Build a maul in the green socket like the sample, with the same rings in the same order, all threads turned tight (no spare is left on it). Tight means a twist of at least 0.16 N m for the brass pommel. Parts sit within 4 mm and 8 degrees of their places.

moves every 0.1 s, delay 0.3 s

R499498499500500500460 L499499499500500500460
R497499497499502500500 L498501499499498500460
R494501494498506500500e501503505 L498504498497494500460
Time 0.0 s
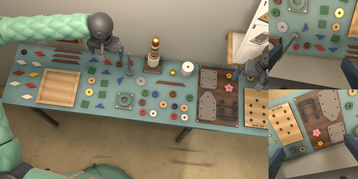C570 R610743346500600500403500523110e633717225 L471748377500600500403500523110e346710368

R490503490497510501500e503509505 L497508498495490501460
R488504487496514502500e503509504 L497511498494487501469
R487506485495516502500 L498513498492485501500
R485506484495517502500 L498514498491484500500
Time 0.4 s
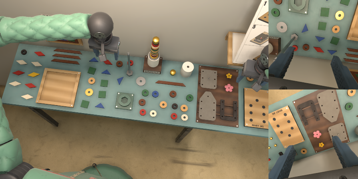C570 R608743344500600498404500529070e633717225 L470750377500600497402500518060e345710368

R483507484494517503500 L498516498491483499500
R483508485494518504500e503511503 L498516498491483499500
R482509487495518504500e504513503 L498515498491483498500
R482510488495518504500 L499516498491483498500
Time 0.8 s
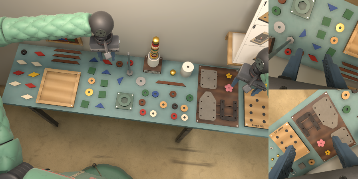C570 R603747338495600492414500550070e634721223 L470756376501599485400500496039e345713370

R481510490496518504500 L500516498492483497500
R480512491496518505500 L500517499492483497500
R480512494496518505500 L500516500492483496500e492515501
R481512497496517505500 L501516501492483496500
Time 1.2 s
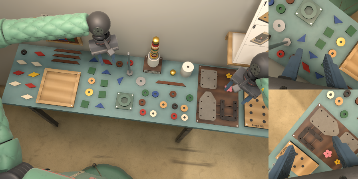C570 R596751333487598486429500571070e636726222 L470763376508596474404500472039e341719370

R481513499497518506500 L502516501492483495500
R480514501497518506500 L502517502492483495500
R481515504498518506500e502509505 L502517503493483494500
R481515507498518506500 L503517504494483494500
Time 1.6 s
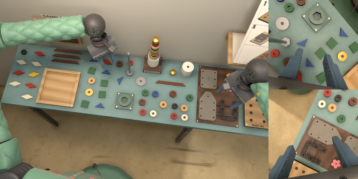C570 R587758332475596486453500588070e637730220 L471771376522591466416500446039e335726370

R482515508499518506500 L503518505494483493500
R482515510499518506500 L504518506494482493500
R483515512499518507500e502511506 L503518507494482492500e487518497
R484514514500518507500e502511506 L503517508495483492500
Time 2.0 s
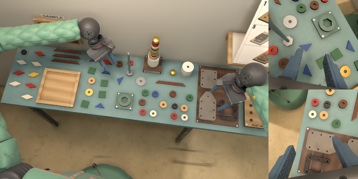C570 R580765334464593491477500597070e638734220 L473779378538585464431500427039e328733369

R485514515500518506500 L503518510495483492500
R486512516501518506500 L504518510496483492500
R486513518501518506500 L503517510497483492500
R487513519501518506500 L503517510498484492500
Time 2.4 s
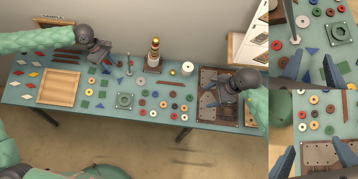C570 R574771340455589500500500600070e639738221 L474786381553578468449500414039e323738367

R488512521502518506500 L502514509498487493500
R489512522503518506500 L501511507498490494500
R490512523503518506500 L501506504499493496500
R491511524503518506500 L500503502500496498500
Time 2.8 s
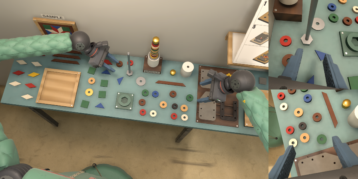C570 R569777347449585513526501597070e639740221 L476794386568571479471500404039e317744365

R492510526503518506500 L499501501
R492510526504518505500
R493510527504519505500
R495508527505518504500
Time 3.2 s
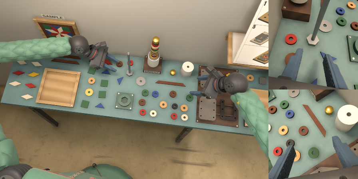C570 R566782358448580529550501587070e639742223 L477797388573567484479500402039e315747364

R496507529505518504500
R497506530505518504500e498497521
R498505529505517504500e499501520
R500504527505516503500e498502522
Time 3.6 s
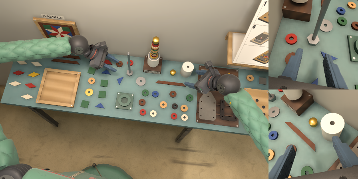C570 R564787369452574547570500571070e639741226 L477797388573567484479500402039e315747364

R500503522504513502500e498497519
R499500514503509501500
R499499507
R499498502501502500500
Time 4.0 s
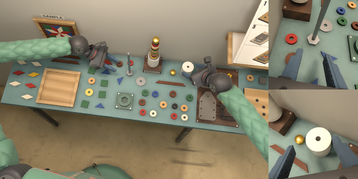C570 R563790382462569562585501552070e639741233 L477797388572567484479500402039e315747364

hold
hold
hold
hold
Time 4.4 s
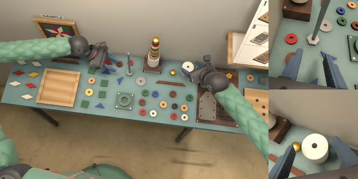C570 R564790385465567566588500547070e638740235 L477797388572567484479500402039e315747364

hold
R498497499 L498498499
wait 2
L499498499
hold
L502499498
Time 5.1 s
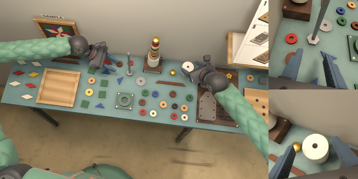C570 R563790385465567565588500547070e638740235 L476797388573567484479500402039e315747364

L511501497e512499508
L521502496e521497513
L530504494e529496517
L534504493
L530503493
L521501494
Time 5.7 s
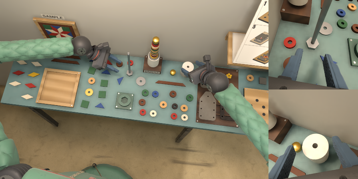C570 R563790385465567565588500547070e638740235 L481797387573567484479500402039e319746366

L512500496
L506499497
hold
hold
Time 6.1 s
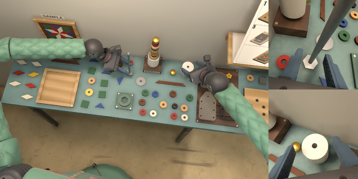C570 R563790385465567565588500547070e638740235 L493799384572567484479500402039e330744372

hold
L499498500500499500461
hold
hold
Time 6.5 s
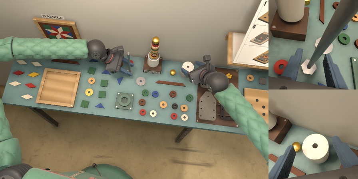C570 R563790385465567565588500547070e638740235 L495799384572567484479500402039e332743373

L499499499
L499497499
L499489498
L498478495501500499500
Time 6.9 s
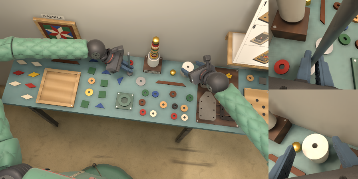C570 R563790385465567565588500547070e638740235 L495799384573567485480500402009e332743373

L496470486501499499500e498485496
L494468476500498500500e494477493
L494473466500497500500
L494483459
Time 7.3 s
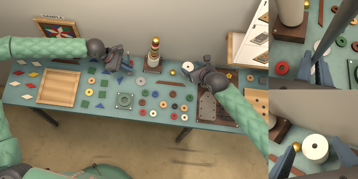C570 R563790385465567565588500547070e638740235 L495792382573567486480500402009e330739371

L494495456500498500500
L494503457e502475494
L495506466500499500500e510455490
L496506474500499500500e517442487
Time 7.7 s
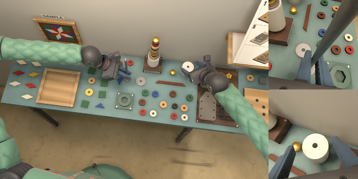C570 R563790384465567566588500547070e638740235 L493785368573567488483501401009e328730368

L496505479e522442485
L495505481500499500500e524449485
L495507482e526454485
L495508483500499500500e527461487
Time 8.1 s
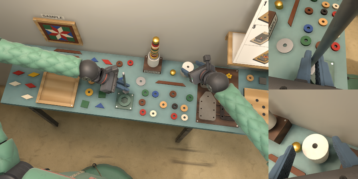C570 R564790385465567566588500547070e638740235 L491789354574567489485500401009e333705361

L496506488e521476493
L498503493e513490499
Le505502504
Le501507506
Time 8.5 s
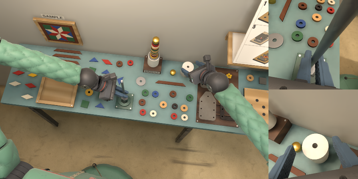C570 R563790385465567565588500547070e638740236 L490792348574566490487500401009e343686353

Le499508506
Le499508506
Le499509506
Le499509506
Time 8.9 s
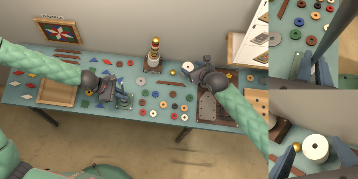C570 R563790385465567565588500547070e638740236 L490793347574567490487500401009e345684353

Le500508506
Le501507505
L499498498e501508506
Le500509506
L499498499e500509506
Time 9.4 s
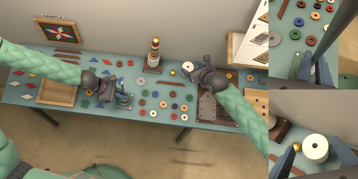C570 R563790385465567565588500547070e638740236 L490792347574567490487500401009e345684353

Le499509506
Le499509506
hold
R498504501 L499500499
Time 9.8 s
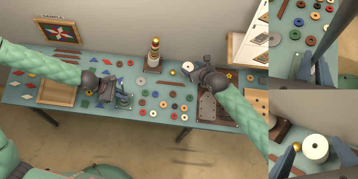C570 R563790385465567565588500547070e638740236 L490792347574567490487500401009e345684353

R497514504 L498503499500499500500
R496521506 L498504500
R495522507 L499503499e509500503
R496517505 L499503499e508501504
R497509503 L499503498e507503505
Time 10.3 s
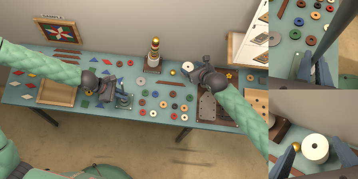C570 R563792386465567565588500547070e638740237 L490793347574567490487500401009e346683352

R498504500 L498504498e505506507
R498500500 L499505499e506507507
L499504499e505507507
Le503507506
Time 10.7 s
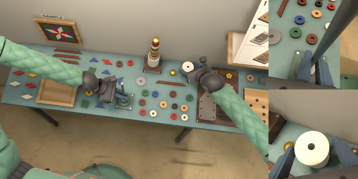C570 R562800388465567565588500547070e638741241 L490795347574567491488500401009e349680352

L499499499
hold
hold
hold
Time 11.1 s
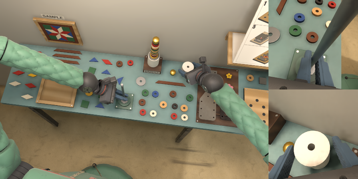C570 R562801388465567565588500547070e638741241 L490797347574567491488500401009e351680352

hold
hold
L498499500
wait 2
R498498499500500500460 L499499499501500500540
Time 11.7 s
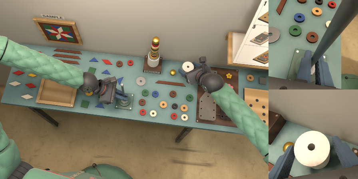C570 R562801388465567565588500547070e638741241 L489797347574567491488500401009e351680352

R499498499500500500460
R499498499501500500460
R499499499501500500490
R498499499500500500490
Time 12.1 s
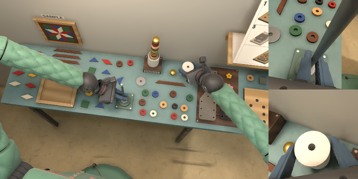C570 R562801388465567565588500547055e638741241 L489797347574567491488500401019e351680352

R498492499500499500490 L493498500
R496481498500497499500 L483498501
R489469492500493499500e499493500 L470497503500501500500e453531504
R478461484500489500500e499492498 L460497505500504500500e432550504
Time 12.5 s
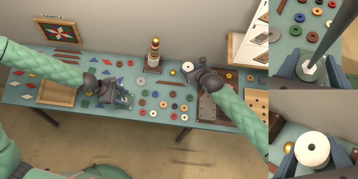C570 R562801388465567566588500547054e638741241 L489797347574567491488501401049e351680352

R469460477500485500500 L454501508500506500500e423567503
R465464474500484500500 L454505509499507500500
R463468472500483500500 L455509511500508500500
R462469470500483501500 L456510512500509500500
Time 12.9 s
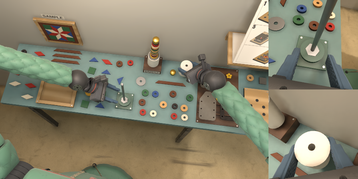C570 R556789384458567561582500557054e638739239 L477797349573567489484501401049e334689351

R461469468501482501500 L456511511500509500500
R458468466501481501500e498492507 L458511510500509500500e456561483
R458469466500482500500 L465509508500508500500e470552487
R459469467500482500500 L475507507499505500500
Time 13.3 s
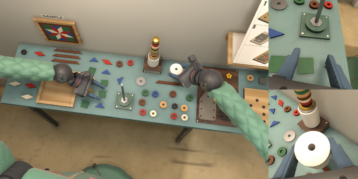C570 R539774371443567548564500577054e638738237 L455802355571567479471500404049e299723345

R460470467500481500500 L486503504500503500500
R460470466500480501500 L495500501
R461469465500481501500
R461469466500481500500e492484522
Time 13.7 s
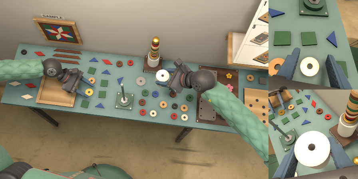C570 R524763359434567534545499589054e637735239 L445805358570567473464500407049e289737340

R461470466499481500500e491482524
R463471468499482500500e490484526
R469475472500484500500e491487523
R476480478500488501500e492490519
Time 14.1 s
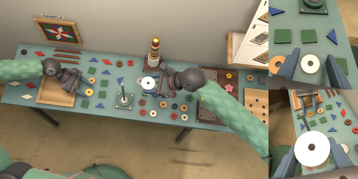C570 R508752345427567514519499598054e635730245 L444805358569567473463500407049e288738340

R483485484500491501500e494493515
R491491490
R496495495500498500500 L500499499
R498497498500499500500
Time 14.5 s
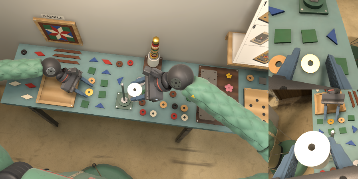C570 R496743335426567499498500600054e631723253 L444805358569567473463500407049e288738340

hold
hold
hold
hold
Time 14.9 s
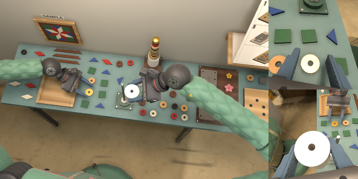C570 R494741333426567496495500600054e630722255 L444805358569567473463501407049e288738340

R501498498
R501499498
R501499498 L501498499
hold
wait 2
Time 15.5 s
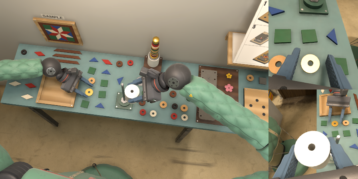C570 R494741333426567496495500600054e630722255 L444805358569567473463500407049e288738340

R495498505
R490498513
R485499520
R482499524
R482499523e486490530
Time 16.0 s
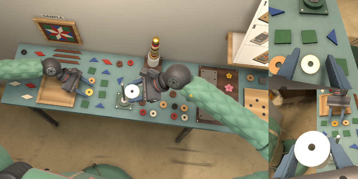C570 R494741334426567496495500600054e630722256 L444805358569567473463501407049e288738340

R484499519e487492526
R490498511e492496517
R495498506e495499512
R498498503
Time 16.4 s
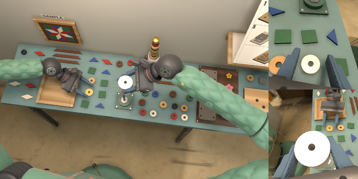C570 R487742343426567496495500600054e625718267 L444805358569567473463500407049e288738340

R499499501
R500502500
R501504499 L500499499
R501506498
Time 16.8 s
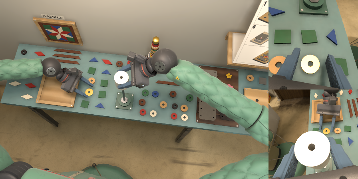C570 R484742347426567496495500600054e623716271 L444805358569567473463501407049e288737340

R501507498
R500512499
R500519499
R500530499e502511505
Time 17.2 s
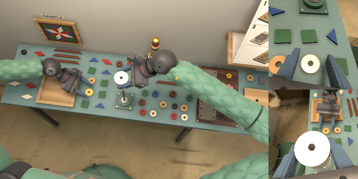C570 R484744348426567496495500600054e623717272 L444805358569567473463500407049e288738340

R501538499e502514506
R501544498e503519507
R501550498e502521509
R501551499e502520509
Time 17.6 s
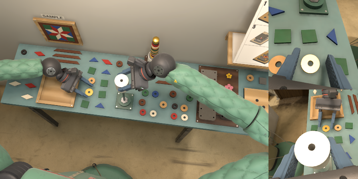C570 R483753348426567496495500600054e624720272 L444805358569567473463500407049e288738340

R500550499e501521511
R500547498e500520511
R501543499e500520510
R501531499e500515508
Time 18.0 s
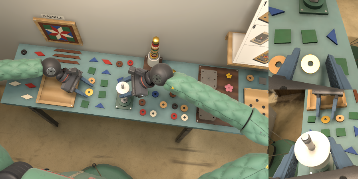C570 R484773348426567496495500600054e625728274 L444805358569567473463500407049e288738340

R501522498e499512507
R500510499e498506506
R500505499
hold
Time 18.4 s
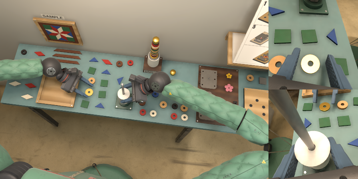C570 R484792348426567496495500600054e626735277 L444805358569567473463500407049e288737340

hold
hold
R500499499500500500510
hold
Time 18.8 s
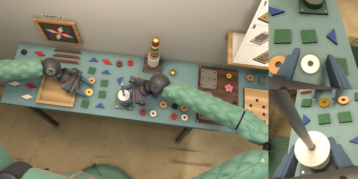C570 R484795347426567496495500600054e626736278 L444805358569567473463501407049e288738340

hold
hold
hold
hold
R507498499
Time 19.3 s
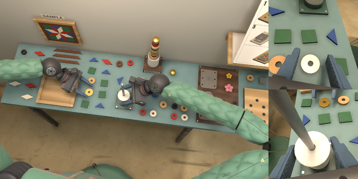C570 R483795348426567496495500600064e626736278 L444805358569567473463501407049e288738340

R518498500
R528497502500502500500
R534497505500506500500
R534499510500512500500e512505472
R526503516500516500500e507501481
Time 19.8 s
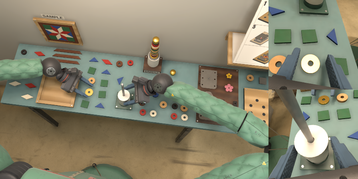C570 R488795348426567497495500600064e627737275 L444805358569567473463500407049e288738340

R518506520500519500500e503496489
R512508523501520500500e500493496
R508507523501520500500e497488502
R505507522500520500500e494483507
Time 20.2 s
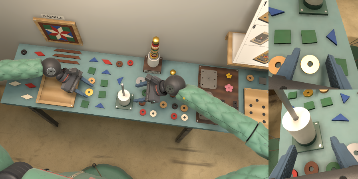C570 R501796354427567512517500599064e632739262 L444805358569567473463501407049e288738340

R503508521500521500500
R502507519500520500500e491481513
R501506518500520499500e491485516
R501507517500520499500e493496517
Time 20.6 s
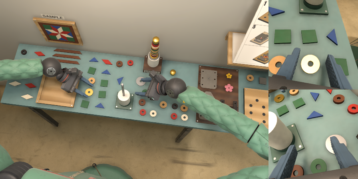C570 R504799363432567530541500591064e632734262 L444805358569567473463500407049e288738340

R500507516500519500500e496508517
R500506514500517500500
R501503511501515500500
R501502507501511500500
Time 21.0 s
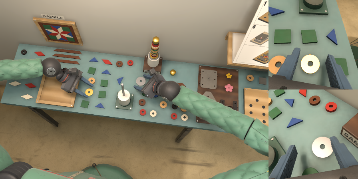C570 R504803371444567548565500576064e629728266 L444805358569567473463500407049e288738340

R500501504501507500500
hold
R500499500500501500500
hold
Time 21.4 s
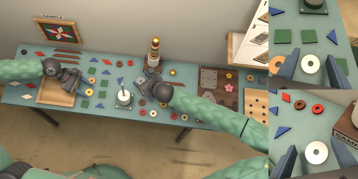C570 R505805375453567558578500563064e628733271 L444805358569567473463500407049e288738340

hold
R501500499500504500495
R501500499500507500500e498505507
R500500499500509500500
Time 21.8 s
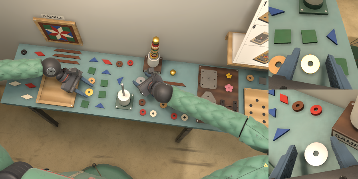C570 R505805375454567559579500561064e628734272 L444805358569567473463501407049e288738340

R500500499500510500500
R500501499500508500500
R500501500501506500500
R500506499
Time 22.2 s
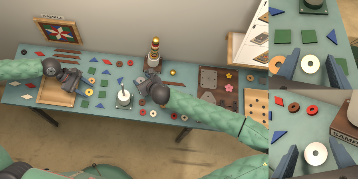C570 R505805375461567563585500553059e628736273 L444805358569567473463501407049e288737340

R500510499500501500500e499507506
R500510499e498504506
R500506499
R501502499
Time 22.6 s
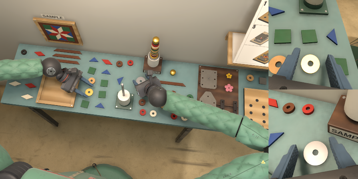C570 R505808376466567566588499547059e628739275 L444805358569567473463501407049e288737340

R501500499
hold
hold
R500499499500500500460
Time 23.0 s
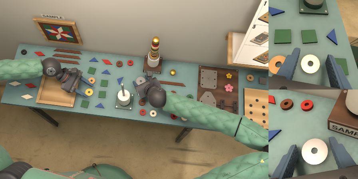C570 R505810376465567566588500547059e628741276 L444805358569567473463501407049e288738340

R500499499500500500460
R500499499500500500460
R500499499500500500490
R500494499500499500490
R500484499500497500490
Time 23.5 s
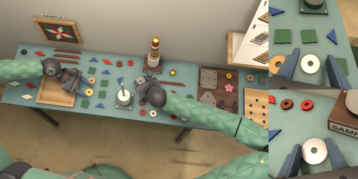C570 R505810376465567566588500547044e628741276 L444805358569567473463501407049e288738340

R500473498500494500500e499480493
R500465497500489500500e499471488
R500460496500484500500e498466484
R500457495500482500500e498468483
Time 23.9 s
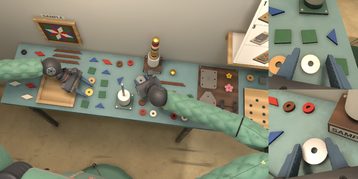C570 R505807376463567565587500549044e628739275 L444805358569567473463500407049e288738340

R499455494500482500500e500476484
R499455493500482500500e501488488
R497455491500481500500e503499492
R495455489500481501500e502506498
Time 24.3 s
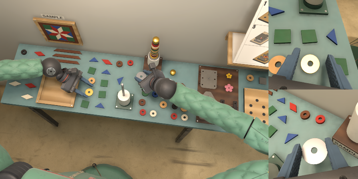C570 R505788374449567553572500569044e628724265 L444805358569567473463501407049e288738340

R493457487500481501500
R492458486500481501500
R489459484500481500500
R486460481500481500500
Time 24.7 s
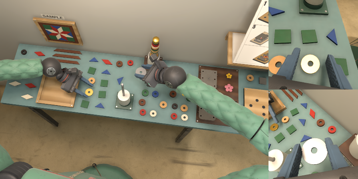C570 R503770370436567538551500586044e629724262 L444805358569567473463501407049e288738340

R482465477500482500500e494498515
R478472473500482500500e493497516
R475481472500482501500e492497518
R474492472500483501500e493502520
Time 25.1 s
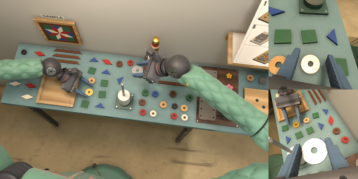C570 R499756364429567522529500596044e629726264 L444805358569567473463500407049e288738340

R477498474500485500500
R483502479500489500500
R489503485500493500500
R494502491500496500500
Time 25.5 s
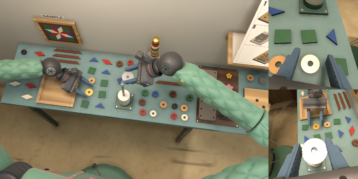C570 R488750353426567504505500600044e626724269 L444805358569567473463501407049e288738340

R497500495500498500500
hold
hold
hold
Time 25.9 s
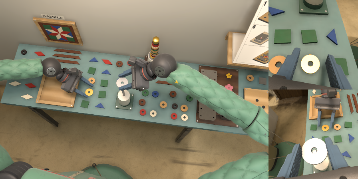C570 R484751348426567497495500600044e625725273 L444805358569567473463501407049e288737340

R500502499 L500506499
R500506499 L500513500
R501508499 L500513500
R501508499 L500508499
R501512498
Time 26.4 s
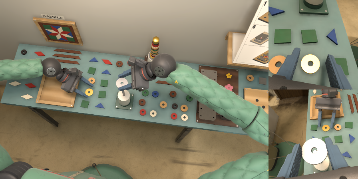C570 R484751348426567496495500600044e625725274 L444806358569567473463501407049e288738340

R500517498e500507504
R500525498e501510504 L501499499
R500532499e501514506
R501538499e501516506
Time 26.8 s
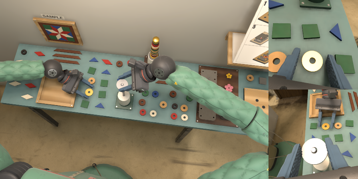C570 R484756348426567496495500600044e625727274 L444810358569567473463500407049e289740341

R501541499e501519507
R501540499e501519507 L500499499500500500500
R500535499e500515507
R500527499
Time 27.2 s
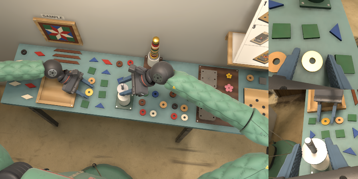C570 R484769348426567496495500600044e626732275 L444810358569567473463500407049e289740341

R500518499
R500509499
R500504499
hold
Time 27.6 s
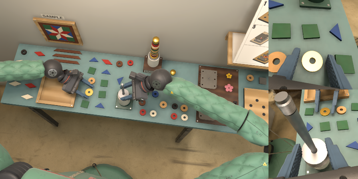C570 R484784347426567496495500600044e627738276 L444810358569567472463500407049e289740341

hold
hold
R500499499500499500512 L500499499500500500460
L500499499500500500460
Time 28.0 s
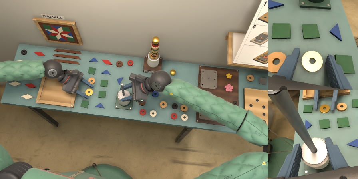C570 R484787348426567497495500600044e627739276 L444810358569567472463500407049e289740341

L500499499500500500460
L501499499500500500463
hold
hold
R507498499 L500494499
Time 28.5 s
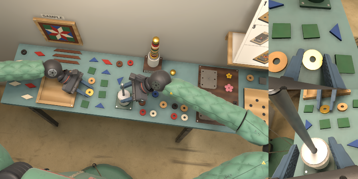C570 R484787348426567496494500600056e627739277 L444810358569567472463500407035e289740341

R518497499 L501484499
R531498500500502500500e511509477 L505472497e503486501
R542500499500503500500e515511467 L511463496501499500500
R550505498500505500500e517514459 L518458495
R554511496500506500500e517517454 L523456494500498500500
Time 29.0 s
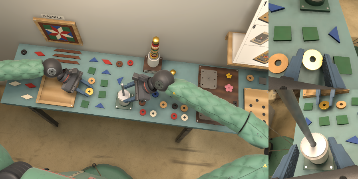C570 R490787348426567496495500600056e630741271 L445805358569566472463500407035e289737340

R554516494500507500500e516518451 L526456493
R553518493500507500500e514519451 L527457493500498500500
R551519492500507500500e510519455 L528458493500498500500
R550520492500507499500e508516456 L528459493500498500500
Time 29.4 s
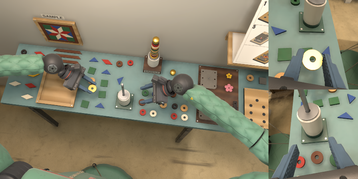C570 R509790347426567502502500600056e635745256 L452790356570567474465500406035e292729342

R548520492500508499500e505514459 L528460492500498499500
R544518493500507500500 L528460492500498499500
R535514494500505500500 L527460493
R524510496500504499500 L526462494500498500500
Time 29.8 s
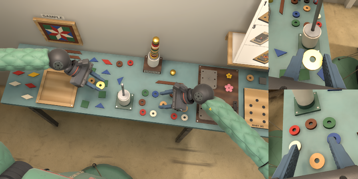C570 R531799344426567510513500599056e640753235 L464773354570567476468500405035e301717345

R513504497 L522468494
L516475495
L510482497500499499500
R498499500 L506489498
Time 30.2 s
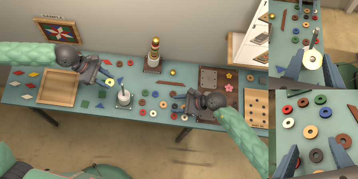C570 R545805342427567515520500598056e641758220 L477756350571567478470500405035e313703347

L502494498
Le505498502
hold
L499499499
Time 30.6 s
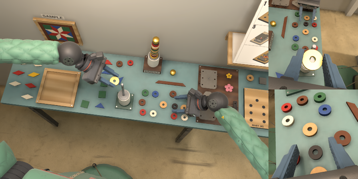C570 R545805341427567515520500598056e641758220 L480751350571567479471500404035e316700348

hold
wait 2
R498498500 L497499499
hold
R498498500
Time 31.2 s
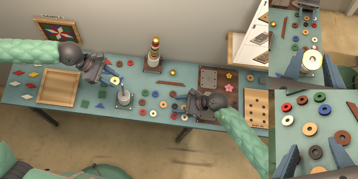C570 R545805341427567515520500598056e641758220 L480751350571567479471500404035e317699347

hold
hold
R499500499500501500483 L509499496
R498502499 L518499494
R499506499 L519500493
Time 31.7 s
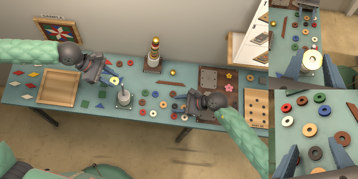C570 R545805342427567515520500598056e641758220 L480751350571567479471500404035e316699347

R499510499 L513499495
R498510499 L505498497
R498506499 L501498499
R499502499 L499502499
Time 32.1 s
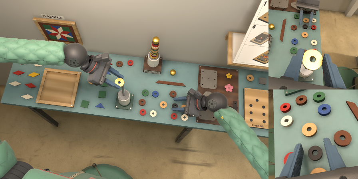C570 R545807342427567516521500598039e641758220 L486751348571567478471500404035e322696349

L499505499
L499506499
L499507499
L498511499
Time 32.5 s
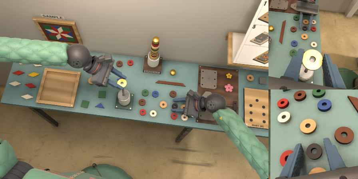C570 R545810342427567516521500598039e641759221 L488752347571567479471500404035e324696350

L498517499e506505507
L498525499e507507509
L499530499e509509511
L499536500e510512513
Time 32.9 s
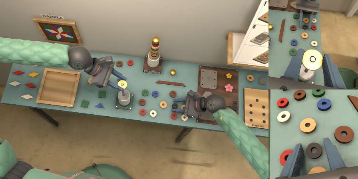C570 R545810342427567516521500598039e641759220 L488755347571567479471500404035e324697351

L499539500e511513514
L499539499e511513514
L499534499e511512513
L498526499e509510510
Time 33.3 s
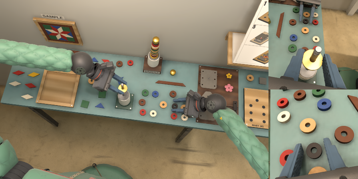C570 R545810342427567516521500598039e641759220 L488770348571567478471500404035e327700355

L498517499
L499509499
L499504499
hold
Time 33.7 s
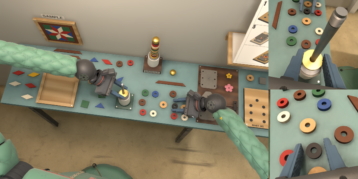C570 R545810342427567516521500598039e641759220 L488783348571567478471500404035e330703358

hold
hold
hold
hold
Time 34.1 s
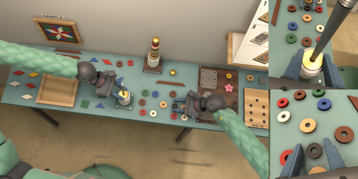C570 R545810342427567516521500598039e641759220 L488786347571567479471500404035e331703359

L499498499
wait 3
R499498499500500500461 L499499499500500500514
hold
hold
L499498499
R498493500 L495498500
R498482500500499500500 L487497503
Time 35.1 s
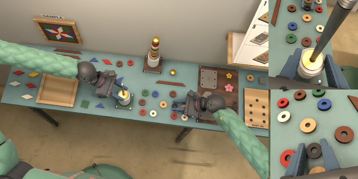C570 R545810341427567516521500598028e641759220 L488786347571567478471500404049e331703359

R493469499500498500500 L477496506
R484460499500497500500e499488514 L468495508
R474455500500495500500 L463493510
R468455500500495500500 L461491511e460522483
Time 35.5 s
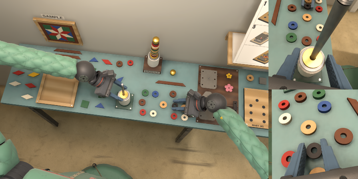C570 R545807342427567515521500598028e641759221 L486786348571567479471500404049e328704358

R464456501500495500500 L463489511e464520482
R463457502500495500500 L468489508e470517484
R462458502500495500500 L475491506e477515488
R462458503500495501500 L482493505e485511492
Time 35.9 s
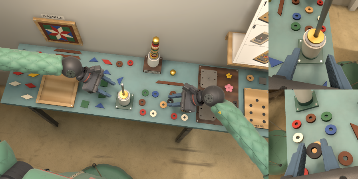C570 R534788342427567511514500599028e640751230 L470783353571567479471500404049e307714349

R460458503500495501500 L489495503e492507496
R460459504500495500500
R458460504500495500500 L498499499
R457462504500496501500e484474542
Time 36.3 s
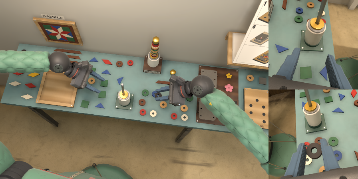C570 R520773343426567506508500600028e638744240 L461780356571567479471500404049e300718344

R457468504501496501500e483476540
R457474504501496500500e481477541
R461484504500496500500e482483538
R467493503e485490532
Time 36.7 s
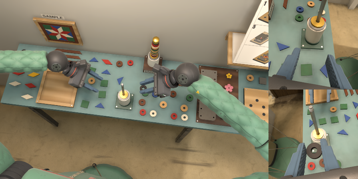C570 R501755346426567500501500600028e631731260 L460779356571567478471500404049e299719343

R478500501500498501500e489496523
R487501500
R495500499
hold
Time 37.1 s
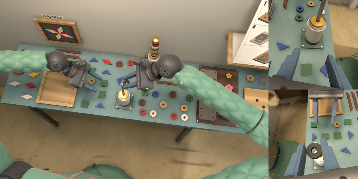C570 R487750347426567497496500600028e626726271 L459779356571567478471500404049e299719343

R500499499
hold
hold
hold
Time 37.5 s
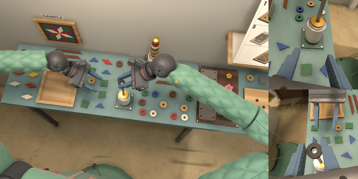C570 R484751347425567496495500600028e625725274 L459779356571567478471500404049e299718343

hold
R501499498 L501499499
hold
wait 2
R500502499
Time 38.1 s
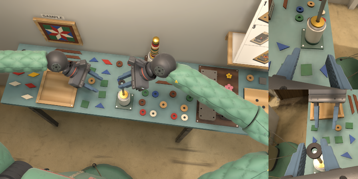C570 R484751348425567496495500600028e625725274 L460779356571567478471500404049e299718344

R500506499
R500508498
R500509498
R500514499
R500522499
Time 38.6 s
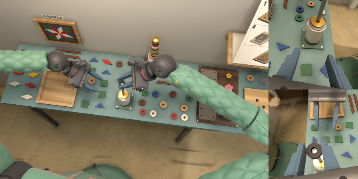C570 R484753347425567496495500600028e625726274 L460779356571567478471500404049e299718344

R500532499e501513505
R500540499e502515505
R501544499e502519506
R501543499e501519507
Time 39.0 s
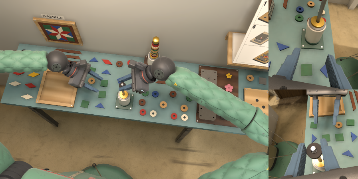C570 R484759347425567496495500600028e626729274 L460779356571567478471500404049e299718344

R500534499
R500524499
R500513499
R500506499
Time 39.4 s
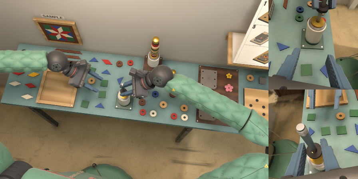C570 R484777347425566496495500600028e627735275 L460779356571567478471500404049e299718344

hold
hold
hold
R500499499500500500514
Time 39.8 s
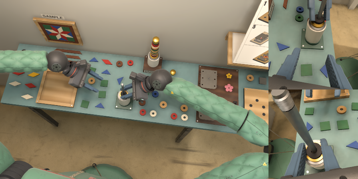C570 R484784347425566496495500600028e627738276 L460779356571567478471500404049e299718344

hold
hold
hold
R506498499
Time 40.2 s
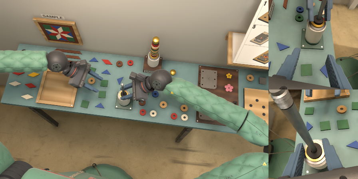C570 R484784347425566496495500600042e627738276 L460779356571567478471500404049e299718344

R517497500
R525496502500503500500
R527497505500509500500e509501477
R525499509500514499500e509497476
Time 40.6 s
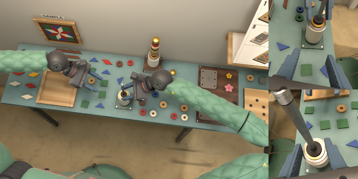C570 R487784348425567496495500600042e628739273 L460779356571567478471500404049e299718344

R521502514501517499500
R517505519501519500500
R514507523500520500500
R510508525500519500500
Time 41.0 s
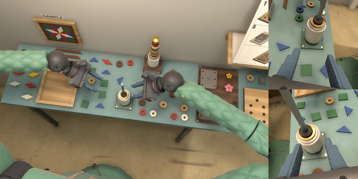C570 R497784350426567507509500600042e632739265 L460779356571567478471500404049e299718344

R505509527500519500500e495487509
R502510528500520500500e491479514
R498509527500520499500e488477520
R495510526501520499500e485475524
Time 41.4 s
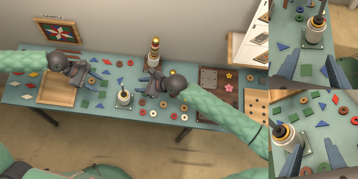C570 R502788361430567527536500593042e633738260 L460779356571567478471500404049e299719344

R492511526501520499500e482474530
R491511526500520500500e480481534
R489511526500520500500
R488511526500520500500
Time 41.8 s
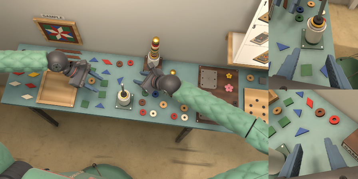C570 R502792372441567546561500579042e629728266 L460779356571567478471500404049e299718344

R488510526500520500500
R489510526501520500500e482518541
R489510527501520500500e478516543
R491510527501520500500e478515541
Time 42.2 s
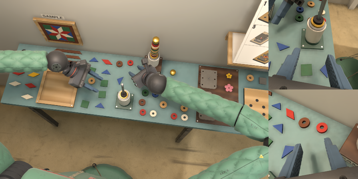C570 R497798385458567561583500556042e621727284 L460780356571567478471500404049e299718344

R493509526500518500500e477513538
R496508521500514500500e481511530
R498505515501510500500e486508521
R500503507501506500500
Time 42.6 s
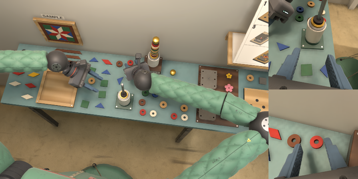C570 R493802395475567570594500535042e614731296 L460779356571567478471500404049e299718344

hold
hold
hold
hold
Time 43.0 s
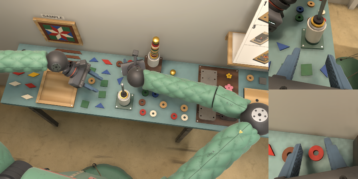C570 R492805401484567573597500522042e609734305 L460780356571567478471500404049e299718344

hold
hold
R502499499
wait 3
R501506499
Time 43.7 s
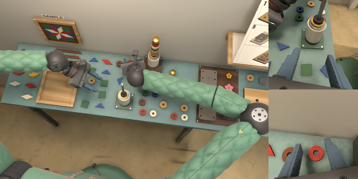C570 R492805401484567573597500522042e609734305 L459779356571567478471500404049e299718343

R501512499
R501513498
R501508498
hold
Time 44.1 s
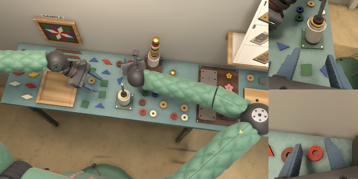C570 R492806401484567573597500522042e609734305 L459779356571567478471500404049e299718344

R500499499
hold
hold
R501499499499500500460
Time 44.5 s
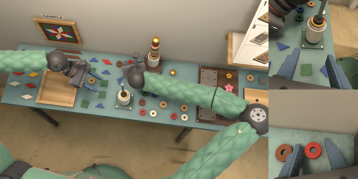C570 R493810401484567573597500522042e609738305 L460779356571567478471500404049e299718344

R501499499500500500460e497498503
R500499499500500500460e498500503
R500498499500500500465e499501502
Re499502502
hold
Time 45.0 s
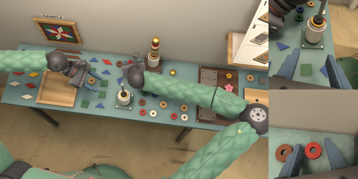C570 R493810401484567572597500522036e609737305 L460779356571567478471500404049e299718344

R500497498
R499489497500498500500
R498478495500496500500e501488495
R496467489500491501500e504479487
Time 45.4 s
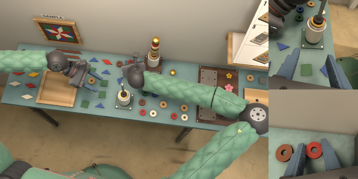C570 R493810401484567572597500522030e609737305 L460779356571567478471500404049e299718344

R493460482500486501500e508475480
R493457479500483500500e508474477
R493457479500482500500e508473476
R494458480500481500500e507474475
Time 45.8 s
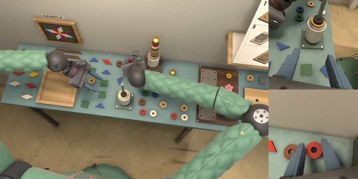C570 R491802399479567571596500529030e610731302 L460780356571567478471500404049e299718344

R496459481500482500500e506476476
R497460481500482501500e505480477
R498462481500482501500
R499464481500481500500
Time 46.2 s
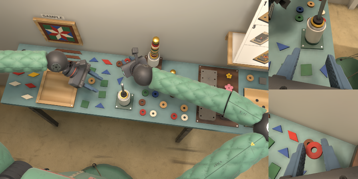C570 R488783390460567562584499555030e615717288 L460780356571567478471500404049e299718344

R499465480500481500500
R499467478500481500500
R499470477500481500500
R499471476500481500500
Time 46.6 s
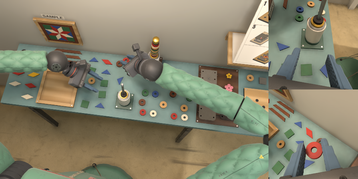C570 R487770383447567552570500572030e617713280 L460779356571567478471500404049e299718344

R499474474500481500500
R499478471500482500500e506516499
R498482468499481500500e505514500
R497488467499481500500e504515502
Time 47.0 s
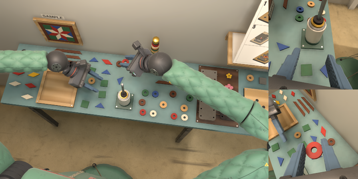C570 R487757374435567536548500588030e622720276 L460779356571567478471500404049e299718344

R497494467500482500500e504517503
R496499468500483500500e503516504
R496501471500484500500e501513506
R497502476500486500500e501512506
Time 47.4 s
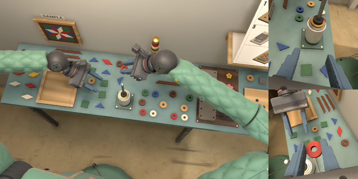C570 R486750362428567517523500597028e624725275 L460779356571567478471500404049e299718344

R498501483500490500500e500509506
R498501489499494500500e500506505
R499501494
R500499497500499500500
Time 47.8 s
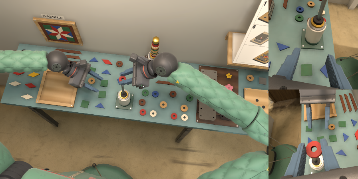C570 R485750350426567501501499600028e626730275 L460779356571567478471500404049e299718344

R500499499
hold
hold
hold
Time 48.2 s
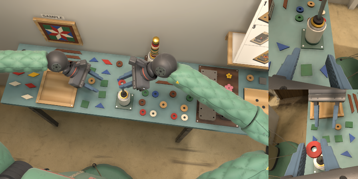C570 R485751347426567496495500600028e626731275 L460779356571567478471500404049e299718344

hold
R499498498
hold
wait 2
R500503499
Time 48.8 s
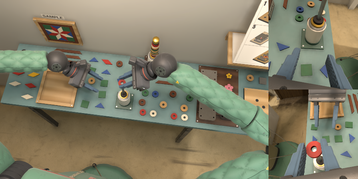C570 R485751348426567496495500600028e626731275 L460779356571567478471500404049e299718344

R500507499
R500508499
R500508499
R500513499
R500521499
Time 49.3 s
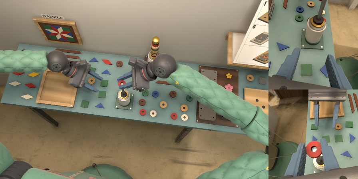C570 R484752347426567496495500600028e626732276 L460779356571567478471500404049e299718344

R500531499e502514503
R500538498e501514503
R500541498
R500540499
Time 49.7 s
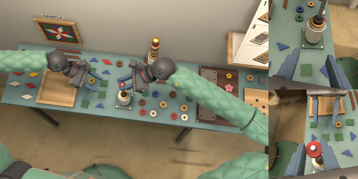C570 R484758348426567496495500600028e626735276 L460779356571567478471500404049e299718344

R500533499
R500522499
R500512499
R500506499
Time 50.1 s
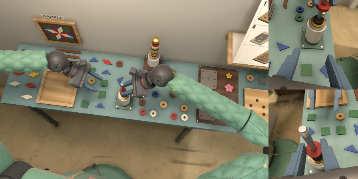C570 R485775347426567496495500600028e628741276 L460779356571567478471500404049e299718344

hold
hold
hold
R499499499500500500515 L500498499500500500495
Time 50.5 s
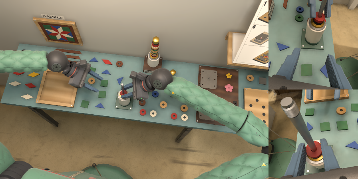C570 R485782347426567496495500600028e628744276 L460779356571567478471500404049e299718344

hold
L500499499
R500498499
R506498499e501501498 L502502504500499500500
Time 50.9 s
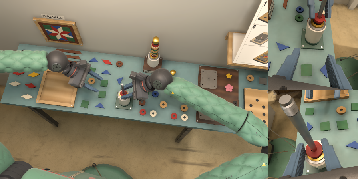C570 R484782347426567496495500600043e628744276 L460779356571567478471500404044e299718344

R517497500e505502489 L507507512500496499500
R531498499500498500500e509507480 L513513522500493498500
R543500496500494500500 L517519531499490498500
R550505492500489499500 L520522539499488497500e525498521
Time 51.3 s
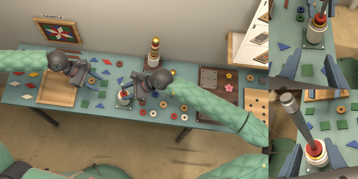C570 R486782347426567496495500600043e628744276 L460780358572567479472500404044e300718344

R553511487500486499500 L522525542500487497500e529494522
R553515483501485499500 L522526544501486497500
R551518480500484499500 L521526544500486497500
R550519480500484498500e506510479 L520523541500487497500
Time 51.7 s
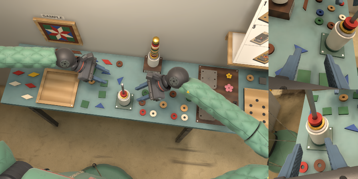C570 R504784346427567488484500599043e633748264 L468789372576564489486499401044e306718350

R550520480500483498500e505507481 L518521538501488497500
R550521479501483498500 L514517531501490497500
R549521478501482498500 L509511522501493498500
R547520480500483498500 L504505512501495499500
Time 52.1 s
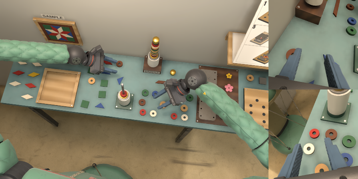C570 R526792338432568473463500593043e637754252 L477800389579561503505499400044e320714358

R544518482500484498500 L501501505
R536515485501486498500e501504494
R525510489501490498500e500500498
R513505494500494499500
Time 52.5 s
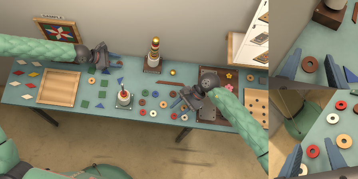C570 R549802329443570457440500580043e639759240 L481805398580559512514500401044e332707361

R505502497
hold
hold
hold
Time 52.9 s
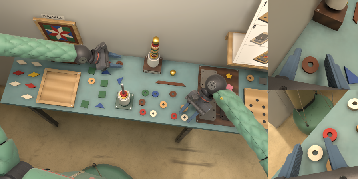C570 R556805326448570452432500574043e640759238 L481805398580559512514500401044e332707362

hold
hold
R498498500 L498498499
hold
R498498500
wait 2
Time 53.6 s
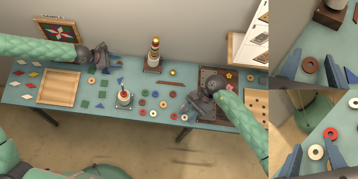C570 R556805326448570452432500573043e640759238 L481805398580559512514500401044e332707361

R499506499
R499512499
R499512499
R499507499
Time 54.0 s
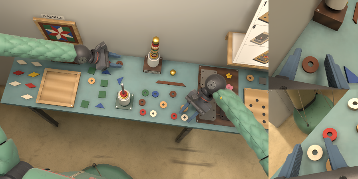C570 R556805326448570452432500573043e640759239 L481805398580559512514500401044e332707361

hold
R499500499
hold
hold
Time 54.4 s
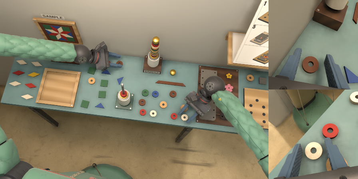C570 R556810326448570452432500573043e640761239 L481805398580559512514500401044e332707361

R499498499500500500460
R499498499500500500460
R499498499500500500460
R499498500501500499469
R499496500
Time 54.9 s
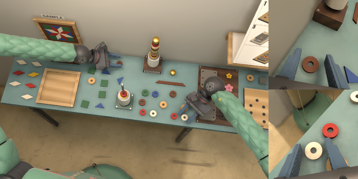C570 R556810326448570452432500573043e640761239 L481805398580559512514500401044e332707361

R498487499500501500500
R496477500500502500500
R488466502500505500500
R478460504500507500500e498488510
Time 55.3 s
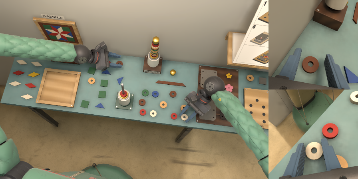C570 R556810326448571452432500573031e640760239 L481805398580559512514500401044e332707361

R468458506500509500500
R462459507500510500500
R461461508500511501500
R459461510500511501500
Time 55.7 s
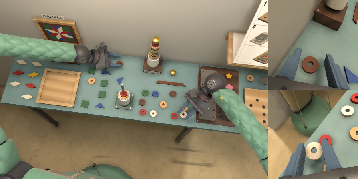C570 R552798327445571456437500578031e640757239 L481805398580559512514500401044e332707361

R460463511500511501500e494485524
R458462512500511500500e494482525
R458462512500511500500e493483526
R458463512500511500500e492483527
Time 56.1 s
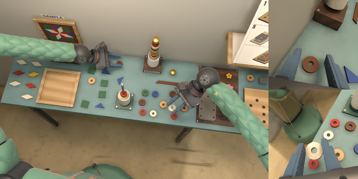C570 R536782330439571464449500586031e638753245 L481805398580559512514500401044e332707361

R458463513500512501500e490482528
R457464513500512501500e489480528
R455468514500512501500e487479530
R455471514500512500500
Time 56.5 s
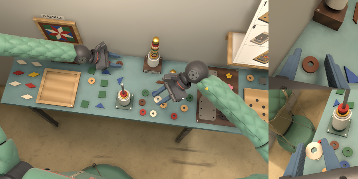C570 R519767336435571474463500593031e635745255 L481805398580559512514500401044e332707361

R455478514501512500500
R457486512501511500500
R463493510500509501500e486485525
R472499507500506501500
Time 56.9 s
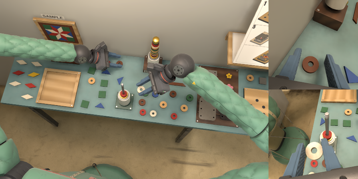C570 R501753342431571485480501598031e630735266 L481805398580559512514500401044e332707361

R483501503501504500500
R491501501 L500499498
R497499500500501500500
hold
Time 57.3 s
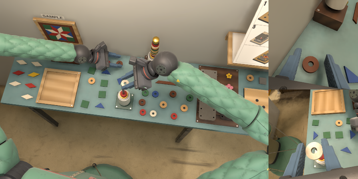C570 R486750347429570494493500600031e625728275 L481804398580559512514500401044e332707361

hold
hold
hold
hold
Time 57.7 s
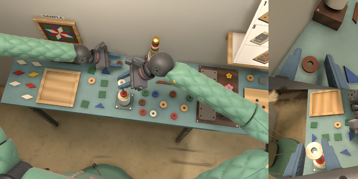C570 R484751348429571496495500600031e624727277 L481805398580559512514500401044e332707361

hold
R500499498
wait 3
R499503499 L499506499
R499507499 L499513500
R499508500 L500513500
R499507500 L500508499
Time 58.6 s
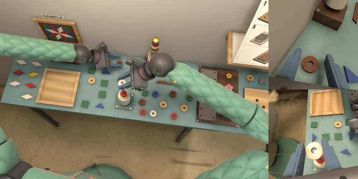C570 R484751347429571496495500600031e624727277 L481805398580559512514500401044e332707361

R499512499
R499519498
R499528498e502512503
R500536499e501513504
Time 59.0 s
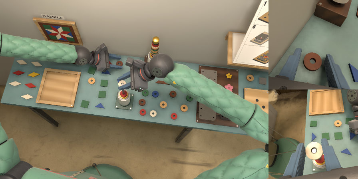C570 R484754348429571496495500600031e624729277 L481810398580559512514500401044e334709363

R500539499
R499537499
R499530499
R499520499
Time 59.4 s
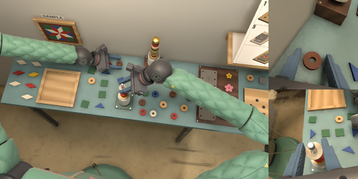C570 R484766347429570496495500600031e626733277 L481810398580559512514500401044e334709363

R499510499
R499505499
hold
hold
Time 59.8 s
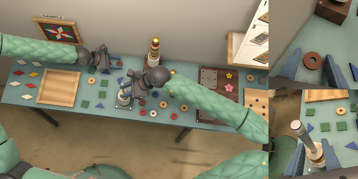C570 R484779347429571496495500600031e626739278 L481810398580559512514500401044e334709363

hold
R499499499500500500515 L499499499500500500460
L499499499500500500460
L500499499500500500460
L500498499500500500490
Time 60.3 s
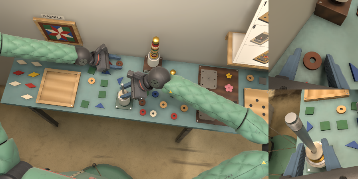C570 R484780347429571496495500600031e626740278 L481810398580559512514500401044e334709363

R506498500 L500492498500501500490
R517496500e505502489 L499481496500501500490
R530497501500502500500 L500469490500502500500
R542499503501504500500 L501458481500504500500
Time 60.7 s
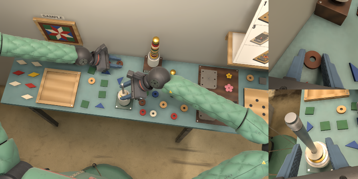C570 R484781347429571496495500600046e627740277 L481810398580559511514500401030e333709363

R550504505500506500500 L502453473500506500500
R553508507500507500500e515516462 L502451470500508500500
R555511509500507500500e513516463 L502450468500509500500
R554512510500507501500e511515465 L503450468500509499500
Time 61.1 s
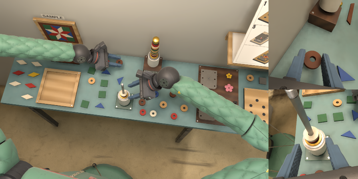C570 R495780348429570498497500600046e631742268 L481799394580559509511500401030e329707359

R554513510500508501500e509515467 L504449465500509499500
R554513510500508500500e507511470 L504450465500509499500
R553511509500507500500 L505452464500510500500e496501498
R555510511500507500500 L505453462499511500500
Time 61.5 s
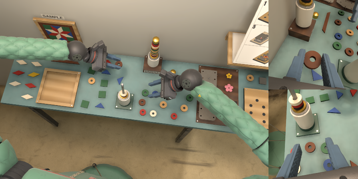C570 R521785352428569506509500600046e638750246 L482776380581559498498500400030e319706353

R554508511500507500500 L507459461499510500500
R555508511500507500500 L508468458500510499500
R554507511500507500500 L508479460500509499500e509498505
R555506512501507500500 L506491466500507500500
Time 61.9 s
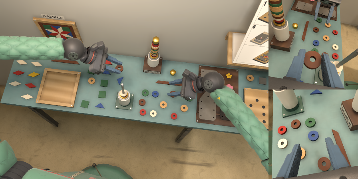C570 R541790356429569513518500598046e640753237 L484759367580559489486500401030e317705351

R555505512500507500500 L504498475500505500500
R554504512500507500500 L501500486500503500500
R555504513500507500500e500501498 L499500493
R554504513500506500500e500500501 L499500497499501499500
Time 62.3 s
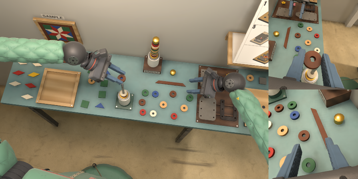C570 R565794361430568520528500596046e640756229 L488750351578559479474500403030e320702351

R554504513501506500500e500501504
R554505513501506499500e500502506 L499499500500500500500
R555506513500506500500e499499510
R554506513500506500500
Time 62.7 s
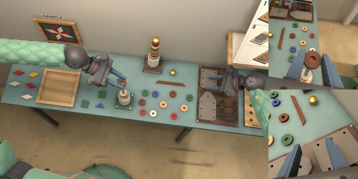C570 R588796366431568527537501593046e641757226 L488750347577559476471500404030e320703352

R555507514500506500500
R553507514501505500500 L498498499
R552509513501505500500
R547509512500505499500
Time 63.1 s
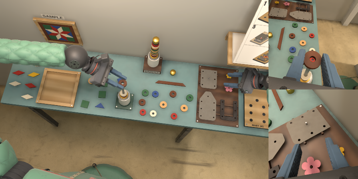C570 R612799372433567533544501590046e640758227 L488751347577559476471500404030e320703352

R537506509500504499500
R524503506500503499500
R513501503
R504499501
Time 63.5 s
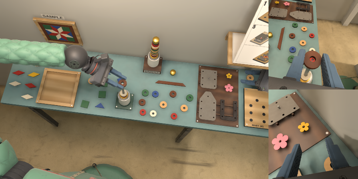C570 R636804378436567538551500586046e640759234 L488750347577559476471500404030e320703352

hold
hold
R499498499
R499499499
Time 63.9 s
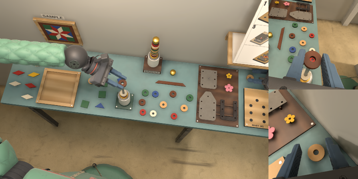C570 R641805379437567539553500585046e640759236 L488750347577559476471500404030e320703352

R499506500 L498500500
R499512500e499502510 L497502500
R499511500e499502510 L497504500
R499506499e499501508 L498505499
L499506499
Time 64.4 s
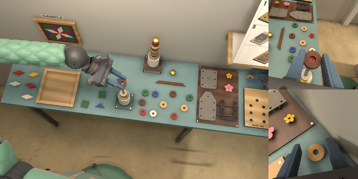C570 R641807379437567539553500585046e640760236 L488751347577559476471500404030e320704352

L499506499
L499511499
L499517499
L499525499
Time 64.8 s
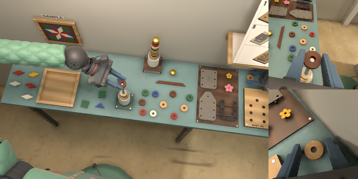C570 R641810379437567539553500585046e640760236 L488753347577559476471500404030e320704353

L499532499
L498536499e509513512
L498535499e509512511
L499527499e509510510
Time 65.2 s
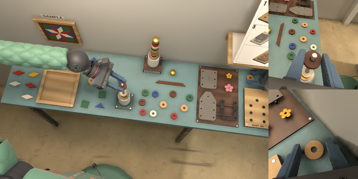C570 R641810379437567539553500585046e640760236 L488760347577559476471500404030e321706355

L499519499e508509509
L499510499e506506507
L498505499e505505505
hold
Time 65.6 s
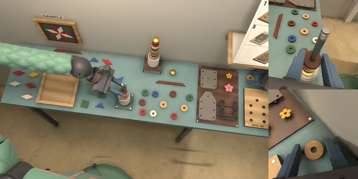C570 R641810379437567539553500585046e640760236 L488776347577559476471500404030e323711358

hold
hold
hold
hold
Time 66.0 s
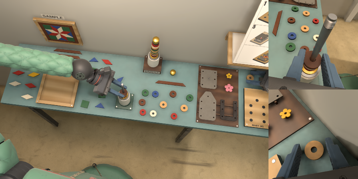C570 R641810379437567539553500585046e640760236 L488778347577559476471500404030e323711358

R498498500 L499499499
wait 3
R499497499500500500460 L499499499500500500512
R499498499500500500460
R499498499500500500460
R499498499500500500467
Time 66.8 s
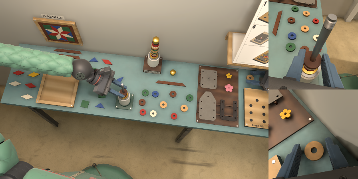C570 R641810379437567539553500585046e640760236 L488778347577559476471500404030e323711358

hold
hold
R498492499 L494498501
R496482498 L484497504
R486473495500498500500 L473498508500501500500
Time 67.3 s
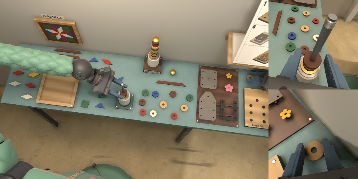C570 R641810379437567539553500585033e640760236 L488778347577559476471500404042e324711358

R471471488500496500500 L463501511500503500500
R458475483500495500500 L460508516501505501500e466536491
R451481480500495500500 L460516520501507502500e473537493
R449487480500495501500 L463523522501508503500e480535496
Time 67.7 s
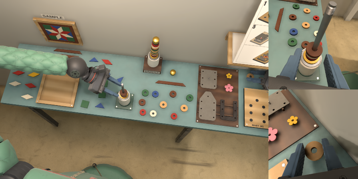C570 R636802377436567538551500586033e640758233 L478778351577559475469500405042e312719355

R448489479500495501500 L465528523501509503500e486534498
R447490479500494501500 L467530523501510503500e489528499
R446490479500494500500 L468531523501511503500e493526501
R445489479500494500500 L470530522502511503500e498521503
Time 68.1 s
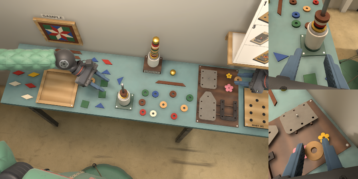C570 R617796370434567534546500589033e641758226 L464786358572562469460500408042e303730352

R446488479500494500500 L473528520502511503500e502516505
R446487481500494501500 L478522516502509502500e503513505
R446486483500494501500 L484515512501506502500e504509505
R446483484500494501500 L491508506501504501500e503504504
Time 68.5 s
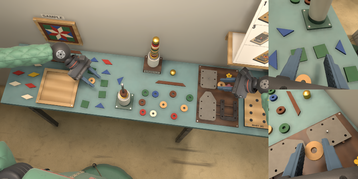C570 R595793362432567528538500592033e641758220 L452799368564565459447500415042e298741350

R445481486500494500500 L496503502
R447479488500494500500
R447477490500494500500e499490522
R448476492500494500500e499487524
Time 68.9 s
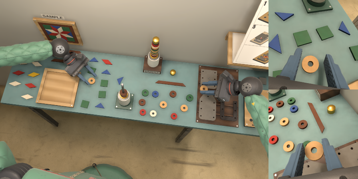C570 R570786355429567522530500596033e641757220 L446805373559567455440500420042e298744351

R447475493500494500500
R447476494500494501500
R447476495500494501500
R447476495500494500500e495486537
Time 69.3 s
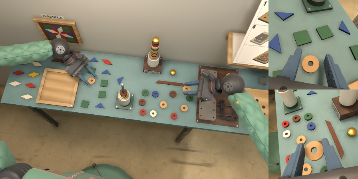C570 R551778352428567517522500597033e640754225 L446805373559567455440500420042e298744351

R446475496500494500500e493482540
R446476496500494501500e491481541
R447477496500494501500e490482541
R447478496500493500500e488482544
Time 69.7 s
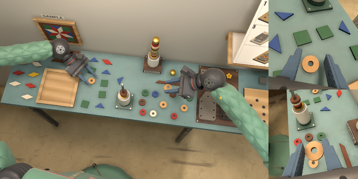C570 R529769350427567510514500599033e639749238 L446805373559567455440500420042e298744351

R446477496500493500500e485482547 L499498499
R448478496501494500500e483482545
R451480496501495500500e482482542
R459483496500495501500e483484536
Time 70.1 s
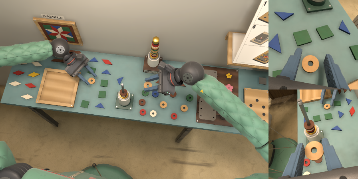C570 R508760349426567503505500600033e635740254 L446805373559567455440500420042e298744351

R467486497500496501500
R479491498500497501500
R488494498
R495496498
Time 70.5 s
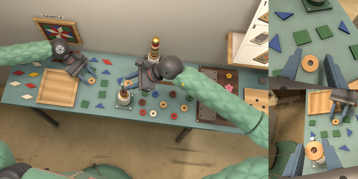C570 R489753348426567498497500600033e628732270 L446805373559567455440500420042e298744351

hold
hold
hold
hold
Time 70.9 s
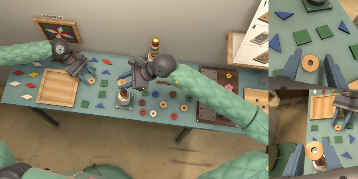C570 R484751347425567496495500600033e625730275 L446805373559567455440500420042e298744351

hold
R501500499 L501499500
R502500499
L501499499
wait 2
R499502498
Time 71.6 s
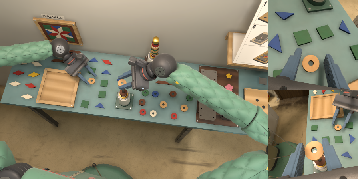C570 R484751348425567496495500600033e626730275 L446805373559567455440500420042e298744351

R499506498
R499508499
R500508499
R500511499
R500516499
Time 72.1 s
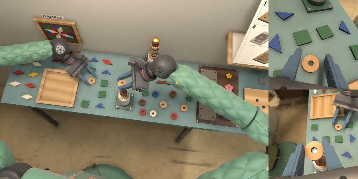C570 R484753347425567496495500600033e626731275 L446805373559567455440500420042e298744351

R500524499e500509504
R500530499500500499500
R501532499
R501531499
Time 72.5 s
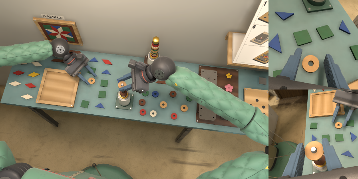C570 R484759348425566496495500600033e626734275 L446805373559567455440500420042e298744351

R500525498
R500517498
R500509499
R500504499
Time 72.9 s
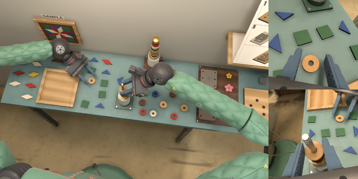C570 R484771348426567496495500600033e627738276 L446805373559567455440500420042e298744351

hold
hold
hold
R500499499500500500512
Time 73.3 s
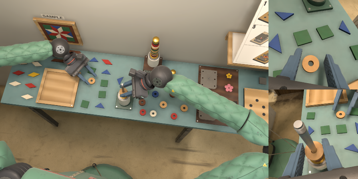C570 R484776347426567496495500600033e627740276 L446805373559567455440500420042e298744351

hold
hold
hold
R502498499
R510497500e503502495
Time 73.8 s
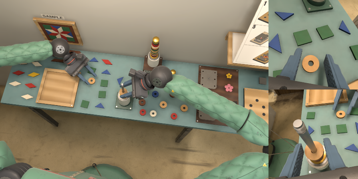C570 R484777347426567496495500600045e627740276 L446805373559567455440500420042e298744351

R520497500e506505488
R530501502500498500500e509512484
R536508504500496500500e509516484
R535520508500493500500e506517491
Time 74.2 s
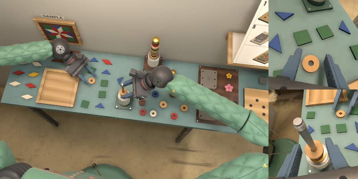C570 R485776348426567496495500600045e628740275 L446805373559567455440500420042e298744351

R530530511500491500500
R522538512500491500500
R517540512500491500500
R513539511500491500500e494518518
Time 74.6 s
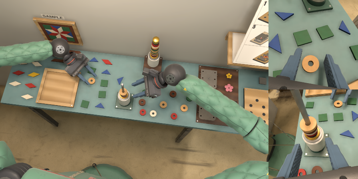C570 R499780350426567492490500599045e632745268 L446805373559567455440500420042e298744351

R510534511500491500500
R507525508501493499500
R505517504501496499500
R502507502
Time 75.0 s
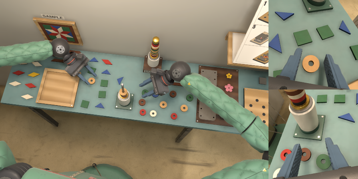C570 R507797355427566482476500597045e631754271 L446805373559567455440500420042e298744351

R500501500500499500500
hold
hold
hold
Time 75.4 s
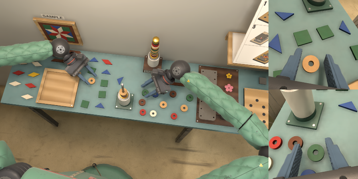C570 R510805358429567478470500595045e630757274 L446805373559567455440500420042e298743351

hold
R500506499
R500513498
R500513498
R500507499
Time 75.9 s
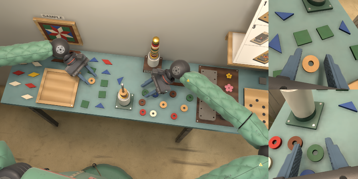C570 R509805358429567477469500595045e630757274 L446805373559567455440500420042e298743351

hold
R499500499
hold
hold
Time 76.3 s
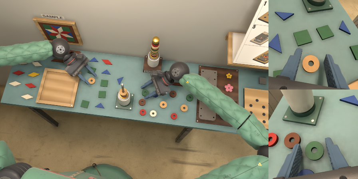C570 R509810357429567477469500595045e630759274 L446805373559567455440500420042e298743351

R500499499500500500460
R500499499500500500460
R500499499500500500460
R500499499500500500490
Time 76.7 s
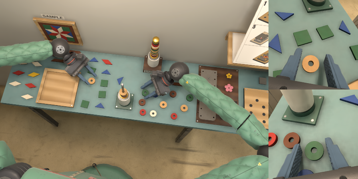C570 R509810357429567477469500595045e630759275 L446805373559567455440500420042e298743351

R500497499500500500490
R500488499500501500490e498494503 Le505502504
R499477499
R498465497500502500500
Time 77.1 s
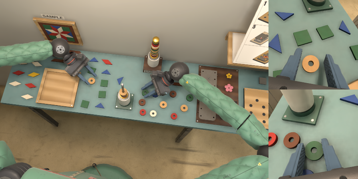C570 R509810357429567477469500595032e630760275 L446805373559567455440500420042e298743351

R496457496500503500500
R493452494500504500500e499482499
R490449493500505500500e499481499
R489448494500506500500e498481500
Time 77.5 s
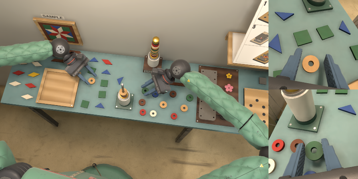C570 R509800357429567479471500596031e630756273 L446805373559567455440500420042e298743351

R488451494500505500500e497482502
R486449495500505501500e496480503
R484451496500505501500e495480505
R482451495500506500500e494478506
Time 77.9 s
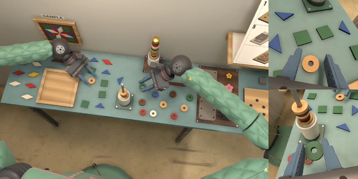C570 R505779355428567484479500598031e631748271 L446805373559567455440500420042e298743351

R479454494500506500500
R474461491500506500500
R471472488500505500500
R473485487501504501500
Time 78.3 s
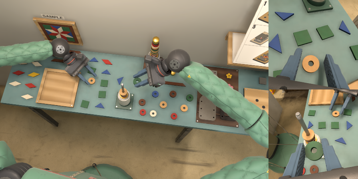C570 R498759353427567490486500599031e629738271 L446805373559567455440500420042e298744351

R478496489501503501500
R487501492500502500500e496495506
R494501495
R498499497500501500500
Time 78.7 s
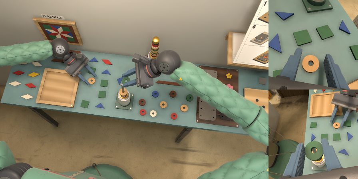C570 R486750349426567496494499600031e626730275 L446805373559567455440500420042e298744351

R499499498
hold
hold
R500503499
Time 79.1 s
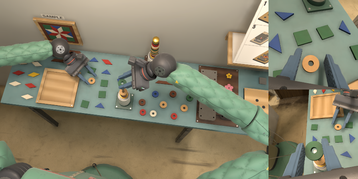C570 R484751347426567496495500600031e625729275 L446805373559567455440500420042e298744351

R500507499
R500508499
R500508499
R500514499
R500522499
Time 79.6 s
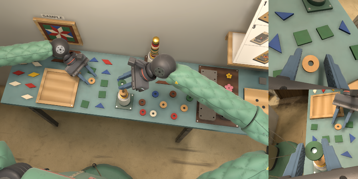C570 R484752347426567496495500600031e626729275 L446805373559567455440500420042e298744351

R500532499e502514504
R500539499e502515504
R500533499
R501523498
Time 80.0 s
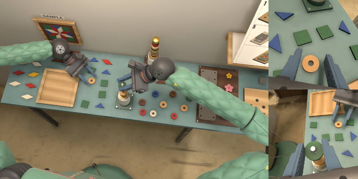C570 R484759348426567496495500600031e626732275 L446805373559567455440500420042e298744351

R500512498
R500506499
hold
hold
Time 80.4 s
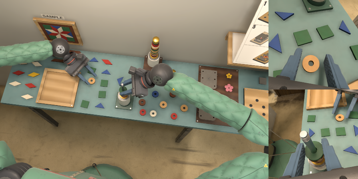C570 R484772348426567496495500600031e627737276 L446805373559567455440500420042e298744351

hold
R500499499500500500514
hold
hold
hold
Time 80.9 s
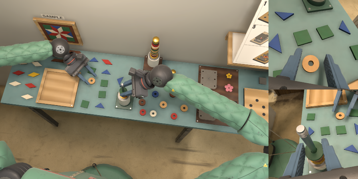C570 R484774348426567496495500600031e627738276 L446805373559567455440500420042e298744351

hold
hold
R506498499
R516497499
R527498500
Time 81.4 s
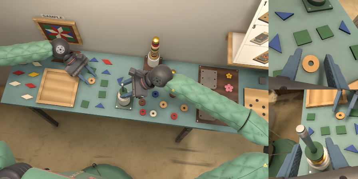C570 R484774348426567496495500600045e627738276 L446805373559567455440500420042e298744351

R537502500e512511475
R544510498e514515469
R544519496e513518469
R541527495
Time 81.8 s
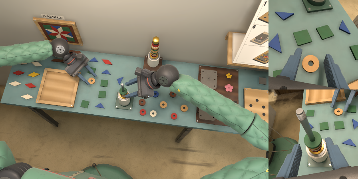C570 R492774348426567496495500600045e629740271 L446805373560567455440500420042e298744351

R538531494
R537534494
R536535493
R533534493e506514477
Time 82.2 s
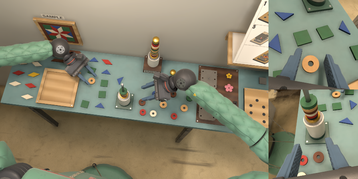C570 R510783346426567496495500600045e635747257 L446805373559567455440500420042e298744351

R531532494e504510481
R525525496
R517518497
R508509498
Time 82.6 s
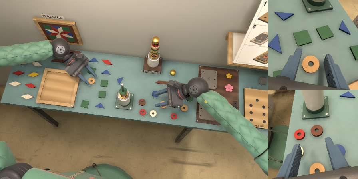C570 R524798344426567496495500600045e639755244 L446805373559567455440500420042e298744351

hold
R500499499
hold
hold
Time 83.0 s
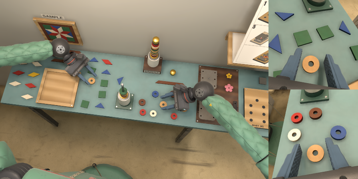C570 R531805343426567496495500600045e640758239 L446805373559567455440500420042e298744351

hold
hold
R498498500
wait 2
R499498499
hold
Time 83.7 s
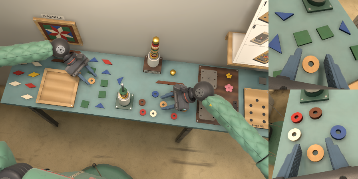C570 R531805343426567496495500600045e640758239 L446805373559567455440500420042e299744351

R499500499
R500506499
R500512498
R500512498
R499508499
hold
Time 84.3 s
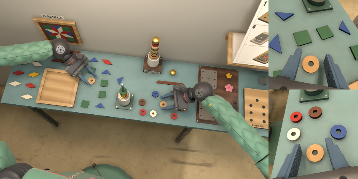C570 R531807343426567496495500600045e640758239 L446805373559567455440500420042e298744351

hold
hold
R500499499500500500460
R500499499500500500460
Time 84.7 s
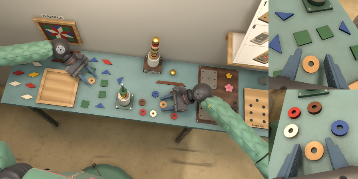C570 R531810343426567496495500600045e640759239 L446805373559567455440500420042e298744351

R499499499500500500460
R499498499500500500460
R499498499500500500490
R499499500500500500490
R499493500500500500490
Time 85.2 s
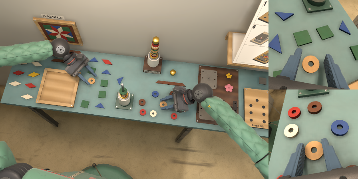C570 R531810343426567496495500600031e640759239 L446805373559567455440500420042e298744351

R498481499
R494468499
R487458500e497487513
R479452501e497482517
R474448501
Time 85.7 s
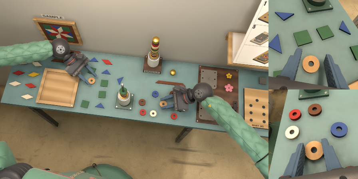C570 R531807343426567496495500600031e640759239 L447805373559567455440500420042e298744351

R470448501
R469450502
R467449501e491478530
R467450501e490475529
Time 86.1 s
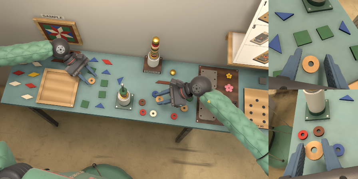C570 R523788343426567496495500600031e639752243 L446805373559567455440500420042e299744351

R465452501
R462454502
R460460503
R458468504e482475537
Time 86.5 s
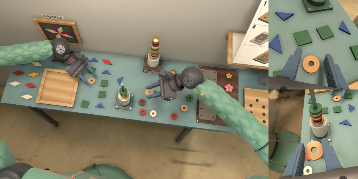C570 R509766344426567496495500600031e634741256 L446805373559567455440500420042e299744351

R461480504
R468491503
R477499502
R487501501
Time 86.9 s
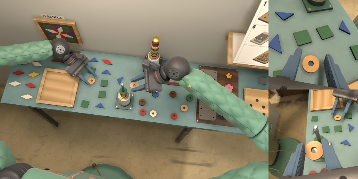C570 R494752346426567496495501600031e630733267 L446805373559567455440500420042e299744351

R495500500
hold
hold
hold
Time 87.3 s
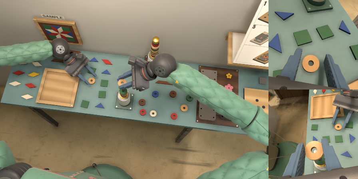C570 R484750347426567496495500600031e625729275 L446805373559567455440500420042e299744351

hold
hold
R501499498
hold
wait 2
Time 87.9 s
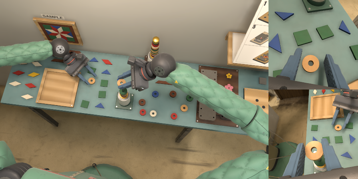C570 R484751348426567496495500600031e625729275 L446805373559567455440500420042e298744351

R501500499 L500506499
R501502499 L500513499
R501504499 L500513500
R501505499 L500507500
R500505499 L500503499
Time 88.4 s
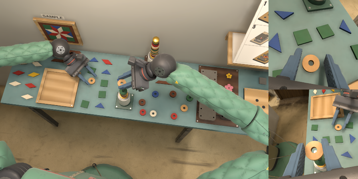C570 R484751347426567496495500600031e625729275 L446807373559567455440500420042e299744351

R500507499
R500513499e500505503
R500520499
R500529498
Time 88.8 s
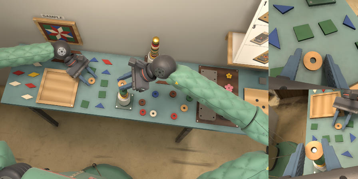C570 R484753347426567496495500600031e626730275 L446810373560567455440500420042e299746352

R501534498
R501531499501500500500e501514504
R500521499e500508504
R500511499
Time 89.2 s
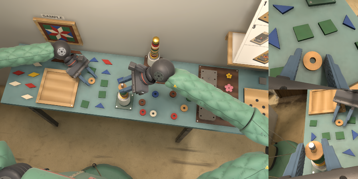C570 R484764347426567496495500600031e626733275 L446810373560567455440500420042e299746352

R500505499
hold
hold
hold
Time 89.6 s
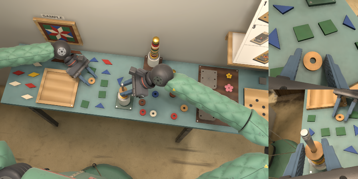C570 R484772347426567497495500600031e627737275 L446810373559567455440500420042e299746352

R500499499500500500514 L500499499500500500460
L500499499500500500460
L500498499500500500460
L500498499500500500490
R506498499 L500493499500499500490
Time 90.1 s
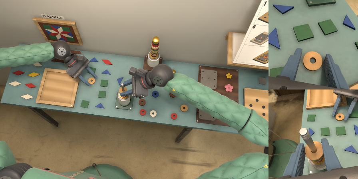C570 R484772347426567496495500600042e627737275 L446810373559567455440500420033e299746352

R517497499 L501483499500499500490
R530498500 L504472496500498500500
R542501501e512513474 L509462493500497500500e505485501
R549506501500500499500e513514470 L515456490500496500500e507479502
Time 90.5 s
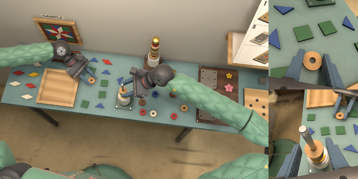C570 R486772348426567496495500600045e628737275 L446809373560567455440500420033e299746352

R551513502e512517471 L520455488500495500500
R550519502e510518473 L522456485500495500500
R551523503500500499500e509517473 L524455485500494500500
R550523502500500498500e507515476 L524456485500494500500
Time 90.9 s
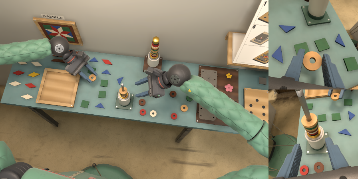C570 R506775348426567497495500600045e634744260 L452791369562567459445500417033e299737351

R548523502e506513478 L524457484500494500500
R549525502 L525456484500494500500
R548525502500500498500 L526457484500493499500
R548526503 L527459483500493499500e520469503
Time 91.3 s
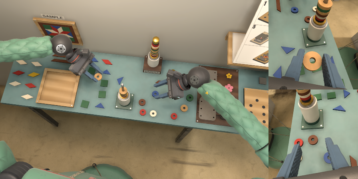C570 R524784349427568497495500600045e637749250 L461775364565567464451500413033e303729351

R547525503 L528462482500493500500
R545524502500500498500 L530468480500493500500
R542522502 L532477479500493499500
R533517502 L529486481500494499500
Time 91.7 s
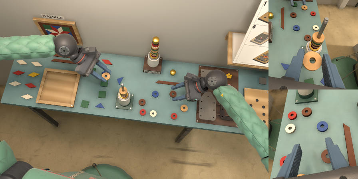C570 R548796351428569496495500600045e640755237 L474756356568567471461500408033e312712351

R523511501 L523495485500496499500e525477503
R512506500 L516499489500497500500e520483503
R504501500 L508501493500498500500
L503500496
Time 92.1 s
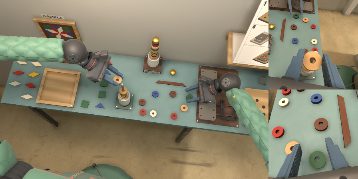C570 R562804352429570496495500600045e640758234 L485750350570567476469500405033e320702351

hold
hold
hold
hold
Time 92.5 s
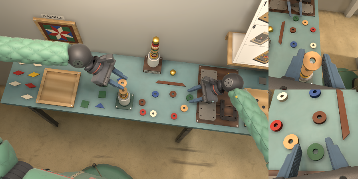C570 R564805352429570496495500600045e640759233 L489751347571567478471500404033e325697351

hold
R497498500 L497498499
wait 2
R499498499
L499499499
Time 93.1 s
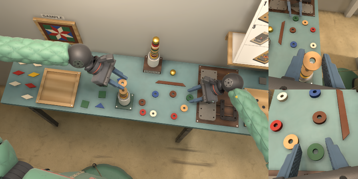C570 R563805352429570496495500600045e640758233 L489751347571567478471500404033e324697351

R499499499 L499500499
R499505499 L499503499
R499512498500500499500e499499506 L498506499
R499512498 L498507499
R499507499 L499508500
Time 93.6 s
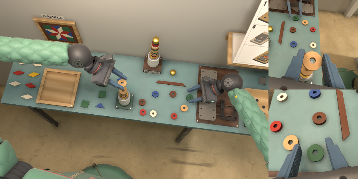C570 R563805352429570496495500600045e640758233 L489751347571567478471500404033e324697351

L499512499
L499518499
L499525499e507506509
L498530499
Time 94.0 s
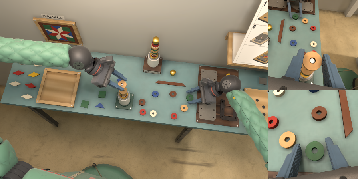C570 R563810351429571496495500600045e640758233 L489755347571567478471500404033e325698352

L499527499
L499519499
L499510499
L499504499
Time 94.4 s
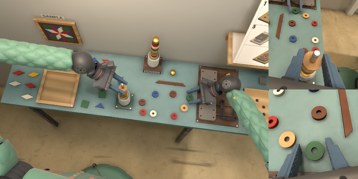C570 R563810352429571496495500600045e640758233 L488766347571567478470500404033e326700354

hold
L498499499
hold
hold
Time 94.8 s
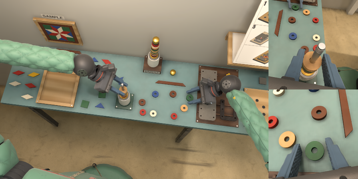C570 R563810351429571496495500600045e640758233 L489770347571567478471500404033e327701356

R499499500501500500460 L499499499501500500510
R499499500501500500460
R499498499500500500460
R499498499500500500490
R499496499500500500490 L497498500
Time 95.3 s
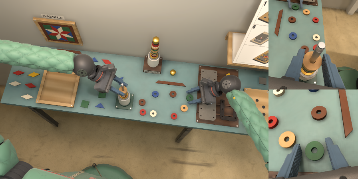C570 R563810352429571497495500600044e640758233 L488771347571567478471500404033e327701356

R498488499500500500490 L488498503
R495477497 L478497506
R486469492 L465497510500498499500
R476466487 L457499514500496500500e460520483
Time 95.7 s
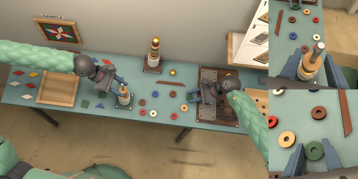C570 R563810352429571497495500600034e640758233 L488770347571567478471500404043e327701355

R467465485 L452504519500495500500e458521479
R462466484 L452508521500495500500
R460466486 L452510523500494500500
R459466488 L452511524500494500500
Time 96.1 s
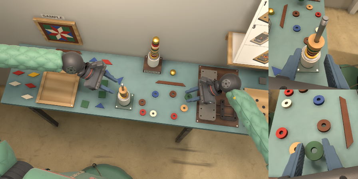C570 R558799349429571497495500600034e640757232 L476770352572567480473501404043e313708350

R460465491 L453511523500494500500e465527475
R461463493e496484522 L452513523500494501500e467525474
R462462497 L452513523500493501500e470526474
R462461500 L453513523500493500500e472527474
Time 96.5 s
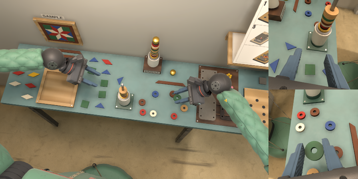C570 R543786343430571497495500600034e640753233 L456774361573567486481500402043e294719339

R462461502 L453513525500493500500e474528474
R463462504 L453513524500493500500e477526474
R463463506 L454513524500493500500e479527475
R461465507 L454512523500493501500e480531476
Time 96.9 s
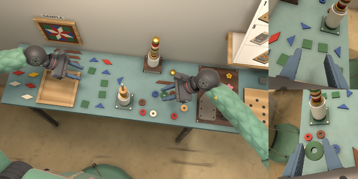C570 R525768342430571497495500600034e637744245 L434781373574567494492500400043e277734323

R458471507 L454513523500492501500
R455477507 L454513523500492500500
R454487505e481481540 L454513525501492500500
R457494502e482484535 L454512524501492501500
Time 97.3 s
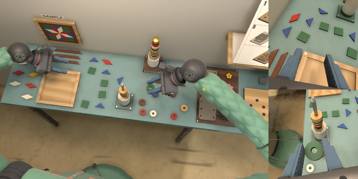C570 R511755345430571497495500600034e634737256 L417786382575567500501500400043e269743314

R465500499e486490528 L454512524500492501500
R475503498e489495522 L454512523500491500500
R485503498e492497515 L454512524500491500500
R493501498 L455512523500491500500
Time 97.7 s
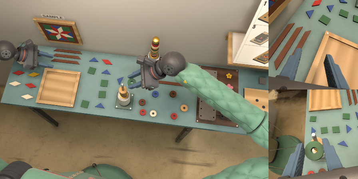C570 R492749348430571496495500600034e627729271 L397792393574567509512500401043e263754303

R498499499 L455512524500491501500
L455513524500491501500
L456512523501492501500
L462510519501493500500
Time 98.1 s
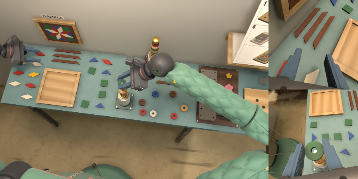C570 R484751347429571497495500600034e624727276 L377798403573566518524500403043e259760294

L473506513500494500500
L483504508500496500500
L492501504
L498499501500499501500
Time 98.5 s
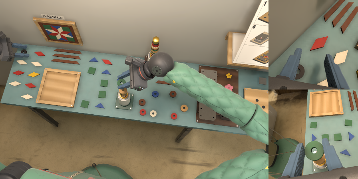C570 R483751348429571497495500600034e624727276 L359803413570567526535500406043e257763289

hold
hold
hold
hold
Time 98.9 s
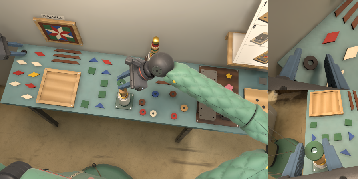C570 R484751348429571497495500600034e624727276 L354805416569567529539500408043e257764288

R502499498 L501497499
L502497499
R502499498
L502498498
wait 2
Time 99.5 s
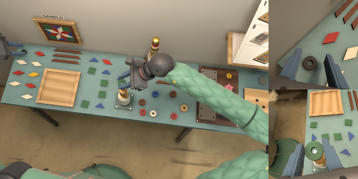C570 R484751347429571497495500600034e624727276 L355805416568567529539500408043e257764288

R501503499
R501507499
R501508499
R501508499
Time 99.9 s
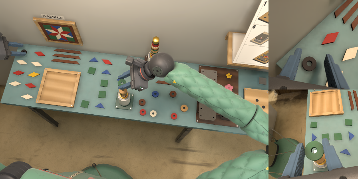C570 R484751347429571497495500600034e624727276 L355805415568567529539500408043e257764288

R501511499
R501515498
R500522498
R500527498e500510505
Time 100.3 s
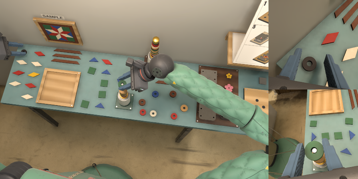C570 R484754347429571496495500600034e625728276 L355805415568567529539500408043e257764288

R501523499e499508505
R501515499e499507505
R501508499e498504505
R501504499
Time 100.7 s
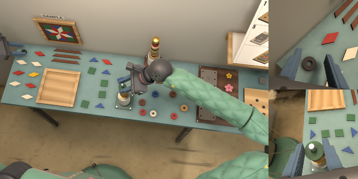C570 R484763347429571496495500600034e626732276 L355805415568567529539500408043e257764288

R501501499
hold
hold
hold
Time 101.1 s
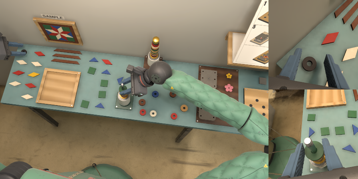C570 R484768347429571497495500600034e626734276 L355805415568567529539500408043e257764288

R501499498500500500511
hold
hold
hold
R507498499
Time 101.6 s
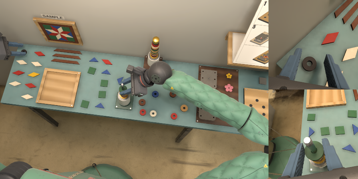C570 R484769347429571497495500600034e626734276 L355805415568567529539500408043e257764288

R518497500
R530499500500496500500
R538505500500491501500e509516486 L501497499
R539515499500486501500
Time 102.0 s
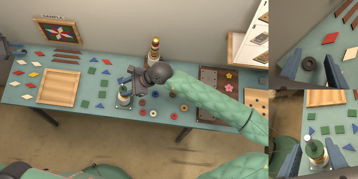C570 R486768347429571497495500600045e626734276 L355805415568567529539500408043e257764288

R532527497500482501500
R525536496500480501500
R516541496499480501500
R508541495499480501500e494518521
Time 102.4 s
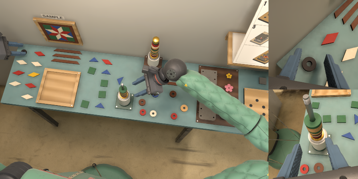C570 R500773347430570486481500598045e630740269 L355805415568567529539500408043e257764288

R504541495499480501500e491516525
R501537495500481501500e489515527
R500534495499483501500
R499527496500486501500
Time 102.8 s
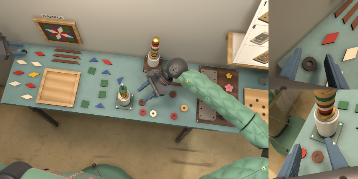C570 R506792346436568463450500587045e629751275 L355805415568567529539500408043e257764288

R500519497500490500500
R500508498500494500500
hold
hold
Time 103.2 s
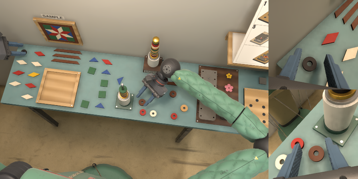C570 R506804345444567451434500575045e626757283 L355805416568567529539500408043e257764288

hold
R501507499
R501513499
R501513499
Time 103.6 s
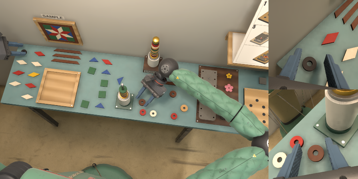C570 R506805344446567449432500573045e626757284 L355805415568567529539500408043e257764288

R500507499
R500503498
hold
hold
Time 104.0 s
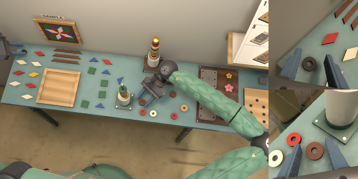C570 R506809345446567449432500573045e626760284 L355805415568567529539500408043e257764288

hold
R501499499500500500460
R501499499500500500460
R501499499500500500460
R500499499500500500464
hold
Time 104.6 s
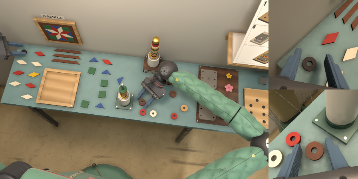C570 R506810344446567449432500573045e626760284 L355805415568567529539500408043e257764288

hold
R501493499e500496501
R501484499500502500500e500492500 Le501498505
R500472500500505500500e503489495
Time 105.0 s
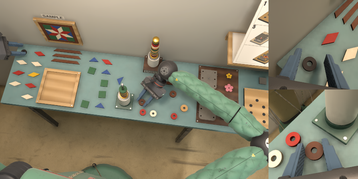C570 R506810344446567449432500573033e626760284 L355805415568567529539500408043e257764288

R499460501501509500500e504484491
R498455501500512500500e504485490
R497450503500514500500e504483489
R496448503500515501500e503481489
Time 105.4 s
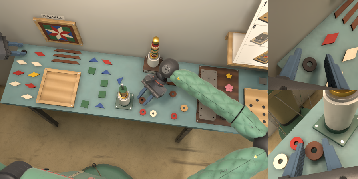C570 R506802345443567452435500576033e626757283 L355805415568567529539500408043e257764288

R494450503500515501500e503481489
R492449503500514501500e501482493
R491449503500515500500e500481494
R488451502500515500500e498479496
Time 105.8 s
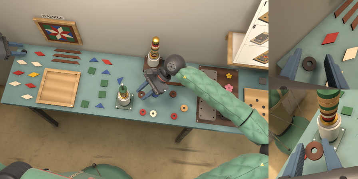C570 R504782346435567464452500588033e629749276 L355805415568567529539500408043e257764288

R484452502500515500500e497477498
R479458501500514501500e494478503
R473466499500514501500
R472479498501512500500
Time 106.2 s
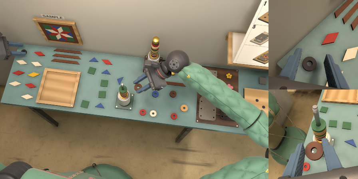C570 R499762348429567479472500596033e629740272 L355805415568567529539500408043e257764288

R474491497501509500500
R481499497500506501500
R489501498500504501500
R496501498
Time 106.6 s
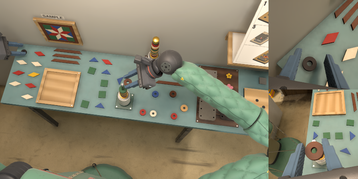C570 R488750348427568493490500599033e627731273 L355805415568567529539500408043e257764288

hold
hold
hold
R501502499
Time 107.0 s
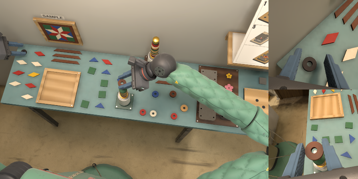C570 R484751347426567496495500600033e626729275 L355805415568567529539500408043e257764288

R501506499
R501508499e499501503
R501508498
R501509498
R501513499
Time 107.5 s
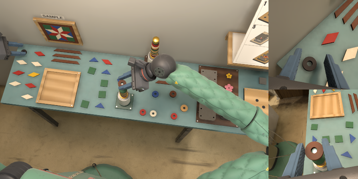C570 R484753347426567496495500600033e626730275 L355805415568567529539500408043e257764288

R501519499
R500529498
R499528499
R501515500
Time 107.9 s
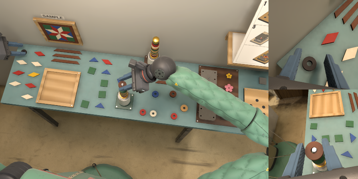C570 R484756347425566497495499600033e626730274 L355804415568567529539500408043e257764288

R501506498
R501502498
hold
R501499499
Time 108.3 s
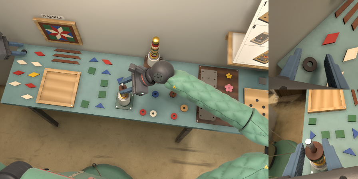C570 R484766347426567496495500600033e627735275 L355805416568567529539500408043e257764288

hold
hold
R500499499500500500513
hold
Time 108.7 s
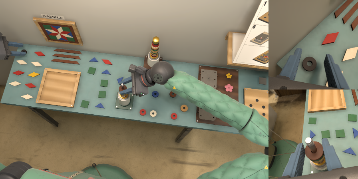C570 R484767347426567496495500600033e627735275 L355805415568567529539500408043e257764288

hold
hold
R503498498
R513497499e503502494
R525497500500499500500e507504486
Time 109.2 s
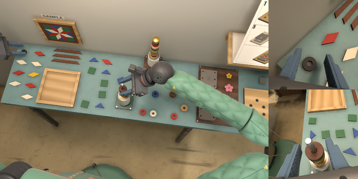C570 R484767347426567496495500600046e627735275 L355805415568567529539500408043e257764288

R536498499500494500500
R543501497500488500500
R546508496500484500500
R546514495500481500500e505518494
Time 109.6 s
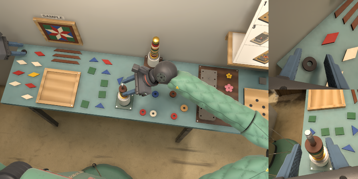C570 R489766348426567496494500600046e629736271 L355805415568567529539500408043e257764288

R546518493500480500500e504516495
R544520492500479500500e502513499
R543524491500479500500e501513501
R541525491500480499500
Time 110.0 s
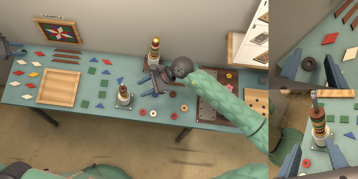C570 R507769346428567481474500597046e632743265 L355805415568567529539500408043e257764288

R540527491500480499500
R538527491500479499500
R537528492500479500500e498509508
R537529492500479499500
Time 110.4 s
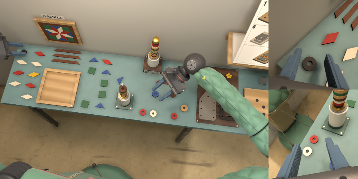C570 R525779343436567461447499585046e634749262 L355805415568567529539500408043e257764288

R536529492500480499500
R535529492500480499500
R533527492500481500500
R529523493500483499500e498506507
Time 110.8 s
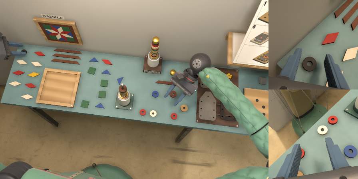C570 R542792340453567443423499563046e634754263 L355805415568567529539500408043e257764288

R522517495500488499500
R513510497500492500500
R507505498500496500500
hold
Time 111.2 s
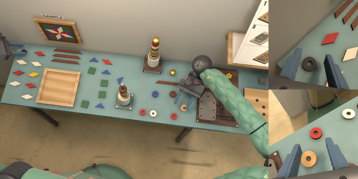C570 R554802337467567433410500544046e634757264 L355805415568567529539500408043e257764288

hold
hold
R501507498
R502514498
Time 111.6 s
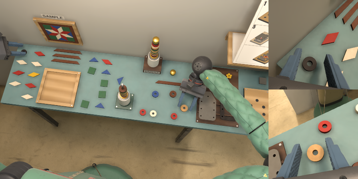C570 R557805337472567431407500538046e634758264 L355805415568567529539500408043e257764288

R502513499
R501508499
R500503499
hold
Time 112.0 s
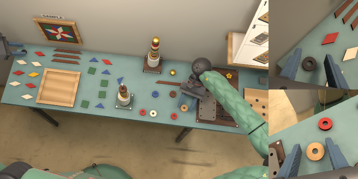C570 R558809337472567431407500538046e634759264 L355805415568567529539500408043e257764288

hold
R501499499500500500460
R501499499500500500460
R500499499500500500460
R500499499501500500490
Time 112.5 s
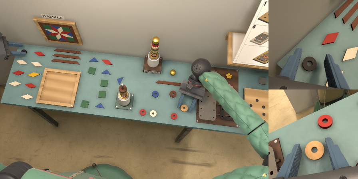C570 R557810337472567431407500538046e634760264 L355805415568567529539500408043e257764288

R500493499501501500490
R500483499500502500490
R493471499500506500500e500491500
R483463499500512500500e500486499 Le501496505
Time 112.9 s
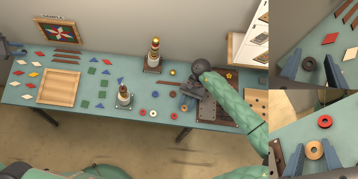C570 R557810337472567431407500538033e634760264 L355805415568567529539500408043e257764288

R473459500500516500500e500484498
R466459500500518501500
R462458502500518501500
R461460502500518501500
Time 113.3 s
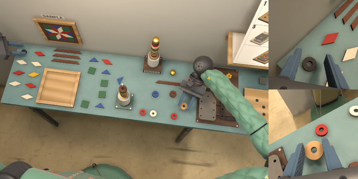C570 R554800337466567434411500546033e634756262 L355804415568567529539500408043e257763288

R461460503500518501500e497485505
R461459503500519501500
R462459504500519500500
R462460505500519501500
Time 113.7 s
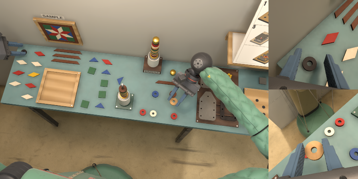C570 R539783338451567445426500567033e634751261 L355805415568567529539500408043e257764288

R461460507500519501500e495482508
R460462507500518501500e494480510
R458466507500518500500e492481514
R454471508500519500500e491481516
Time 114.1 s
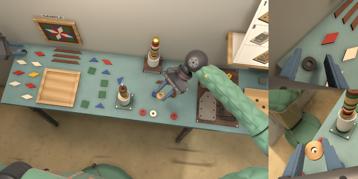C570 R523767340438567460446500584033e633744262 L355805415568567529539500408043e257764288

R454479508501518501500e489480517
R454487508501517501500e488481519
R460496506500514501500e489485518
R468501504500512501500
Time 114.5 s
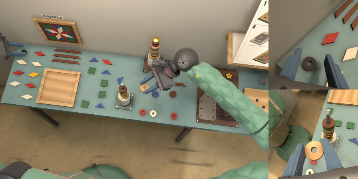C570 R505753344430567477470501595033e630736267 L355805415568567529539500408043e257764288

R480502502501508500500
R489501501501505500500
R495500500
hold
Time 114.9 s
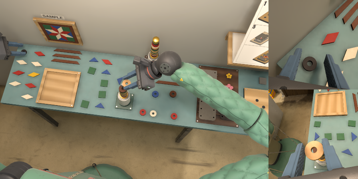C570 R486750347426567494492500600033e626728273 L355805416568567529539500408043e257764288

hold
hold
R501503499
R500507499
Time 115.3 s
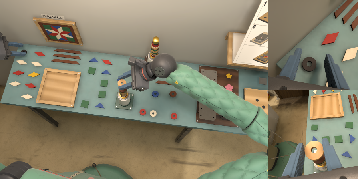C570 R484751347426567496495500600033e625727274 L355805415568567529539500408043e257764288

R500508499
R501508499
R501514498
R501520498e500507504
R501522499
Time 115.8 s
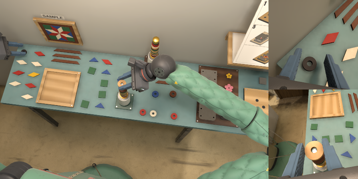C570 R484753348426567496495500600033e625728274 L355805415568567529539500408043e257764288

R501518499
R501512499
R501506499
hold
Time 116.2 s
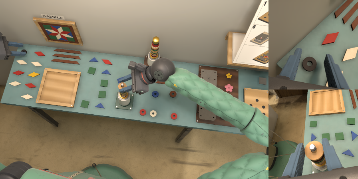C570 R484761347426567496495500600033e626731274 L355805415568567529539500408043e257764288

hold
hold
R501499498500500500510
hold
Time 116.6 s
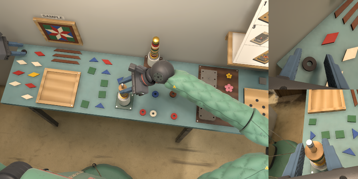C570 R484765348426567496495500600033e626732275 L355805415568567529539500408043e257764288

hold
R500498499
R506498499
R517497500
R529500499e509509483
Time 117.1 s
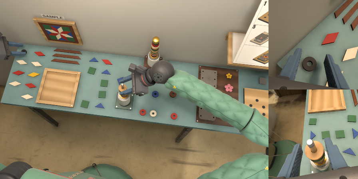C570 R484765347426567496495500600043e627732274 L355805415568567529539500408043e257764288

R538505496500499500500e512513476
R540515492e514518472
R538528487500498500500e514523471
R531537484500497500500e512523474
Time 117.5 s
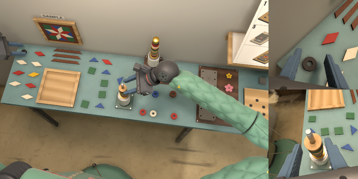C570 R490765348426567496495500600043e629734270 L355805415568567529539500408043e257764288

R527543482
R522544482500498500500
R520545481500497500500
R519543482500497499500e504517484
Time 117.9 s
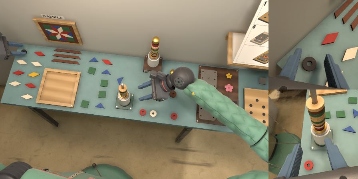C570 R507778342426567494492500600043e636746253 L355805415568567529539500408043e257764288

R518540483500497499500e504513484
R514532486
R510522490500499500500
R506512494500499500500
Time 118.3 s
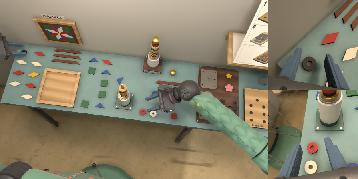C570 R514794336426567491489500599043e638752246 L355805415568567529539500408043e257764288

hold
hold
hold
R501506499
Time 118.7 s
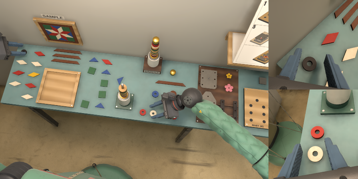C570 R518805332426567490486500599043e639756240 L355805415568567529539500408043e257764288

R502513498
R502513498
R501508499
R500503499
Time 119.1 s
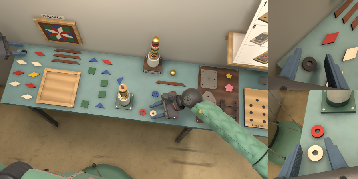C570 R518807331426567490486500599043e639757240 L355805415568567529539500408043e257764289

hold
hold
R501499499
R501499499500500500460
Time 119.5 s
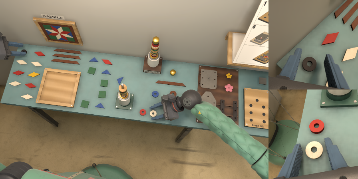C570 R519810331426567490486500599043e639758241 L355805415568567529539500408043e257764289

R501499499500500500460
R501499499500500500460
R501499499500500500468
R500497499
R500488499
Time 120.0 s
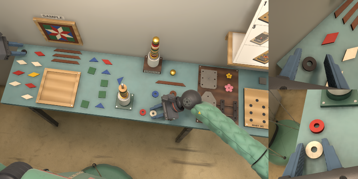C570 R519810331427567490486500599030e639758241 L355805415568567529539500408043e257764288

R499477499
R495465501e499486506
R490456504500501500500
R486450507500502500500
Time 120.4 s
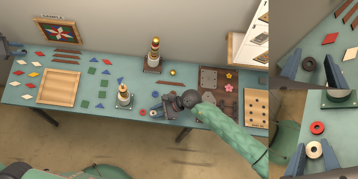C570 R519807331427567490486500599029e639758241 L355805415568567529539500408043e257764288

R484450508
R483450508500502501500e494481521
R481450509e493477523
R479451510501502501500
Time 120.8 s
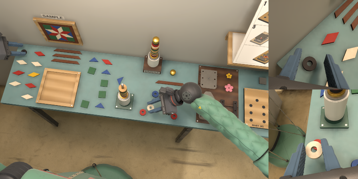C570 R514789334427567491488500599029e638751244 L355805415568567529539500408043e257764288

R477452510
R475454511500502500500
R473456513500502500500e486474532
R469463513500502501500e484474533
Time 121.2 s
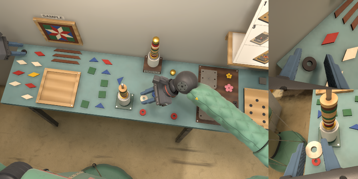C570 R506769338426567493490500600029e636742252 L355805415568567529539500408043e257764288

R468473513500502501500
R471486510
R476495508501502500500
R486500504
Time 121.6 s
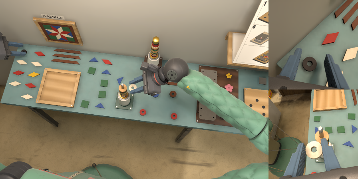C570 R493753344426567494493500600029e630732264 L355805415568567529539500408043e257764288

R493500501
hold
R500499499
hold
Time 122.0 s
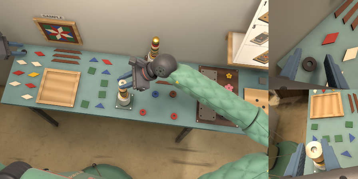C570 R485751347426567496495500600029e626727273 L355805416568567529539500408043e257764289

hold
R501503499
R501507499
R501508499
R501508499e499503504
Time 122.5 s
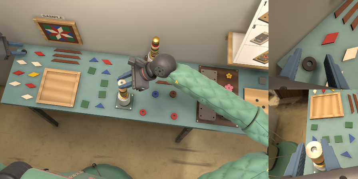C570 R484751348426567496495500600029e625727274 L355805415568567529539500408043e257764288

R501511498e499502503
R501515498
R501517498
R500523499
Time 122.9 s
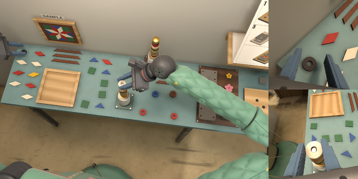C570 R484755348426567496495500600029e626729274 L355805415568567529539500408043e257764288

R499514500 L501499500
R501504499
hold
hold
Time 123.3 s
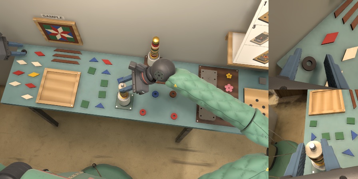C570 R484761348426567496495500600029e626731274 L355805415568567529539500408043e257764289

hold
R500499499
hold
hold
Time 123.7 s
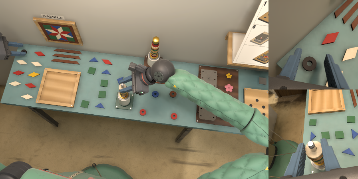C570 R484763347426567496495500600029e626731274 L355805415568567529539500408043e257764288

R501499498500500500512
hold
R501499499
hold
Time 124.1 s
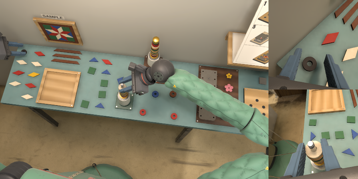C570 R484763348426567496495500600029e626731274 L355805415568567529539500408043e257764288

R503498499
R512497499
R523498499
R533503498500499501500e511512480
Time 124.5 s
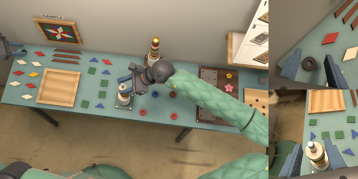C570 R484763348426567496495500600041e626732274 L355805415568567529539500408043e257764288

R538512495500497500500e512517478
R534525490500496500500e511520479
R526537486500496500500e510524482
R517543483500495500500e508521486
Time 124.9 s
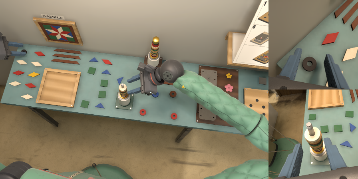C570 R494763347426567496494500600041e630735268 L355805415568567529539500408043e257764288

R511545483500495500500
R507548483500495500500
R505546483500495500500
R504543484500495499500e502514499
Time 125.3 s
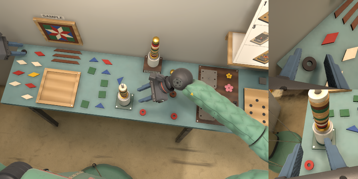C570 R504779342426567491487500599041e634743259 L355805415568567529539500408043e257764288

R503538485500495499500
R502526489500496500500
R502516493500498500500
R502507497
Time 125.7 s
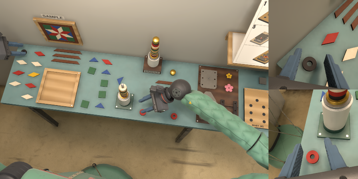C570 R506799335427567485480500598041e636751255 L355805415568567529539500408043e257764288

hold
R500499499
hold
hold
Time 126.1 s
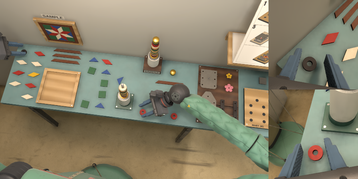C570 R506805333428567483478500597041e636755255 L355805415568567529539500408043e257764288

R501500499
R501506499
R500512498
R500512498
R501508498
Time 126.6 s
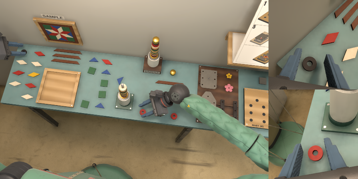C570 R506805333428567483478500597041e636755255 L355805415568567529539500408043e257764288

R501503499
hold
hold
hold
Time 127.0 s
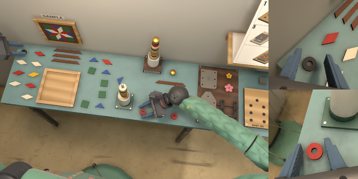C570 R506810333428567483478500597041e636757255 L355805415568567529539500408043e257764288

R501499499500500500460
hold
hold
hold
R500494499
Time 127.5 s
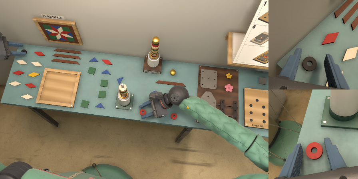C570 R506810333428567483478500597033e636757255 L355805415568567529539500408043e257764288

R500484499e499494503
R500471499500501500500e498488502
R499460501500502500500e499486501
R497455502501502500500e498484502
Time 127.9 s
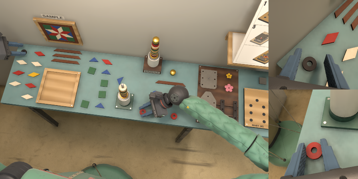C570 R506809333428567483478500597028e636756255 L355805415568567529539500408043e257764288

R495450504500503501500
R493450505500503501500
R492449506500503500500
R490449507500503500500e495479512
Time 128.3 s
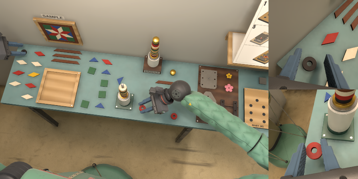C570 R505792334428567486480500598028e636750254 L355805415568567529539500408043e257764288

R489449507500504501500e492478514
R487452508500504501500e491476515
R484453510500504500500
R479458513500504500500
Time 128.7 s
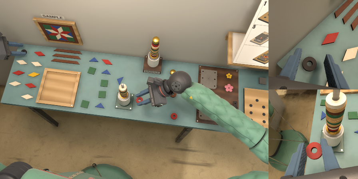C570 R501771337427567489485500599028e635743257 L355805415568567529539500408043e257764288

R474468515500504500500
R475480514501503501500
R477491512501503501500
R484498508e490492518
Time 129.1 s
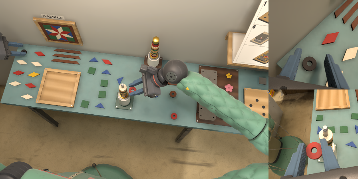C570 R493753342426567493491501600028e631732264 L355805415568567529539500408043e257764288

R490501504
R496500501500501500500
hold
hold
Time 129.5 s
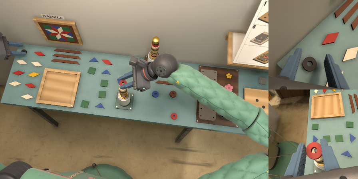C570 R485750347426567496494500600028e626727273 L355805416568567529539500408043e257764288

hold
R501503499
R501507499
R501508499
R501507499
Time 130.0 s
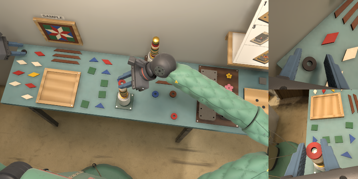C570 R484751347426567496495500600028e625726274 L355805415568567529539500408043e257764288

R501510499
R500513498
R500513498
R500516499
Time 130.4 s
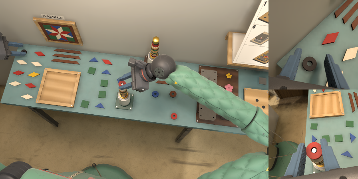C570 R484755348426567496495500600028e625728274 L355805415568567529539500408043e257764288

R500518499
R500509500
R501499498
hold
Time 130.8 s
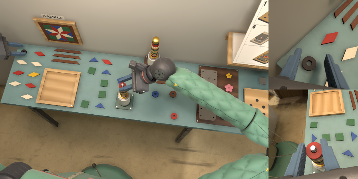C570 R484760348426567496495500600028e626731275 L355805416568567529539500408043e257764289

hold
hold
hold
hold
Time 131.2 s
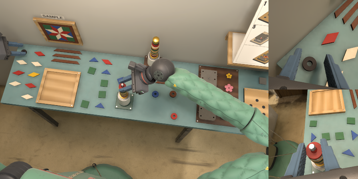C570 R484760347426567496495500600028e626731274 L355805415568567529539500408043e257764288

R500499499500500500514
hold
hold
hold
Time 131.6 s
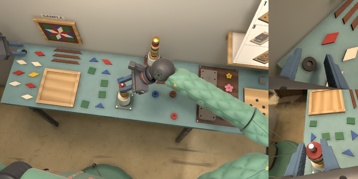C570 R484761348426567496495500600029e626731275 L355805415568567529539500408043e257764288

R507498499e501500498
R517497499e505503491
R528498499e510509483
R538502497e513514476
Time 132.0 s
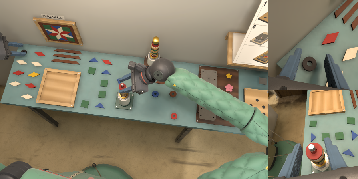C570 R484761348426567496495500600042e626731275 L355805415568567529539500408043e257764288

R543510494e514517471
R544518491
R540525488
R538530486
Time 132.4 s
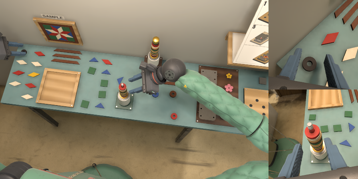C570 R497761347426567496495500600042e630734267 L355805415568567529539500408043e257764288

R536532485
R536534484e510519465
R535535484
R534535484
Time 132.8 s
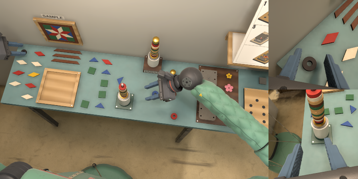C570 R513772342426567496495500600042e636743252 L355805415568567529539500408043e257764288

R533536484
R534536484
R532534484
R530531486
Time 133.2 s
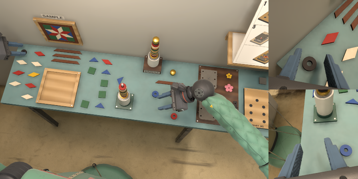C570 R527787336426567496495500600042e640751236 L355805415568567529539500408043e257764288

R524524489
R518517492
R510509495
hold
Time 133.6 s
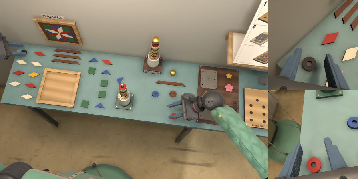C570 R541802330426567496495500600042e641759220 L355805415568567529539500408043e257764288

hold
R500499499
hold
R500503499
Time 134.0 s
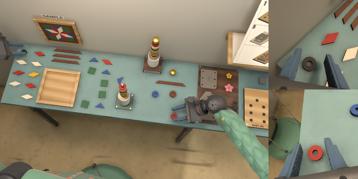C570 R543805329426567496495500600042e641760218 L355805415568567529539500408043e257764289

R500510498
R501513498
R501511499
R500505499
R500501499
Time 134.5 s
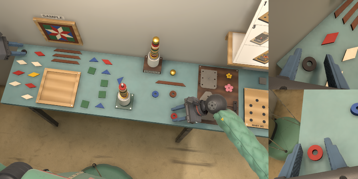C570 R543807329426567496495500600042e641760218 L355805415568567529539500408043e257764289

hold
hold
R500499499500500500460
R500499499500500500460
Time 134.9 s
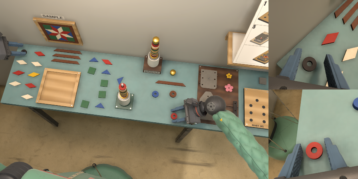C570 R543810328426567496495500600042e641761218 L355805415568567529539500408043e257764289

R500499499500500500460
R501499499501500500490
R500493499501500500490
R499482499500500500490e499493503
R494470501
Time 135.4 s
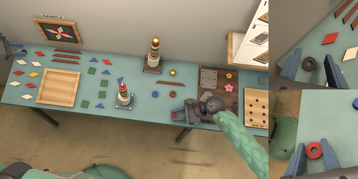C570 R543810328426567496495500600029e641761218 L355805415568567529539500408043e257764289

R486461504
R478456506
R471455508
R467455510
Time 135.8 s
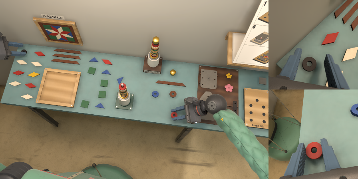C570 R541802329426567496495500600029e641758220 L355805415568567529539500408043e257764289

R465456510e496480537
R464456510e495479538
R463457510e493476539
R463459510
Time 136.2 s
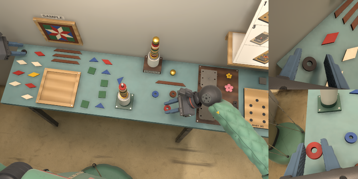C570 R531786332426567496495500600029e640754229 L355805415568567529539500408043e257764289

R462460511
R461462511
R459463512e484473544
R459469512e483474542
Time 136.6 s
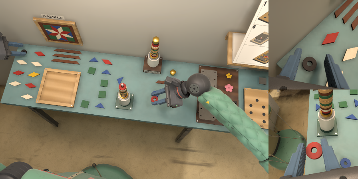C570 R516768337426567496495500600029e638744244 L355805415568567529539500408043e257764289

R458475512e481476543
R463485511e482482538
R470494509
R480499505
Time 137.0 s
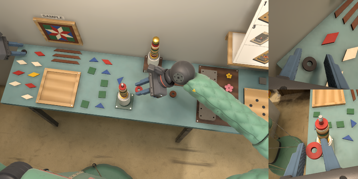C570 R496753344426567496495500600029e630731265 L355805415568567529539500408043e257764288

R489501502
R496500500
hold
hold
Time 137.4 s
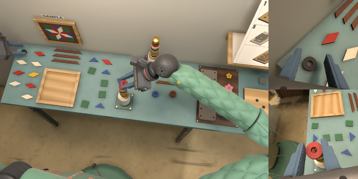C570 R485751347426567496495500600029e625727273 L355805416568567529539500408043e257764288

hold
R500503499 L500506499
R500507499 L499513500
R500508499 L499512500
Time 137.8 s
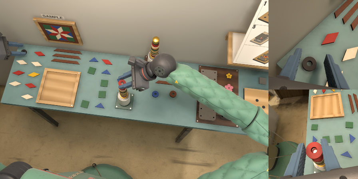C570 R484751347426567496495500600029e625727274 L355805415568567529539500408043e257764288

R501507499 L500507499
R501510499
R501512498
R501510498e499504504 L501498499
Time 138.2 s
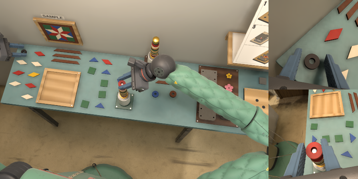C570 R484754348426567496495500600029e625728274 L355809416568567529539500408043e257764289

R500511499e499501504
R500511499500500499500
R500511499
hold
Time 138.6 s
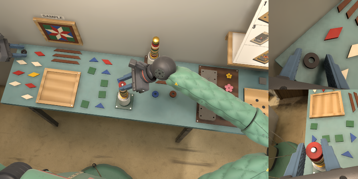C570 R484756347425566496495500600029e626730274 L355810415568567529539500408043e257764289

hold
hold
hold
R501498499500500500512 L501498499501500500460
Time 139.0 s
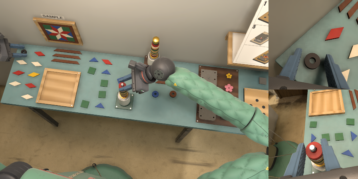C570 R484759348426567496495500600029e626730274 L355810416568567529539500408043e257764289

L501498499501500500460
L500498499500500500460
L500498499500500500460
L501498499500500500490
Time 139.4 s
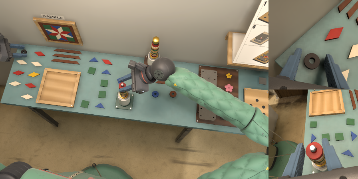C570 R484759348426567496495500600041e626730274 L355810416568567529539500408043e257764289

L501498499500500500490
R507499499 L501492498500500500490
R517498500 L502481498500501500500
R529499502500502499500 L511471494500502500500
R540503507500505496500e509504479 L523465488500504500500
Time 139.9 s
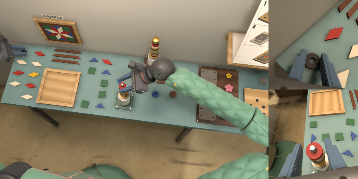C570 R484759348426567496495500600041e626730274 L355810416568567529539500408026e257764288

R545512513500508492500 L534466482500506500500
R545520520500510490500 L541468478500506500500
R542528524500511489500 L545472476500506500500
R541531527499512489500e501500497 L548474475500507500500
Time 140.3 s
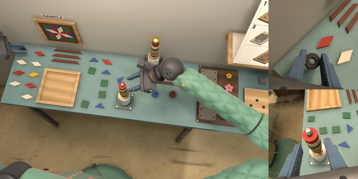C570 R495759349427569498498500600041e629732267 L359800413569567527536500407026e257763289

R538532527499512489500e499496501 L548477476500507499500
R536533527498513488500e498498506 L549478475500507499500
R535534527498513488500e496500511 L549479474500507500500
R534535527497512489500e495499513 L549480474500507500500e511478527
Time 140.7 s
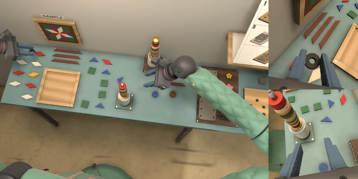C570 R512770359438578508513500599041e632733261 L377789404571567521528500404026e259760294

R535535528497513489500 L550480474500507500500
R535535528496513488500 L550480474500507500500
R533533526496512489500 L550481474500507500500
R531530524496512490500e491497521 L550481474500507499500e521474533
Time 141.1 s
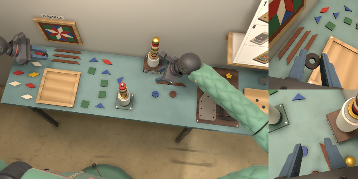C570 R529786372456588515533501594041e630732264 L400780393573567513517500401026e264750306

R525524518497510492500e492496518 L550482474500507499500e523472533
R517515512498507494500 L549481474500507499500e526472534
R510508506499504496500 L549482473500508500500e529472536
L550482473500508500500e531471536
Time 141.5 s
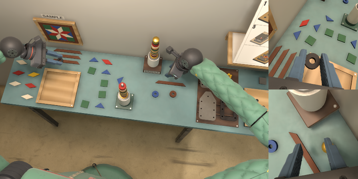C570 R542800383472595515549501587041e628731271 L421773382574567505507500400026e272740318

R501499500500500500500 L549483474500508500500e533471535
L550482474500507499500
L550482474500507499500
L549483474500508500500e542474534
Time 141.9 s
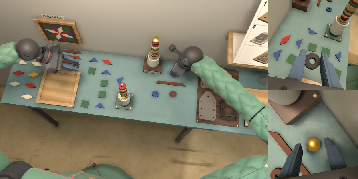C570 R546804386477596515553500585041e627730272 L438766373574567498498500400026e280731328

L549484474500508500500e546474533
L549483474500508499500e546476531
L547484475500507499500
L544484476500507499500
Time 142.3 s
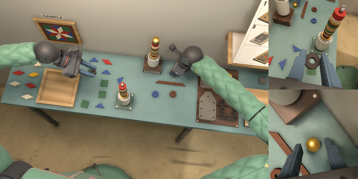C570 R546804386476596515553500585041e627731272 L459760362573567490487500401026e296719341

L537487479500506500500
L528489484500505500500
L519492488500504499500
L510495493
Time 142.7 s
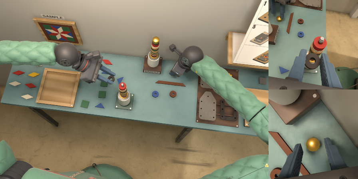C570 R546804386476596515553500585041e627730272 L479754352572567482476500403026e314709351

R498498499 L503497497
hold
hold
hold
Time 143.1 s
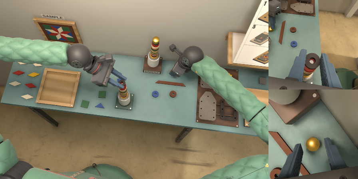C570 R546804386476596515553500585041e627730272 L489751347571567478471500404026e323706356

hold
hold
R498498500 L497500500e502501501
Le501501501
hold
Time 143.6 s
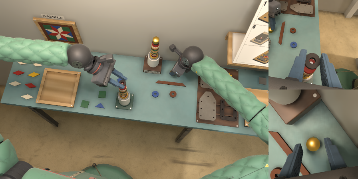C570 R546804386476596515553500585041e627730272 L489751347571567478471500404026e324705356

hold
hold
R499510498 L499502499
R499521497 L499506499
R499519498 L499508499
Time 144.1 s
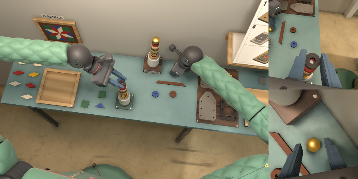C570 R546804386476596515553500585041e627730272 L488751347571567478471500404026e323705355

R499509499 L499507499
R498502499 L498507498
L498506498
R499498499 L499504499
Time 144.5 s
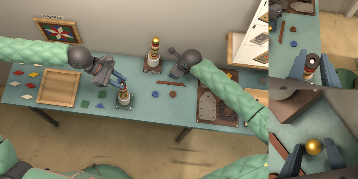C570 R546810385476596515553500585041e627733273 L489753347571567478471500404026e324705356

L499502500
hold
hold
hold
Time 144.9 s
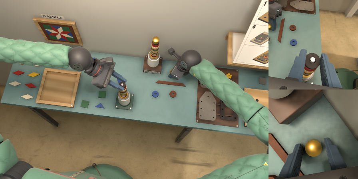C570 R546811385476596515553500585041e627734273 L488756347571567478471500404026e324706356

R499498499500500500460 L499499499501500500517
hold
hold
hold
hold
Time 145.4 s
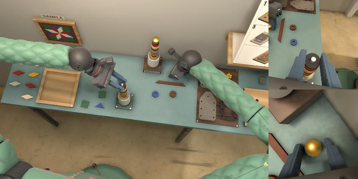C570 R546811385476596515553500585031e627734273 L488757347571567479471501404026e324706356

hold
R498492500 L494498500
R498481499 L486497502
R494468494 L476496506
R487459486500499499500e497486498 L467494509
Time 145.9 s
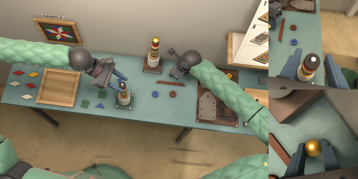C570 R546811385476596514553500585028e627734273 L488757347571567479471501404043e324706356

R478456479e497482496 L462492510
R472455474500499500500e496481496 L459489510
R470459472500498500500e496483497 L462489510
R468460471e495484500 L467489510
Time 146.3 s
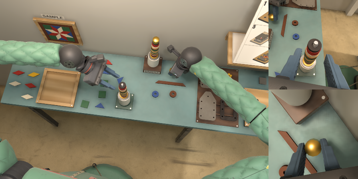C570 R543798382477596515552500585028e627730271 L478755350571567479471501404043e315711353

R466461472499498500500e493482503 L475491508
R464461473e491480505 L482492505
R463462474500498501500e490479506 L489495502
R461462473500498501500e488478508
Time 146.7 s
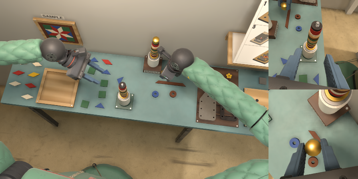C570 R530781370477596515551499586028e626722267 L463751355571567479471501404043e301718345

R460464473e486477510
R459467474500498500500e484477512
R459470475500498500500e483478514
R459474476500498500500e482478515
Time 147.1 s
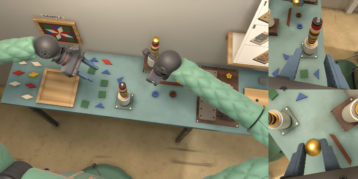C570 R514766360476596514548500587028e623712268 L459750356571567479471501404043e297720342

R464479479e483481514
R472485483500499501500e486487512
R482490488e491492508
R490493493
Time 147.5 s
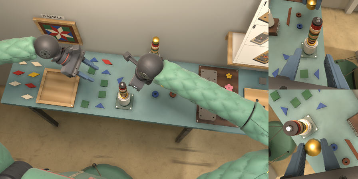C570 R497755350476596513546499589028e616702272 L459750356571567479471501404043e297720342

R495496496
hold
hold
hold
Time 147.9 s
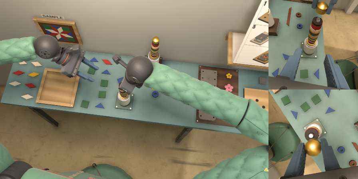C570 R490751346475596513546500589028e612697274 L459750356571567479471501404043e297720343

hold
hold
R502499498 L502498498
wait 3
L500499499
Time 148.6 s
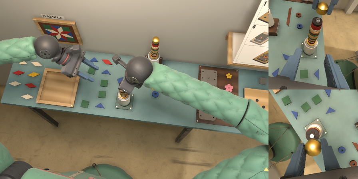C570 R490751346475596513546500589028e612697274 L460750356571567479471501404043e297720343

hold
R496499501500499500500
R492500503
R490501504
R492501504
R495500502
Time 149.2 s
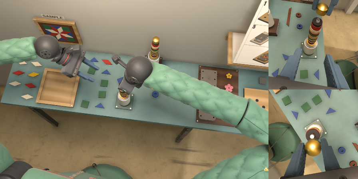C570 R489752346475596513545500589028e612697275 L460750356571567479471501404043e297720343

R498500500
R500501498
R501502498
R501502499
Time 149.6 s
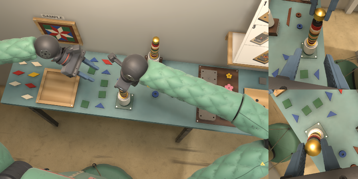C570 R486752348475596512545500589028e609696278 L460750356571567479471501404043e297720343

R501502499
hold
hold
hold
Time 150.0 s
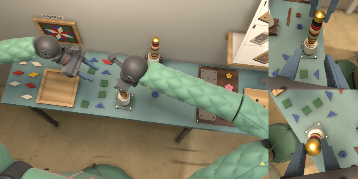C570 R486754348475596512545500589028e609696279 L460750356571567479471501404043e297720343

R500499499500500500513
hold
hold
hold
R501499499499500498500
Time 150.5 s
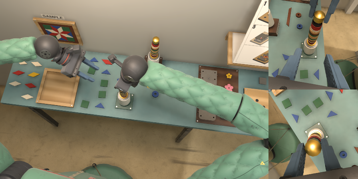C570 R486754348475596512545500589040e609697279 L460750356571567479471501404043e297720343

R501498499498500495500
R501498499496500492500e485487511
R500499498495500489500
R500499498494500488500
R500499498494500489500
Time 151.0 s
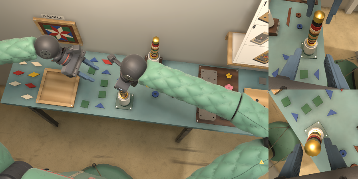C570 R486754348478597511545500589041e608695280 L460750356571567479471501404043e297720343

R501499499496500491500
R501499498497500493500
hold
hold
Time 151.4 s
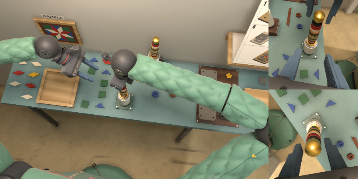C570 R486754348494600503545501589041e599688285 L459750356571567479471501404043e297720343

hold
R501499499500500500460
hold
hold
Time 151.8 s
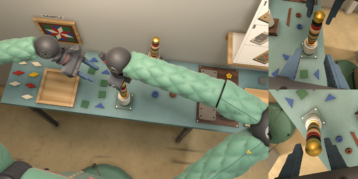C570 R486754348500600500545500589041e596686287 L460750356571567479471501404043e297720343

hold
R501499499500512500500
R501499499500532500500e492485494
R501499499500548500500
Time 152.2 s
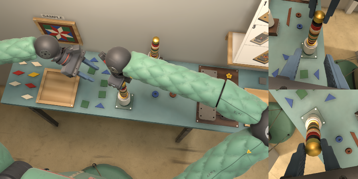C570 R486754348500600500545500589028e596686287 L460750356571567479471501404043e297720343

R500499498500554500500e485475488
R501499498500554500500
R501499499500555500500e482474487
R501499499500554500500
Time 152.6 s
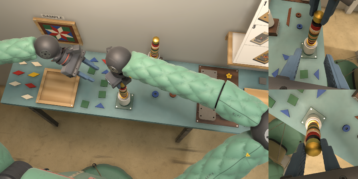C570 R486754348500600500582500558028e593680284 L460750356571567479471501404043e297720343

R500499499500553500500e477473487
R500499498500554500500
R500499498500554500500e472471485
R501499499500554500500
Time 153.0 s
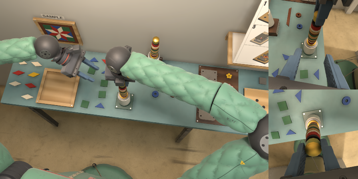C570 R486754348500600500599500484028e586669277 L460750356571567479471501404043e297720343

R501499499500554500500
R501499499500555500500e464472484
R501499498500554500500
R501499498500555500500
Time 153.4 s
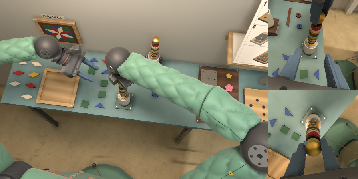C570 R486754348500600500550500414028e572653267 L460750356571567479471501404043e297720343

R501499499500554500500
R501499499500549500500e464482492
R501499499500541499500e487495503
R501499499500527500500e505504510
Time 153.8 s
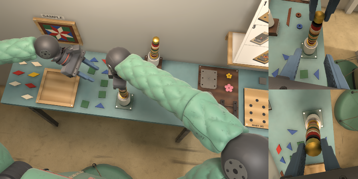C570 R486755348499600500484500401028e560644260 L459750356571567479471501404043e297720343

R502499499500512500500
R501499499500504500500e502503508
hold
hold
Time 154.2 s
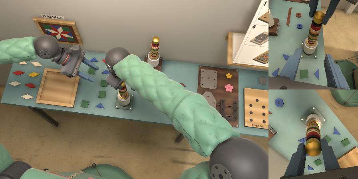C570 R486755348500600500438500421028e553640257 L460750356571567479471500404043e298720343

hold
hold
R501499499500500500512
hold
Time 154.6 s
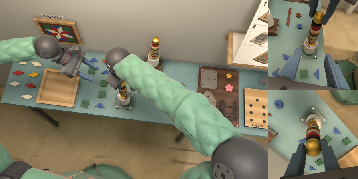C570 R486755348500600500437500422028e553641257 L459750356571567479471501404043e298720343

hold
R501498498
R501498498501496500500
R501499498500478500500
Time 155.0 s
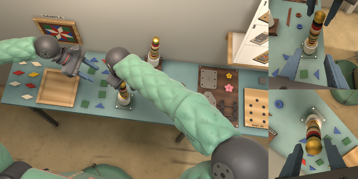C570 R486755348500600500437500422040e553641257 L460750356571567479471501404043e298720343

R501499499500458500500
R502500500500447500500
R502500499500444500500
R500499498500445500500
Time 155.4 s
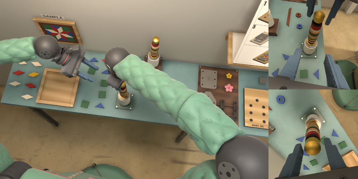C570 R486754348500600500463500407040e561645261 L459750356571567479471501404043e298720343

R499498498500444500500
R500498498500444500500e529533527
R501499499500445500500
R501499499500445500500e523532524
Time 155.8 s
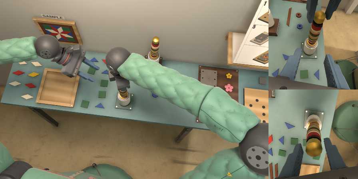C570 R486754348500600500542500409040e578658270 L460750356571567479471501404043e297720343

R501500499500445500500
R500499498500444500500e518531523
R501499498499444500500
R501499499500444500500e515530521
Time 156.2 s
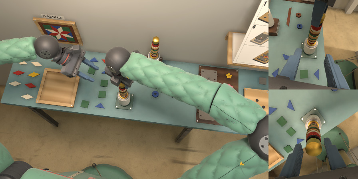C570 R486754348500600500594500466040e588671278 L460750356571567479471501404043e297720343

R501500499500445501500
R500499498500445500500e511528519
R500499498500445500500
R500499499500445500500e508527518
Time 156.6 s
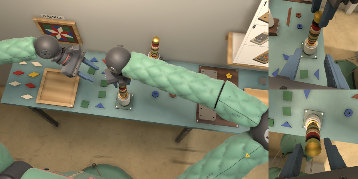C570 R486754348500600500594500535040e593680284 L460750356571567479471501404043e297720343

R501499499500445500500
R501499499500445500500e507526517
R501499499500444500500
R501499499500444500500e505526516
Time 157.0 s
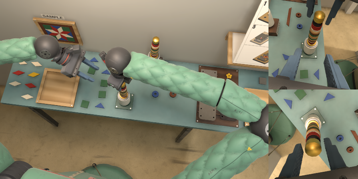C570 R486755348500600500540500592040e598691290 L460750356571567479471501404043e297720343

R501500498499445500500
R500499498500445500500e503524514
R500499499500445500500
R501499499500445500500e502524514
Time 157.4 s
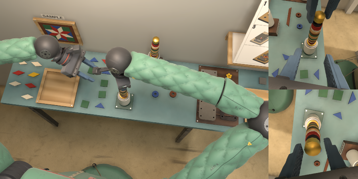C570 R486755348500600500462500592040e601701296 L460750356571567479471501404043e297720343

R501499499500445500500
R501499498500445500500e501524513
R500499498500445500500
R500499499500453500500e500520511
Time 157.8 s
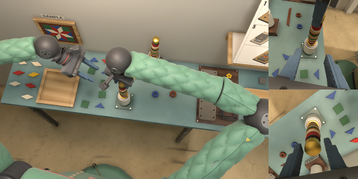C570 R486754348500600500404500528040e603712302 L460750356571567479471501404043e297720343

R500499499500464500500
R501498499500480500500
R501499498500492500500
hold
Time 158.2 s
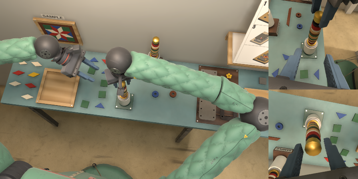C570 R486755348500600500406500467040e603719305 L460750356571567479471501404043e297720343

hold
R500499499500501500460
hold
hold
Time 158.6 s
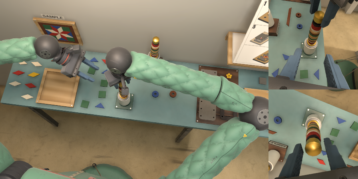C570 R486755348500600500410500456040e603721306 L460750356571567479471501404043e297720343

hold
R501498499501503500500
R501498499501521500500
R501499499500541500500e500486493
R501499499500552500500
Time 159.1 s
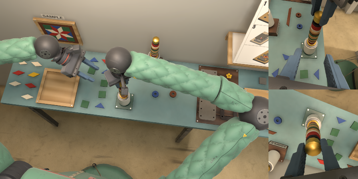C570 R486755348500600500410500456028e603720306 L460750356571567479471501404043e297720343

R501499498500553500500e498481491
R501499498500554500500
R501499499500555500500e498481491
R501499499500555500500
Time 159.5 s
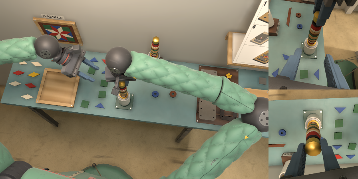C570 R486755348500600500400500503028e603715303 L460750356571567479471501404043e297720343

R501499498500554500500e496481491
R501499498500554500500
R501499498500553500500e495480490
R501499499500553500500
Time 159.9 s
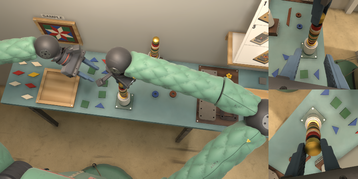C570 R486755348500600500431500572028e602706299 L460750356571567479471501404043e297720343

R501498498500553500500e493479490
R501498498500554500500
R501498498500554500500e491478490
R500498499500554500500
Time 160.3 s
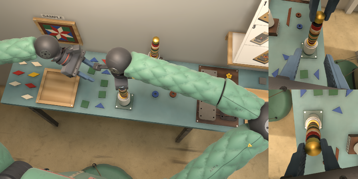C570 R486755348500600500511500599028e599695292 L460750356571567479471501404043e297720343

R500498499500554500500e489477490
R501498499500553500500
R501498498500554500500e487476488
R500498498500553500500
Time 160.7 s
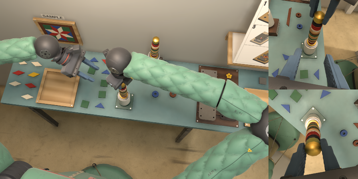C570 R486755347500600500577500564028e596685287 L460750356571567479471501404043e297720343

R500498498500554500500e483474487
R500498499500554500500
R500498499500553500500e480474487
R501498499500553500500
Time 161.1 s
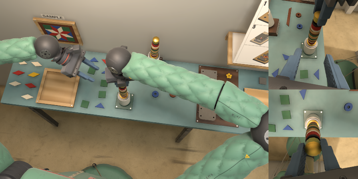C570 R486755347500600500600500502028e592677282 L460750356571567479471501404043e297720343

R501498499501554500500e475472485
R501498499501554500500
R500498499500554500500e468471485
R501498499500553500500
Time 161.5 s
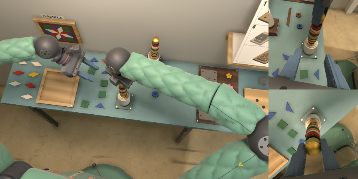C570 R486755347500600499572500431028e584665275 L460750356571567479471501404043e297720343

R501498499500551500500
R501498499500546500500e481487496
R501498499500534500500e490495502
R502498499500520500500
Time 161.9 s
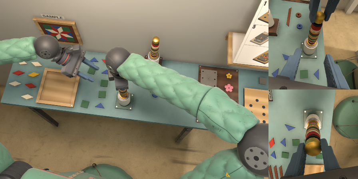C570 R486755348500600500493500400028e568650264 L460750356571567479471501404043e297720343

hold
hold
hold
hold
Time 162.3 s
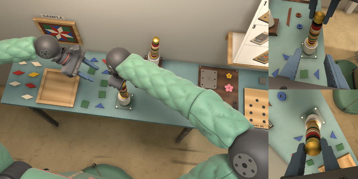C570 R486755348499600500454499411028e565648263 L460750356571567479471500404043e298720343

hold
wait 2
R501497499500500500513
hold
hold
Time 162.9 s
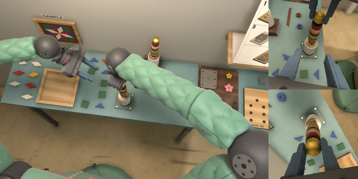C570 R486755348500600500453500411028e565647262 L460750356571567479471501404043e298720343

hold
R500499498500488500500
R500500498500466500500
R502500499500449500500
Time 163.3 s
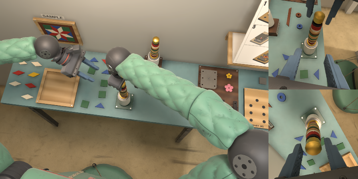C570 R486754348500600500453500412041e565647262 L460750356571567479471501404043e298720343

R502500499500443500500
R501499499500442500500
R500499498500442500500e527534526
R500499498500443500500
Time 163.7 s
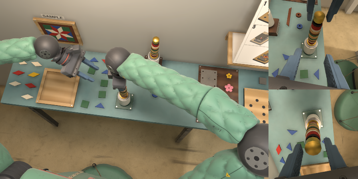C570 R486755348500600500503500400041e573654267 L460750356571567479471501404043e298720343

R500499498500443500500
R501499499500442501500e520533524
R501499499500443501500
R500499499500444500500
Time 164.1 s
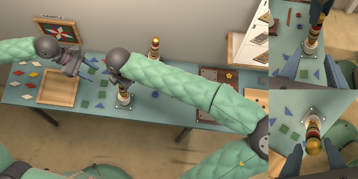C570 R486755347501600500582499443041e588671279 L459750356571567479471501404043e297720343

R500499498500442500500e513531521
R501499499500443500500
R501499498500442500500e510529518
R501499498500444500500
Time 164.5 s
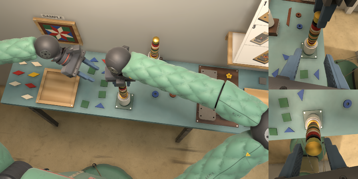C570 R486755348500600500599500512041e594680284 L460750356571567479471501404043e297720343

R501499499500443500500e508527517
R501499499500442500500
R500499499500443500500e506526517
R500499499500442500500
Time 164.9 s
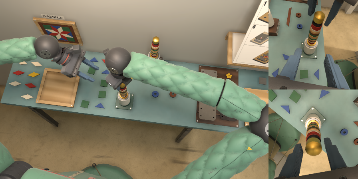C570 R486755347501600500549500587041e599694292 L460750356571567479471501404043e297720343

R500499498500443500500e504526515
R501499498499444500500
R501499499499443500500e503525514
R501499499500443500500
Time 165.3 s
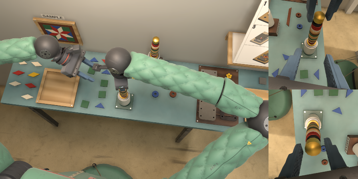C570 R486755348500600500469500595041e601704298 L460750356571567479471501404043e297720343

R500499499500442500500e502525514
R500499498500442500500
R501499498500444500500e500524513
R501499499500443500500
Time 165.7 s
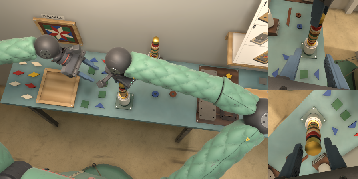C570 R486755348500600500409500541041e603714303 L460750356571567479471501404043e297720343

R501499499500442500500e499525513
R500500499500448500500
R500499498500456500500e498519510
R501499498500471500500
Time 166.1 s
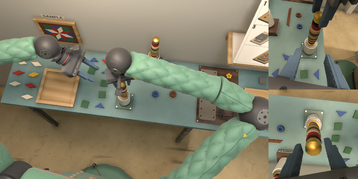C570 R486755348500600500404500471041e603721306 L460750356571567479471501404043e297720343

R501498499500485500500
R501499499
hold
hold
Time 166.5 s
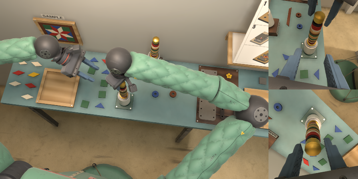C570 R486755347500600500434500425041e603728310 L460750356571567479471501404043e297720343

hold
hold
hold
hold
R501499499500500500460
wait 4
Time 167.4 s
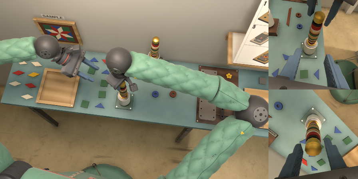C570 R486755348500600500434500425041e602728310 L460750356571567479471501404043e297720343

hold
R501499498501513500500
R501499498501534500500e501489494
R500499499500550500500
R500499499500555500500e501481491
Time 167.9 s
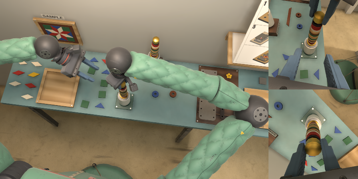C570 R486755348500600500433500426028e602728310 L460750356571567479471501404043e297720343

R501499499500557500500
R501499498501557500500e500480490
R501499499500557500500
R500499499500557500500e498480491
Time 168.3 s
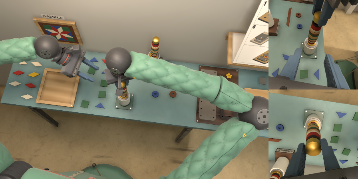C570 R486755347500600500401500486028e603721307 L460750356571567479471501404043e297720343

R501499499500557500500
R501499498500557500500e497479490
R501499499500557500500
R500499499500558500500e495479491
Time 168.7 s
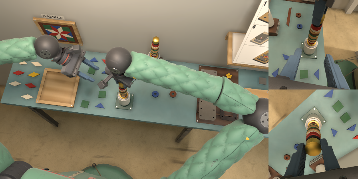C570 R486755348500600500422500563028e603712302 L460750356571567479471501404043e297720343

R500499499500557500500
R501499498500557500500e493479490
R501499498500556500500
R501499498500556500500e492478489
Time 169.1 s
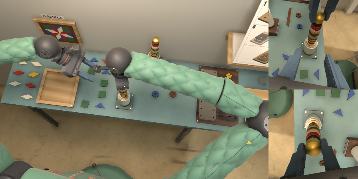C570 R486755348500600500504500600028e601700296 L460750356571567479471501404043e297720343

R501499499500556500500
R500499499500557500500e490476489
R501499499500556500500
R501499499500556500500e488476489
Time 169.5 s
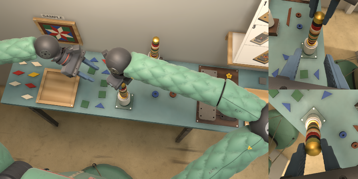C570 R486755347500600500575500566028e598690290 L460750356571567479471501404043e297720343

R501499499500557500500
R500499498500557500500e484473487
R501499498500556500500
R501499499500557500500e480473486
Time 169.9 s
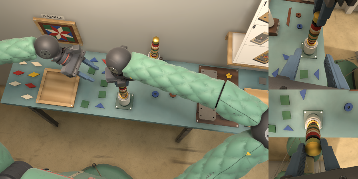C570 R486755348500600500600500500028e595682285 L460750356571567479471501404043e297720343

R501499499500557500500
R501499499500556500500e475471486
R501499498500556500500
R500499498500557500500
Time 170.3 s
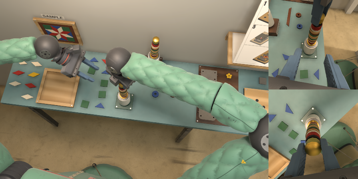C570 R486755348500600500561500420028e585667276 L460750356571567479471501404043e297720343

R501499499500552500500e477481492
R501499499500543500500e488492499
R501499499500529500500
R501499499500513500500
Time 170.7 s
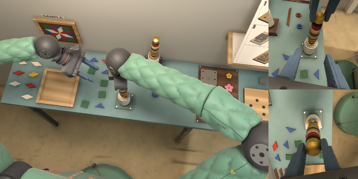C570 R486755347500600500494500400028e577657270 L460750356571567479471501404043e297720343

hold
hold
R501499498500500500512
hold
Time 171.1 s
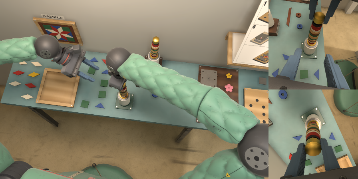C570 R486755348500600500461500408028e573654267 L460750356571567479471501404043e298720343

hold
hold
R500499499500496500500
R500499499500478500500
R501499499500459500500
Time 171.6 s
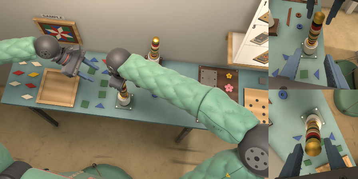C570 R486755347500600500461500408040e573654267 L460750356571567479471501404043e297720343

R502499499500448500500
R501499499500447500500
R500499499501446500500e522531523
R500499498501446500500
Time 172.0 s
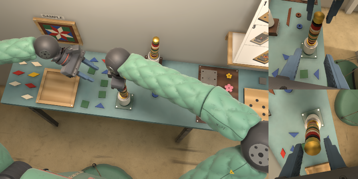C570 R486755347500600500499500400040e581662273 L459750356571567479471501404043e298720343

R500499498500447500500
R501499499499446500500e516530522
R501499499500446500500
R501499499500446500500e512528519
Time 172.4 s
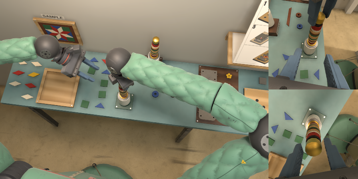C570 R486755347500600500562500422040e588671278 L460750356571567479471501404043e297720343

R501499498500447500500
R500499499500446500500e510527518
R500499499500446500500
R501499499500446500500e508527517
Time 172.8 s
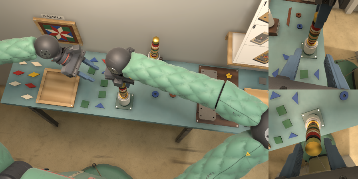C570 R486755348500600500600500498040e596685287 L460750356571567479471501404043e297720343

R501499498500446500500
R501499498500446500500e506525515
R501499499500446500500
R500499499499445500500e505524515
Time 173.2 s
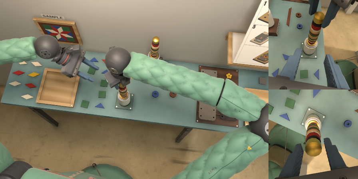C570 R486755348501600500579500562040e599693292 L460750356571567479471501404043e297720343

R500499499499446500500
R501499499500446500500e503524514
R501499498500447500500
R501499498500447500500e502524513
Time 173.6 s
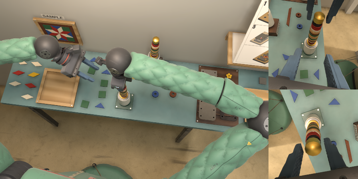C570 R486755348500600500502500600040e601705298 L460750356571567479471501404043e297720343

R500499499500446500500
R500499499500446500500e501524513
R501499499500446500500
R501499499500446500500e500523512
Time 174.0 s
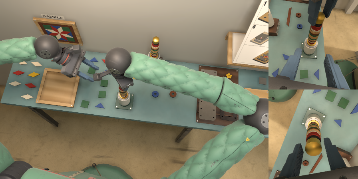C570 R486755347501600500432500573040e603714303 L460750356571567479471501404043e297720343

R501499498500445500500
R500499498500446500500e498522512
R500500499500446500500
R501499499500448500500e498523511
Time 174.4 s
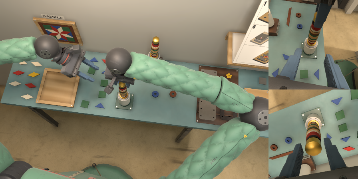C570 R486755348500600500401500514040e603721306 L460750356571567479471501404043e297720343

R501499499500455500500
R501499498500465500500e498515507
R501499498500480500500
R501498499500493500500
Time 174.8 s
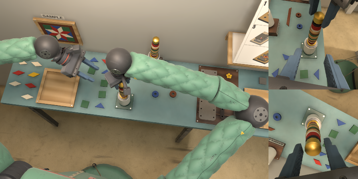C570 R486755348500600500425500434040e602731311 L460750356571567479471501404043e297720343

R500498499
hold
hold
hold
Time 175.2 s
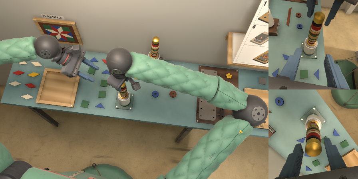C570 R486755348500600500444500417040e602732312 L460750356571567479471501404043e297720343

R501499499500500500460
hold
hold
hold
hold
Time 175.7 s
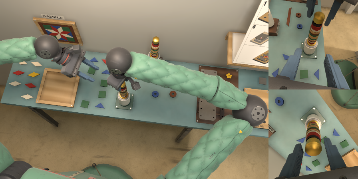C570 R486755348500600500444500417030e602732312 L460750356571567479471501404043e297720343

hold
R501499498501512500500
R501499498500532500500e501490495
R501499499500547500500
R501499499500553500500e501483492
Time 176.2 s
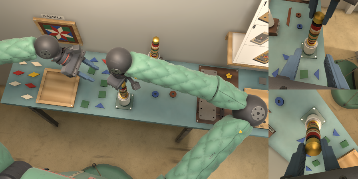C570 R486755348500600500443500418028e602732312 L460750356571567479471501404043e297720343

R501499498500554500500
R501499498500554500500e500482492
R500499499500554500500
R500499499500554500500e499482492
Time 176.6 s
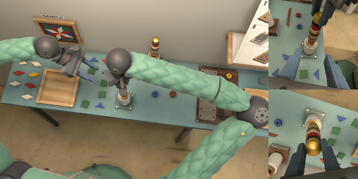C570 R486755348500600500404500471028e603726309 L460750356571567479471501404043e297720343

R500499499500555500500
R501499498500555500500e499482491
R501499498500553500500
R500499499500553500500e498482492
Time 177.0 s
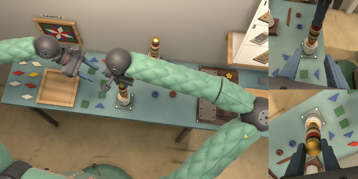C570 R486755348500600500412500547028e603717305 L460750356571567479471501404043e297720343

R500499499500553500500
R500499499500555500500e496481491
R501499499500553500500
R501499499500553501500e496480489
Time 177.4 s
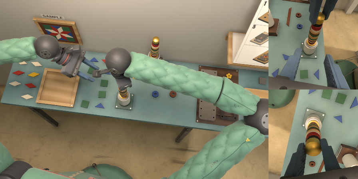C570 R486755348501600500470500595028e602709300 L460750356571567479471501404043e297720343

R501499499500554500500
R500499498501555500500
R500499498501555500500e493480490
R501499499500553500500
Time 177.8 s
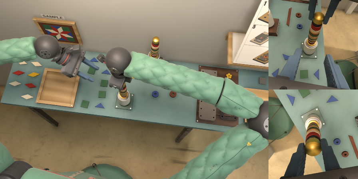C570 R486755348500600499545501589028e600700295 L460750356571567479471501404043e297720343

R501499499500555500500e491478489
R501499499500555500500
R501499499500555500500e489476488
R501499499500553500500
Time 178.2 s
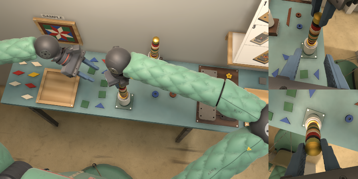C570 R486755348500600500595500532028e598690290 L460750356571567479471501404043e297720343

R501499499500554500500e486475488
R501499499500554500500
R501499498500554500500e482474487
R501499498501554500500
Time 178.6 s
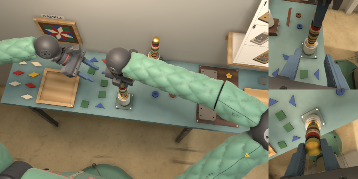C570 R486756348500600499590500456028e593680284 L460750356571567479471501404043e297720343

R501499498501553500500
R501498499500554500500e475472487
R501498499500549500500
R500498499500541500500
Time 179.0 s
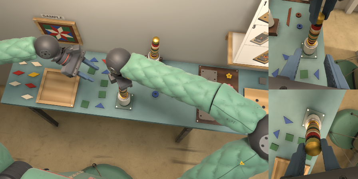C570 R486756347500600500532500405028e586668277 L459750356571567479471501404043e297720343

R501498499500528500500
R501498499500514500500
hold
hold
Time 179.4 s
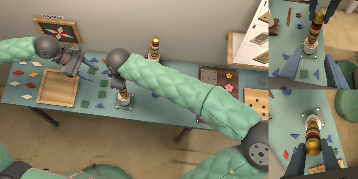C570 R486756348500600500468500405028e577657270 L459750356571567479471501404043e297720343

hold
R500498498501500500512
hold
R501498499
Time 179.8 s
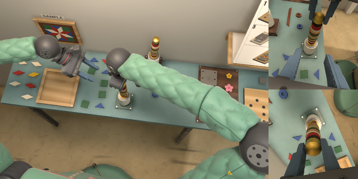C570 R486756348500600500462500408028e575655269 L460750356571567479471501404043e298720343

hold
hold
hold
R500499498500488500500
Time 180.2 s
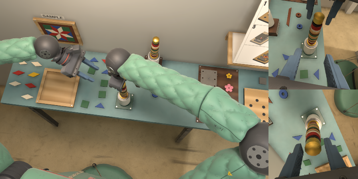C570 R486755348500600500462500408040e575655268 L460750356571567479471501404043e297720343

R500499498500467500500
R501500499500452500500
R502500500500447500500e524532524
R501499499500446500500
R500498498500446500500
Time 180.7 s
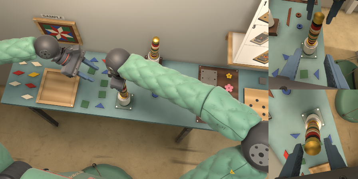C570 R486755347500600500482500402040e578659271 L459750356571567479471501404043e297720343

R500499498500445500500e518530523
R501499499500446500500
R501499499500446500500
R501499499500447500500e512529519
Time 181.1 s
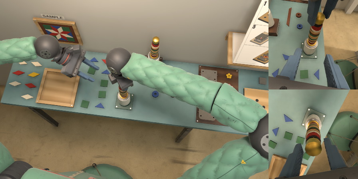C570 R486755348500600500557500417040e588672279 L460750356571567479471501404043e297720343

R501499498500447500500
R500499498500446500500e509527518
R500499498500446500500
R500499499500445500500e508526517
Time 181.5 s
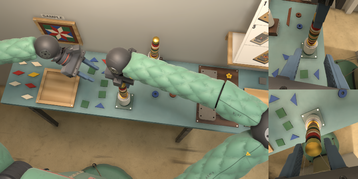C570 R486756348500600500598500481040e595683285 L460750356571567479471501404043e297720343

R501499499500446500500
R501499499500446500500e506526516
R501499499500446500500
R500499499500446500500e504525516
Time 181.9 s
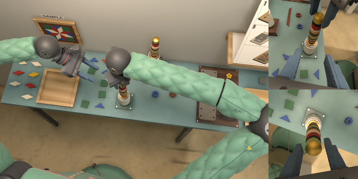C570 R486756347500600500583500556040e599693291 L460750356571567479471501404043e297720343

R500499498500445500500
R501499498500446500500e503524514
R501500498499446500500
R501499499500447500500e501523513
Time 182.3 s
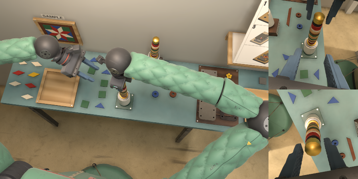C570 R486755348501600500510500600040e602705298 L460750356571567479471501404043e297720343

R500499499500447500500
R500498499500445500500e501522512
R500499499500446500500
R501499499500446500500e500523512
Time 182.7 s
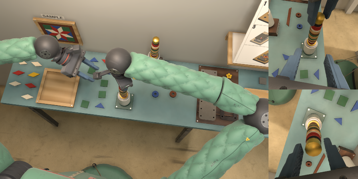C570 R486756348500600500445500584040e603712302 L460750356571567479471501404043e297720343

R501500498500445500500
R501499498500446500500e499523511
R501499499500447500500
R500498499500446500500e497523512
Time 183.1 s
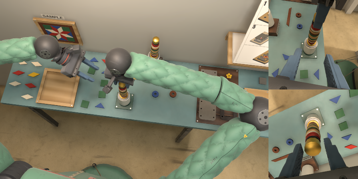C570 R486755348500600500402500520040e603720306 L460750356571567479471501404043e297720343

R500499499500450500500
R501499498500458500500e498517508
R501499498500472500500
hold
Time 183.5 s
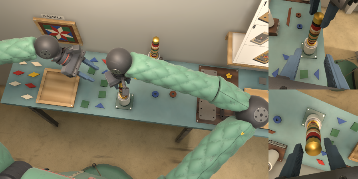C570 R486755348500600500416500446040e603729310 L460750356571567479471501404043e297720343

R500499499500497500500
R501499499
hold
R501499499500500500460
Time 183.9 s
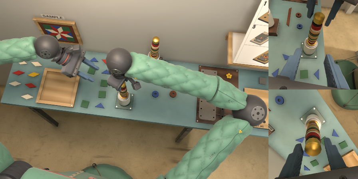C570 R486755347499600500447500415040e602733312 L460750356571567479471501404043e297720343

hold
hold
hold
hold
hold
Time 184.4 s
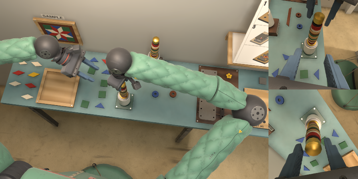C570 R486756348500600500447500415039e602733312 L460750356571567479471501404043e297720343

R501499498501512500500
R501499498500532500500
R501499499500547500500e501485493
R501499499500551500500
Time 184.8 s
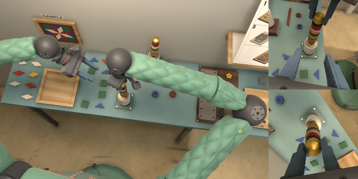C570 R486756348500600500446500416028e602733312 L460750356571567479471501404043e297720343

R501499498500552500500e500482492
R501499499500553500500
R501499499500553500500e500482492
R500499499500553500500
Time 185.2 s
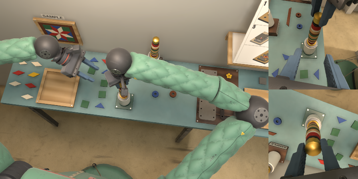C570 R486756348500600500406500466028e603727309 L460750356571567479471501404043e297720343

R500499498500553500500e499482492
R501499498500553500500
R501499499500552500500e498483492
R501499499500553500500
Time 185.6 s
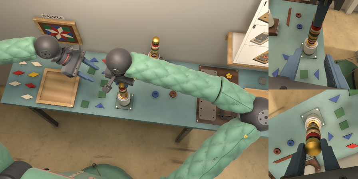C570 R486756348500600500409500542028e603719305 L460750356571567479471501404043e297720343

R500499499500553500500e497482492
R500499498500553500500
R500499498500554500500e496481491
R501499499500553500500
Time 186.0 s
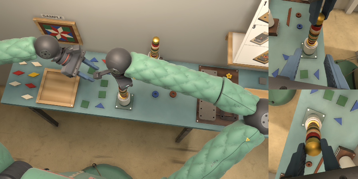C570 R486756348500600500463500593028e602710301 L460750356571567479471501404043e297720343

R501499499500553500500e495480491
R501499499500553500500
R500499498500553500500e493479491
R500499499500553500500
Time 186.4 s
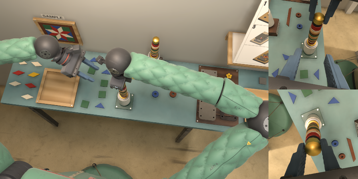C570 R486756348500600500537500593028e601702296 L460750356571567479471501404043e297720343

R501499499500553500500e492480490
R501499499500553501500
R501499498501549501500e491480490
R501499499500541500500
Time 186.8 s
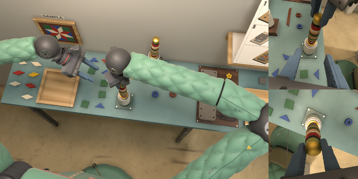C570 R486756348501600499591500541028e598692291 L460750356571567479471501404043e297720343

R501499499500527500500
R501498499500514500500
hold
hold
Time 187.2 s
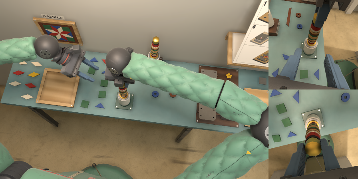C570 R486756348500600499598500479029e595683286 L460750356571567479471501404043e297720343

hold
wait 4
R500498499500519500500
R500498499500536500500e489483493
R500498498501543500500
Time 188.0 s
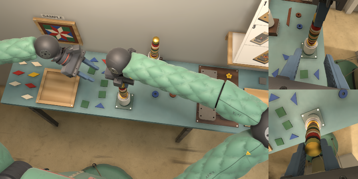C570 R486756348500600500597500474028e595682285 L460750356571567479471501404043e297720343

R501498498501542500500
R501497499500537500500
R501497499500529500500e489486494
R501498499500518500500
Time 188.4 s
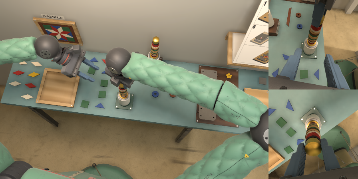C570 R486756347500600500580500440029e591676282 L460750356571567479471501404043e297720343

hold
R501498499
hold
R501498499500501500522
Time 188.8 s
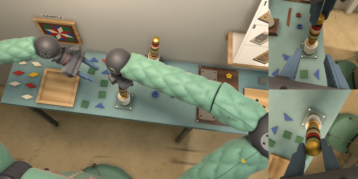C570 R486756347500600500550500413028e587670278 L460750356571567479471501404043e297720343

hold
hold
hold
R501497499
R501489499
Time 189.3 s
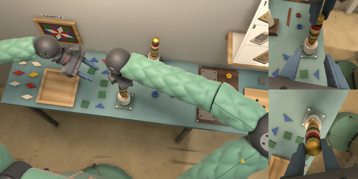C570 R486756348500600500549500413038e587670278 L460750356571567479471501404043e297720343

R501479497
R503470492
R506466485
R511471473e512497476
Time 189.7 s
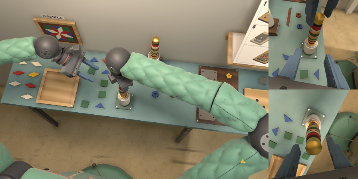C570 R486754348500600500548499412050e587670278 L460750356571567479471501404043e297720343

R516480463e518501470
R519491457e522506469
R519497457e523510471
R517500461e522510474
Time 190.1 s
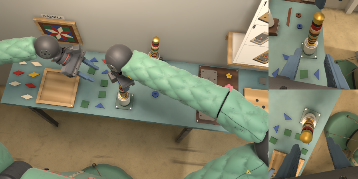C570 R489741340500600500548500412050e593668265 L460750356571567479471501404043e297720343

R514501468
R511501475500500500500
R508500482e514514496
R504499491
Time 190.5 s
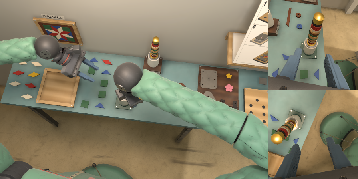C570 R496740325500600500548500412050e600671255 L460750356571567479471501404043e297720343

hold
R500499499
hold
hold
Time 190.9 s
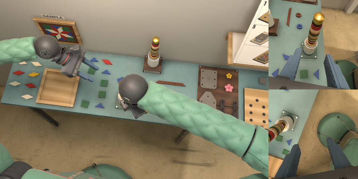C570 R499741318500600500548500412050e605675250 L460750356571567479471501404043e297720343

hold
hold
hold
hold
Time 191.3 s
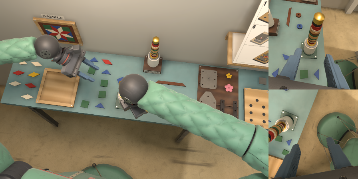C570 R499741318500600500548500412050e605675250 L460750356571567479471501404043e297720343

hold
hold
hold
hold
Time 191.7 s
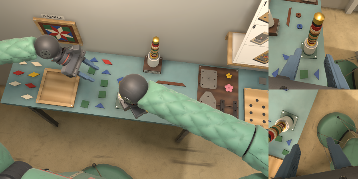C570 R499741318500600500548500412050e605675250 L460750356571567479471501404043e297720343

done
